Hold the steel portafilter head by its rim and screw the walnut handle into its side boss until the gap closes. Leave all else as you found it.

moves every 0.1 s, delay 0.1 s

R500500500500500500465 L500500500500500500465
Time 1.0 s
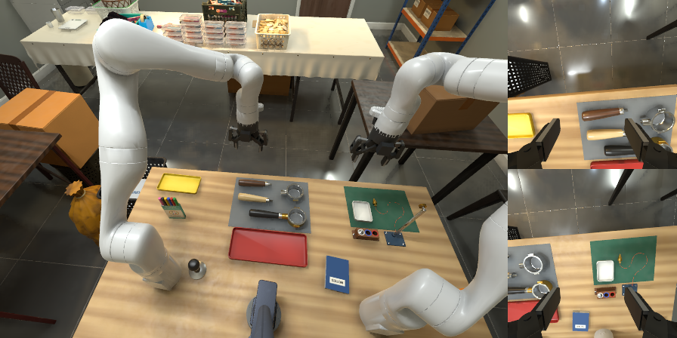C552 R600649376500600500598500482085e635543310 L499667408500600500598500482085e438554371

R492501501500504500500 L495495497500497498500
R480503503500510500500 L488486493499492495500
R466504505500514500500e474496513 L480476490499487492500
R457505507500516500500e459492514 L474470485498485491500
R451505508500517500500e451492514 L470467484497485490500
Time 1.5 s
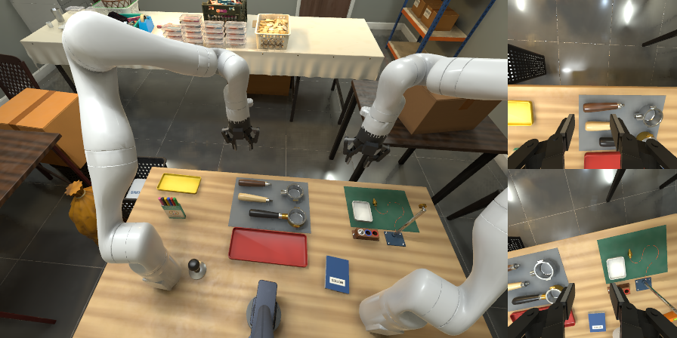C552 R586651378500600500593500463050e623542315 L491658403510599500599490500050e426546360

R450505507500518500500e451494513 L469466483496485490500
R451505507501517500500e453497511 L469466483495484490500
R451505508501517500500e453499510 L470466483495485490500
R450506508501517500500e453502510 L470467484494485491500
R450506507501517500500e452504508 L470466483494485491500
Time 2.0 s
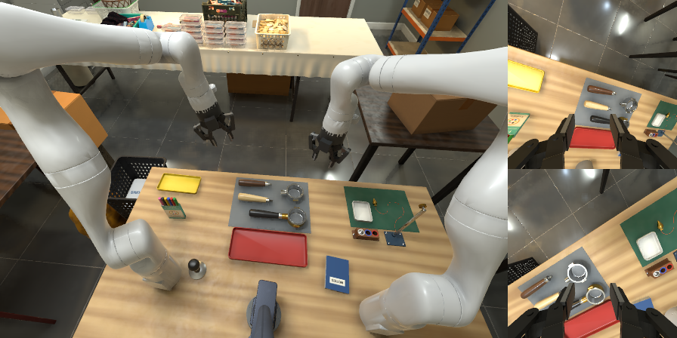C552 R559654382500600500575500434050e597541323 L474639394528596498592474530050e411536334

R451506507501517500500e453506507 L470466483493486490500
R452506507500517500500e460509509 L471467484492486490500
R452506507500516500500 L475472487492486491500
R451507508501516500500 L483480490492487491500
R451510507501517500500 L490489494491487490500
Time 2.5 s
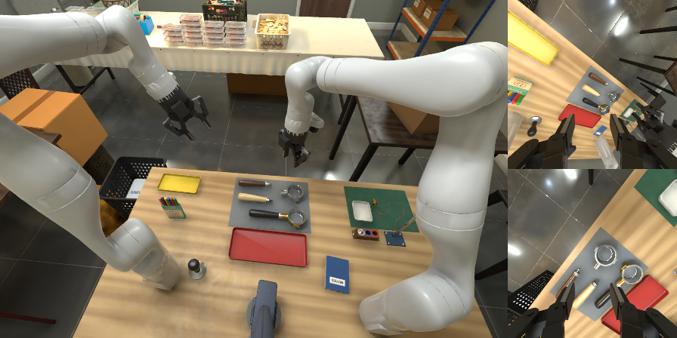C552 R534657386500600500552499415050e578545327 L461624387543590497576465554050e410532316

R452513507501518501500 L496495498490486490500
R457520506500517501500 L499499500490487491500
R464530505500517500500 L501500499490488491500
R475540504501517500500 L501500499490488491500
R488545503501517501500 L500499500489488491500
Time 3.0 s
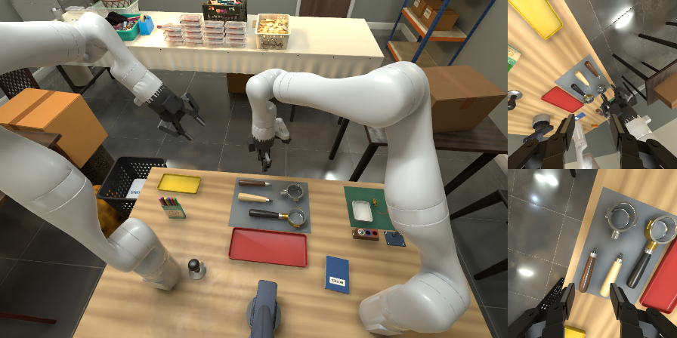C552 R511669389501600499520499402050e560557335 L460622386560580494554466577050e406533316

R498542501501517501500 L500499500489488491500
R501531500500515500500 L500500500491490492500
R499515500501510501500 L501500500494494495500
R502506501 L500500500497497498500
L500500500
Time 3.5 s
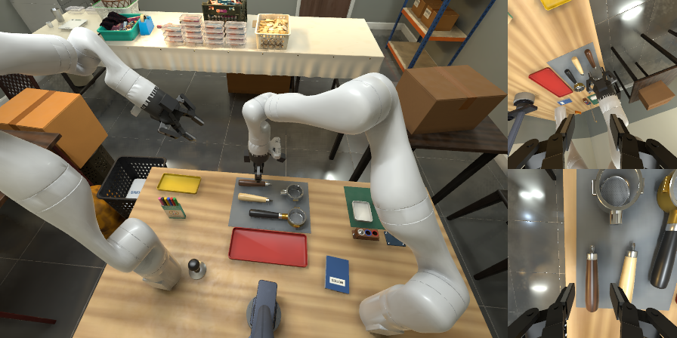C552 R509686390500600500495500400050e553564339 L460622385570571494535474590050e399535318

R501499500500500500500
hold
R500500500
R500505500 L500500500498498500500
R500513501 L500500500493493500500
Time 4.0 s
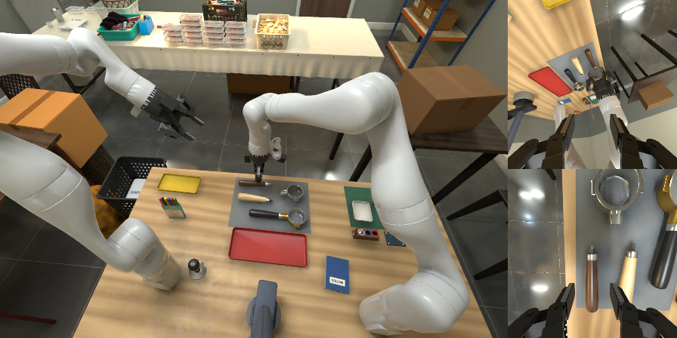C552 R509686390500600500495500400050e553564339 L460622386570571494533475591050e400535318

R500523500 L500500500489490501500
R500530500 L500500500488488501500
R500528500 L500500501488487501500
R500520500 L501500500487487501500
R499510501501500500460 L500500500487487502500
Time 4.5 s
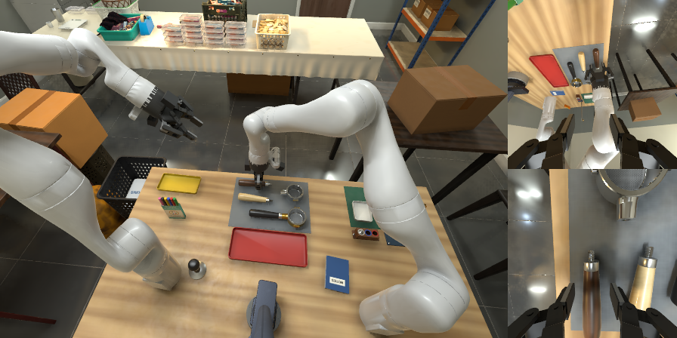C552 R509699390500600500495500400050e550570343 L460622386571570494514495599050e402534319

R500505499500500500460 L499500500487487502500
R500501500500500500460 L500499500490490501500
R500499501500500500461
L500500500
L500501500500500500500
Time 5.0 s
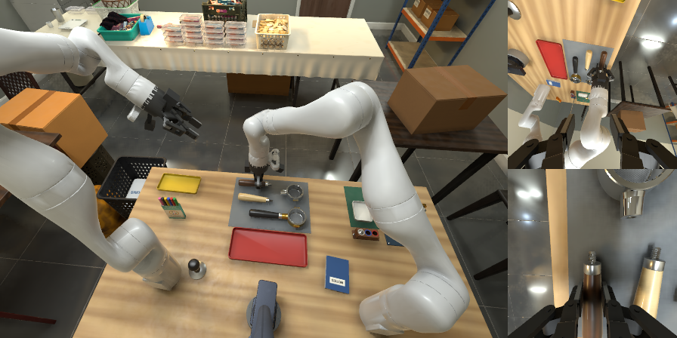C552 R509701390500600500495500400024e549571344 L460622386570571494497512599050e405534319

hold
L500500500
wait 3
R500488500 L500500500495494500500
R500475500500500501500 L500500500489489501500
R498462501501500506500e518475488 L500500500487487501500
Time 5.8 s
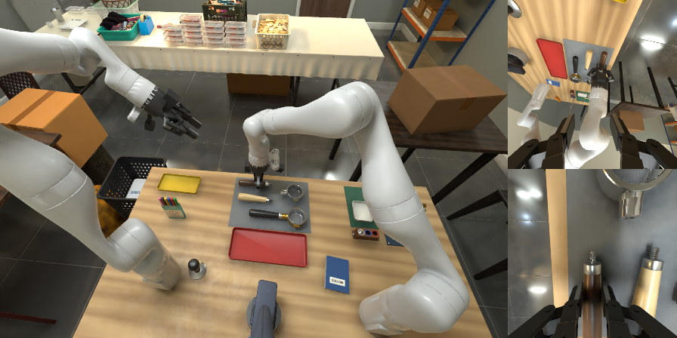C552 R509699390501600500495500400024e550571344 L460622386571571494494515599051e405534319

R497460498500501511500 L500500500487487501500
R493456497501501516500 L500500500487487501500
R490456495501501517500 L500500500487487501500
R487457493501501518500 L500500500487487501500
R485457492500500518500 L500500500487487502500
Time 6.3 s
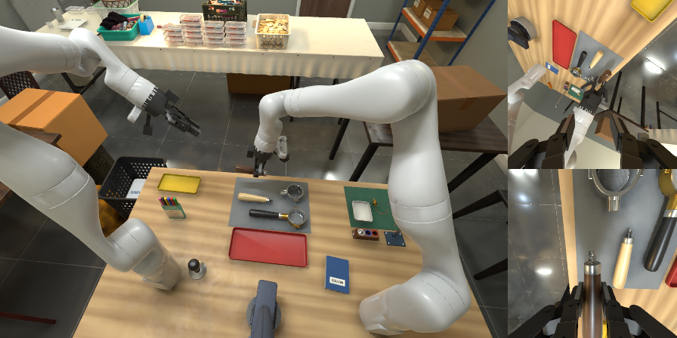C552 R505674388476597503493501400024e570553335 L460622386571570494467541585050e407533319

R485457493501500518500 L500499499487487502500
R485457493501501518500 L501499500487487501500
R485458492500501518500 L504500500487487501500
R485459492500500518500 L507501499487487501500
R488469494501500516500 L511500499487487501500
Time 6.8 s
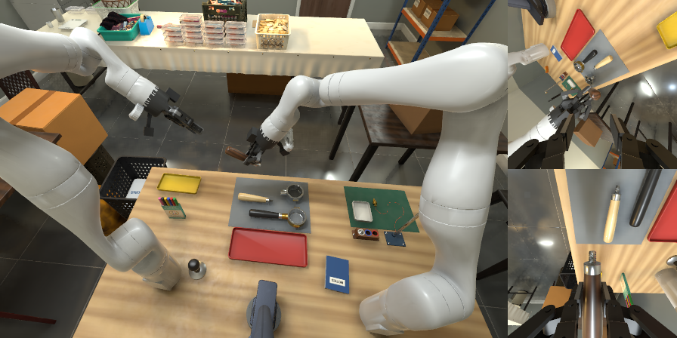C552 R497651384446584505491501400024e589545329 L461622386570571494447559561050e410532320

R492480496501500514500 L513500499487487501500
R497491498500500509500 L514500498488487501500
L514500499488487501500
L514500499487487502500
L513500498487487502500
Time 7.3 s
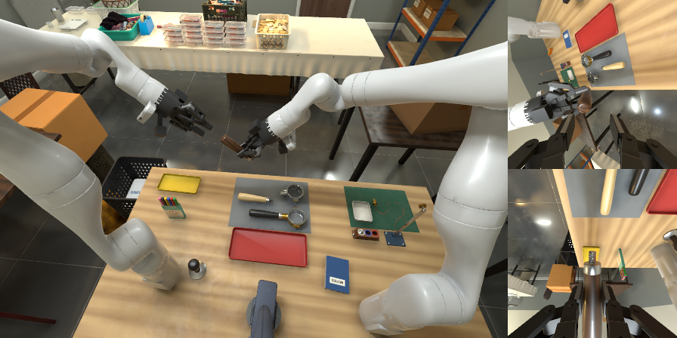C552 R494643382433574506491500400024e597545330 L468622385571571494434569529050e414531319

L510499499489489501500
L506500500491491500500
L503500500495494500500
hold
hold
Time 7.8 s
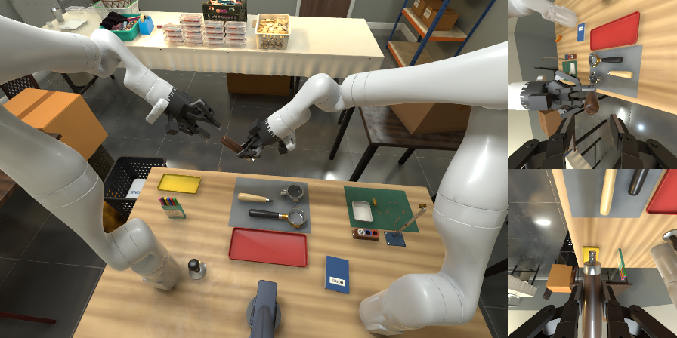C552 R494643383433574506491500400024e597545330 L472622384571571494430571506050e416531319

hold
L505505500
L511511499
L516516498
L519519498
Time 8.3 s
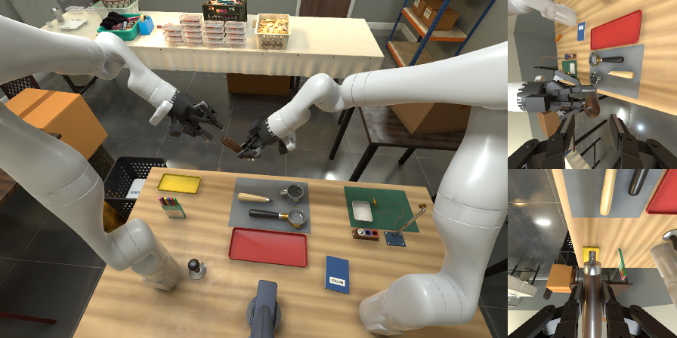C552 R494643383433574506491500400024e597545330 L475624384571571494430571506050e416531320

L520520498
L519519498
L514514498
L509508499
L504504500
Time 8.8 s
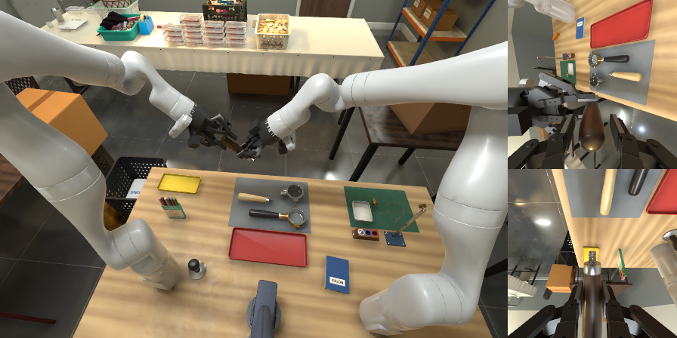C552 R494643383433574506491500400024e597545330 L485635383571571493430571506051e415533326

hold
hold
L500500500500500500460
L500500500500500500460
L500500500500500500460
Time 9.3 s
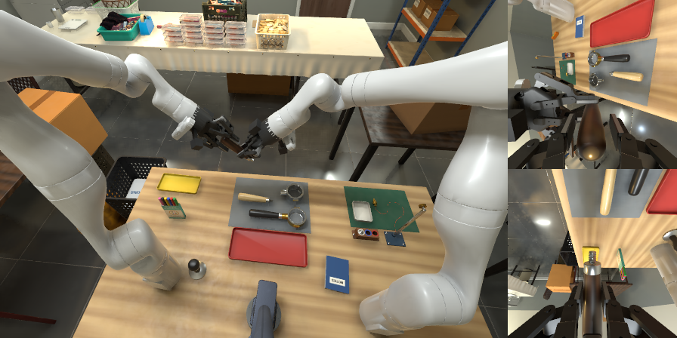C552 R494643383433574506491500400024e597545330 L486636383571571494430571506033e415533326

L500500500500500500467
hold
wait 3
R500500500500500500521
hold
hold
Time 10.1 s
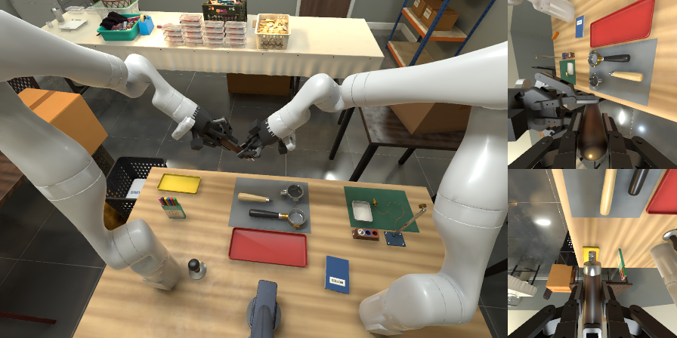C552 R494643383433574506491500400027e597545330 L486636383571571494430571506028e415533326

hold
R500500500 L500499500
hold
R503500500
R509500499
R516499499e507496493
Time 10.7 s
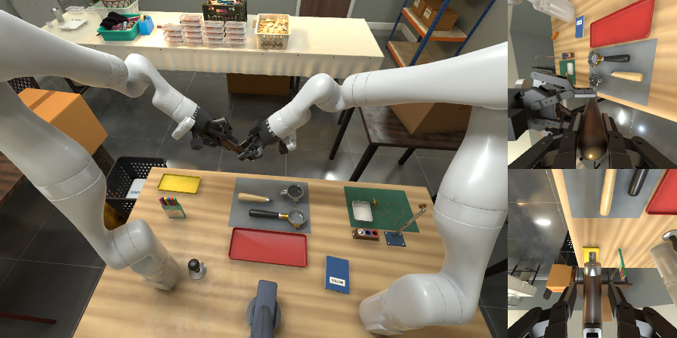C552 R496643382433574506491500400045e598545329 L486636383571571494430571507028e415533326

R521500498
R523502498501497499500
R523505498502492497500
R522509497504488495500
R521513498505485494500
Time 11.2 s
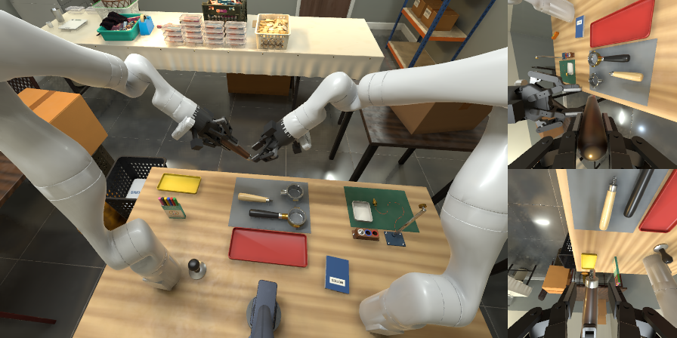C552 R508645381435576502502504400045e604544327 L486636383571571494430571506028e415533326

R520514499505484493500
R519515498505484493500
R517516497505484493500
R518517498505484493500
R517517498505484493500
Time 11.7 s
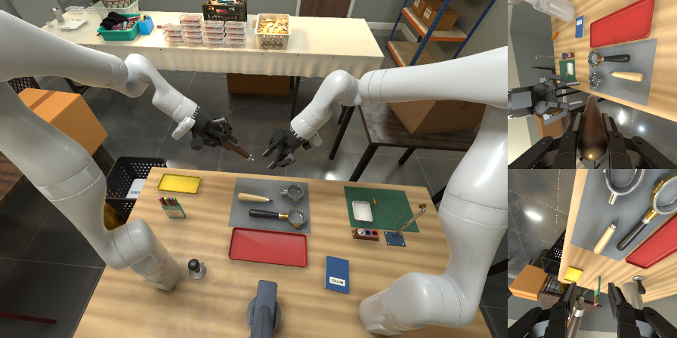C552 R519654380446584492533512406045e605548333 L486636383570571494430571507028e415533326

R518517499506485493500
R517516498506484493500
R518517498505484493500
R518517498505485493500
R518517499506485494500
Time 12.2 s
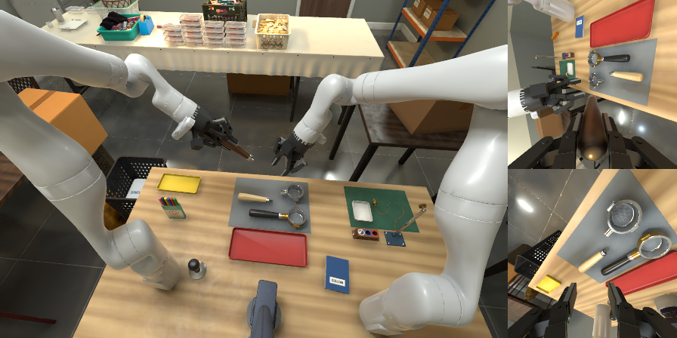C552 R529663379461591488561516422045e604550336 L486636383571571494430571507028e415533326

R517517498505484494500
R518517498505484493500
R517516498506484493500
R517516498506485493500
R518516499506485493500
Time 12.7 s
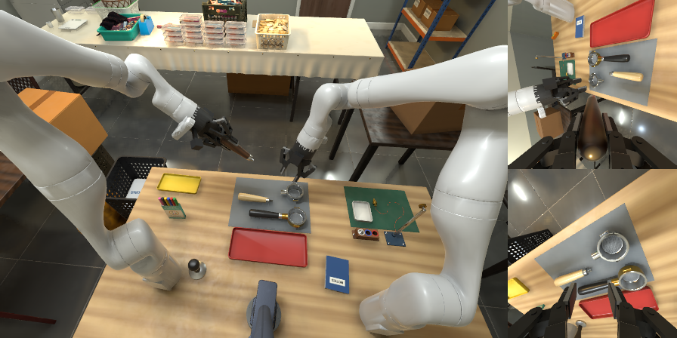C552 R538671378474596488582515444045e603552339 L486636383571571494430571507028e415533326

R518516499506484493500
R518517499505484493500
R517517498506485493500
R518516498506485493500
R517515499506484493500
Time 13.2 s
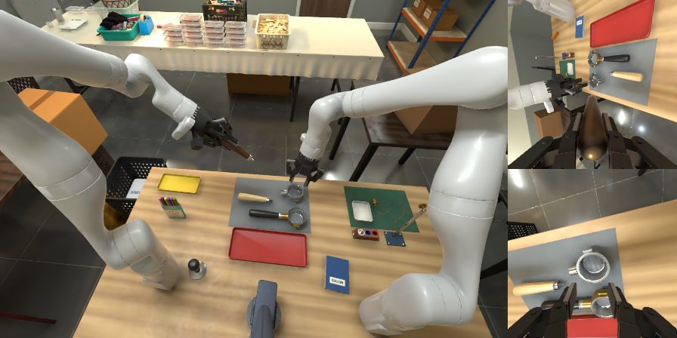C552 R548681377489599493596508472045e600553340 L486636383571571494430571507028e415533326

R515514499505485494500
R510510499505487495500
R506505500504491496500
R502501500
hold
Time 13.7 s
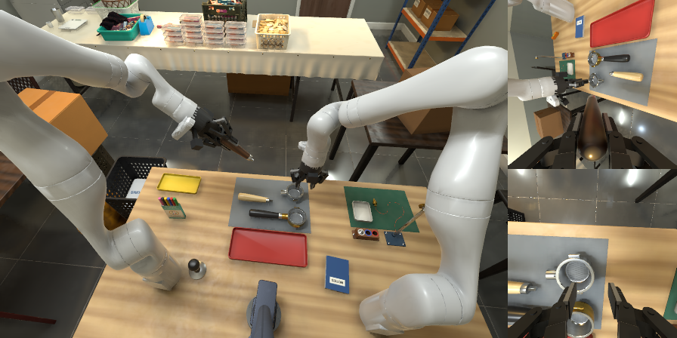C552 R554686377499600500600501496045e597552339 L486636383571571494430571507028e415533326

hold
R500507500500499499490 L500500500491491501500e507499500
R500515501500498500500 L500500500482482501500e516497499
R500523501500497500500 L500500500480480502500e520497499
R500525502 L500500500480480502500e520497499
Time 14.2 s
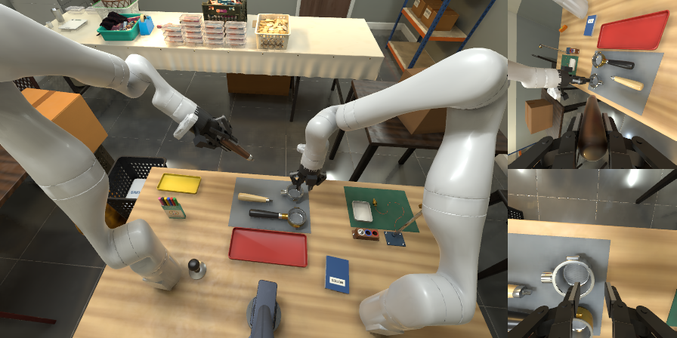C552 R554691378500600500600500498035e596554342 L486636383571570494430569481028e418532326

R499521500500499500500 L500500500480480502500e519498499
R500513500500499500465 L500500500480481502500e518499499
L500499500481481502500e517499499
R500501500 L500500500482482502500e515499500
L500500500489489501500e509500500
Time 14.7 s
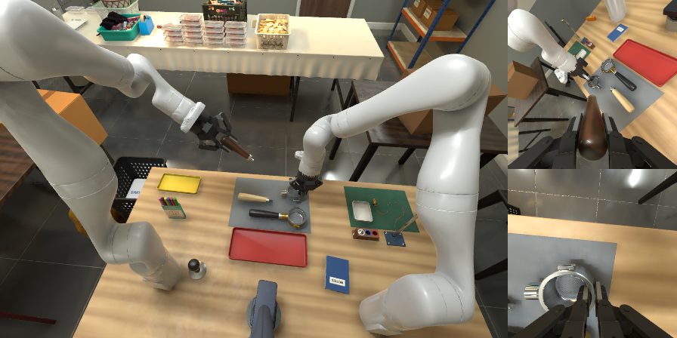C552 R554699378500600500600500500007e594559347 L486636383571571494447547430028e430531326

L500500500496496500500
R500500500
hold
R500499500 L500500500499499500500
R500493500 L500500500493493501500
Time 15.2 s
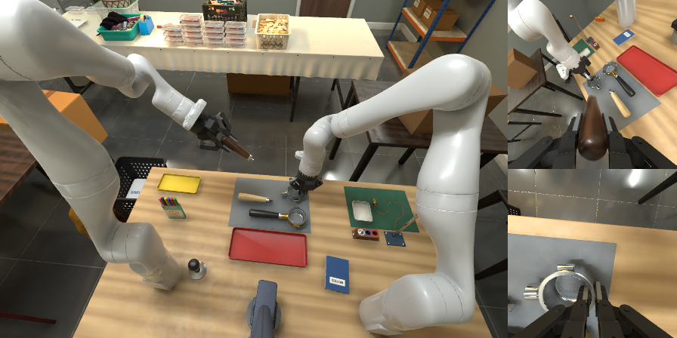C552 R554699378500600500600500500007e594559347 L486636383571570494450544426028e431531326

R500487500 L500500500485486501500
R498480502501501505500 L500499500482482502500
R496476501500501511500e529488486 L500500500482482502500
R492476501501501515500e536491486 L500500500482482502500
R485479501501502516500 L500500500482482501500
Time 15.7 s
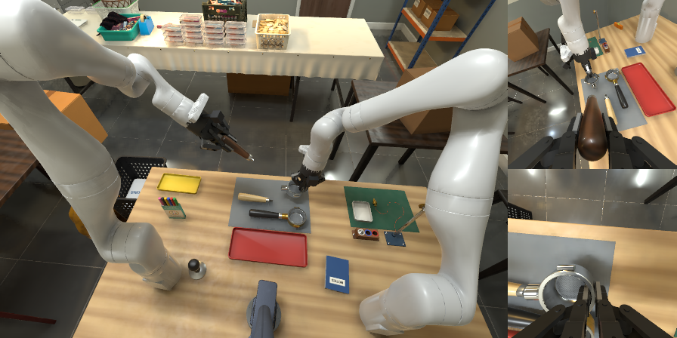C552 R552690378490600501600510499007e600555342 L486636383570571494473518405028e432531326

R481483500500502517500 L500499500482482501500
R477485502501502518500 L500499500482482502500
R477489502500502518500 L500500500482482502500
R475490502500502518500 L500500500482482501500
R475490503501502518500 L500500500482482501500
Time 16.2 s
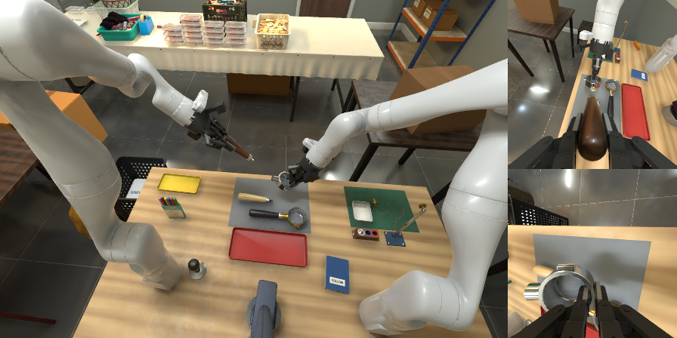C552 R540682379457590503590543495007e623558341 L486636383571571494512480403028e433531326

R475490501501501517500 L500500500482482502500
R477489501501502517500 L500500500482482502500
R481489502500502517500 L500499500482482501500
R486490502500501515500 L500499500481482501500e506501502
R491492501501501510500 L500500500481482501500e511501502
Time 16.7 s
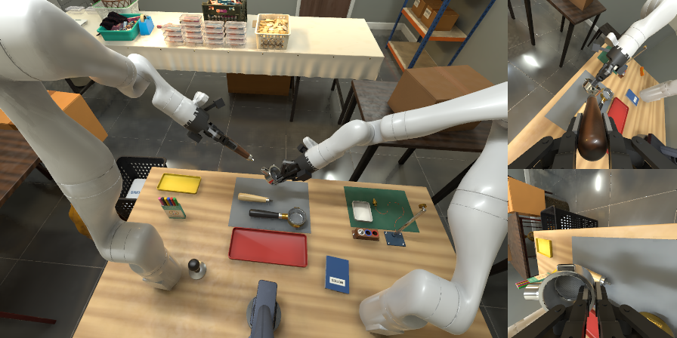C552 R529676380433574506574567494007e640573346 L486635383571571494544449426028e435531326

R496496500500501505500 L500500500481481502500e514501502
R499498500500500502500 L500500500480480502500e516501502
L500500500480480502500e517502503
L500500500485486501500e513502503
L501500500494494500500e506501502
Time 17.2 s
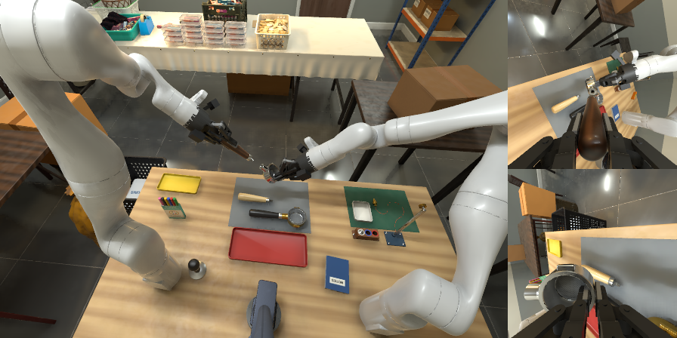C552 R527675380430571506571570494007e643575346 L486636383570571494565432467028e442532327

hold
hold
L501501500
L508508498
R500500500500500501500 L515515497501499499500
L516516497
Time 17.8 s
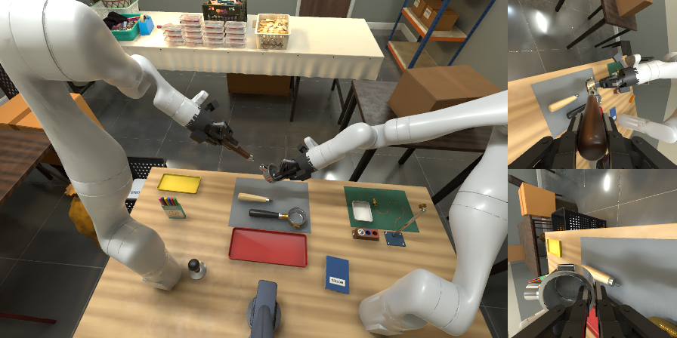C552 R527675380430571506571570494007e643575346 L489638383571570494565431468028e444532328

L511511499
L508507499
L505504500500500500500
L503503499
L502502500501502500500
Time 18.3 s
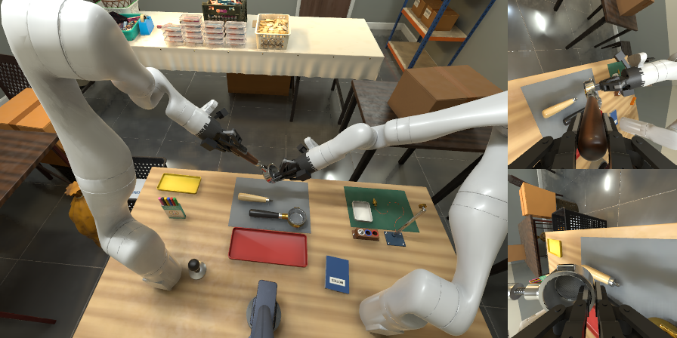C552 R527675380430571506570571494007e643576346 L494643382571570495565431468028e446533330

R500499500 L501501500509509499500e494500501
L501501499516516499500e487499500
L500500499520519499500e484498499
L501500500520520499500e484499500
L501500500520520498500e485499501
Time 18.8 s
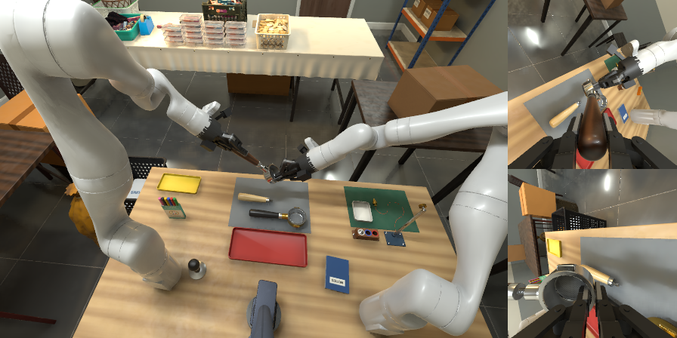C552 R528676380430571506571571494007e644576346 L494644382571570495552442437028e440532330

L500500500520520498500e485499501
L500500500520519498500e485500500
L501500500520520498500e485500500
L501500500521520498500e485500501
L501501500521520498500e484501501
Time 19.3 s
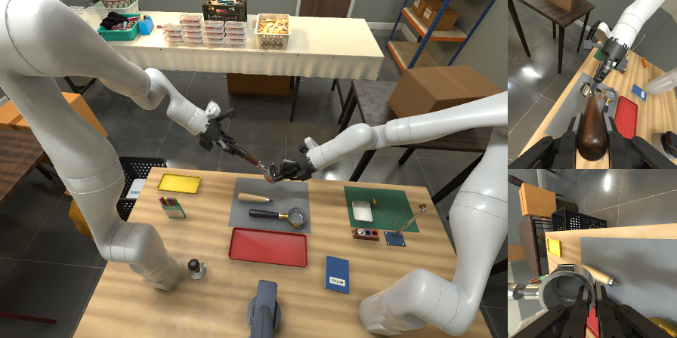C552 R528675380430571507571571494007e643576346 L494644382571570494523469408028e433532331

L501501500520520498500e483501502
L501500500521520498500e483501502
L501500500521520498500e482502501
L501501500521520498500e481503503
L500501500521521498500e479504504
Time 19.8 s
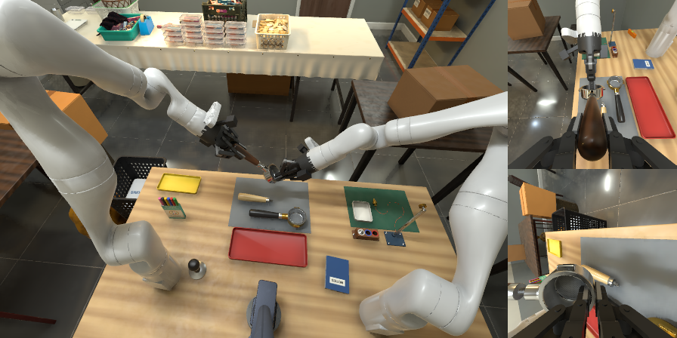C552 R528675380430571507570571494007e644576346 L494644382571570494484508402028e424533331

L500500500522522498500e477504504
L501500500523522497500e474506505
L501501500523522497500e471508506
L501501500523523497500e467510508
L501501500524523497500e463514510
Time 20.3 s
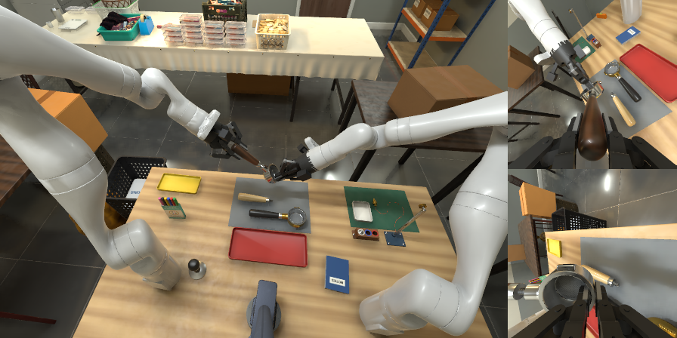C552 R528676380430571506571571494007e644576346 L494644382571571494444550434028e407537334

L501500500524523497500e462516511
L501500500524524497500e469515510
L501500500524524497500e476513510
L501501500524524497500
L501501500525525497500
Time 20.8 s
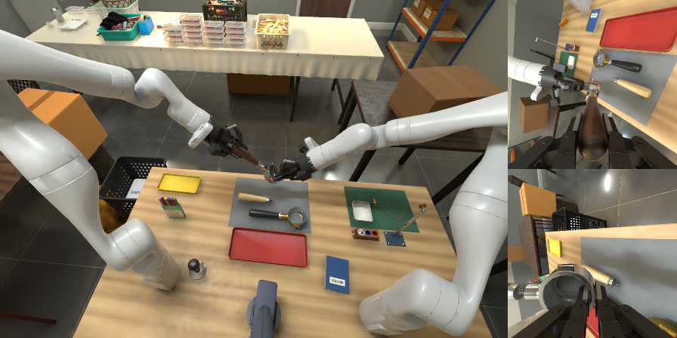C552 R528675380430571507570571494007e644576346 L494644382570571495429569488028e395542338

L501501500526526497500
L501501500526526497500
L501501500527527497500
L501501499527528496500
L501501499528528496500
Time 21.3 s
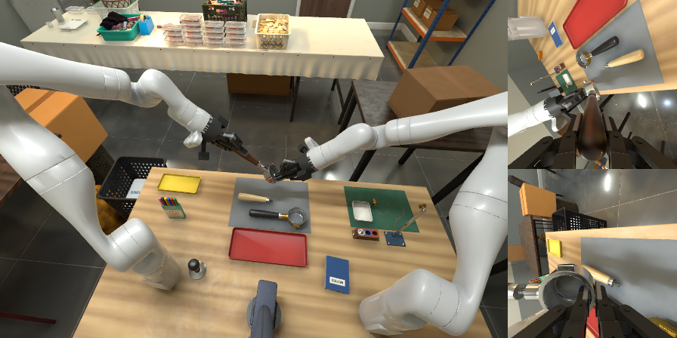C552 R528675380430571507570571494007e644576346 L494644382570571495443560556028e385549342

L501501499529529497500
L501501500529530497500
L501501500529531497500
L501501499530531497500
L501501499530530497500
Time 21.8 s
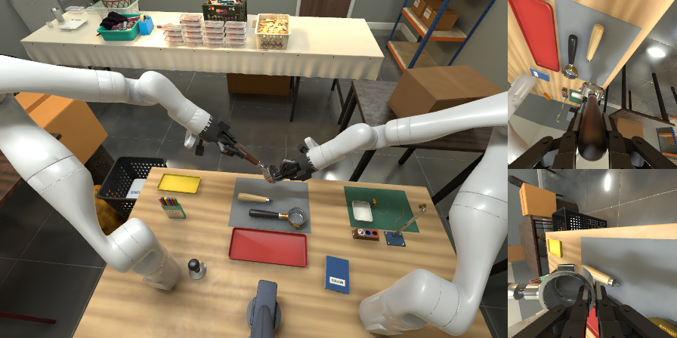C552 R528675380430571507570571494007e644576346 L494643382570571495492515598028e375559348

L500502499529530497500
L500502500529530497500
L501501500528529497500
L501501499527528497500
L501501499527527497500
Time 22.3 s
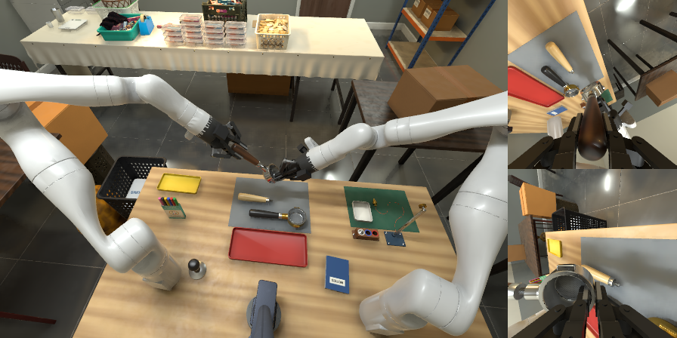C552 R528675380430571506570571494007e644576346 L494643382571571495546460579028e367572355

L501501499526527497500
L501501500525526498500
L501501500525525498500
L501502499518519498500
L501501499507508499500
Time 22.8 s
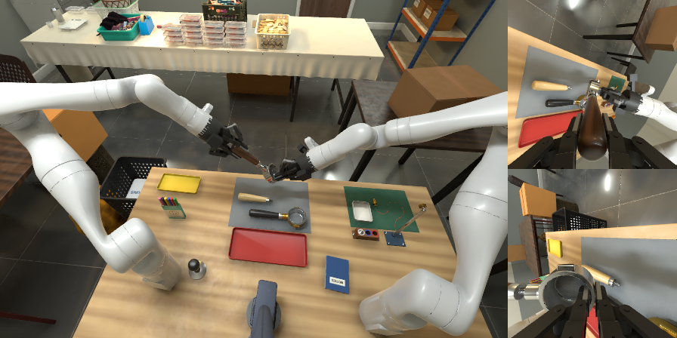C552 R528675380430571506570571494007e644576346 L494643382571570495570431519028e362586363

hold
hold
L501501500500500500512
hold
hold
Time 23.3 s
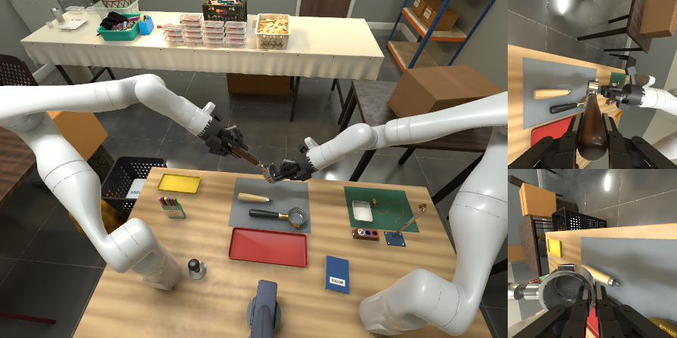C552 R528675380430571506570571494007e644576346 L494644382571570495570430509028e362588365

hold
hold
L500500499493493500500
L500500499482483501500
L500500500476477502500
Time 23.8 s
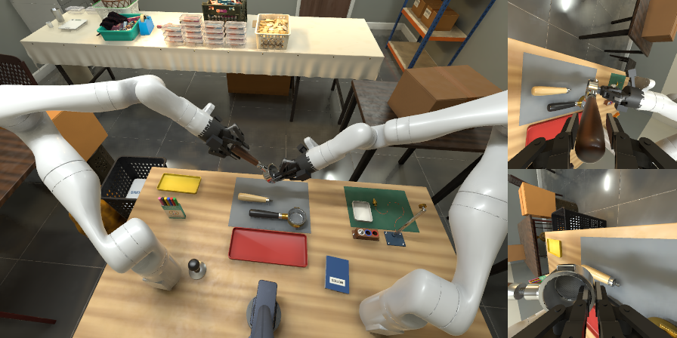C552 R527675380430571506571570494007e643575346 L494644382571570495569431521040e362587364

L499500501474474502500
L499500500473473502500
L500500500473473501500
L500500500472473501500
L499500500471472502500
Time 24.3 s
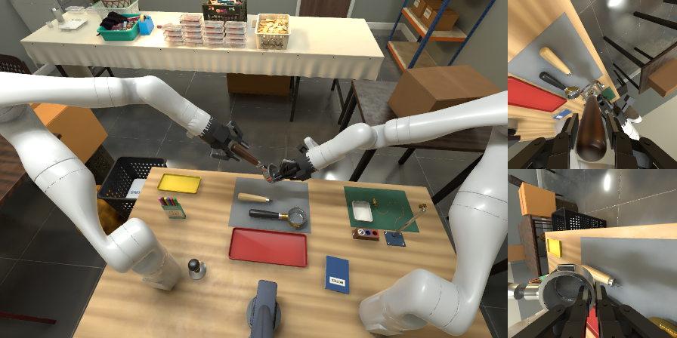C552 R527675380430571506571570494007e643575346 L494644382571570495544461581040e366574357

L500499501471471502500
L500500500470471502500
L500500500470470502500
L500500500470470502500
L500500499470470502500
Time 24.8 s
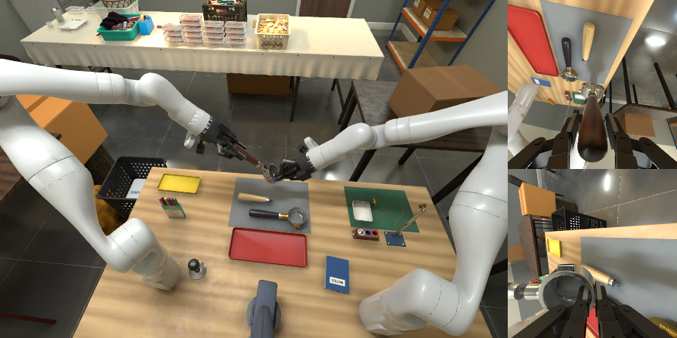C552 R527675380430571506571570494007e643575346 L494644382571570495490517598040e373561349

L500500500470471502500
L500500500470471502500
L500499501471471502500
L501499499472472502500
L500500499472473502500
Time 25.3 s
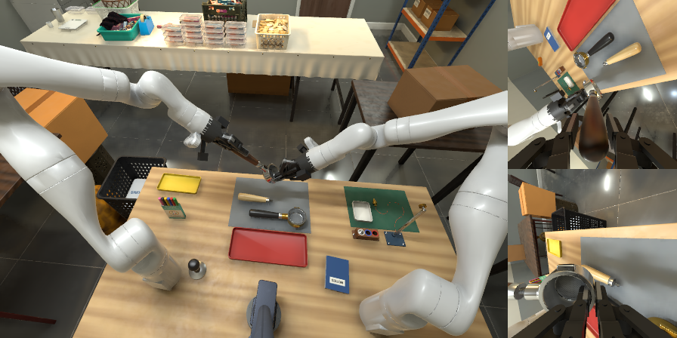C552 R527675380430571506571570494007e643575346 L494644382571570495440565547040e386548342

L500501499473474502500
L500500501474475502500
L500500500475476502500
L499500501476476502500
L500500499476477502500
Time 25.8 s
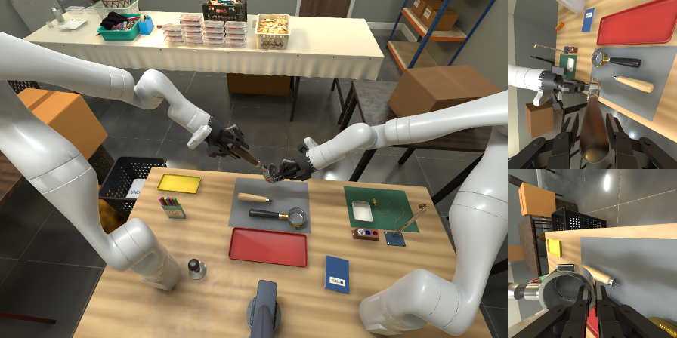C552 R527675380430571506571570494007e643575346 L494644382571570494431569478040e396542338

L500500500477477502500
L500500500478478502500
L500500500478479502500
L500499500479479502500
L500500500479479501500e516494495
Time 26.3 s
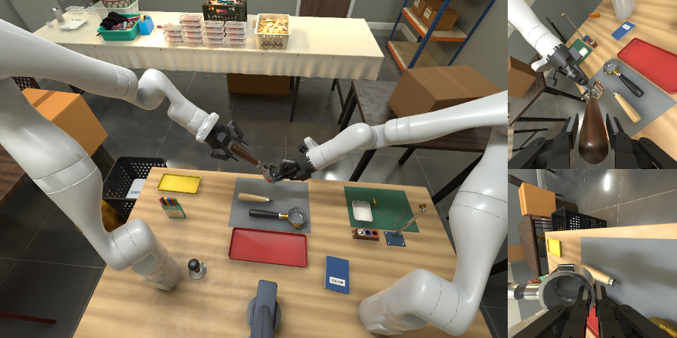C552 R527675380430571506571570494007e643575346 L494644382571570495450545426040e405538335

L500501499479479501500e522493495
L500500499478479502500e527492495
L500499500478479502500e528493495
L500500501478478502500e525494496
L500500500478479502500e523496497
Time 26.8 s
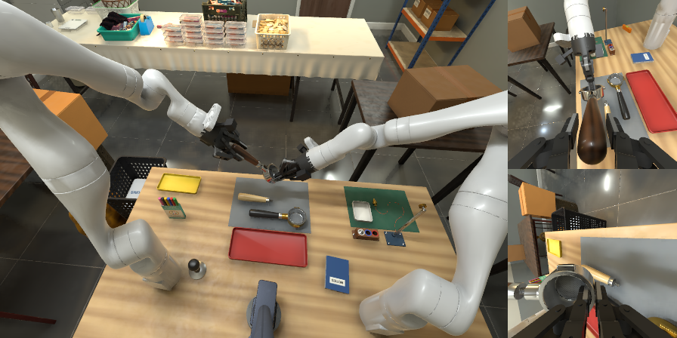C552 R527675380430571506571570494007e643575346 L494644382571570495488505401040e419534332

L500500500479480502500e521497497
L500500501480480502500e519498498
L501500500480480502500e517498498
L500500500480480502500e516499498
L500500499480480501500e516499499
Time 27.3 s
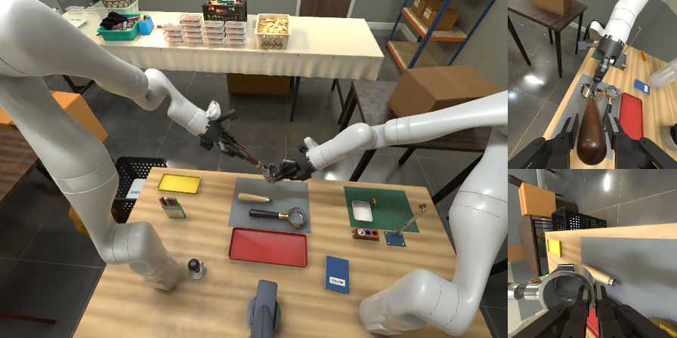C552 R527675380430571506571570494007e643575346 L494644382571570495527466410040e429533331

L500500500480480501500e516500500
L500500500480481501500e515500500
L500500500480481502500e515500500
L500500500480481502500e515500500
L500500500480480501500e515501500
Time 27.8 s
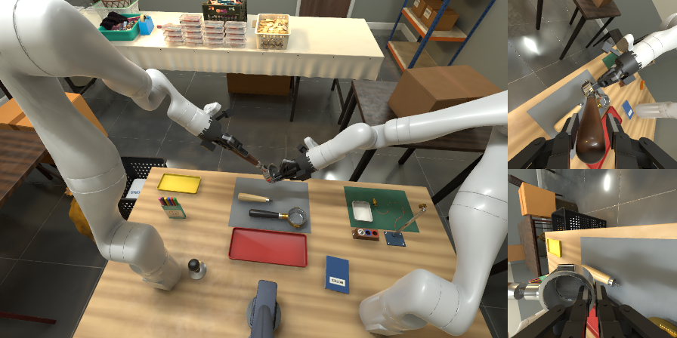C552 R527675380430571506571570494007e643575346 L494644382571570495557438445040e437532330

L500501500481481501500e514501501
L501501499488489501500e509501501
L500500500
hold
hold
L500500500500500500460
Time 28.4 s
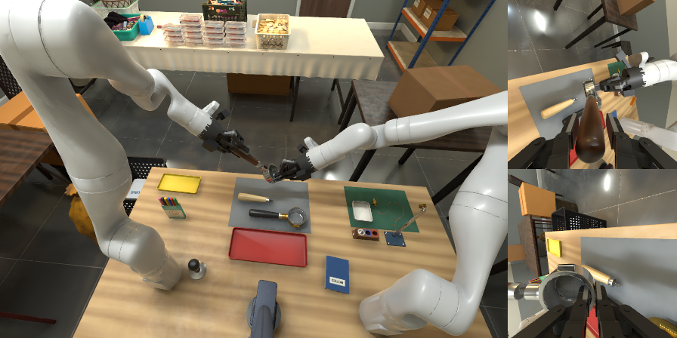C552 R527675380430571506571570494007e643575346 L494644382571570495565431468040e441533330

hold
hold
hold
hold
hold
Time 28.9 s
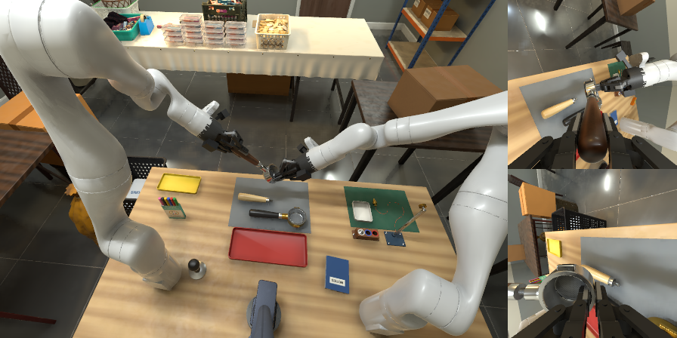C552 R528675380430571506571571494007e643576346 L494644382571570495565431469028e441533330

L500500500505505499500
L500500500513513499500e491500501
L501500500518518499500e484499501
L501500500520520498500e484499500
L500500500520520498500e485500501
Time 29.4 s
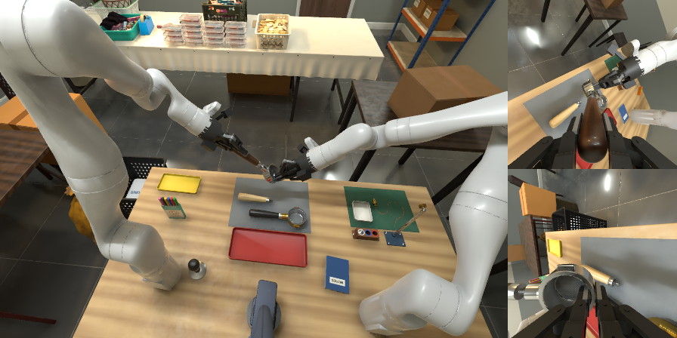C552 R528675380430571506570571494007e644576346 L494644382571570495555440442028e438532331

L500500500520520498500e485500501
L500500500520520498500e485500501
L500500500520520498500e484501501
L500500500521520498500e483501501
L500500500521520498500e483501502
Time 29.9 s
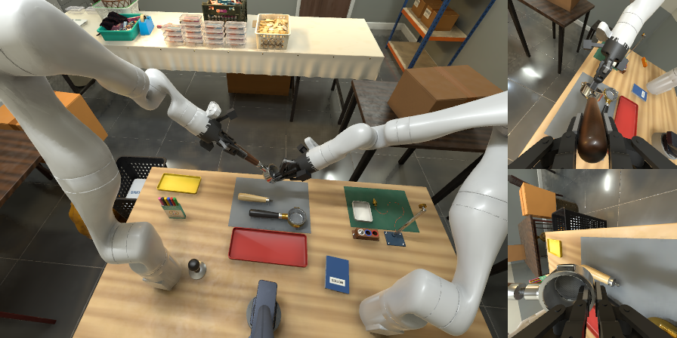C552 R528675380430571506571571494007e643576346 L494644382571570494523469408028e429533331

L501500500521520498500e482502502
L501500500521521498500e480503503
L500500500522521498500e478504504
L500500500522522498500e476505504
L500500500522522497500e473506506
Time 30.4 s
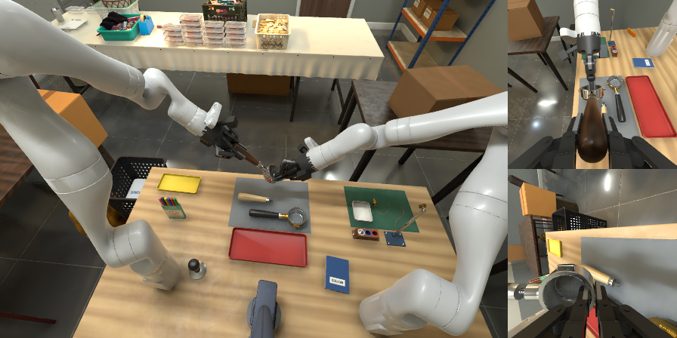C552 R528675380430571506570571494007e644576346 L494644382571571494482510402028e419534332

L500501500523522497500e470508506
L501501500523522497500e466511508
L501500500523522497500e466513509
L501499500523523497500e472511508
L500500500523523497500e478510507
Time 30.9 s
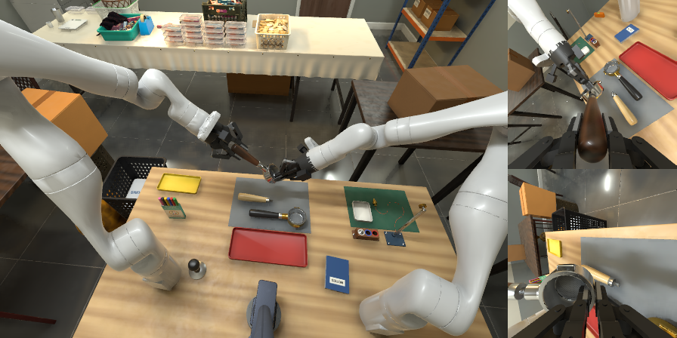C552 R528675380430571507570571494007e644576346 L494644382570571495443552437028e401539336

L501500500523522497500e480510507
L501500500523523497500
L501500500524524497500
L500500500524525497500
L500500500525525497500
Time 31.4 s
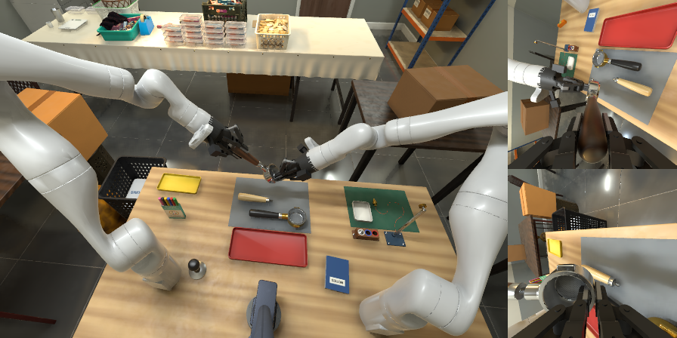C552 R528675380430571506570571494007e644576346 L494644382570571495429570498028e392544339

L501500500526526497500
L501500500527527496500
L501500500527528496500
L500500500528528497500
L500500500528529497500
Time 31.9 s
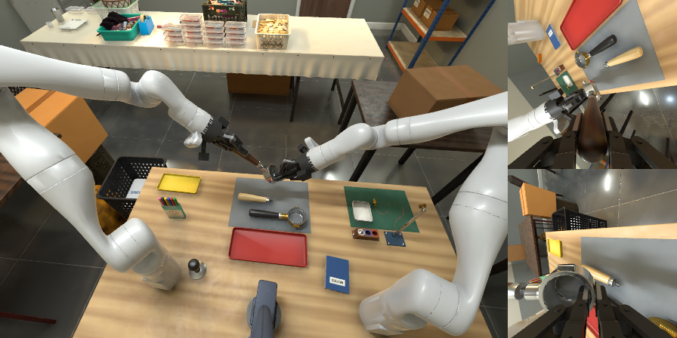C552 R528675380429571506570571494007e644576346 L494644382570571495446558560028e384550343

L501501500529529496500
L501500500530530496500
L500500500530530497500
L500500500529530497500
L501500500528529497500
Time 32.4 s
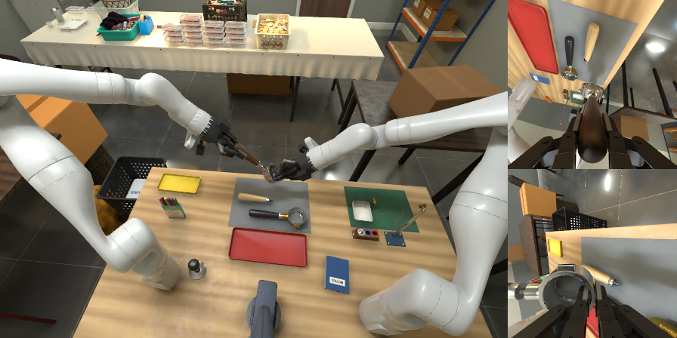C552 R527675380429571506570571494007e644576346 L494644382571571495496510599028e374561349

L501500500528529497500
L501500499528528497500
L500501499527528497500
L500500500527528497500
L501500500527527497500
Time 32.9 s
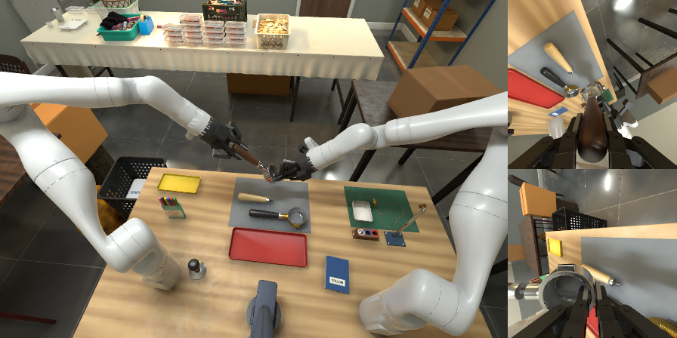C552 R527675380430571506570571494007e644576346 L494644382571570495547458577028e366574357

L501500500526527498500
L501500500526526498500
L500501500525525497500
L500501500521521498512
L501500500511511499500
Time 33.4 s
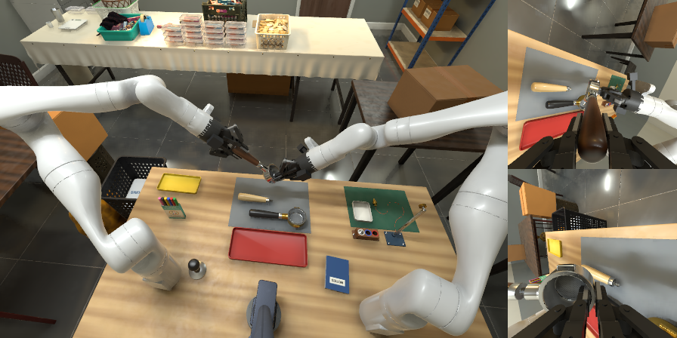C552 R527675380430571506571571494007e643576346 L494644382571570495570430518028e362588365

L501500499
hold
L500500500495496500500
L500500500485486501500e502483491
L499500500477478502500
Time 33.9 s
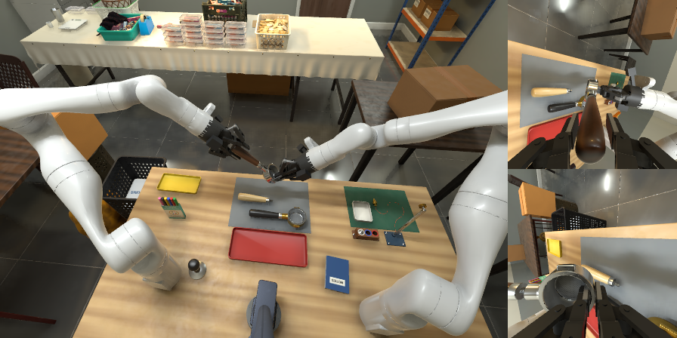C552 R527675380430571506571570494007e643575346 L495644382571570494569432524040e362588365

L500499500475475502500
L500500501474473502500
L500500500473473502500
L499500500472473502500
L499500500471472502500
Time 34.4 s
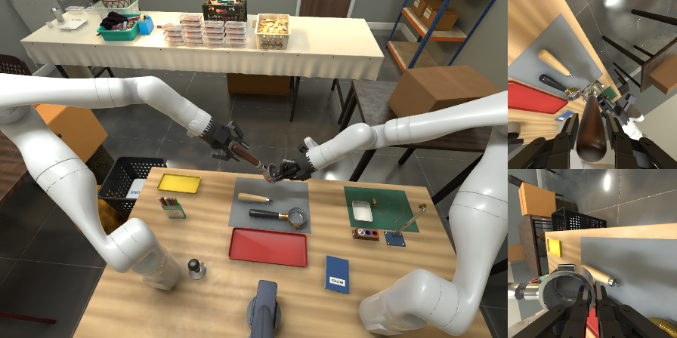C552 R527675380430571506571570494007e643576346 L495644382571570495543463582040e367573357

L500500500471471502500
L500500500471471502500
L500500500470470502500
L499500500470470502500
L500500500470470502500
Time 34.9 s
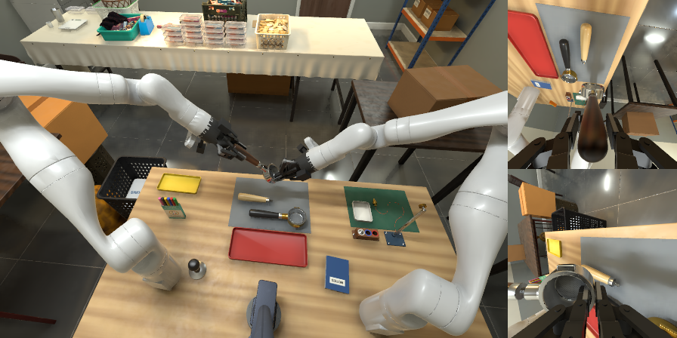C552 R527675380430571506571570494007e643575346 L495644382571570495494514599040e373563351

L500500500470470502500
L500500500470471502500
L500500500471471502500
L500499500472472502500
L500500499472473502500
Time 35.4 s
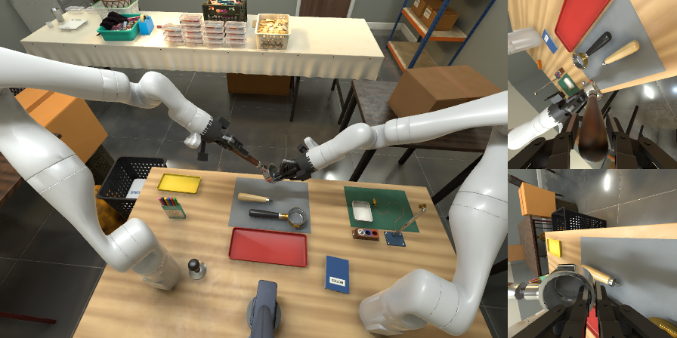C552 R527675380430571506571570494007e643575346 L495644382571570495445560557040e382552344

L500500500473473502500
L500500500474474502500
L500500500474475502500
L500500500474475502500
L500500500476476502500
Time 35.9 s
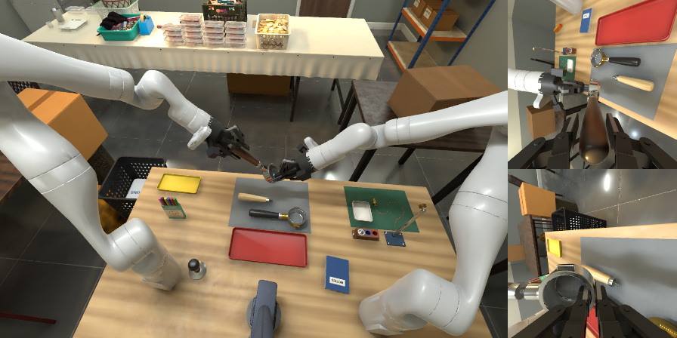C552 R527675380430571506571570494007e643575346 L495644382571570495430569480040e395542339

L500500500477477502500
L500500500477477501500
L500500500477478501500
L500500499477479502500
L500499500478479502500e512495496
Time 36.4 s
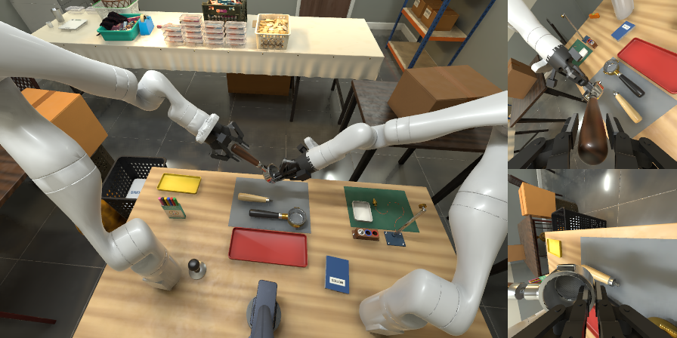C552 R527675380430571506571570494007e643575346 L495644382572570494447549430040e402539336

L500500500479479502500e513495496
L500501500478478502500e523492494
L500500499477477502500e529491494
L500500500477477502500e529492494
L500500501477478502500e526494496
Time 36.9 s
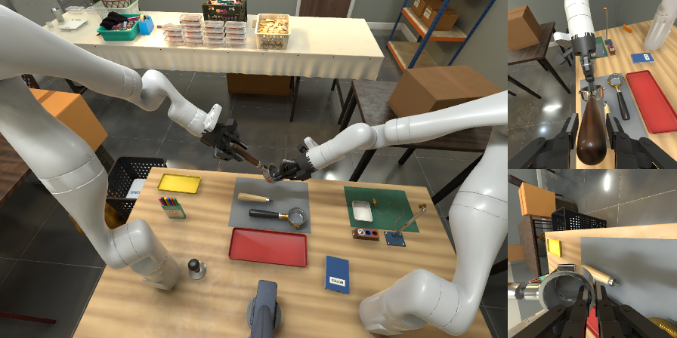C552 R527675380430571506571570494007e643575346 L495644382571570495484509402040e413535334

L500500500478479502500e523496497
L500499500479479502500e521497497
L500500500479479502500e519497497
L500500500479480502500e518498498
L500500500479480501500e517499500
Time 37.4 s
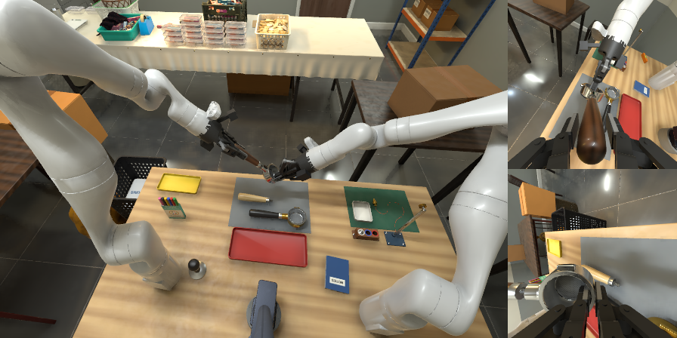C552 R527675380430571506571570494007e643575346 L494644382571570495529464411040e427533331

L500500500480480501500e516499499
L500500500480480502500e516499499
L500500500479480502500e516500499
L500500500480480501500e515500500
L501501500480481501500e515501500
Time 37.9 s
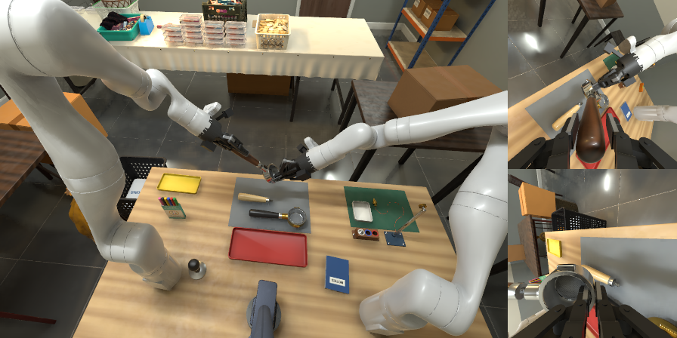C552 R527675380430571506571570494007e643575346 L494644382571570495556438445040e434532331

L501500500484485501500e512501500
L500500500492492501500
hold
hold
hold
L500500500500501500460
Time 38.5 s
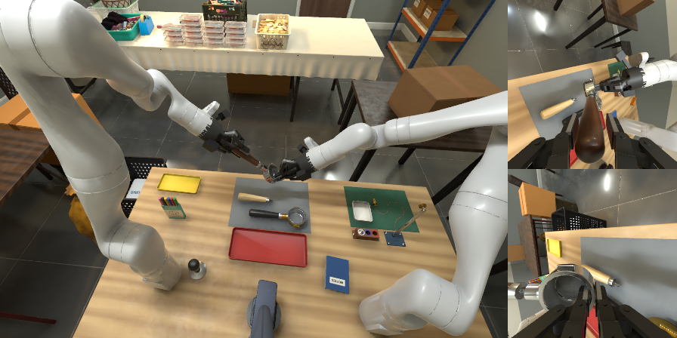C552 R527675380430571506571570494007e643575346 L495644382571570495565431469040e439532330

hold
L500501500500500500500
hold
hold
hold
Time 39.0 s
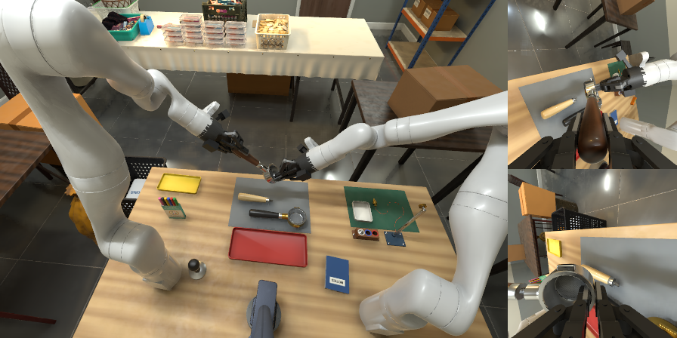C552 R528675380430571506571571494007e643576346 L494644382571570495565431468028e439533331

L500500500504504500500
L500500500512512499500e491500500
L500500500518518498500e485499500
L500500500520520498500e485500500
L500499500520520498500e485500500
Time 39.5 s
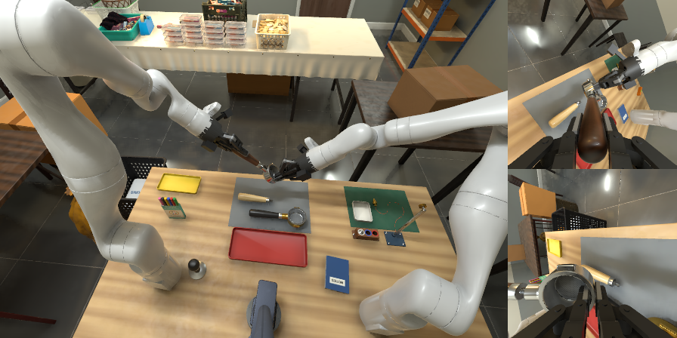C552 R528675380430571506571571494007e643576346 L494644382571570494555439443028e436533331

L500500500520520498500e484500501
L501500500521520498500e483501501
L501500500521520498500e483501501
L500500500521520498500e483502502
L500500500521521498500e481502503
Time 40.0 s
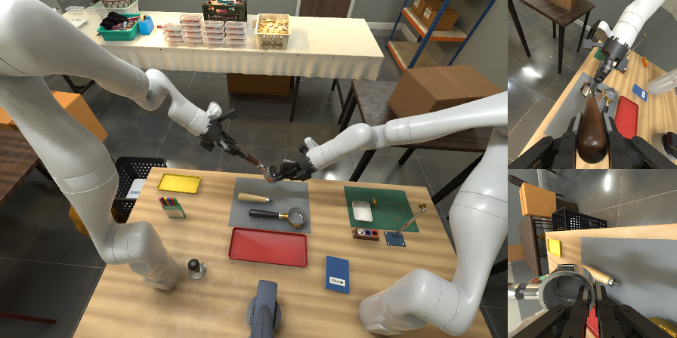C552 R528675380430571507571571494007e643576346 L495644382571570495523469408028e427533331

L500500500521520498500e480503503
L500500500521521498500e478504503
L500500500523522498500e475505505
L500500500524523497500e471507506
L500500500523523497500e468509508
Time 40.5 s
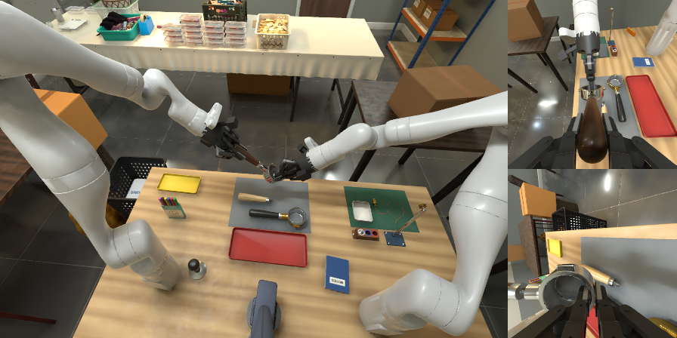C552 R528675380430571506571571494007e643576346 L494644382571571494477516404028e412535334

L501500500523523497500e465512510
L501500500523523497500e467513509
L501500500523522497500e474511508
L500500500523523497500e479510507
L500500500523523497500e481510507
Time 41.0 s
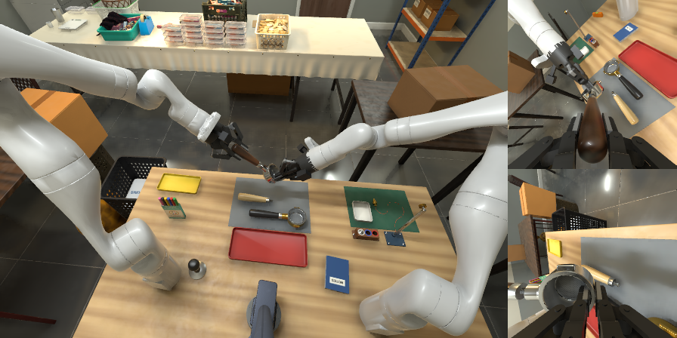C552 R528675380430571506570571494007e643576346 L494644382571571495442554439028e398541337

L501500500523523497500e481511507
L501500500524524497500e480512508
L501500500526525497500e479513509
L500500500526526497500e478515510
L500500500526527497500
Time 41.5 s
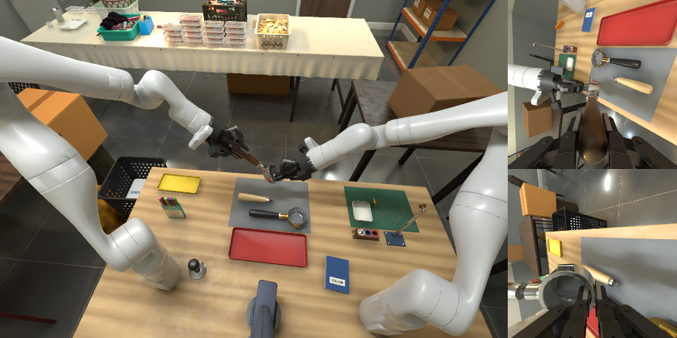C552 R528675380430571506570571494007e644576346 L495644382570571495429570496028e391545340

L500500500527527497500
L501500500528528496500
L501500500528529496500
L501500500528529497500
L501500500529529497500
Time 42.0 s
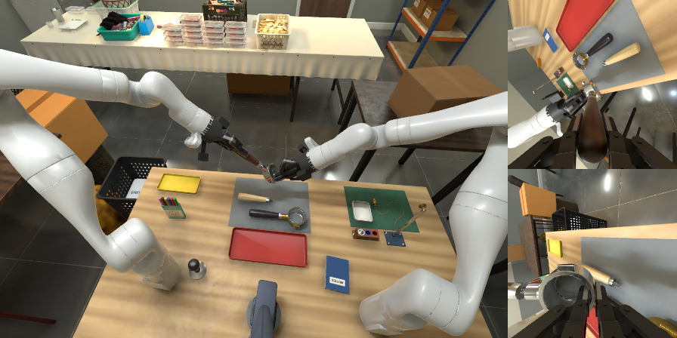C552 R528675380430571506570571494007e644576346 L495644382570571495450555567028e380553345

L500500500529530496500
L500500500529530496500
L500500500530530497500
L501500499529530497500
L500500499528529497500
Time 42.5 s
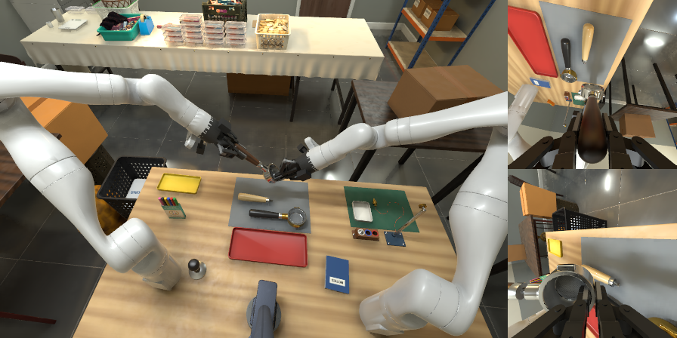C552 R527675380429571506570571494007e644576346 L495644382571571495502504600028e371564352

L501500500528528497500
L501500500527528497500
L500500500527528497500
L500500500526527497500
L501500500526526497500
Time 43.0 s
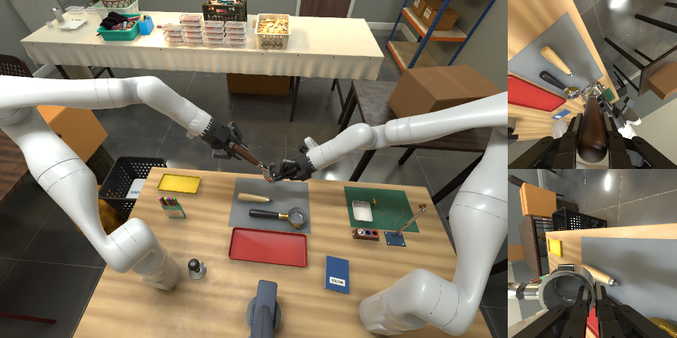C552 R527675380430571506570571494007e643576346 L495644382571570495554450568028e364581361

L501500499525526498500
L501500499525526498500
L500500499524525497512e495542522
L500500500517518498500e497539520
Le500519510
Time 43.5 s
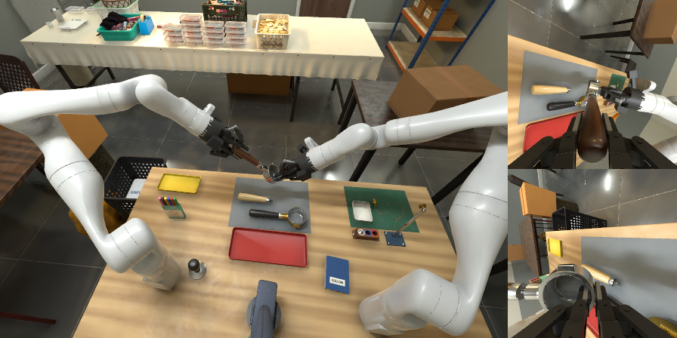C552 R528675380430571506571570494007e643575346 L495644382571570495570430511040e361598370

hold
hold
L500500500493493500500e500486492
L500500500483483501500
L500500500477477502500
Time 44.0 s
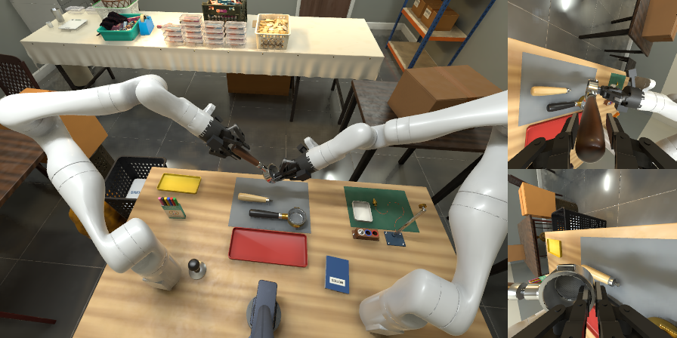C552 R527675380430571506571570494007e643575346 L495644382571570495568432527040e362593368

L499501500475476502500
L499500500475475502500
L500499500475475502500
L500500500474475501500
L499500501473473501500
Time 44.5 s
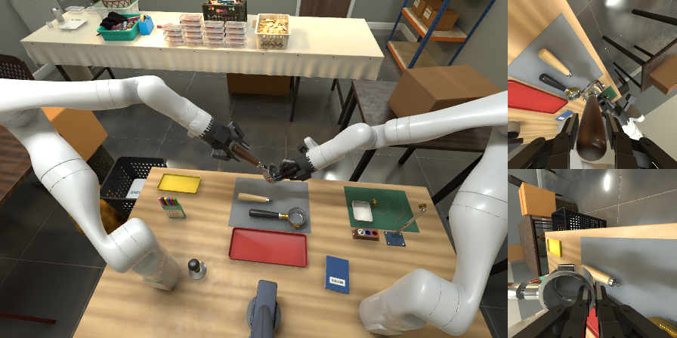C552 R527675380430571506571570494007e643576346 L495644382571570495543463582040e364579361

L500500500473473502500
L500500499473473502500
L500500500472472502500
L499500500471472502500
L500499501470471502500
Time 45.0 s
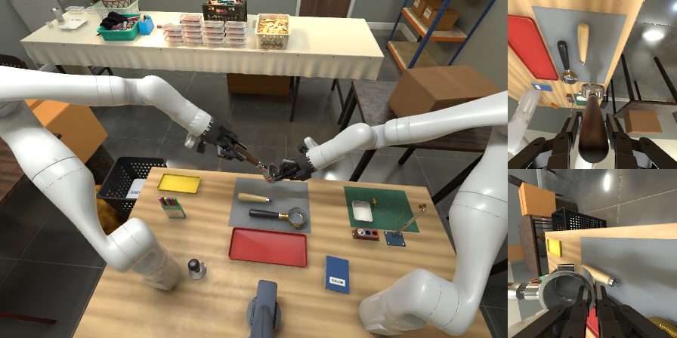C552 R527675380430571506571570494007e643576346 L495644382571570495497510599040e369568354

L500500500470470502500
L500500499470470502500
L500500500470470502500
L500500500470470502500
L500500500470471502500
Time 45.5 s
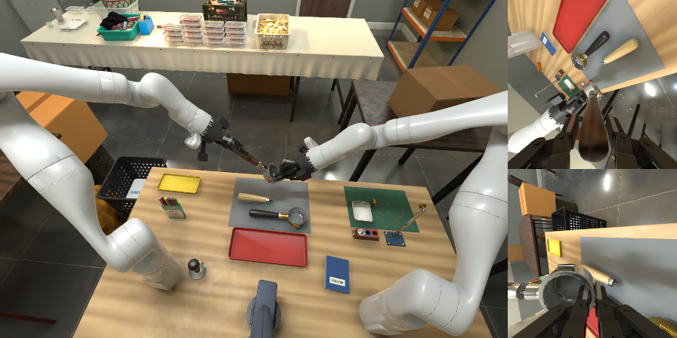C552 R527675380430571506571570494007e643575346 L495644382571570495446559560040e378556347

L500500500471472502500
L500499500472472502500
L500500499472473502500
L500500500473473502500
L500500501474474502500
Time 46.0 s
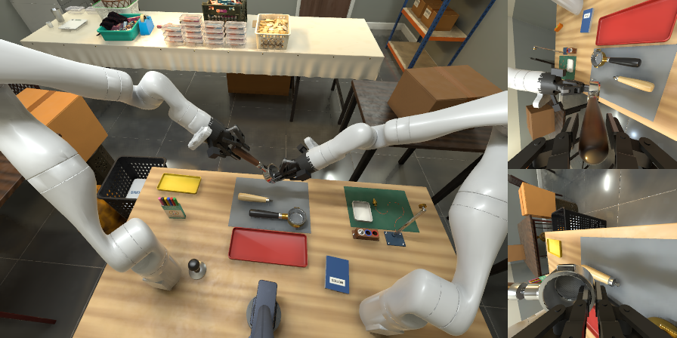C552 R527675380430571506571570494007e643575346 L495644382571570495431569478040e391545340

L500500499475476502500e515491495
L500500500475476502500
L500500500476477502500
L500500500477478502500
L500500500478478502500
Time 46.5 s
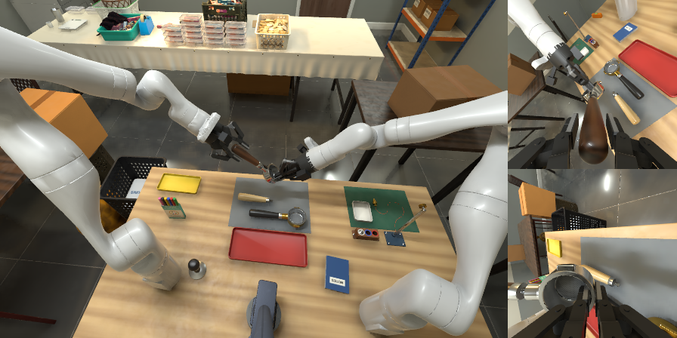C552 R527675380430571506571570494007e643575346 L495644382571570494453542423040e400540337

L500500500478478502500
L500500500478478502500
L500500500478479501500
L500500499479479501500e521493495
L500500500479479502500e529491493
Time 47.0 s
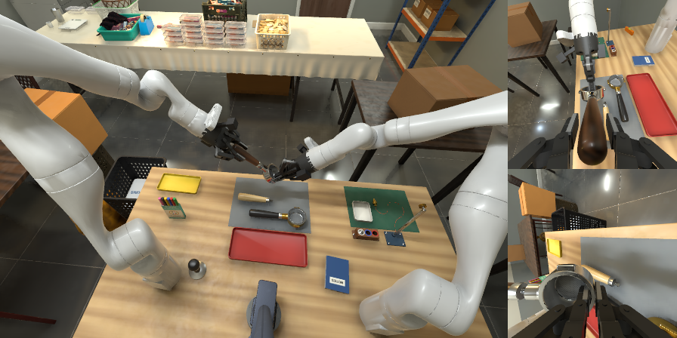C552 R527675380430571506571570494007e643575346 L495645382571570495491502400040e409536335

L500499500478479502500e529492494
L499500501477478502500e526494496
L500500500478479502500e523496497
L500500500479479502500e521497497
L500500500479479502500e520497497
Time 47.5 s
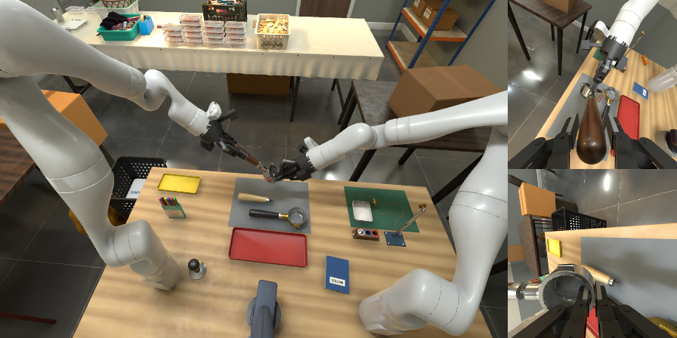C552 R527675380430571506571570494007e643575346 L495644382571570495532461414040e423533332

L501500500479479501500e519498498
L501500499479480501500e517499499
L500500499480481502500e516499499
L500500500480481502500e516499499
L500500500481481501500e514500500
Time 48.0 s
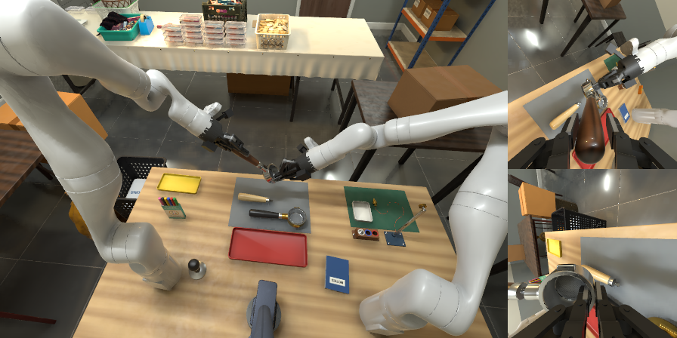C552 R527675380430571506571570494007e643575346 L495644382571570495558437449040e431533331

L500500500488488501500e509500500
L500500500
L500500500500500500500
L500500500500500500500
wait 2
L500501500500500500460
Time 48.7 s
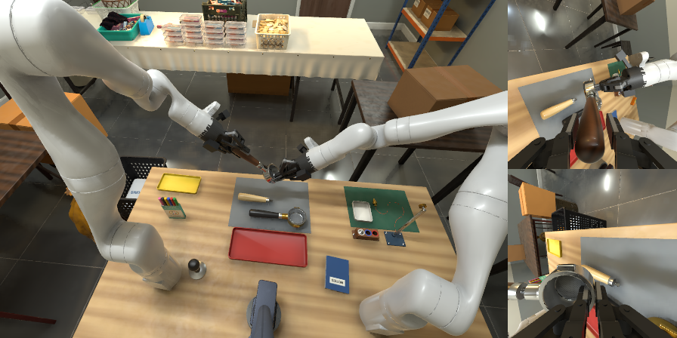C552 R527675380430571506571570494007e643575346 L495644382571570495565431468040e435532331

hold
L500500500
hold
L500500500501501500500
L500500500508508499500e494500501
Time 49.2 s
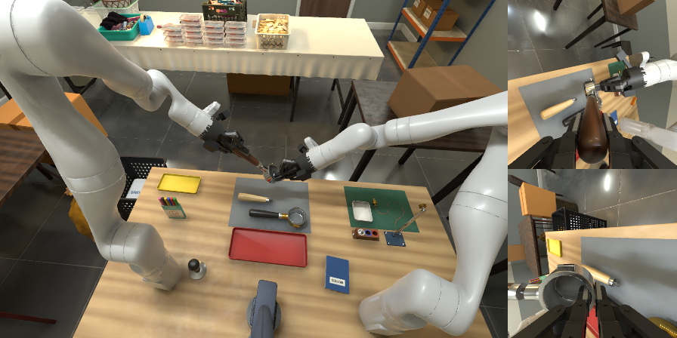C552 R527675380430571506571571494007e643576346 L495644382571570495565431467028e435532331

L500500500516516499500e487500501
L500500500520520498500e484500501
L500500500521521498500e484501501
L500500500521521498500e483501501
L500499500521520498500e482502501
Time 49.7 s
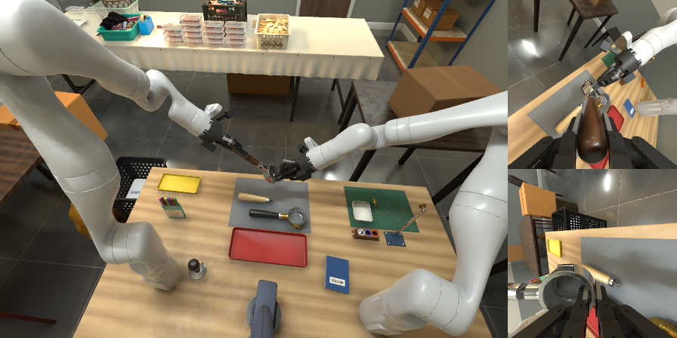C552 R528675380430571507571571494007e643576346 L495644382571570494543450425028e427533332

L500500500521520498500e481502502
L500500500522521498500e479503503
L500500500523522498500e476504504
L500500500523522498500e474506505
L500500500523522498500e471508506
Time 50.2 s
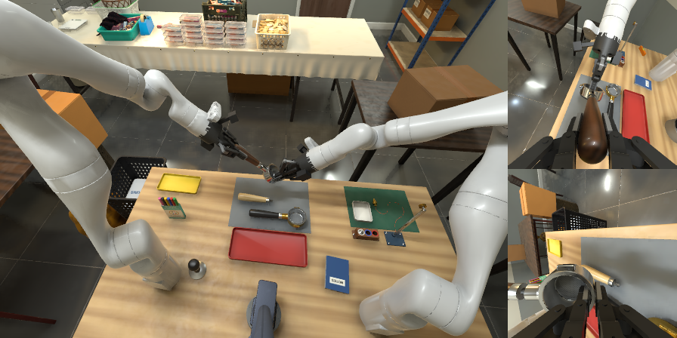C552 R528675380430571507570571494007e643576346 L495645382571570494509484402028e417534333

L500500500523523498500e468510507
L500500500523523497500e466512509
L500500500523522497500e468513509
L500499500523522497500e475511507
L501499500523523497500e480510507
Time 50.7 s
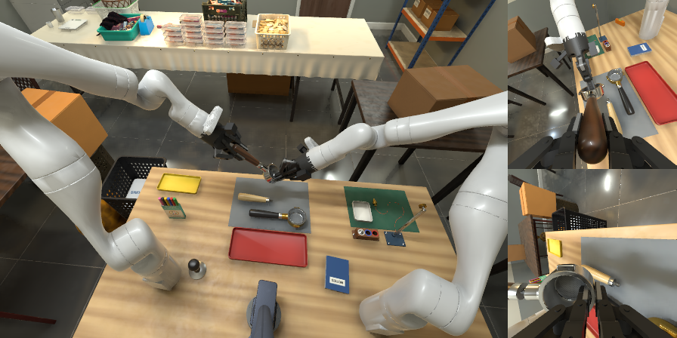C552 R527675380430571506571571494007e643576346 L495645382571571495465528410028e401539337

L501500501524524497500e480511508
L501500500524524497500e480512508
L500500500525524497500
L500500500525525497500
L500500500526526497500
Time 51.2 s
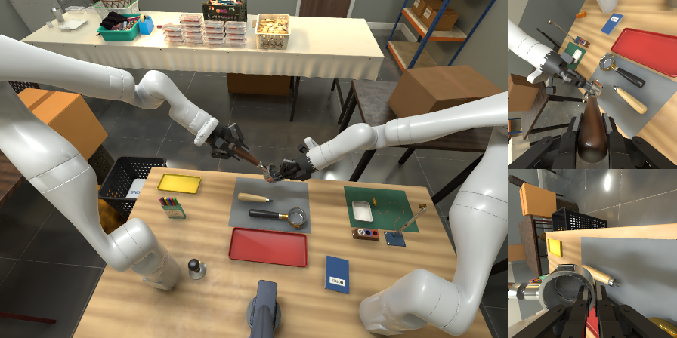C552 R528675380430571506570571494007e644576346 L495645382570571495433564464028e390546341

L500500500527527497500
L500500500528528496500
L500500500528528496500
L501499500529529497500
L501499500529529497500
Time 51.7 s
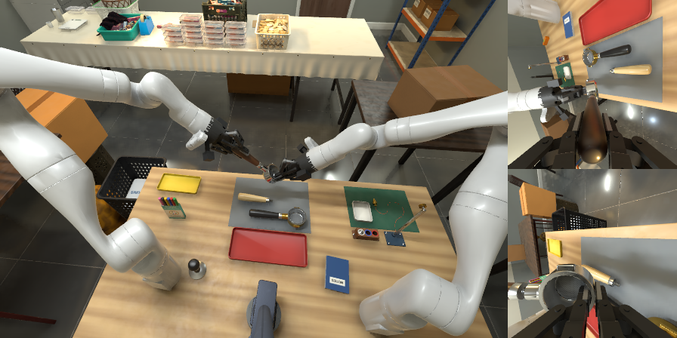C552 R527675380430571506570571494007e643576346 L495645382571571495434568532028e382552345

L500500500529530496500e477526515
L500500500530530496500e477528516
L500500500529530496500
L500500500528529497500
L500500500528529497500
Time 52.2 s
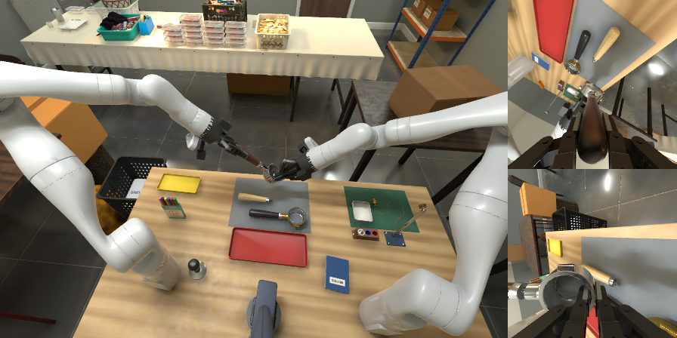C552 R527675380430571506570571494007e644576346 L495645382571571495474532591028e372564352

L501500499528529497500
L501500499528528497500
L500500499527527497500
L500500500526527497500
L500500500525527497500
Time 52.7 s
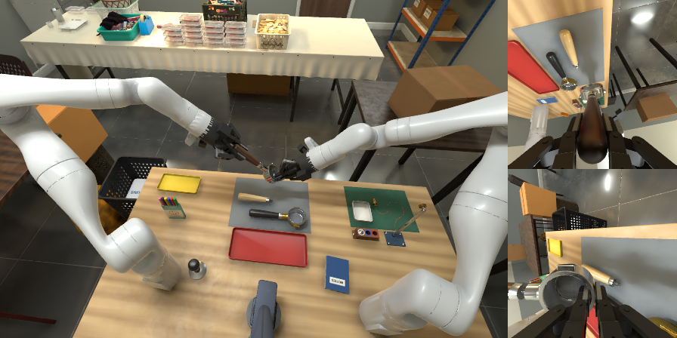C552 R527675380430571506570571494007e643576346 L495645382571570495532474591028e364579360

L501500500525526498500
L500500500524524498500
L500500500524524498500
L500500500524524498500
L501500499524524498500e499538520
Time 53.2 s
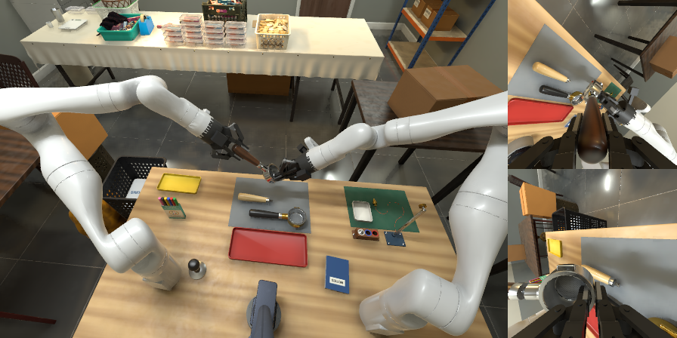C552 R527675380430571506570571494007e644576346 L495645382571570495565438545028e362593368

L500500499523524498500e502553528
L500500500517518498512e504546524
L500500501507509499500e503524512
Le501508504
hold
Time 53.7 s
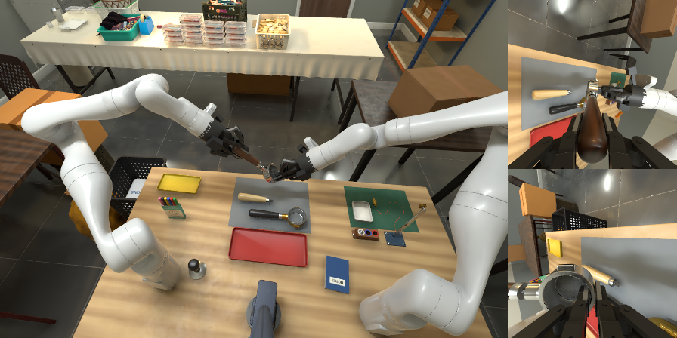C552 R528676380430571506571570493007e643576346 L495645382571570495570430509039e363610377

L501500499
hold
L500500499495494500500e497486492
L500500499484484501500e494462479
L499500500477478502500e496447472
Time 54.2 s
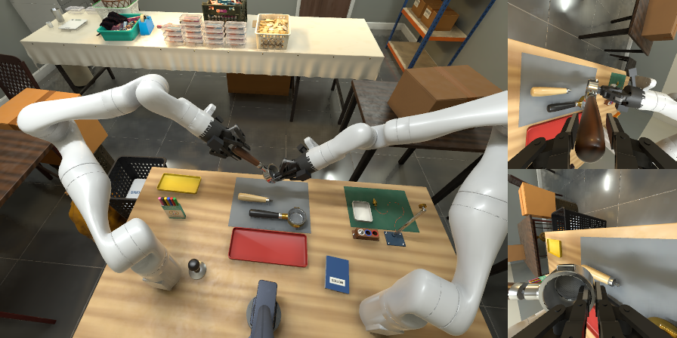C552 R527675380430571506571570494007e643575346 L495645382571570494569432525040e362602373

L499500501475475502500e500455475
L499500501475474501500e501469481
L499500501474475501500
L499499501474474502500
L500499500474474502500
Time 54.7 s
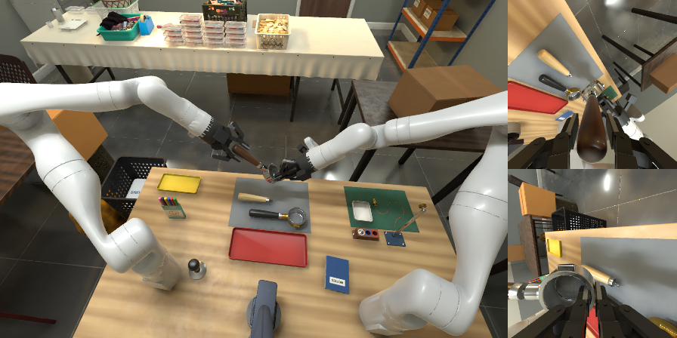C552 R527675380430571506571570494007e643576346 L495645382571570495544462581040e364582362

L500500499473474502500
L499501500472473502500
L500500501472472502500
L500500501472472502500
L500500500472472502500
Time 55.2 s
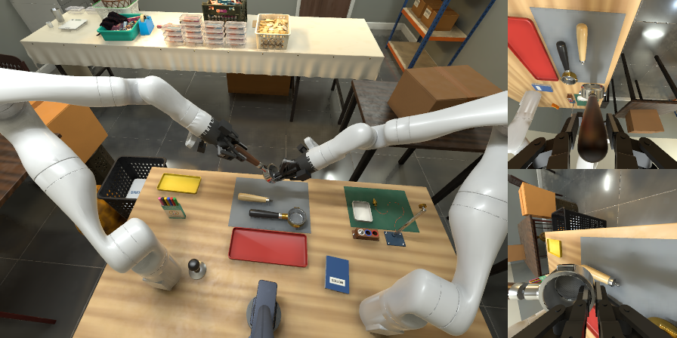C552 R527675380430571506571570494007e643576346 L495645382571570494494514599040e369569355

L499500500472471502500
L500500499471471502500
L500499500470471502500
L500499500470471502500
L500500500470471502500
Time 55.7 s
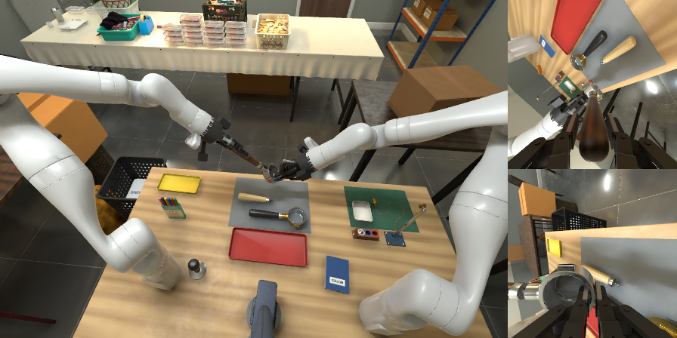C552 R527675380430571506571570494007e643575346 L495644382571570494445560558040e378557348

L500500500471471502500
L500500500471471502500
L500500499471472502500
L500500500472473502500
L500500500473473502500e517487492
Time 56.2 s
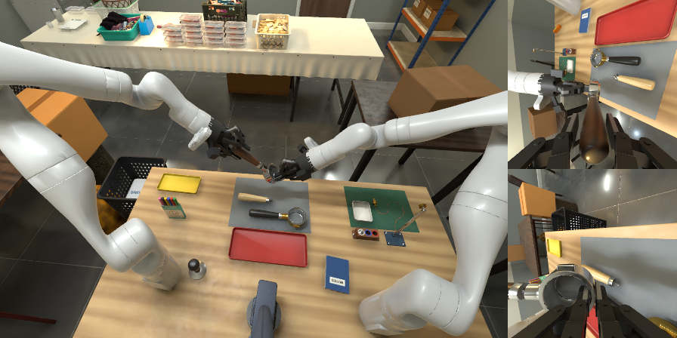C552 R527675380430571506571570494007e643575346 L495645382571570494430571489040e386549343

L500500500474474502500e517489492
L500500500475475502500e517489493
L500500500475476502500
L500500499476477502500
L500500501477478502500
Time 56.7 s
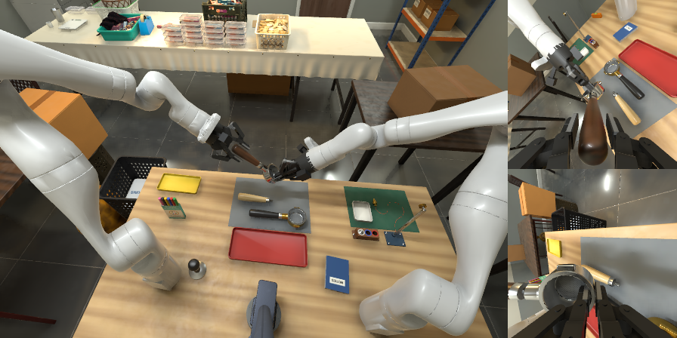C552 R527675380430571506571570494007e643575346 L495645382571570495450546427040e396542339

L500500499477478502500
L500500500476476502500e527488492
L500500499474475502500e536487491
L500500501474475502500e535489492
L500500501476476502500e531492494
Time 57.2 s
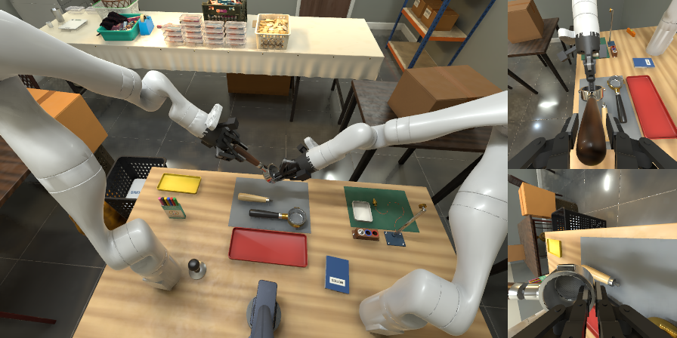C552 R527675380430571506571570494007e643575346 L495645382571570495491502400040e409537335

L500500500478478502500e526494495
L500499500478479502500e523495496
L500499500478479502500e521497497
L500500500479480502500e519497498
L500501500480480502500e518498498
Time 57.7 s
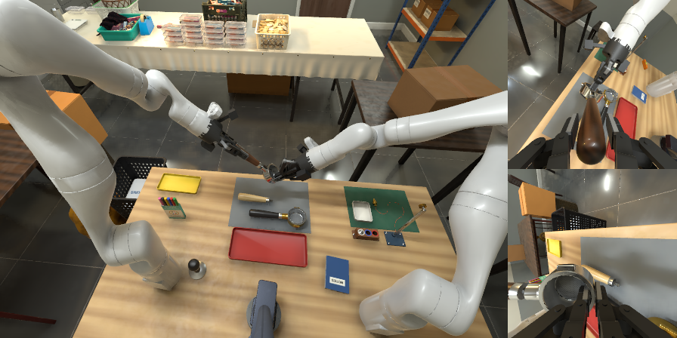C552 R527675380430571506571570494007e643575346 L495644382571570495533460414040e423533332

L500500500480480501500e517499498
L500500499480480501500e516499499
L500500500480481502500e516499499
L500500500480481502500e516500500
L500500500484484501500e512500500
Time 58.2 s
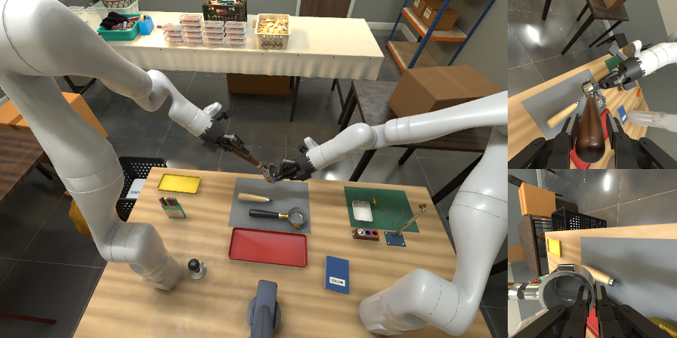C552 R527675380430571506571570494007e643575346 L495644382571570495561435454040e433533331

L501501499492492500500
hold
L500500500
hold
L500500500500501500460
L500500500
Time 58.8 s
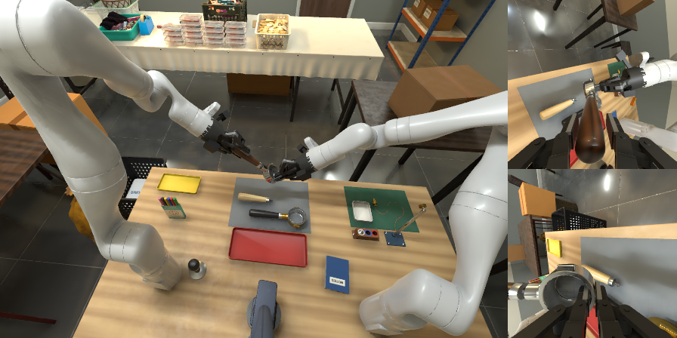C552 R527675380430571506571570494007e643575346 L495645382571570495565431468040e436533331

L500500500500500500500
hold
L500500500504504500500
L500500500512512499500e491500500
L500500500518518498500e485500500
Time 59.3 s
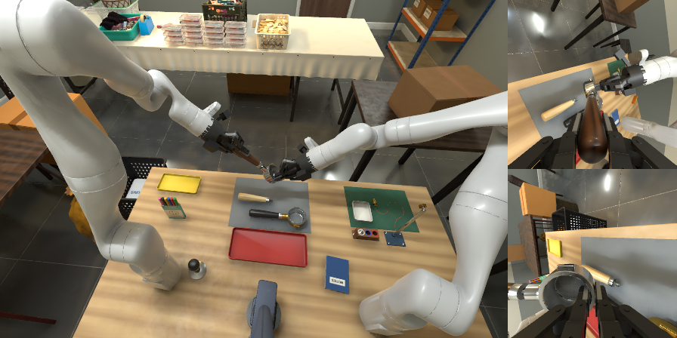C552 R527675380430571506570571494007e643576346 L495645382571570494562434457028e434533331

L500500500520519498500e484500501
L500500500521520498500e484500500
L500500500521520498500e483501501
L500500500521520498500e482502502
L500500500521520498500e481502502
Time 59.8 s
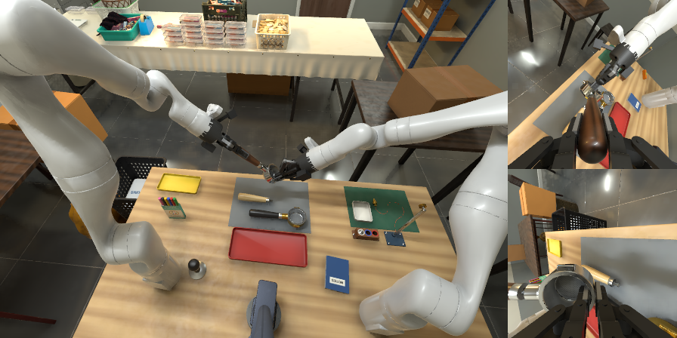C552 R528675380430571507571571494007e643576346 L495645382571570494534459416028e425533332

L500500501521520498500e480503503
L500499501522521498500e478504503
L500499500523522498500e475505504
L500500500523522498500e472507505
L500500500522522497500e470509507
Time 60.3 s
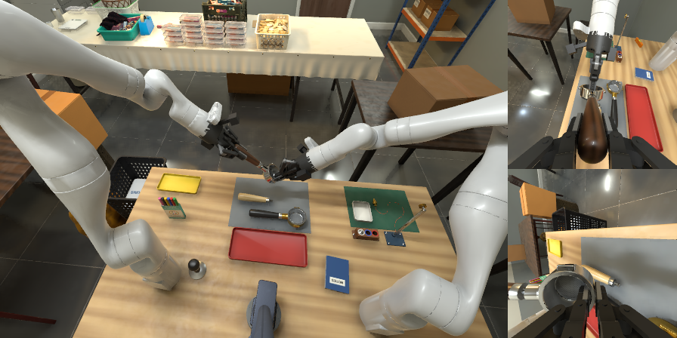C552 R527675380430571506570571494007e644576346 L495645382570571494493499400028e413535334

L500500500522521497500e468511509
L501500500522521497500e471511508
L501500500522522497500e478509507
L500500500522522497500e482508506
L500500500523522497500e482508505
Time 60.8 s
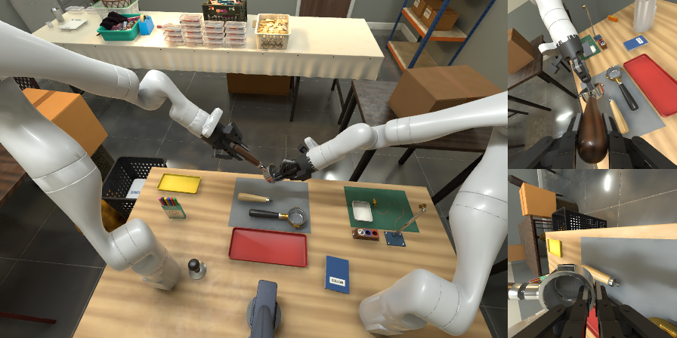C552 R528675380430571507571571494007e643576346 L495645382571570494457536417028e402539337

L501500500523522497500e481510506
L501499500524523497500e480511507
L500499500524524497500e480512508
L500500500525525497500e479514509
L500500500526526497500e477516510
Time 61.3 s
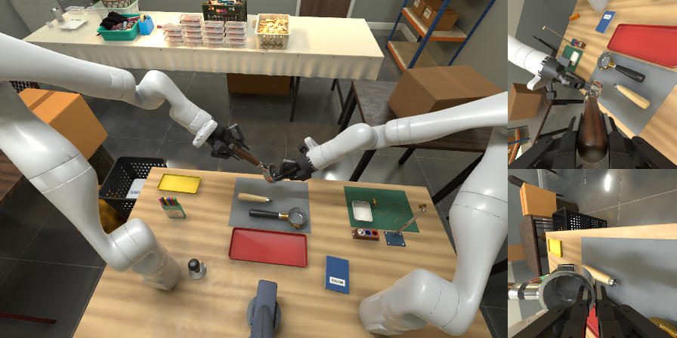C552 R527675380429571506570571494007e644576346 L495645382570571495432566468028e393544340

L500500500527527497500e477516510
L500500500527527496500
L500500500528528496500
L501500500529529497500
L501500500530530497500
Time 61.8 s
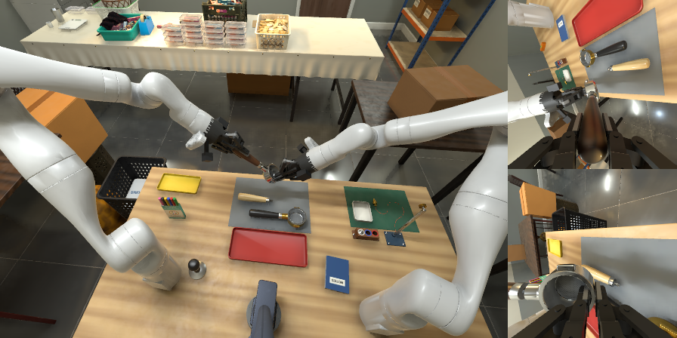C552 R528675380429571506570571494007e644576346 L495645382570571495440563549028e381554346

L500500500530530496500
L500500500530530496500
L500500500530530497500
L501500500530530497500
L501500500529530497500
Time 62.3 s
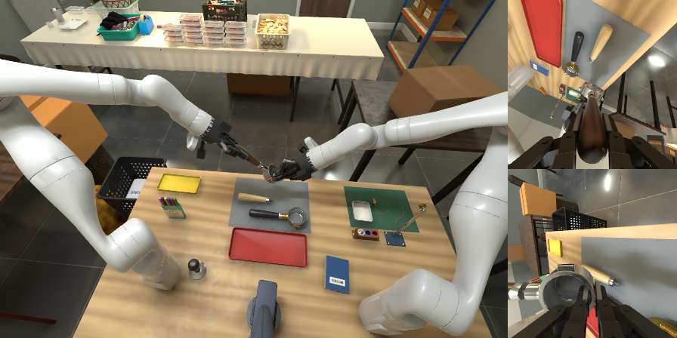C552 R527675380429571506570571494007e644576346 L495645382571571495482524596028e373562351

L500500500528529497500
L500500500528529497500
L500500500527528497500
L501500500526527497500
L501500499526526497500
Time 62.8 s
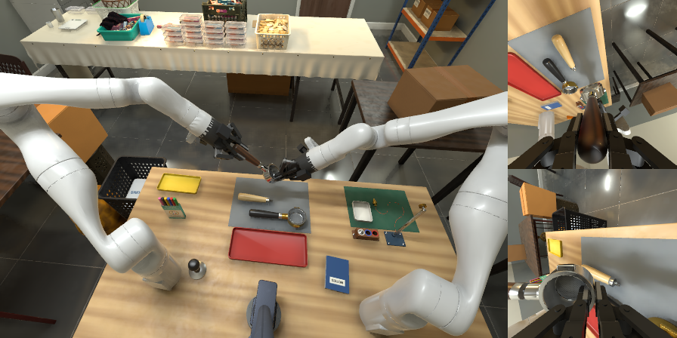C552 R527675380429571506570571494007e644576346 L495645382571571495541465585028e365578360

L500500499525526497500
L500500500525526497500
L501500500524525498500
L501500499524524498500e497533518
L500500499524524498512e498547525
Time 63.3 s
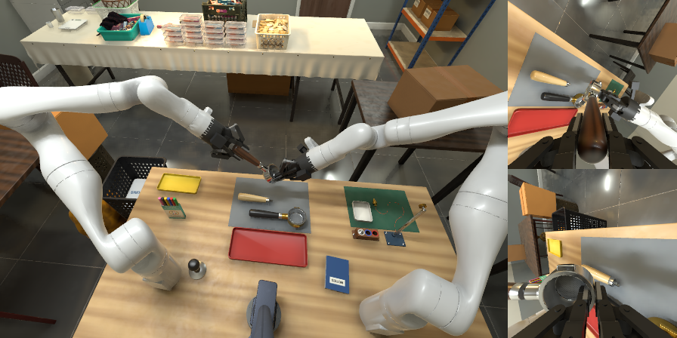C552 R527675380429571506570571494007e643576346 L495645382571570495567435537028e362589366

L500500500516517498500e500541521
L501500501506507499500
L501500500
L500500499499500500500
L500500499492493500500e498483491
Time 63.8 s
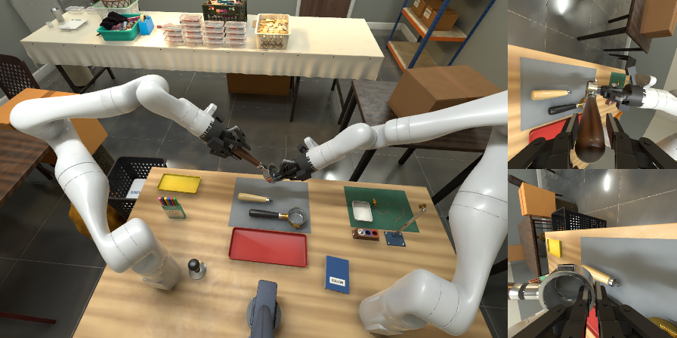C552 R527675380430571506571570494007e643575346 L495645382571570495570429509040e362603374

L500500500482482501500e499462480
L500500500476476502500e501461479
L499500501474475502500e502470483
L499500501474475501500
L499500500474475501500
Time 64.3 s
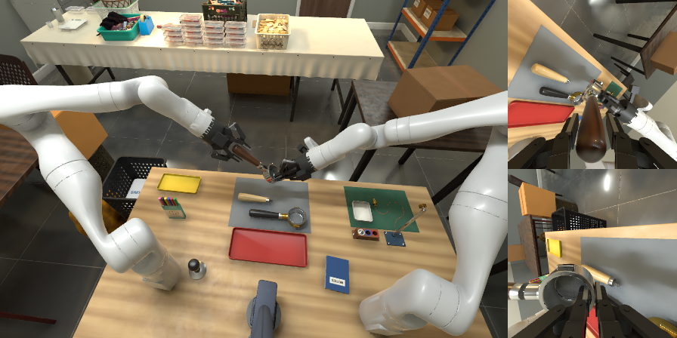C552 R527675380430571506571570494007e643576346 L495645382571570495556448564040e363586364

L500500500474475502500
L500499500474474502500
L499499500473473502500
L499500500472472502500
L500500500472472502500
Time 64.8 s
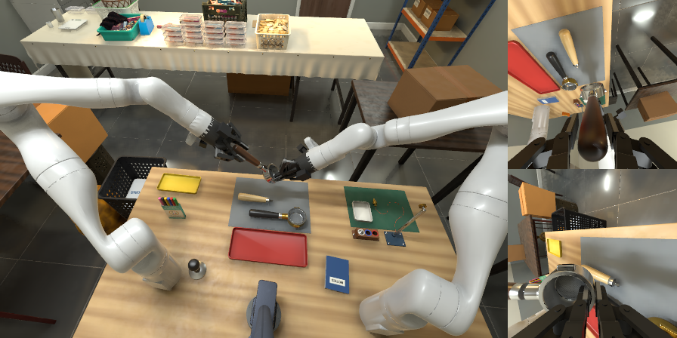C552 R527675380430571506571570494007e643576346 L495645382571570495513494599040e368572356

L500500500471472502500
L500500500470471502500
L500500500470470502500
L500500500470470502500
L500500500470470502500
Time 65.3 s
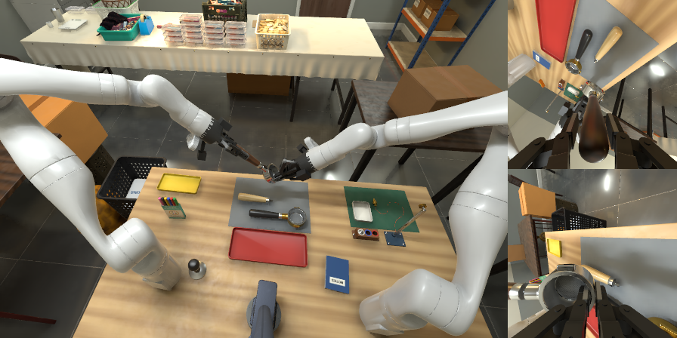C552 R527675380430571506571570494007e643576346 L495645382571570495458548577040e376559349

L500500500470470502500
L500500499470471502500
L500500500471472502500
L500500500472472502500
L500500500472473502500
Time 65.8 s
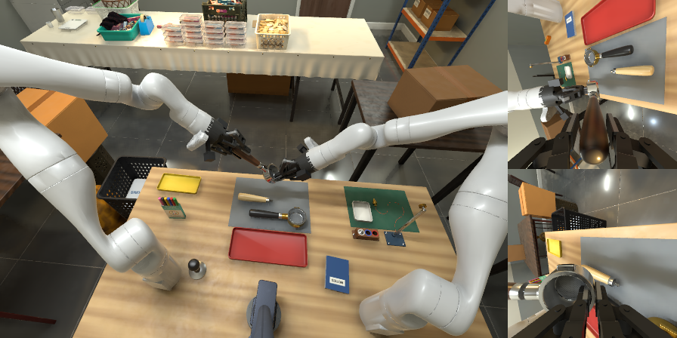C552 R527675380430571506571570494007e643575346 L495645382571570495431572507040e386549343

L500500500473474502500
L500499501474474502500e517488492
L500500500474475502500e516490493
L500500499474476502500e518490494
L500500500476476502500e517490493
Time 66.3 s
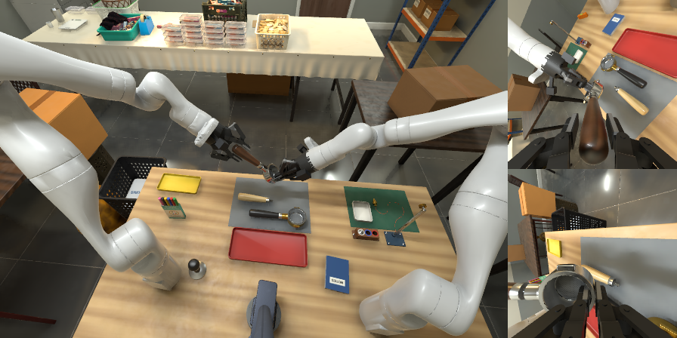C552 R527675380430571506571570494007e643575346 L495645382572570495440557445040e394544340

L500500500477477502500e516492494
L500500499477478502500e516493495
L500500500477478502500
L500500500477478502500e522491494
L500500500478478502500e530489492
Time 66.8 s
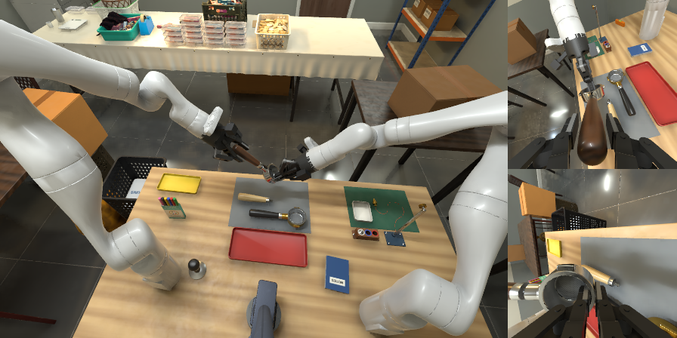C552 R527675380430571506571570494007e643575346 L495645382571570495477516404040e406538336

L500500500478478502500e531490493
L500500500478478502500e528492495
L500499500478479502500e526494496
L500500500478479502500e524495497
L500500501478479502500e522496497
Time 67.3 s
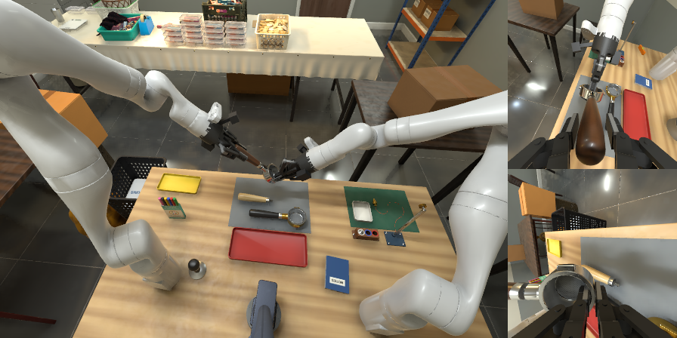C552 R527675380430571506571570494007e643575346 L495645382571570495515477404040e418534333

L500500500479479501500e520497498
L500500500480480501500e518498497
L500500500480480502500e517499498
L500500500479480502500e516499499
L500500499480481501500e516500499
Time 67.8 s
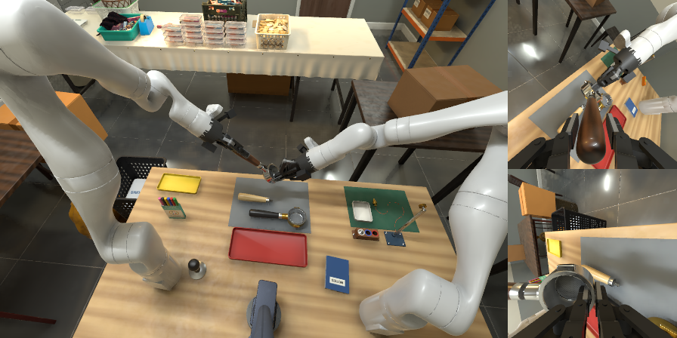C552 R527675380430571506571570494007e643575346 L495645382571570495553441439040e431533332

L500501500480481501500e516500499
L500500500483483502500e513500499
L500500500490491501500e507500499
hold
L500501500500500500500
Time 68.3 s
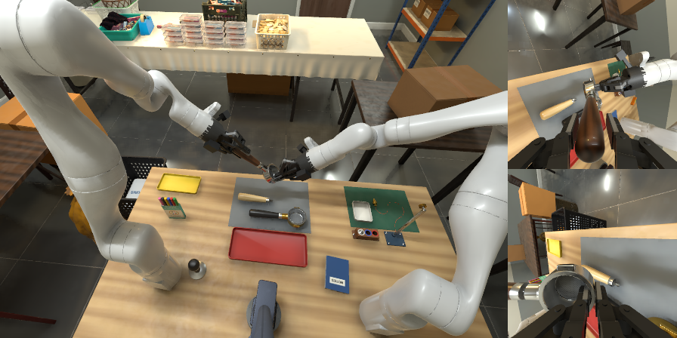C552 R527675380430571506571570494007e643575346 L495645382571570494565431468040e436533331

hold
L500500500500500500460
hold
hold
hold
hold
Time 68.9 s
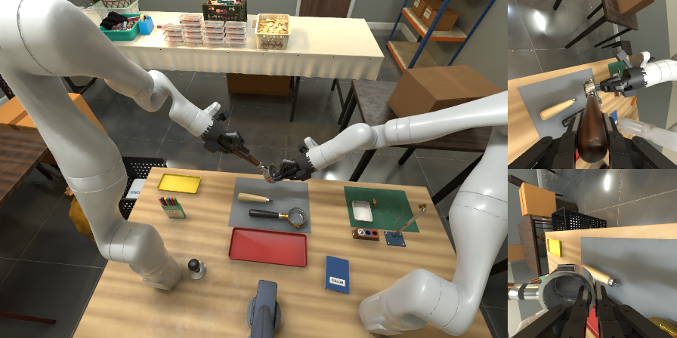C552 R527675380430571506571571494007e643576346 L495645382571570495565431468028e436533331

hold
L500500500503503500500
L500500500511510499500e492500500
L500500500517517498500e486500501
L500500500520520498500e484500502
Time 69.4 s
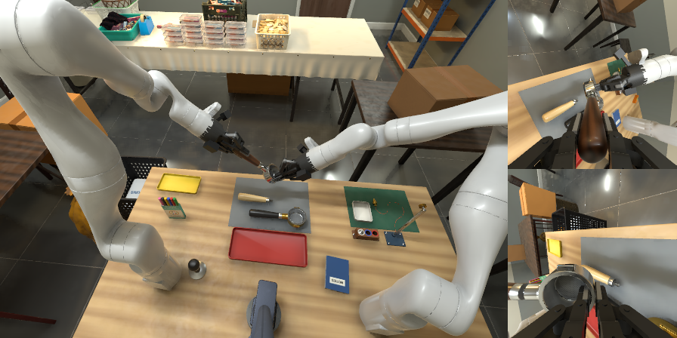C552 R528675380430571507571571494007e643576346 L495645382571570495561435454028e433533332

L501500500520520498500e484501501
L501500500520520498500e483501501
L500500500521520498500e482501501
L500500500521520498500e481502502
L500500500521520498500e480503503
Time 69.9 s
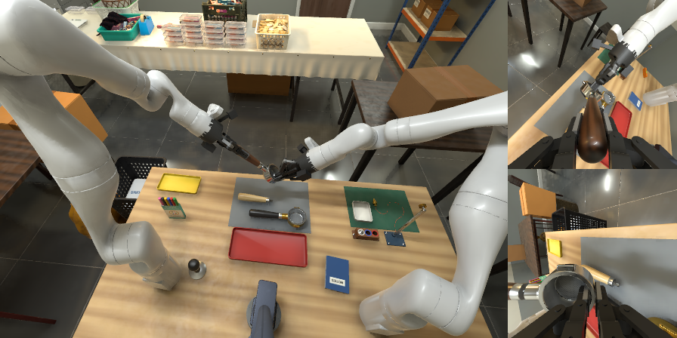C552 R528675380430571506571571494007e643576346 L495645382571570494532461414028e424533333

L500500500522521498500e478504503
L500500500522522498500e476505505
L500500500522522498500e473507506
L501500500522522498500e470508506
L501500500523522497500e468511508
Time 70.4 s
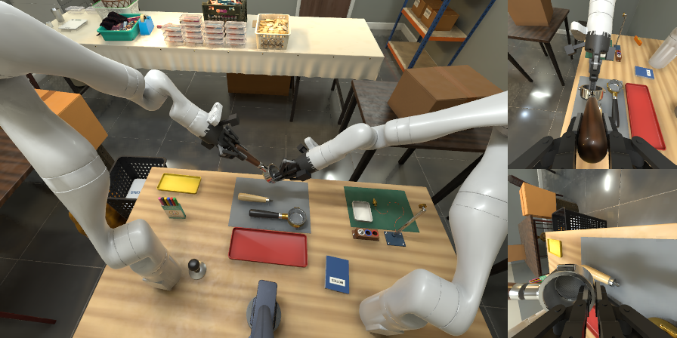C552 R527675380430571506570571494007e644576346 L495645382571571494491501400028e410536335

L500500500523522497500e470511508
L500500500522522497500e476510507
L501500500522522497500e481509507
L501500500523522497500e482509506
L501500500524523497500e481510506
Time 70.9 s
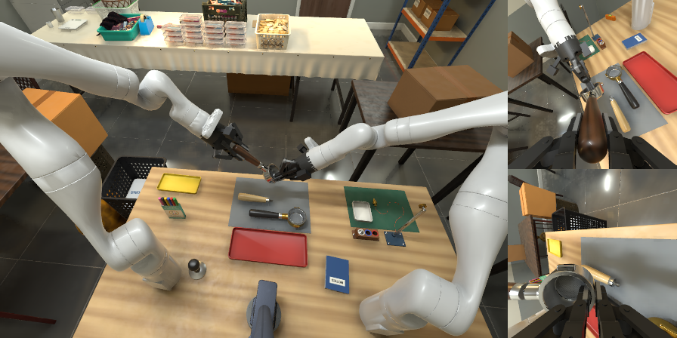C552 R528675380430571507571571494007e643576346 L495645382571571494455539419028e400540338

L500500500524524497500e480511508
L500500500524524497500e480512508
L501500500525524497500e479514509
L501500500526526497500
L501500500526527497500
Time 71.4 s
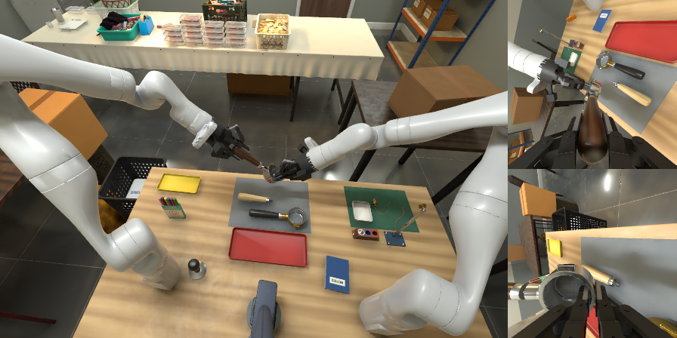C552 R528675380430571507570571494007e644576346 L495645382570571495431567473028e391545341

L500500500527527496500
L500500500528528496500
L501500500529529496500
L501500500530530497500
L500500500530530497500
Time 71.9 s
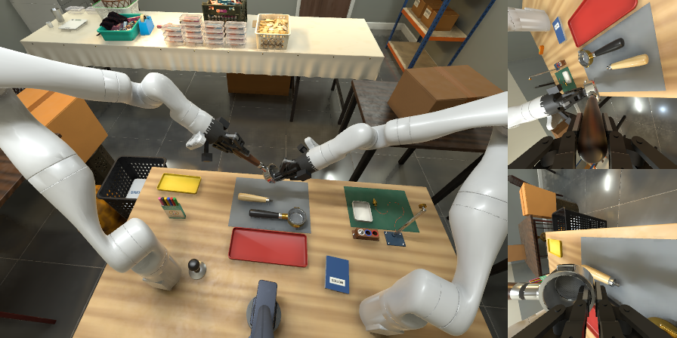C552 R528675380430571506570571494007e644576346 L495645382570571495443561555028e379555347

L500500500529530496500
L501500500529530496500
L501500500530530497500
L501500499530530497500
L500500500529530497500
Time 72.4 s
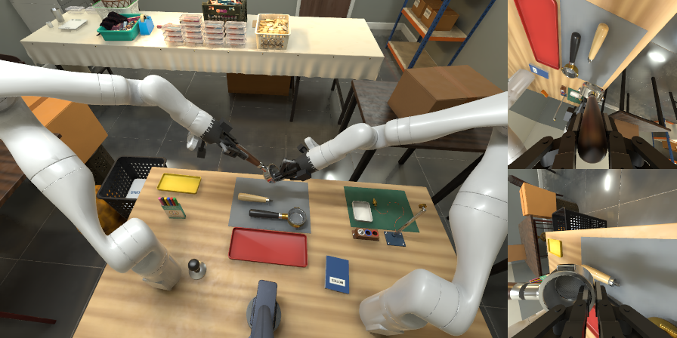C552 R528675380429571506570571494007e644576346 L495645382571571495493514599028e370567354

L500500500528529497500
L501501500527528497500
L501500499526527497500
L500500499526526497500
L500500500525526497500
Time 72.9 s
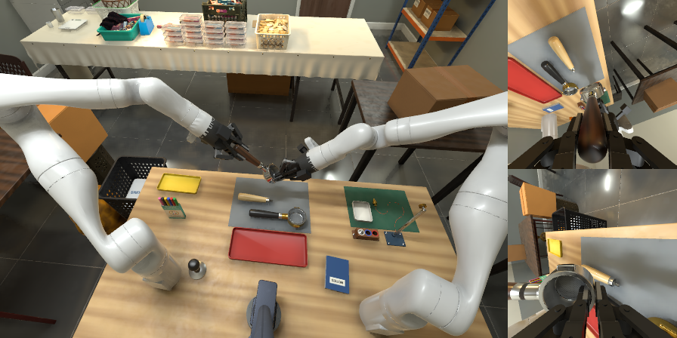C552 R528675380429571506570571494007e644576346 L495645382571570495540466585028e365578360

L501500500525526498500e493532518
L501500500524525498500e495531517
L501501499524525498500e496538520
L500500499524525497512e499552527
L500500500517518498500e501544522
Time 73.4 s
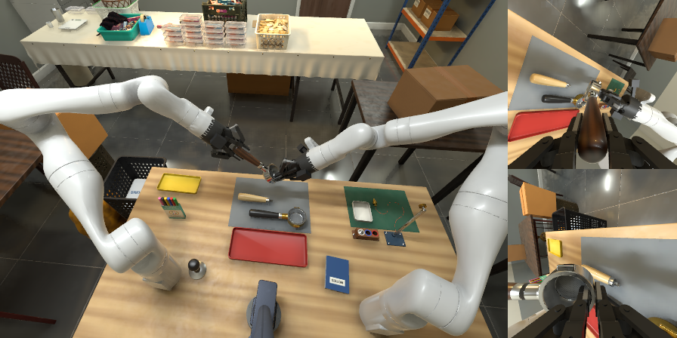C552 R527675380430571506570571494007e644576346 L495645382571570495568434532028e362595369

L501501500507507499500e502522511
Le501507504
hold
L499499500493494500500e498484492
L499499500483484501500e497463480
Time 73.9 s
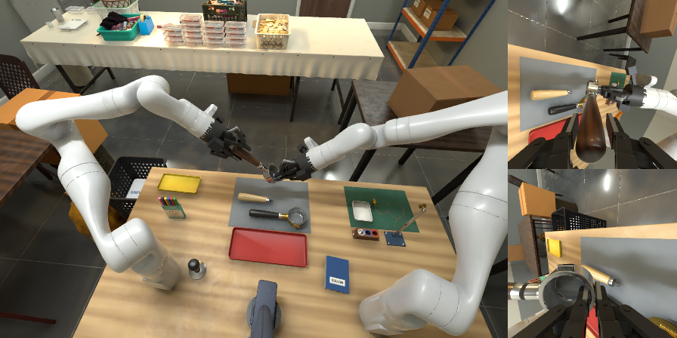C552 R527675380430571506571570494007e643575346 L496645382571570495570429511040e362603374

L500500501477477502500e499461479
L500500501475476502500e501470484
L499500500475476501500
L499500500475476501500
L500500500475475502500
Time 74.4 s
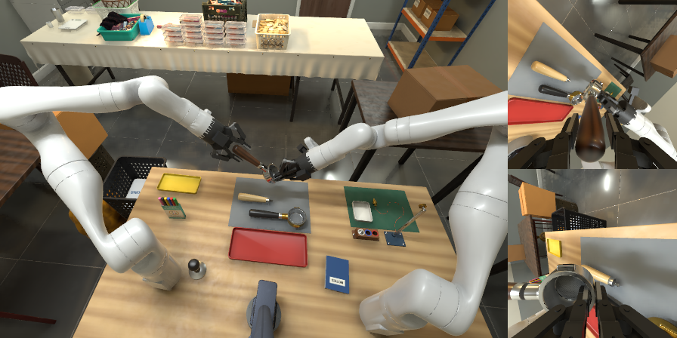C552 R527675380430571506571570494007e643576346 L496645382571570494555450567040e363586365

L500499500474474502500
L500500500473474502500
L499500500473473502500
L500500500473473502500
L500500500472472502500
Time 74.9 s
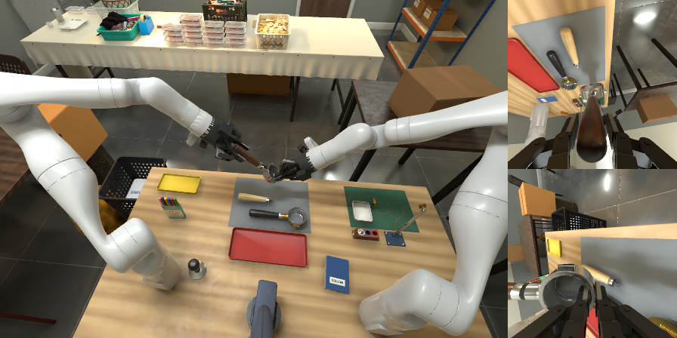C552 R527675380430571506571570494007e643576346 L496645382571570495511496599040e368572357

L500500500471472502500
L499500500471472502500
L500500500471471502500
L500500500471470502500
L500500500470471502500
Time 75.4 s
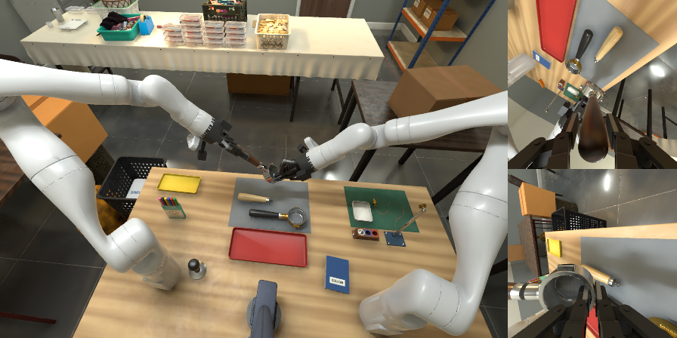C552 R527675380430571506571570494007e643576346 L496645382571570495458549577040e376559350

L500500500470471502500
L500499500471471502500
L500500499471472502500
L500500500471472502500e516486491
L500500500472472503500e517486491
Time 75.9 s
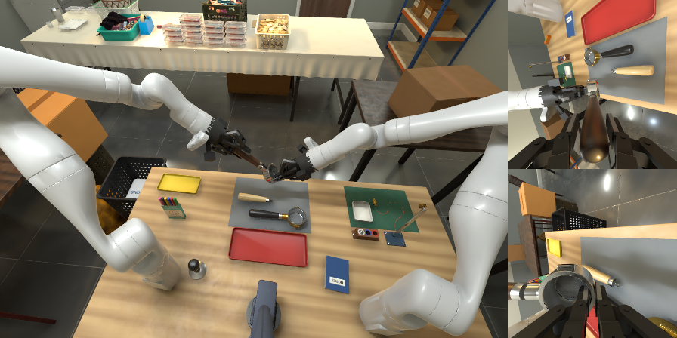C552 R527675380430571506571570494007e643576346 L496645382571570494431571514040e383551345

L500500500473473503500e518486491
L500500500474475502500e518487492
L499500500475475501500
L500500500475475502500
L500500500475477502500
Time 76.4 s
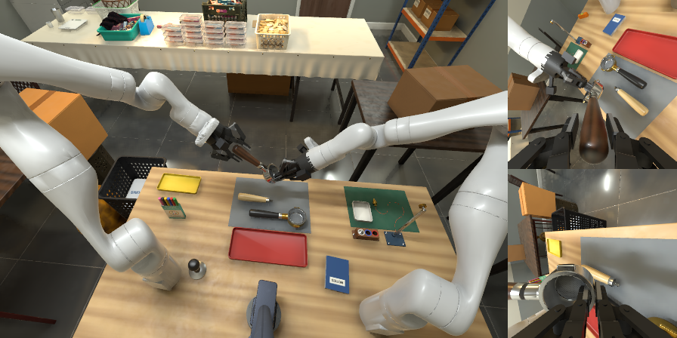C552 R527675380430571506571570494007e643575346 L495645382571570495443554438040e395543339

L500499500476477502500
L500500500476476502500
L501501499475475502500e528488492
L499501500474474502500e536486491
L500499500474475502500e536489492
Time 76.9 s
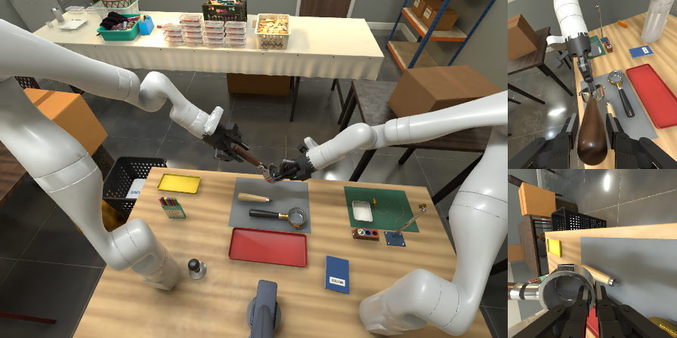C552 R527675380430571506571570494007e643575346 L496645382571570495481512402040e409537335

L500499501476477502500e531492494
L500500500477478502500e527494495
L500500500478478502500e523496496
L500500500479479502500e521497497
L500500500479480502500e519498498
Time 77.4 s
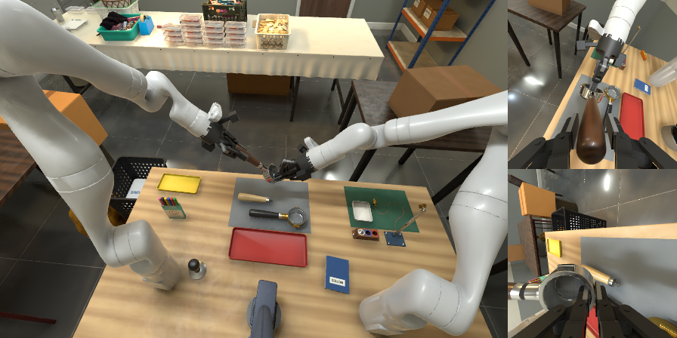C552 R527675380430571506571570494007e643575346 L496645382571570495526467409040e424533333

L500500500480480501500e518498498
L500500500480480501500e517499498
L500501499479480502500e516499499
L500500499480481502500e516500499
L500500500480481501500e516500499
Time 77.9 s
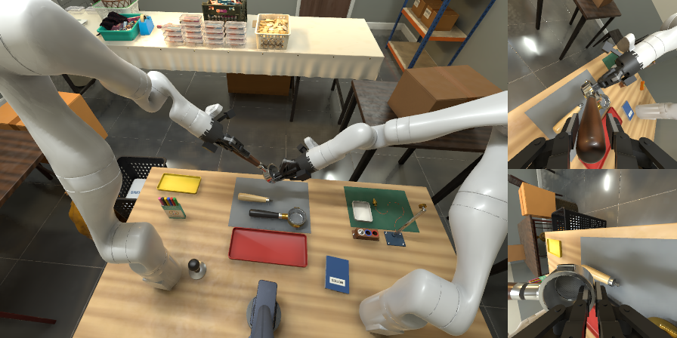C552 R527675380430571506571570494007e643575346 L495645382571570495557438446040e433533332

L500500500485485501500e512500500
L501500500493493501500
hold
hold
hold
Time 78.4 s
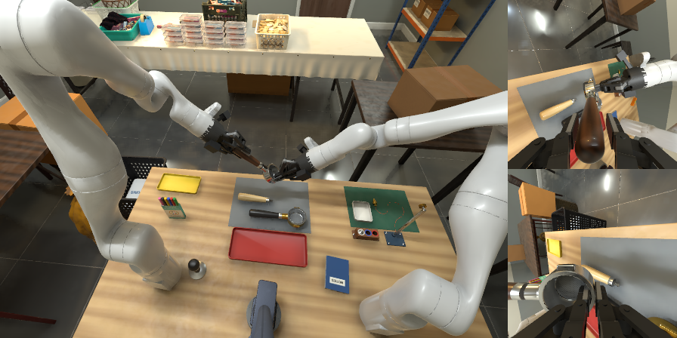C552 R527675380430571506571570494007e643576346 L496645382571570495565431468040e436533331

L500501500500500500460
hold
hold
hold
hold
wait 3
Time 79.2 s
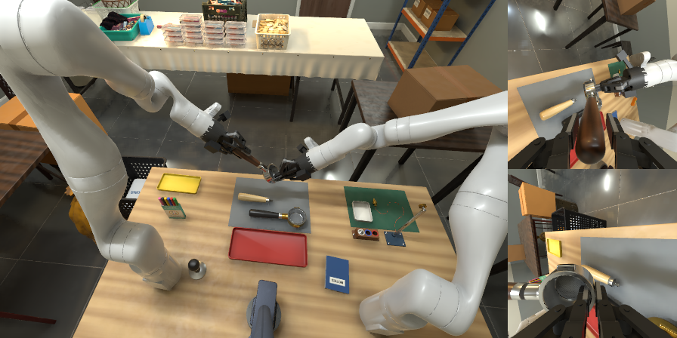C552 R527675380430571506571570494007e643576346 L496645382571570495565431469039e436533331

L500499500
hold
L500500500505505499500
L500500500513513499500e490500502
L500500500518518498500e484500502
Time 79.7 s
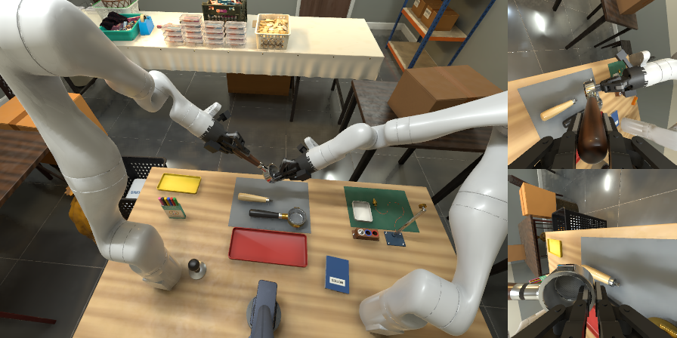C552 R527675380430571506571571494007e643576346 L496645382571570495564432464028e436533331

L500500500520520498500e483501502
L500500500520520498500e483501502
L500499500521520498500e483501501
L500500500521520498500e482502502
L500500500521520498500e481502503
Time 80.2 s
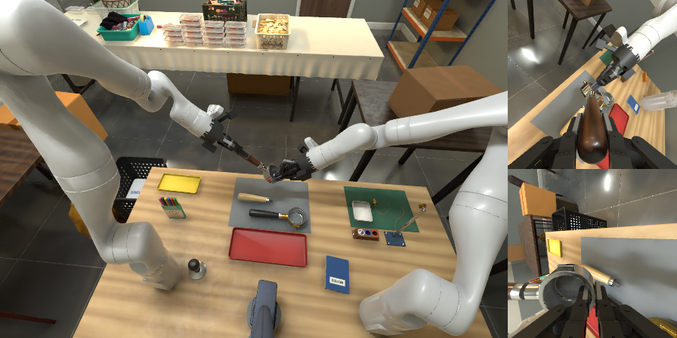C552 R528675380430571507571571494007e643576346 L496645382571570495537456418028e425533333

L500500500521521498500e479503503
L500499500522522498500e477504504
L500500500522522498500e475505505
L500500500522522498500e472507506
L500500500522522498500e469509507
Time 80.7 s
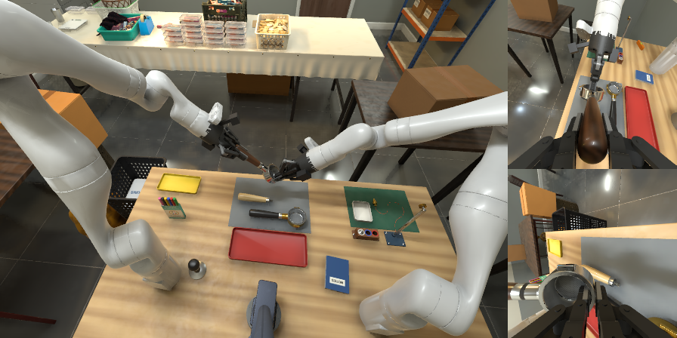C552 R527675380430571507570571494007e644576346 L496645382571570494501491400028e415535334

L500500500522522497500e467511508
L500500500523522497500e471511508
L500500500523522497500e478509506
L500500500523522497500e482508506
L500500500523522497500e482509506
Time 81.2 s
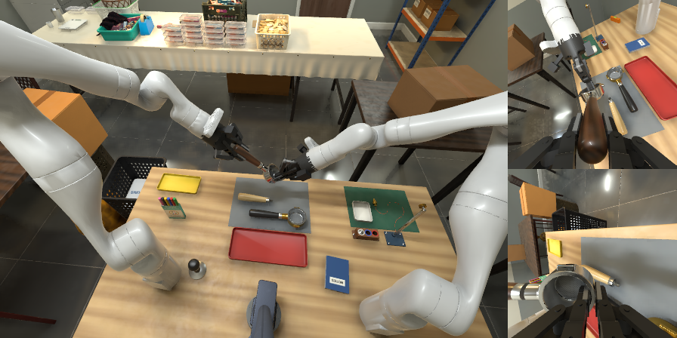C552 R528675380430571506571571494007e643576346 L496645382571570495460534415028e401540338

L501499500524523498500e481510507
L501499500525524497500e480511508
L500500501525525497500e480513509
L500500500526526497500
L500500500527526497500
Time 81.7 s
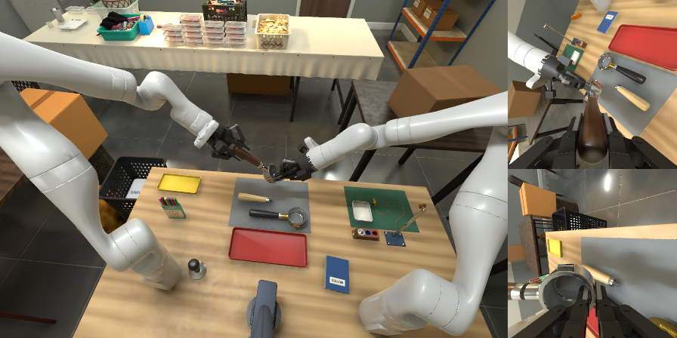C552 R527675380430571507570571494007e644576346 L496645382570571495431567472028e390546342

L500500500527527497500
L500500500527528497500
L500500500528528496500
L500500500529529496500
L501499500530530497500
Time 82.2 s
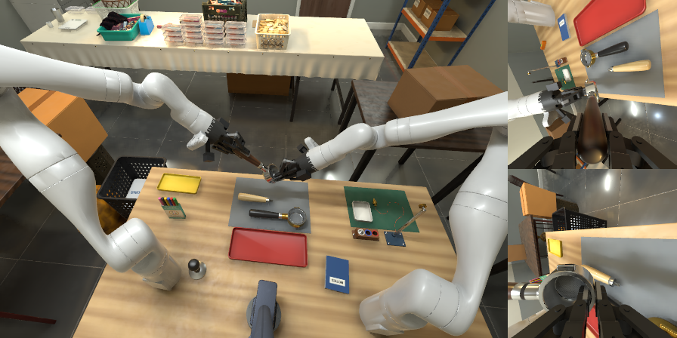C552 R527675380430571506570571494007e644576346 L496645382570571495436566539028e382553346

L501499500530530497500
L500500500530530496500
L500500500530530496500
L500500500529530496500
L501500500529530497500
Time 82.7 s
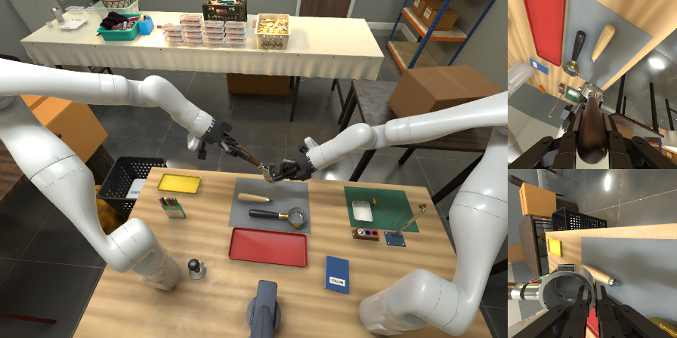C552 R527675380430571506570571494007e644576346 L496645382571571495486521597028e371566354

L501500500529529497500
L500500499528528497500
L500500500527527497500e486531517
L500500500526527497500e489532518
L501500500525527497500e491529516
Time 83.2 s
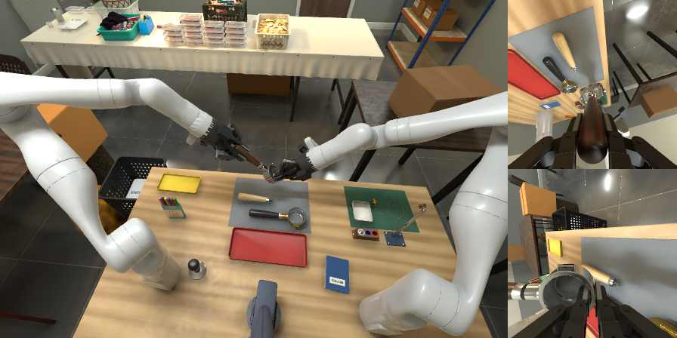C552 R527675380430571506570571494007e644576346 L496645382571571495534471590028e366577360

L500500500525526497500e493528515
L501499499525525498500e494528515
L501500499524525498500e496531517
L500500499524525498500e497543523
L500500500522523498512e500553527
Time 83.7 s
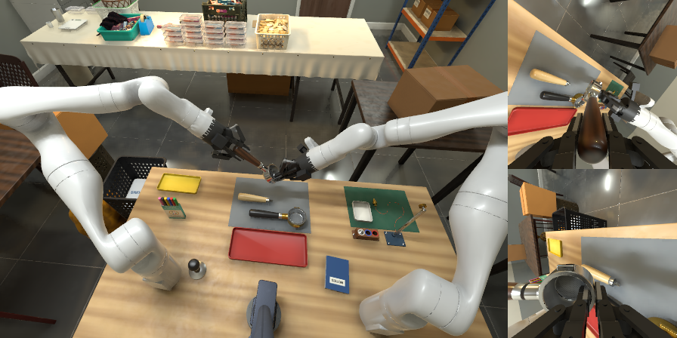C552 R527675380429571506570571494007e644576346 L496645382571571495568434533028e362597371

L500500500513514498500e502537518
hold
L501500500
L501500500498499500500
L500500499490490501500e498476488
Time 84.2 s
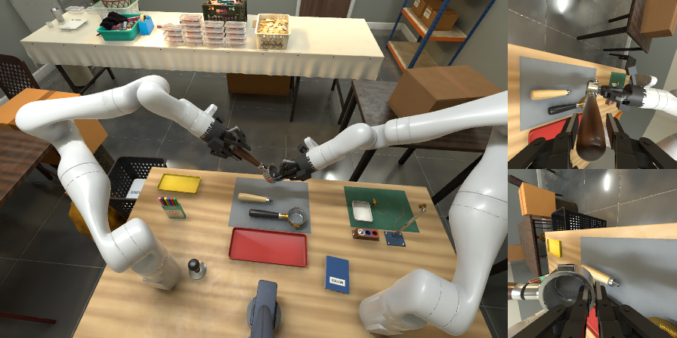C552 R527675380430571506571570494007e643575346 L496645382571570495570429510040e363606375

L500500499480481502500e497457478
L499500500476476501500
L499500502475475501500
L499500500475476502500
L499500501475476502500
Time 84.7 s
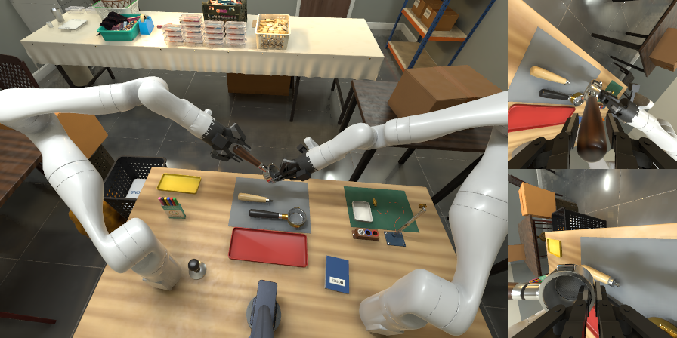C552 R527675380430571506571570494007e643576346 L496645382571570494561442555040e363590367

L500500500474475502500
L500500500473473502500
L500500500473473502500
L499500500473473502500
L499499500473472502500
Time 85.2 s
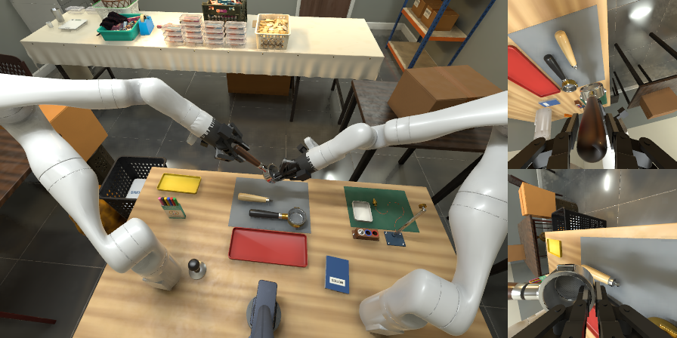C552 R527675380430571506571570494007e643576346 L496645382571570494523485596040e366576360

L500500499472472502500
L500500500471472501500
L500500500471472502500
L500500500471471502500
L501500500470471502500
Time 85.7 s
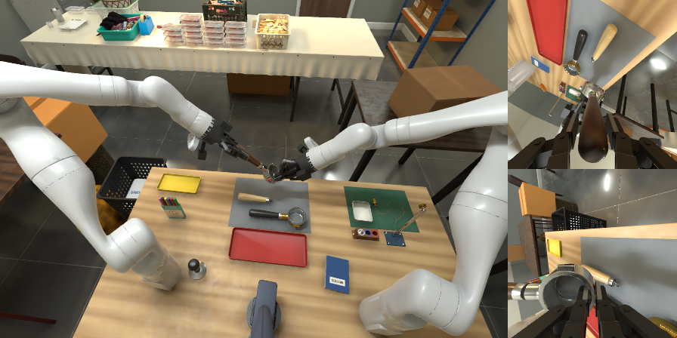C552 R527675380430571506571570494007e643576346 L496645382571570494469538587040e373563352

L499500500470471502500
L500499500471471502500
L500500499471471503500
L500500500471472502500
L500500500472472502500
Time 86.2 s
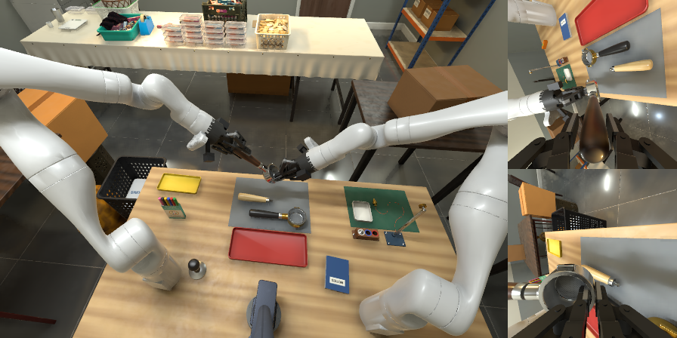C552 R527675380430571506571570494007e643576346 L496645382571570495431571516040e384551345

L500500500472472502500e516487492
L500500499472473502500
L499500501473474502500
L501499500474475502500
L500500500475476502500
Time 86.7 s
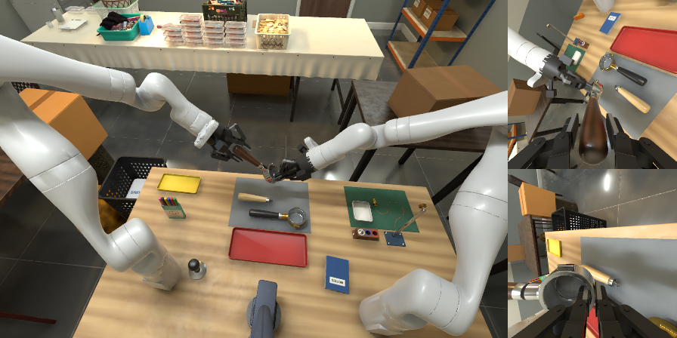C552 R527675380430571506571570494007e643575346 L496645382571570495440557443040e394543340

L500500500476477502500
L500500500477477502500
L500500500477477502500
L499501500477477502500e523490493
L500500500477478502500e530489493
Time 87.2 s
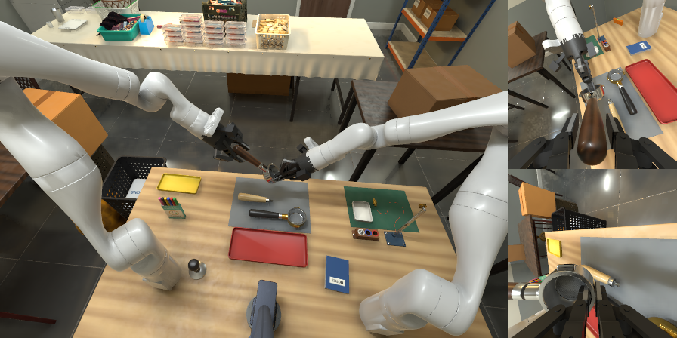C552 R527675380430571506571570494007e643575346 L496645382571570495471523407040e402539338

L501499500477478502500e532490493
L500500500477478502500e530492493
L500500500478478502500e527494495
L500500500478478502500e524495495
L500500500478479502500e522496497
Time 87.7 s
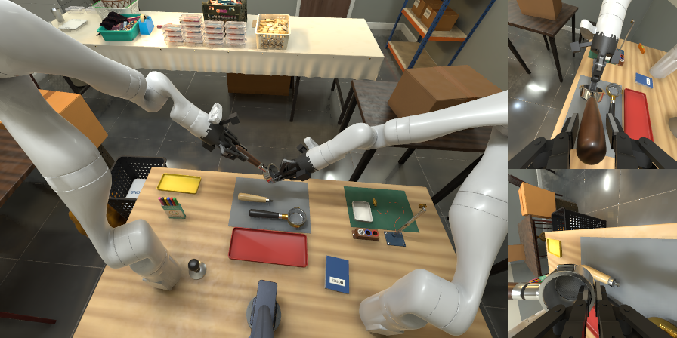C552 R527675380430571506571570494007e643575346 L496645382571570495518474405040e421534333

L500500500479480501500e520497497
L500500500479480501500e519498498
L500500500479480502500e518498497
L500500500480480502500e516499497
L500500500480480502500e515499498
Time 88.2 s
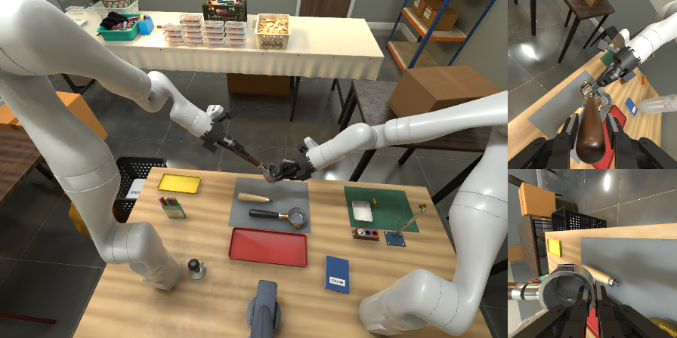C552 R527675380430571506571570494007e643575346 L496645382571570495552442438040e431533332

L500501500480481502500e516500499
L501500500485486501500e512500500
L500500500494494500500
hold
hold
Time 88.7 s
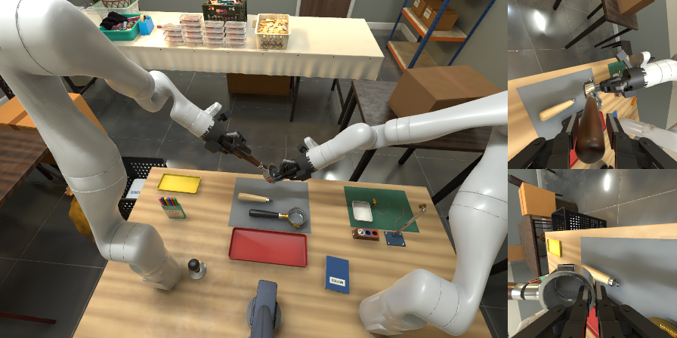C552 R527675380430571506571570494007e643576346 L496645382571570495565431468040e436533332

L500500500500500500460
hold
hold
hold
hold
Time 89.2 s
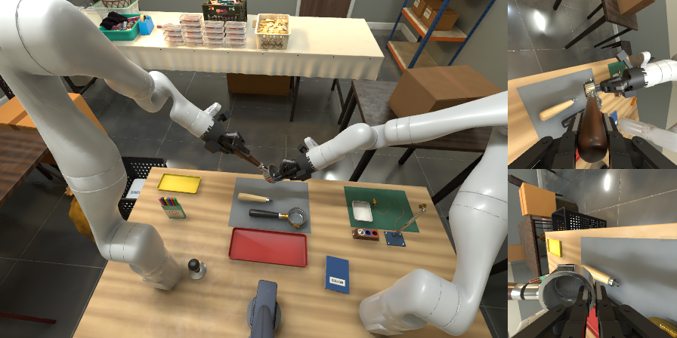C552 R527675380430571506571571494007e643576346 L496645382571570495565431469028e436533332

L501500499506506500500
L501500499514514499500e490500501
L500500500519519498500e483501502
L500500500521521498500e482501503
L500500500521521498500e482501502
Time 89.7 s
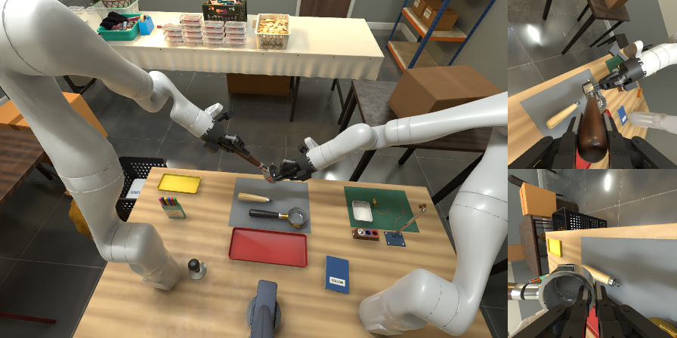C552 R528675380430571507571571494007e643576346 L496645382571570495554441440028e430533332

L501500500521521498500e482502502
L500500500521520498500e481502503
L500500500521521498500e479503503
L500500500522522498500e477504504
L500501500523522498500e475505505
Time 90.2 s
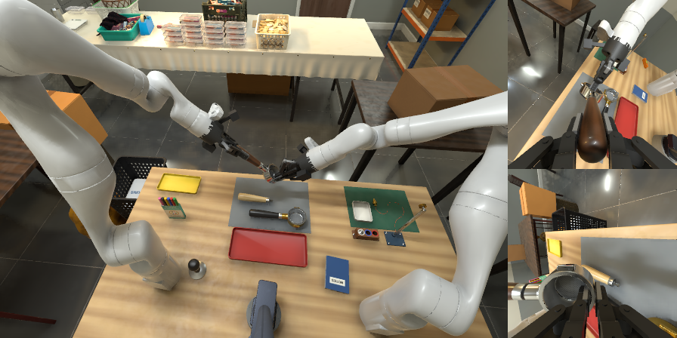C552 R528675380430571506570571494007e644576346 L496645382571570494520472406028e419534334

L500501500523522498500e472507506
L500500500523522498500e470509507
L501500500523523498500e467511509
L501500500523523497500e467513510
L500500500523523497500e473512509
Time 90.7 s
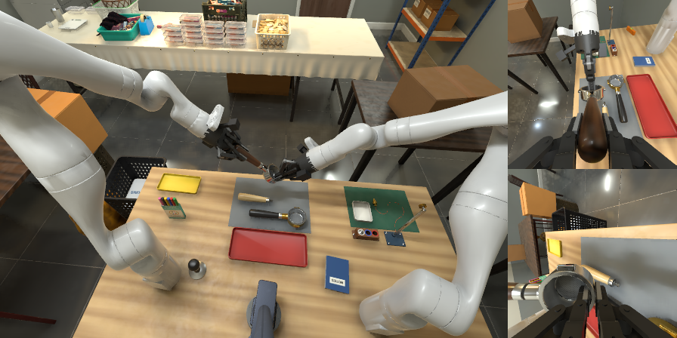C552 R528675380430571507570571494007e644576346 L496645382570571495480512403028e406538336

L500500500523523497500
L501500500524523497500
L501500500524524497500
L501500500524524497500
L501500500525524497500
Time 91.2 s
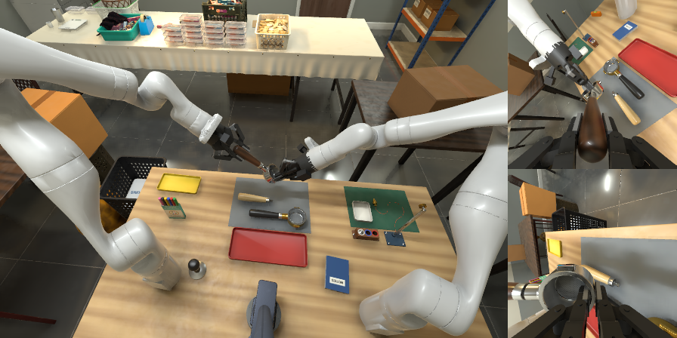C552 R528675380430571507570571494007e644576346 L496645382570571495440555442028e394544341

L501500500526526497500
L501500500527527497500e475518512
L500500500527528496500e474520513
L500500500528528496500e477520512
L501500500529529496500
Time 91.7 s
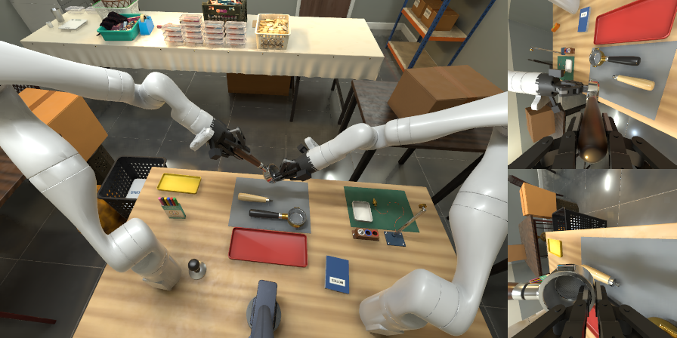C552 R528675380430571506570571494007e644576346 L496645382570571495429571504028e385550344

L501500500529529497500
L501500500529529496500
L500501500529530496500
L501500500530531496500
L501500500530530497500
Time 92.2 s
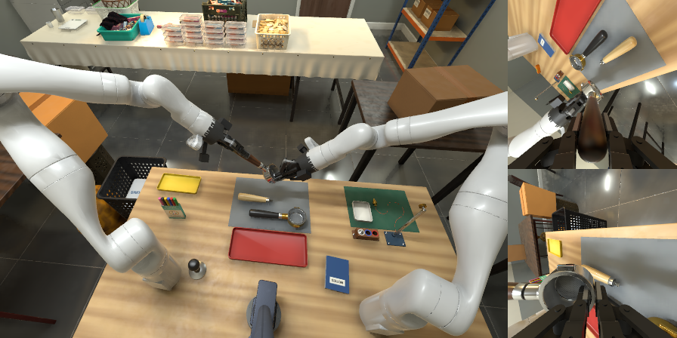C552 R528675380430571506570571494007e644576346 L496645382571571495456549575028e376560350

L501500499530530497500
L500501499529529497500
L500500500527528497500
L501500500527528497500
L501500500527528497500
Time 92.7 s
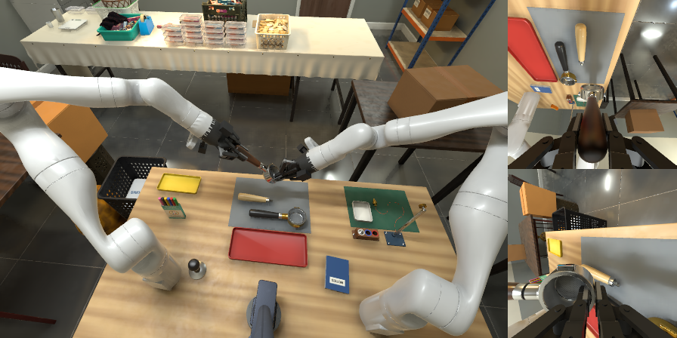C552 R527675380430571506570571494007e644576346 L496645382571571495515491598028e367575359

L501500500527527497500
L501500500525526497500
L501500500524525497500
L501500499524525498500e494530516
L501500499524524498500
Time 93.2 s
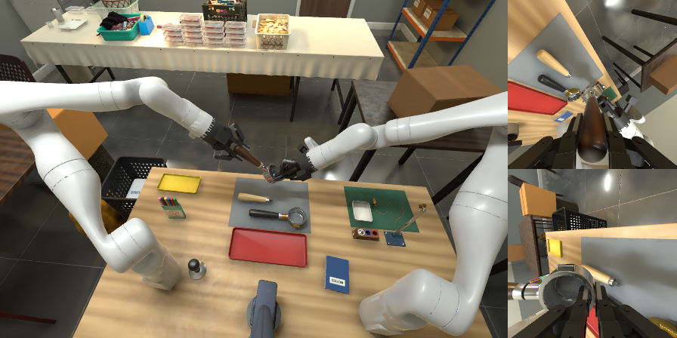C552 R528675380430571506570571494007e644576346 L496645382571570495554450568028e363586365

L501501499524524497500
L500501500523524497500e499542521
L500500500519519498512e502544523
L501500500509510499500e503526514
Le501509504
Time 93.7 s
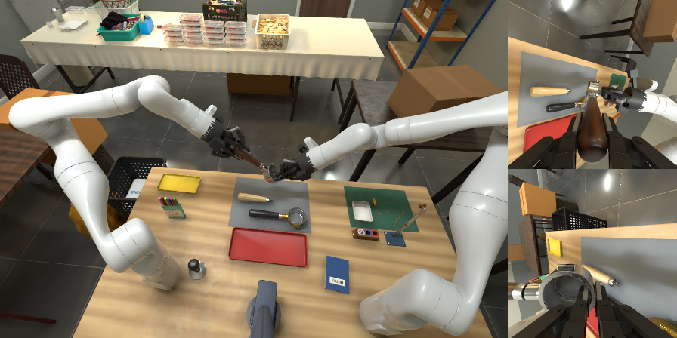C552 R527675380430571506571571494007e643576346 L496645382571570495570430512028e363604375

hold
hold
hold
L500500500495495500500e498489494
L500500500486486501500e497467482
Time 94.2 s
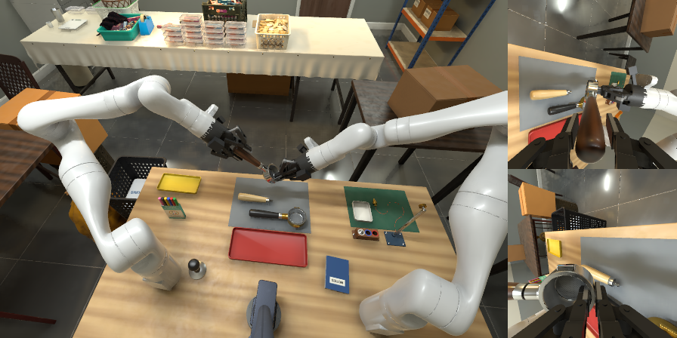C552 R527675380430571506571570494007e643575346 L496645382571570494570429509040e363606376

L499500500478479502500e498460479
L499500500476476502500e500469483
L499500500476475502500e501475485
L500500500475476501500e502477487
L500499501475475501500e503477487
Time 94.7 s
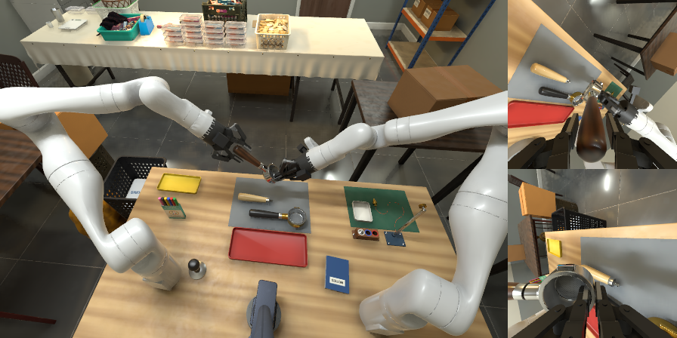C552 R527675380430571506571570494007e643576346 L496646382571570495556448564040e363587366

L499499501474474502500e505477487
L500500499473474502500e507476486
L500500500473473502500
L500500500473473502500
L499500500472473501500
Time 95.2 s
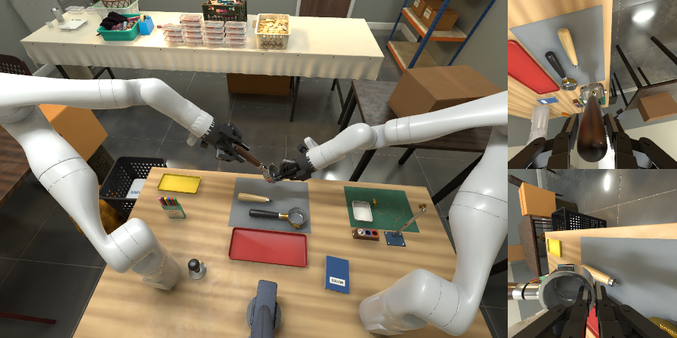C552 R527675380430571506571570494007e643576346 L496646382571570495519489598040e367575359

L499500500472472502500
L500500500471471502500
L501500500471471502500
L500500500470471502500
L500499500470471502500
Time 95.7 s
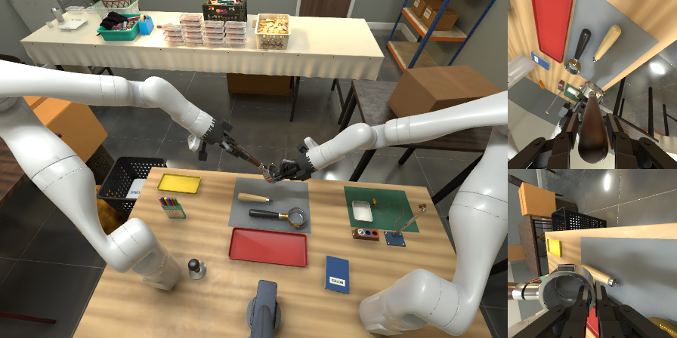C552 R527675380430571506571570494007e643576346 L496646382571570495460546579040e375561351

L500500500470471502500
L500500500471471502500
L500500500471471502500
L500499500471472502500
L500500499472473502500
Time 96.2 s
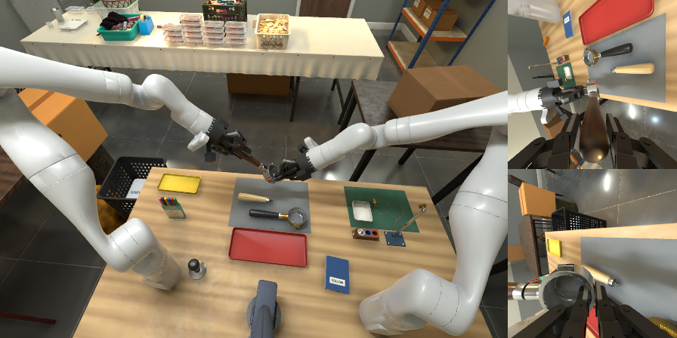C552 R527675380430571506571570494007e643576346 L496646382571570495432571517040e383552346

L500500500473473502500e517487492
L500500500473474502500e517488492
L500500500473474502500e518488493
L500500500474475502500e518489493
L500500500475476502500e517490493
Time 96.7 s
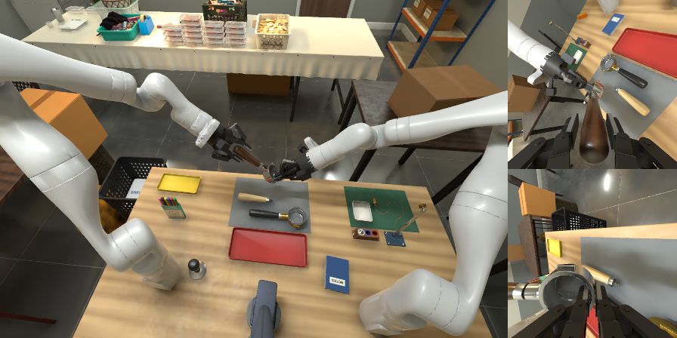C552 R527675380430571506571570494007e643576346 L496646382572570495440558445040e393545341

L500500500476477502500e517491494
L500500500477477502500e516492494
L500500500477477502500
L500500499477478502500e524490493
L500500500477478502500e531488492
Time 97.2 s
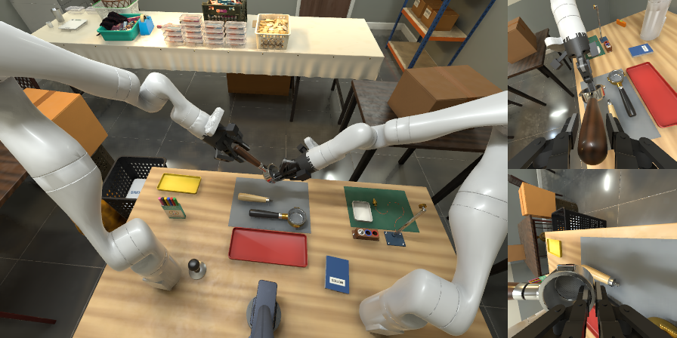C552 R527675380430571506571570494007e643575346 L496646382571570495478515404040e405538337

L500500500477477502500e532489492
L500500500477477502500e530492493
L500500500477478502500e527494495
L500499500478479502500e525495496
L500500500478479502500e522496497
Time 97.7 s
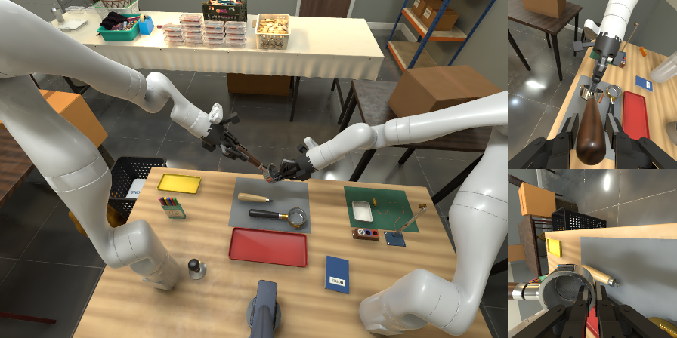C552 R527675380430571506571570494007e643575346 L496646382571570495518475405040e418534334

L500500500479479502500e520497497
L500500500479479501500e519498498
L500500500479480501500e518499498
L500501499479480502500e517499499
L500500500479480502500e516499498
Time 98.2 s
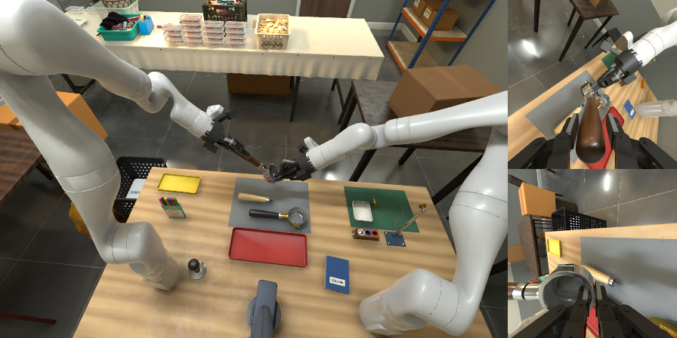C552 R527675380430571506571570494007e643576346 L496646382571570495555440442040e431533332

L500500500482483501500e514500499
L500500500491491501500
hold
L501500500500500500500
hold
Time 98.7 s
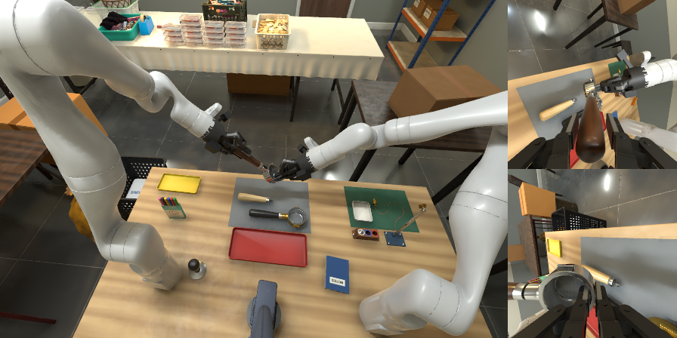C552 R527675380430571506571570494007e643576346 L496645382571570495565431468040e435533332

L500500500500500500460
hold
hold
hold
L500500500503503499500
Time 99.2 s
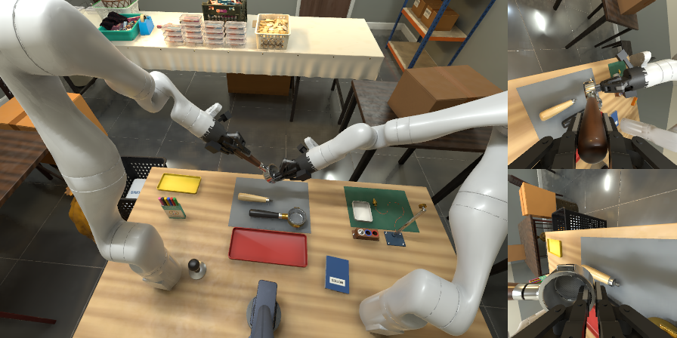C552 R527675380430571506571571494007e643576346 L496646382571570495565431468028e435533332

L500500500511511499500e492500501
L500500500518517499500e485500502
L500500500520520498500e483501502
L500500500520520498500e483501503
L500500500521521498500e482502502
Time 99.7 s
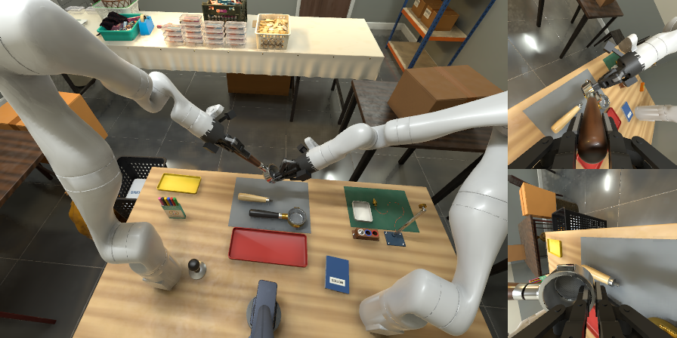C552 R528675380430571507571571494007e643576346 L496646382571570494551443435028e430533333

L500500500522521498500e481502502
L500500500521521498500e479503503
L500500500522521498500e478504503
L500500500523522498500e475505504
L500500500523522498500e472507506
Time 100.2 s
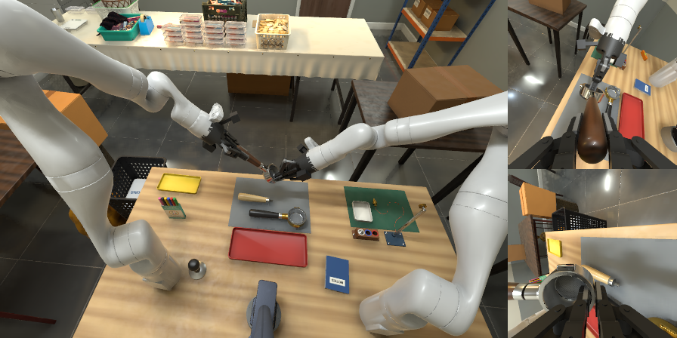C552 R528675380430571506571571494007e643576346 L496646382571570494515478404028e419534334

L500500500523522498500e470509507
L500500500522522498500e468511508
L500500501522522497500e473510508
L501500501522522497500e480508506
L501500500523522497500e483508505
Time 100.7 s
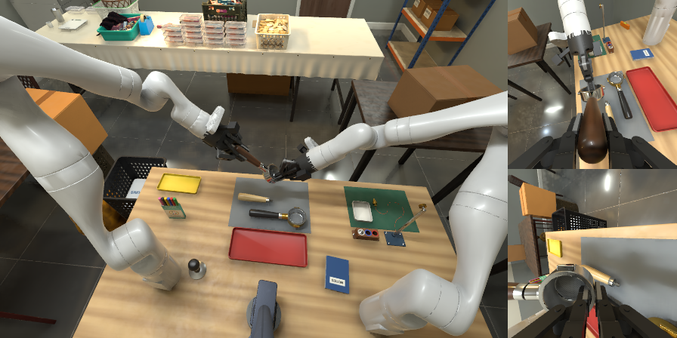C552 R528675380430571507571571494007e643576346 L496646382571570494468525409028e402540338

L501499500523522497500e483508505
L500500500523522497500e481509506
L500500500524524497500e480511507
L501500500525525497500e479512508
L501500500525525497500
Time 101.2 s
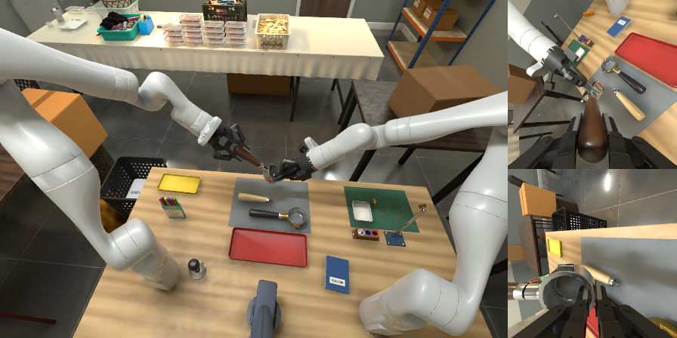C552 R528675380430571507570571494007e643576346 L496646382571571494438558447028e396543340

L501500500526525497500
L500500500526526497500
L500500500527527497500
L500500500528528496500
L500500500528529496500
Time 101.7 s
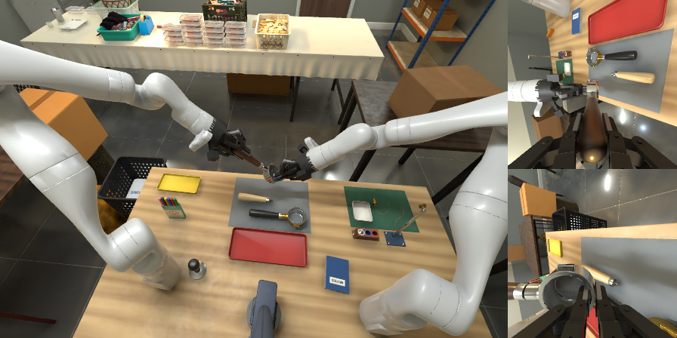C552 R528675380430571506570571494007e644576346 L496646382570571495432569524028e384551345

L501500500529529496500
L501500500530530497500
L500500500530530497500
L500500500529530496500
L500500500530530496500e479528516
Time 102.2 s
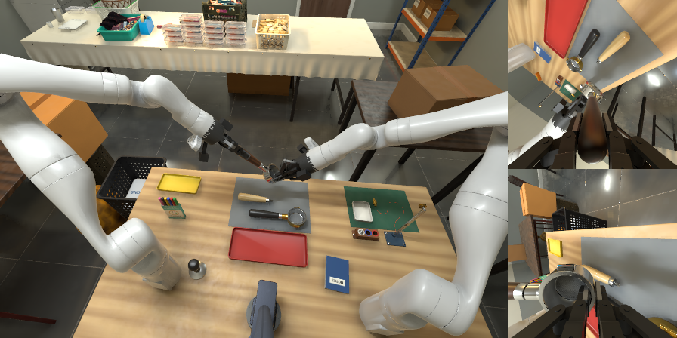C552 R527675380429571506570571494007e644576346 L496646382570571495464542583028e377559350

L501500499530530497500e482528516
L501500500529530497500e484528516
L501500500528529497500
L500500500528528497500
L500500499527528497500
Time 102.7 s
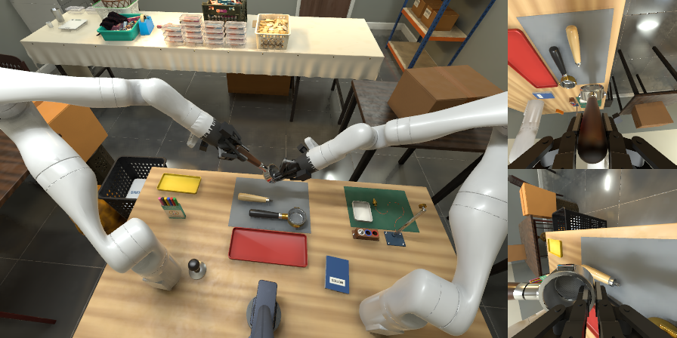C552 R528675380429571506570571494007e644576346 L496646382571571495525481595028e367574359

L500500500526527497500
L501500500526526497500
L501500500525526498500
L501500500525525498500
L500500500524525497500
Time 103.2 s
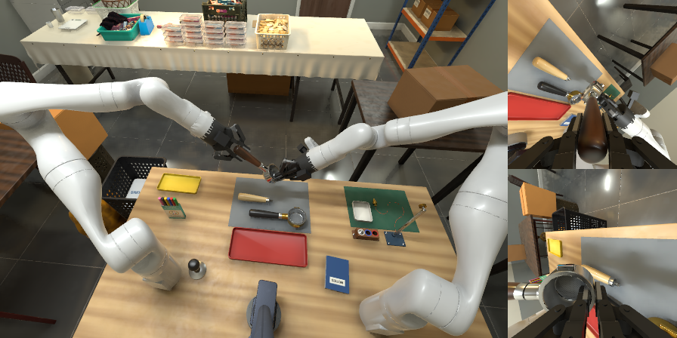C552 R528675380429571506570571494007e644576346 L496646382571570495562441551028e363588367

L500500499524525498500e497538519
L501500499522523498512e500546524
L501500500513514498500e501534517
Le501515507
hold
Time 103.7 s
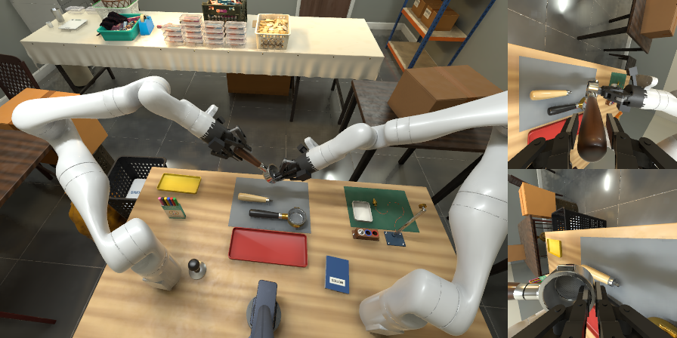C552 R527675380430571506571570494007e643576346 L496646382571570495570429509040e363604374

L500500499498498500500
L500500499489490501500e498474487
L499500500480480502500e499457478
L499500501476476502500e501464480
L499501500475475502500
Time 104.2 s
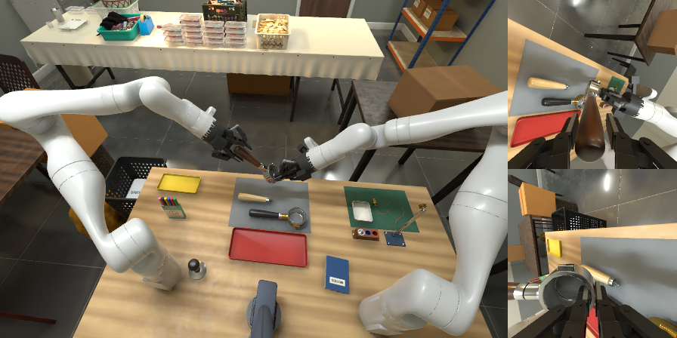C552 R527675380430571506571570494007e643576346 L496646382571570495565438544040e363591368

L500500500474475502500
L500500500474475501500
L499500501474474501500
L499500500473473502500
L500499500473473502500
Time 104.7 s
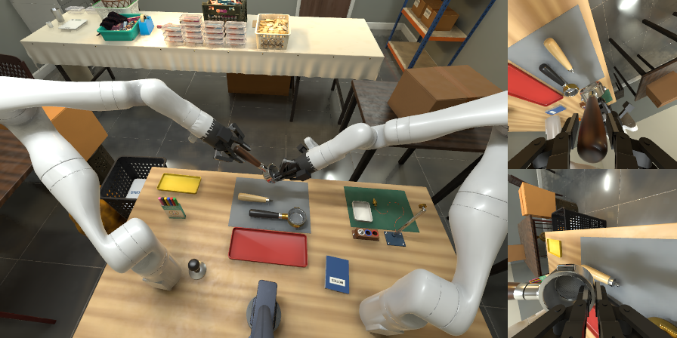C552 R527675380430571506571570494007e643576346 L496646382571570494535471589040e365580362

L500499500473473502500
L500500500472473502500
L500500500471472502500
L500500500471471502500
L500500500471471502500
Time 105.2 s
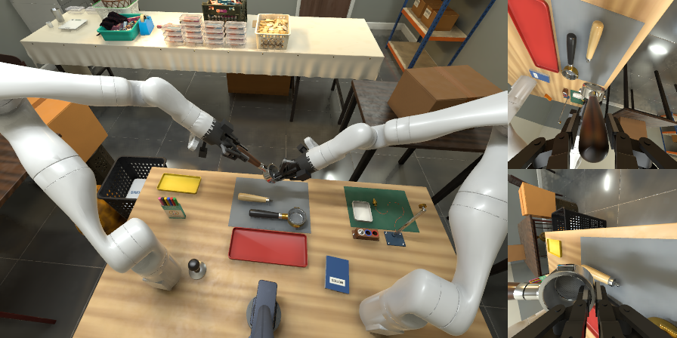C552 R527675380430571506571570494007e643576346 L497646382571570495477530593040e373564353

L499500500470471502500
L500500500470471502500
L500500500470471502500
L500500500471471502500
L500500500471471503500
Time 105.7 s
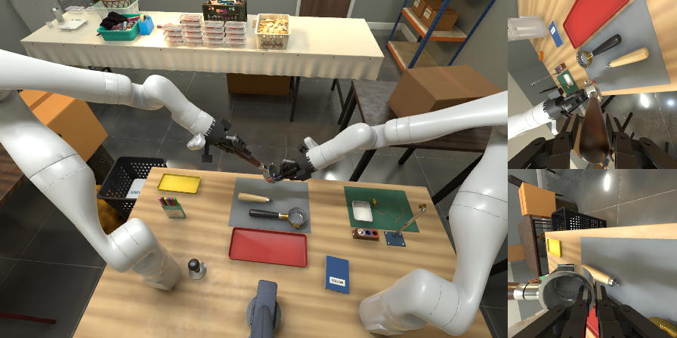C552 R527675380430571506571570494007e643576346 L496646382572570494439566543040e380556348

L500500500472472503500
L500500500472473502500e515487492
L500500500473474502500e514489493
L500500500474474502500
L500500500474474502500
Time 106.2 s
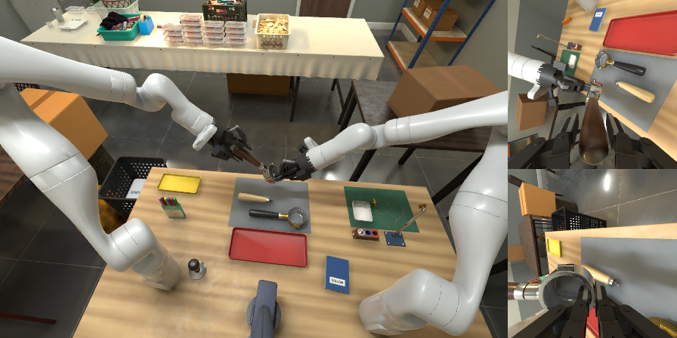C552 R527675380430571506571570494007e643576346 L496646382571570495434565462040e391546342

L499500500474475502500
L500499500475476502500
L500500500476476502500e522489493
L500501499474475502500e532486491
L500500500473473502500e540485490
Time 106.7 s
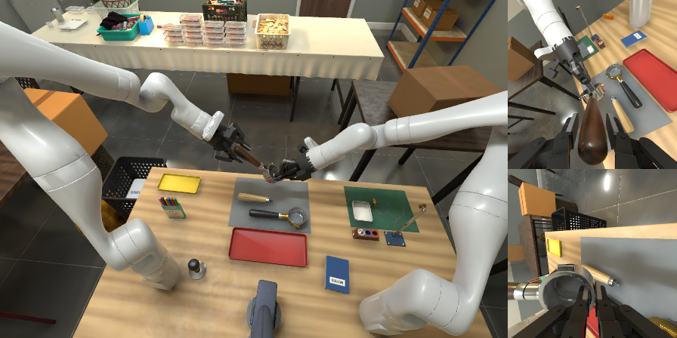C552 R527675380430571506571570494007e643575346 L496646382571570495460534415040e400541339

L500499501474474502500e539487490
L500499500475476502500e533491493
L500500500477477502500e528494495
L500500500480481502500e522496496
L500500500489490501500e512498498
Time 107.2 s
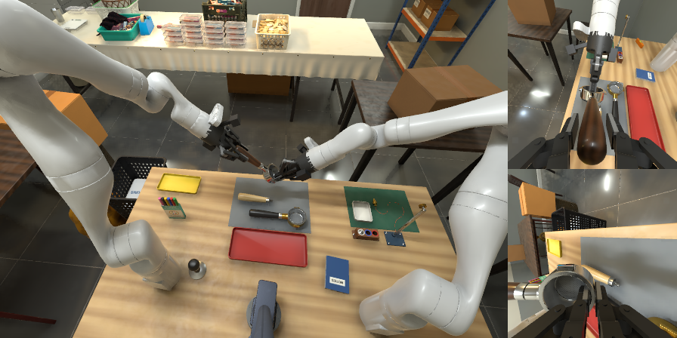C552 R527675380430571506571570494007e643575346 L496646382571570495509483402040e422534334

hold
L500501500500500500500
hold
L500500500500500500460
hold
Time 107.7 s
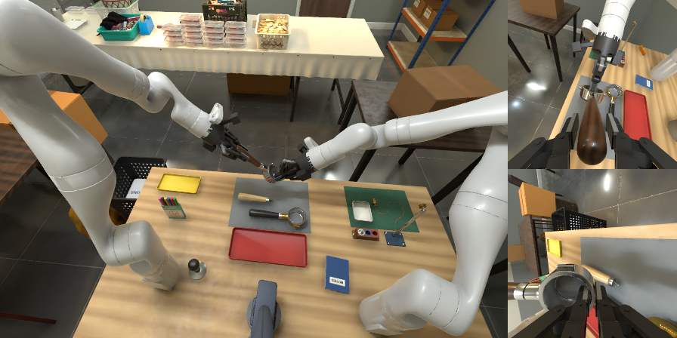C552 R527675380430571506571570494007e643576346 L496646382571570495512481403040e422534334

hold
hold
hold
hold
L500500499503503500500
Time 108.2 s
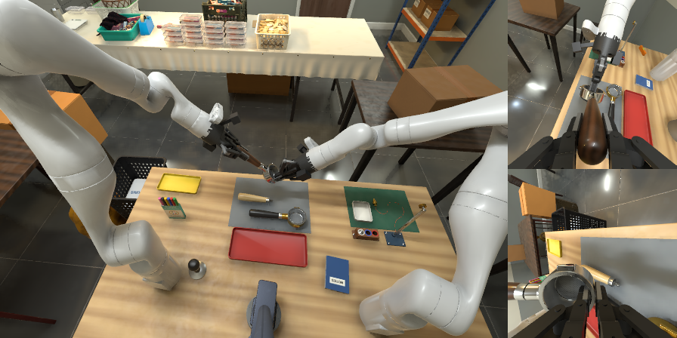C552 R527675380430571506571570494007e643576346 L496646382571570495512481403028e422534334

L500501499512512499500e487502502
L500501500520520499500e476505505
L500501500522522498500e471507507
L500500500523522498500e469508507
L500500500523523498500e466511508
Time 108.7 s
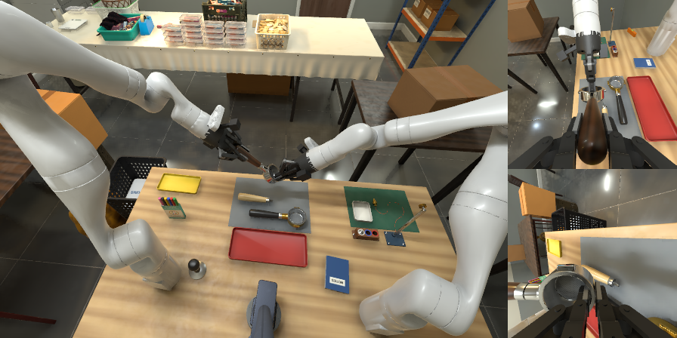C552 R528676380430571506571570494007e643576346 L496646382571570494482511402028e414536335

L500500501523522498500e469512509
L500500500523522498500e476510507
L500500500523522498500
L500500500523522498500
L500500501523523498500
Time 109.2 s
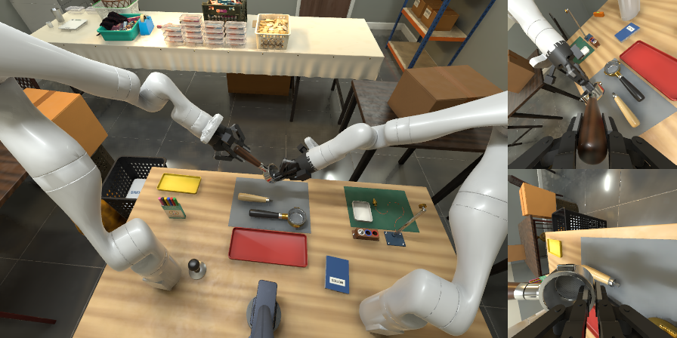C552 R527675380430571507571571494007e643576346 L496646382571570495442553438028e398541339

L501500501525524497500
L501500500525525497500
L500500500526525497500
L500500500527526497500
L500500500527527497500
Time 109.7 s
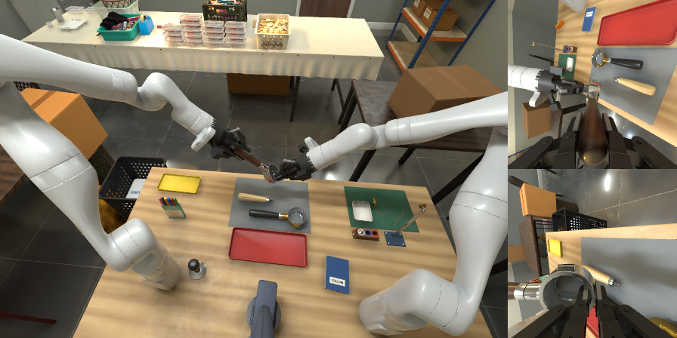C552 R528675380430571507570571494007e644576346 L496646382571571495430571503028e389547343

L501500501528528497500
L501500501528528497500
L501500500528528497500e477521512
L500500500529529496500e477523513
L500500500530529496500e479522513
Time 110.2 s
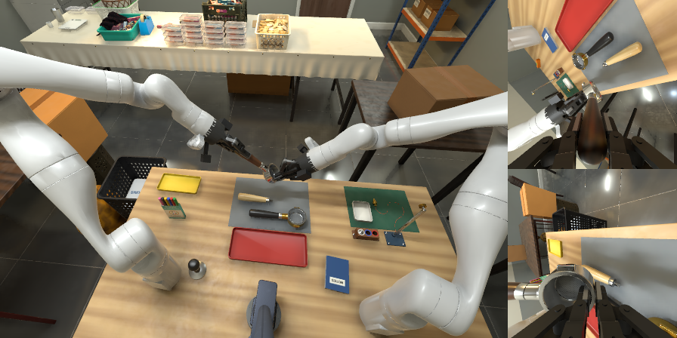C552 R528675380429570506570571494007e644576346 L496646382570571495454551573028e379556349

L501500500530530496500
L501500500530530497500
L501500500529530497500
L501500500529529497500
L501500500528529496500
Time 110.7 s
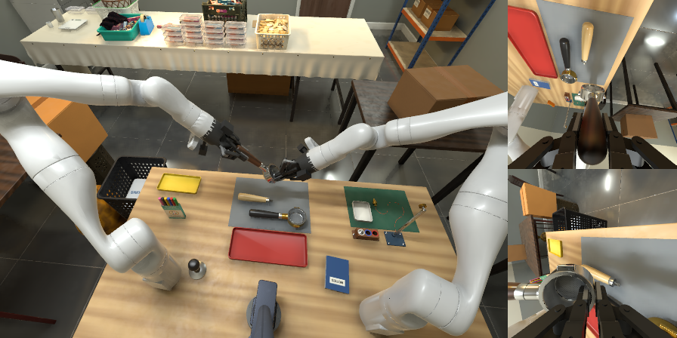C552 R528675380429570506570571494007e644576346 L496646382570571495503504600028e372565354

L501500500528528496500
L501500499528528497500
L501500499527527497500
L501500499527527497500
L501500499527527497500
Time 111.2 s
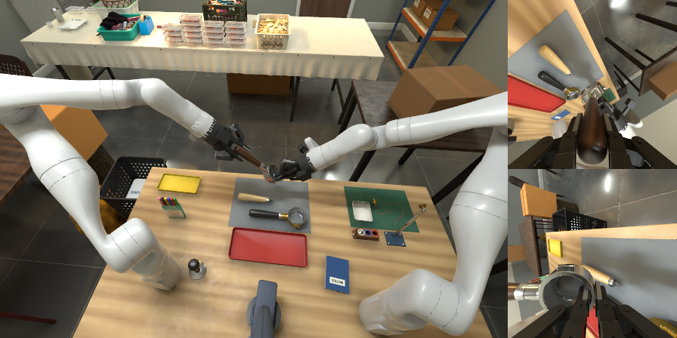C552 R527675380430571508571571494007e643575346 L496646382571570495554450568028e365581363

L501500499526527498500
R500499500498499501500 L501500500525524498500
R500499499497498501500 L500500500516515499500
L500500500
hold
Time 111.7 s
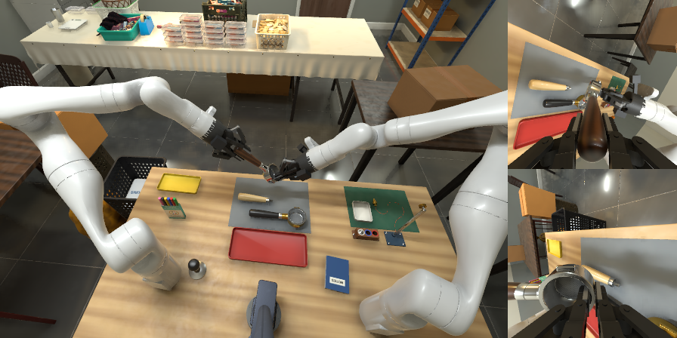C552 R528675380430571507571570494007e643575346 L496646382571570495569433528028e363590368

L501500500501501499500
L500500500
hold
L500500500501501499522
hold
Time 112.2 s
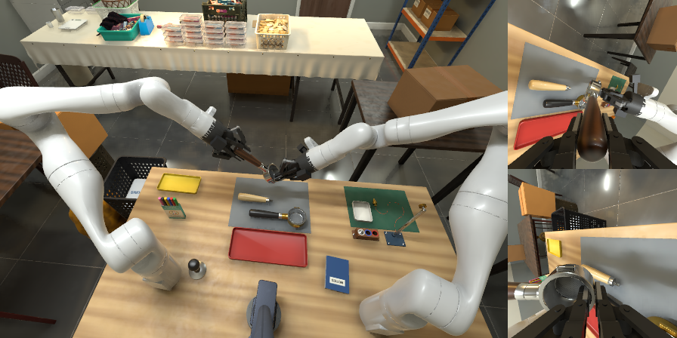C552 R528675380430571506571570494007e643575346 L496646382571570494569433528028e363590368

hold
R500500501
L500500499
R500499501501501501500
L499499500
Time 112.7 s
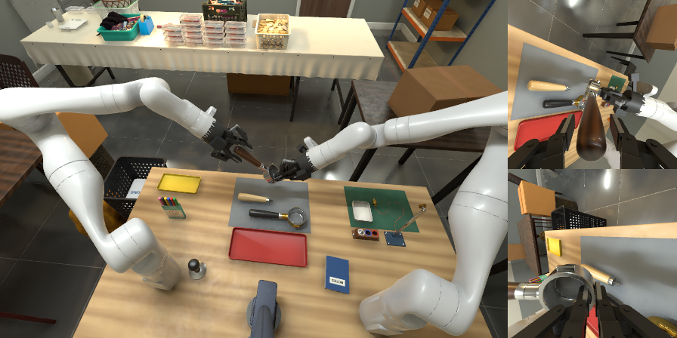C552 R527675380430571505571571494007e643576347 L497646382571570494568432527050e363591368

L494495501
R502500500 L489489501
R505504499 L484484501
R510509498500500500500 L480481501
R516512498499501495500 L478479503
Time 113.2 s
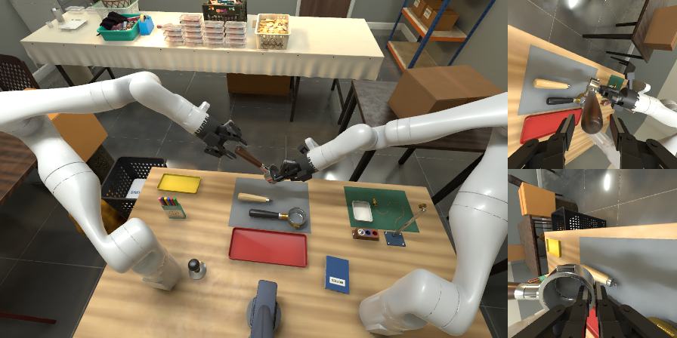C552 R530678379430571506571570494007e645577346 L489639382572570495568432527050e358592363

R521513498497502489500 L480480502
R523512497496502485500 L485485501
R525511497495502483500 L491491501
R525510496495502483500 L496495501
R525509497496502483500e456473492
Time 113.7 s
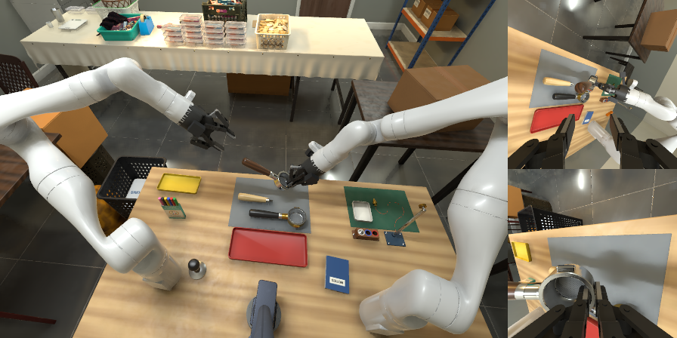C552 R543685378453588502587547485007e629563343 L482632383572570495568432527050e354592358

R524511496496502482500e454478496
R522513497495503482500 L500500500
R517517498495503483500
R510518499496502483500
R504516499496501484500
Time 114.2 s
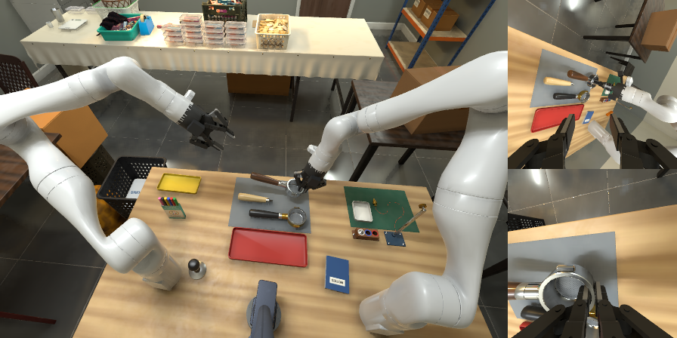C552 R553694376485599494597514478007e605557344 L482632383571570494569432527050e354592358

R501513500497501487500
R501509500499501493500
R500505500
R500502500
hold
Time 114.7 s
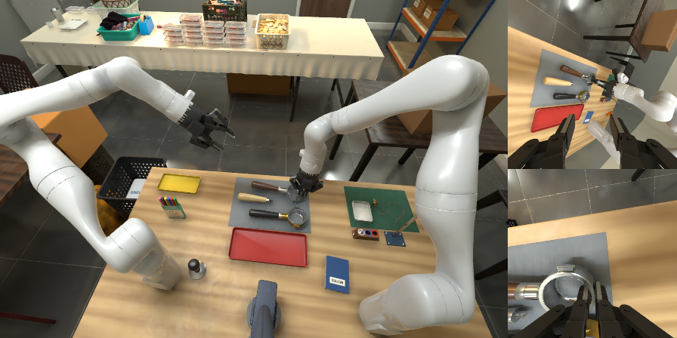C552 R553699376498600492597500476007e594560348 L482632383571570494568432527050e354592358

hold
R500499500
R499500500500500500528
hold
hold
R501501500
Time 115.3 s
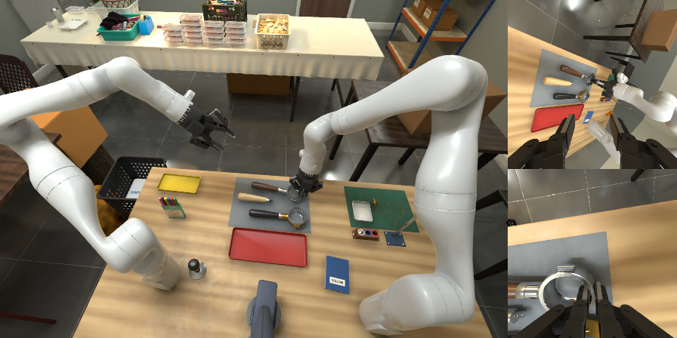C552 R553699376498600492597500477023e593559347 L482632383571570494568432527050e354592358

hold
hold
R500498499
R500488500
R501475500
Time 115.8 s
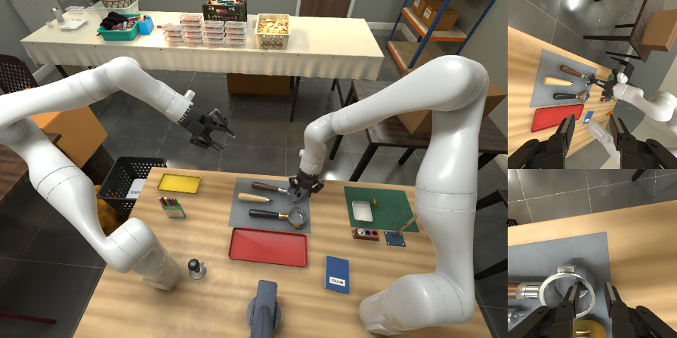C552 R553698376498600492597500476035e594559346 L482632383571570494568432527050e354592358

R503463500
R507458498499500500540
R512455498499500500540
R515458497499500500540
R513468498500500500537
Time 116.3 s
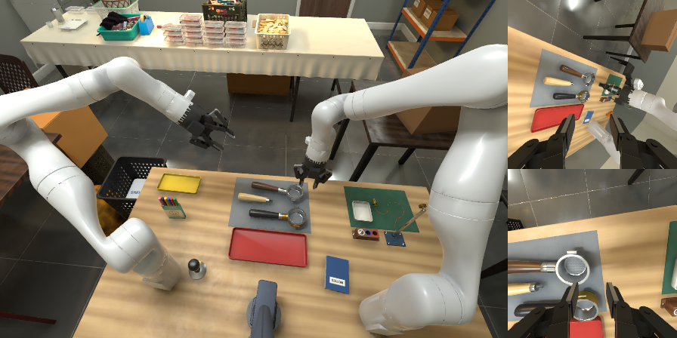C552 R558676375497600492597501477059e601547333 L482632383571570494568432527050e354592358

R509480498
R505491499
hold
hold
hold
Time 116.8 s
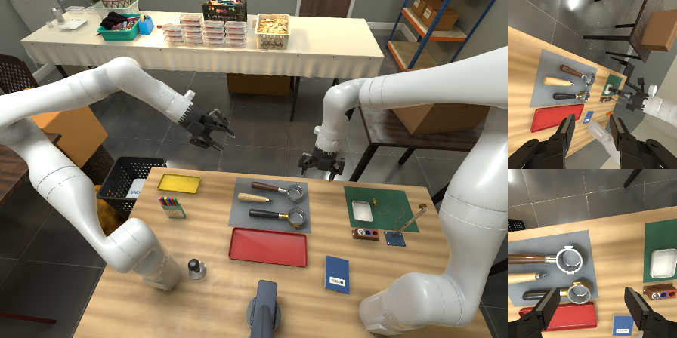C552 R561669374497600492597501477085e603545329 L482632383571570494568432527050e354592358

hold
hold
hold
hold
hold
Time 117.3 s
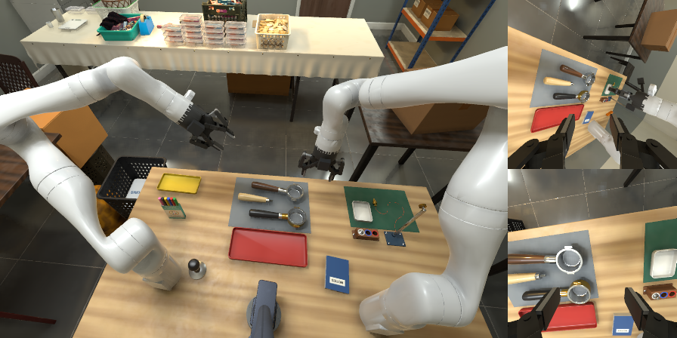C552 R561669374497600492597501477085e603545329 L482632383571570494568432527050e354592358

hold
hold
hold
hold
hold
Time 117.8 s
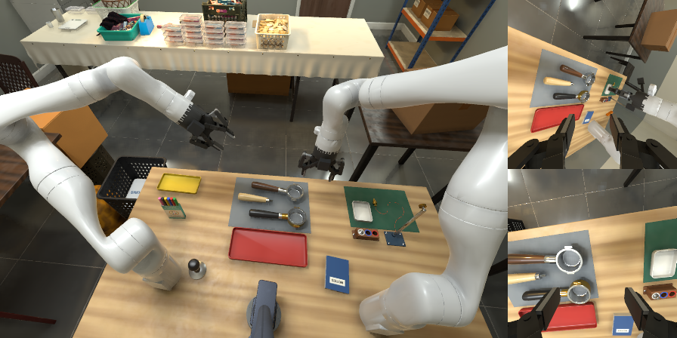C552 R561669374497600492597501477085e603545329 L482632383571570494568432527050e354592358

done
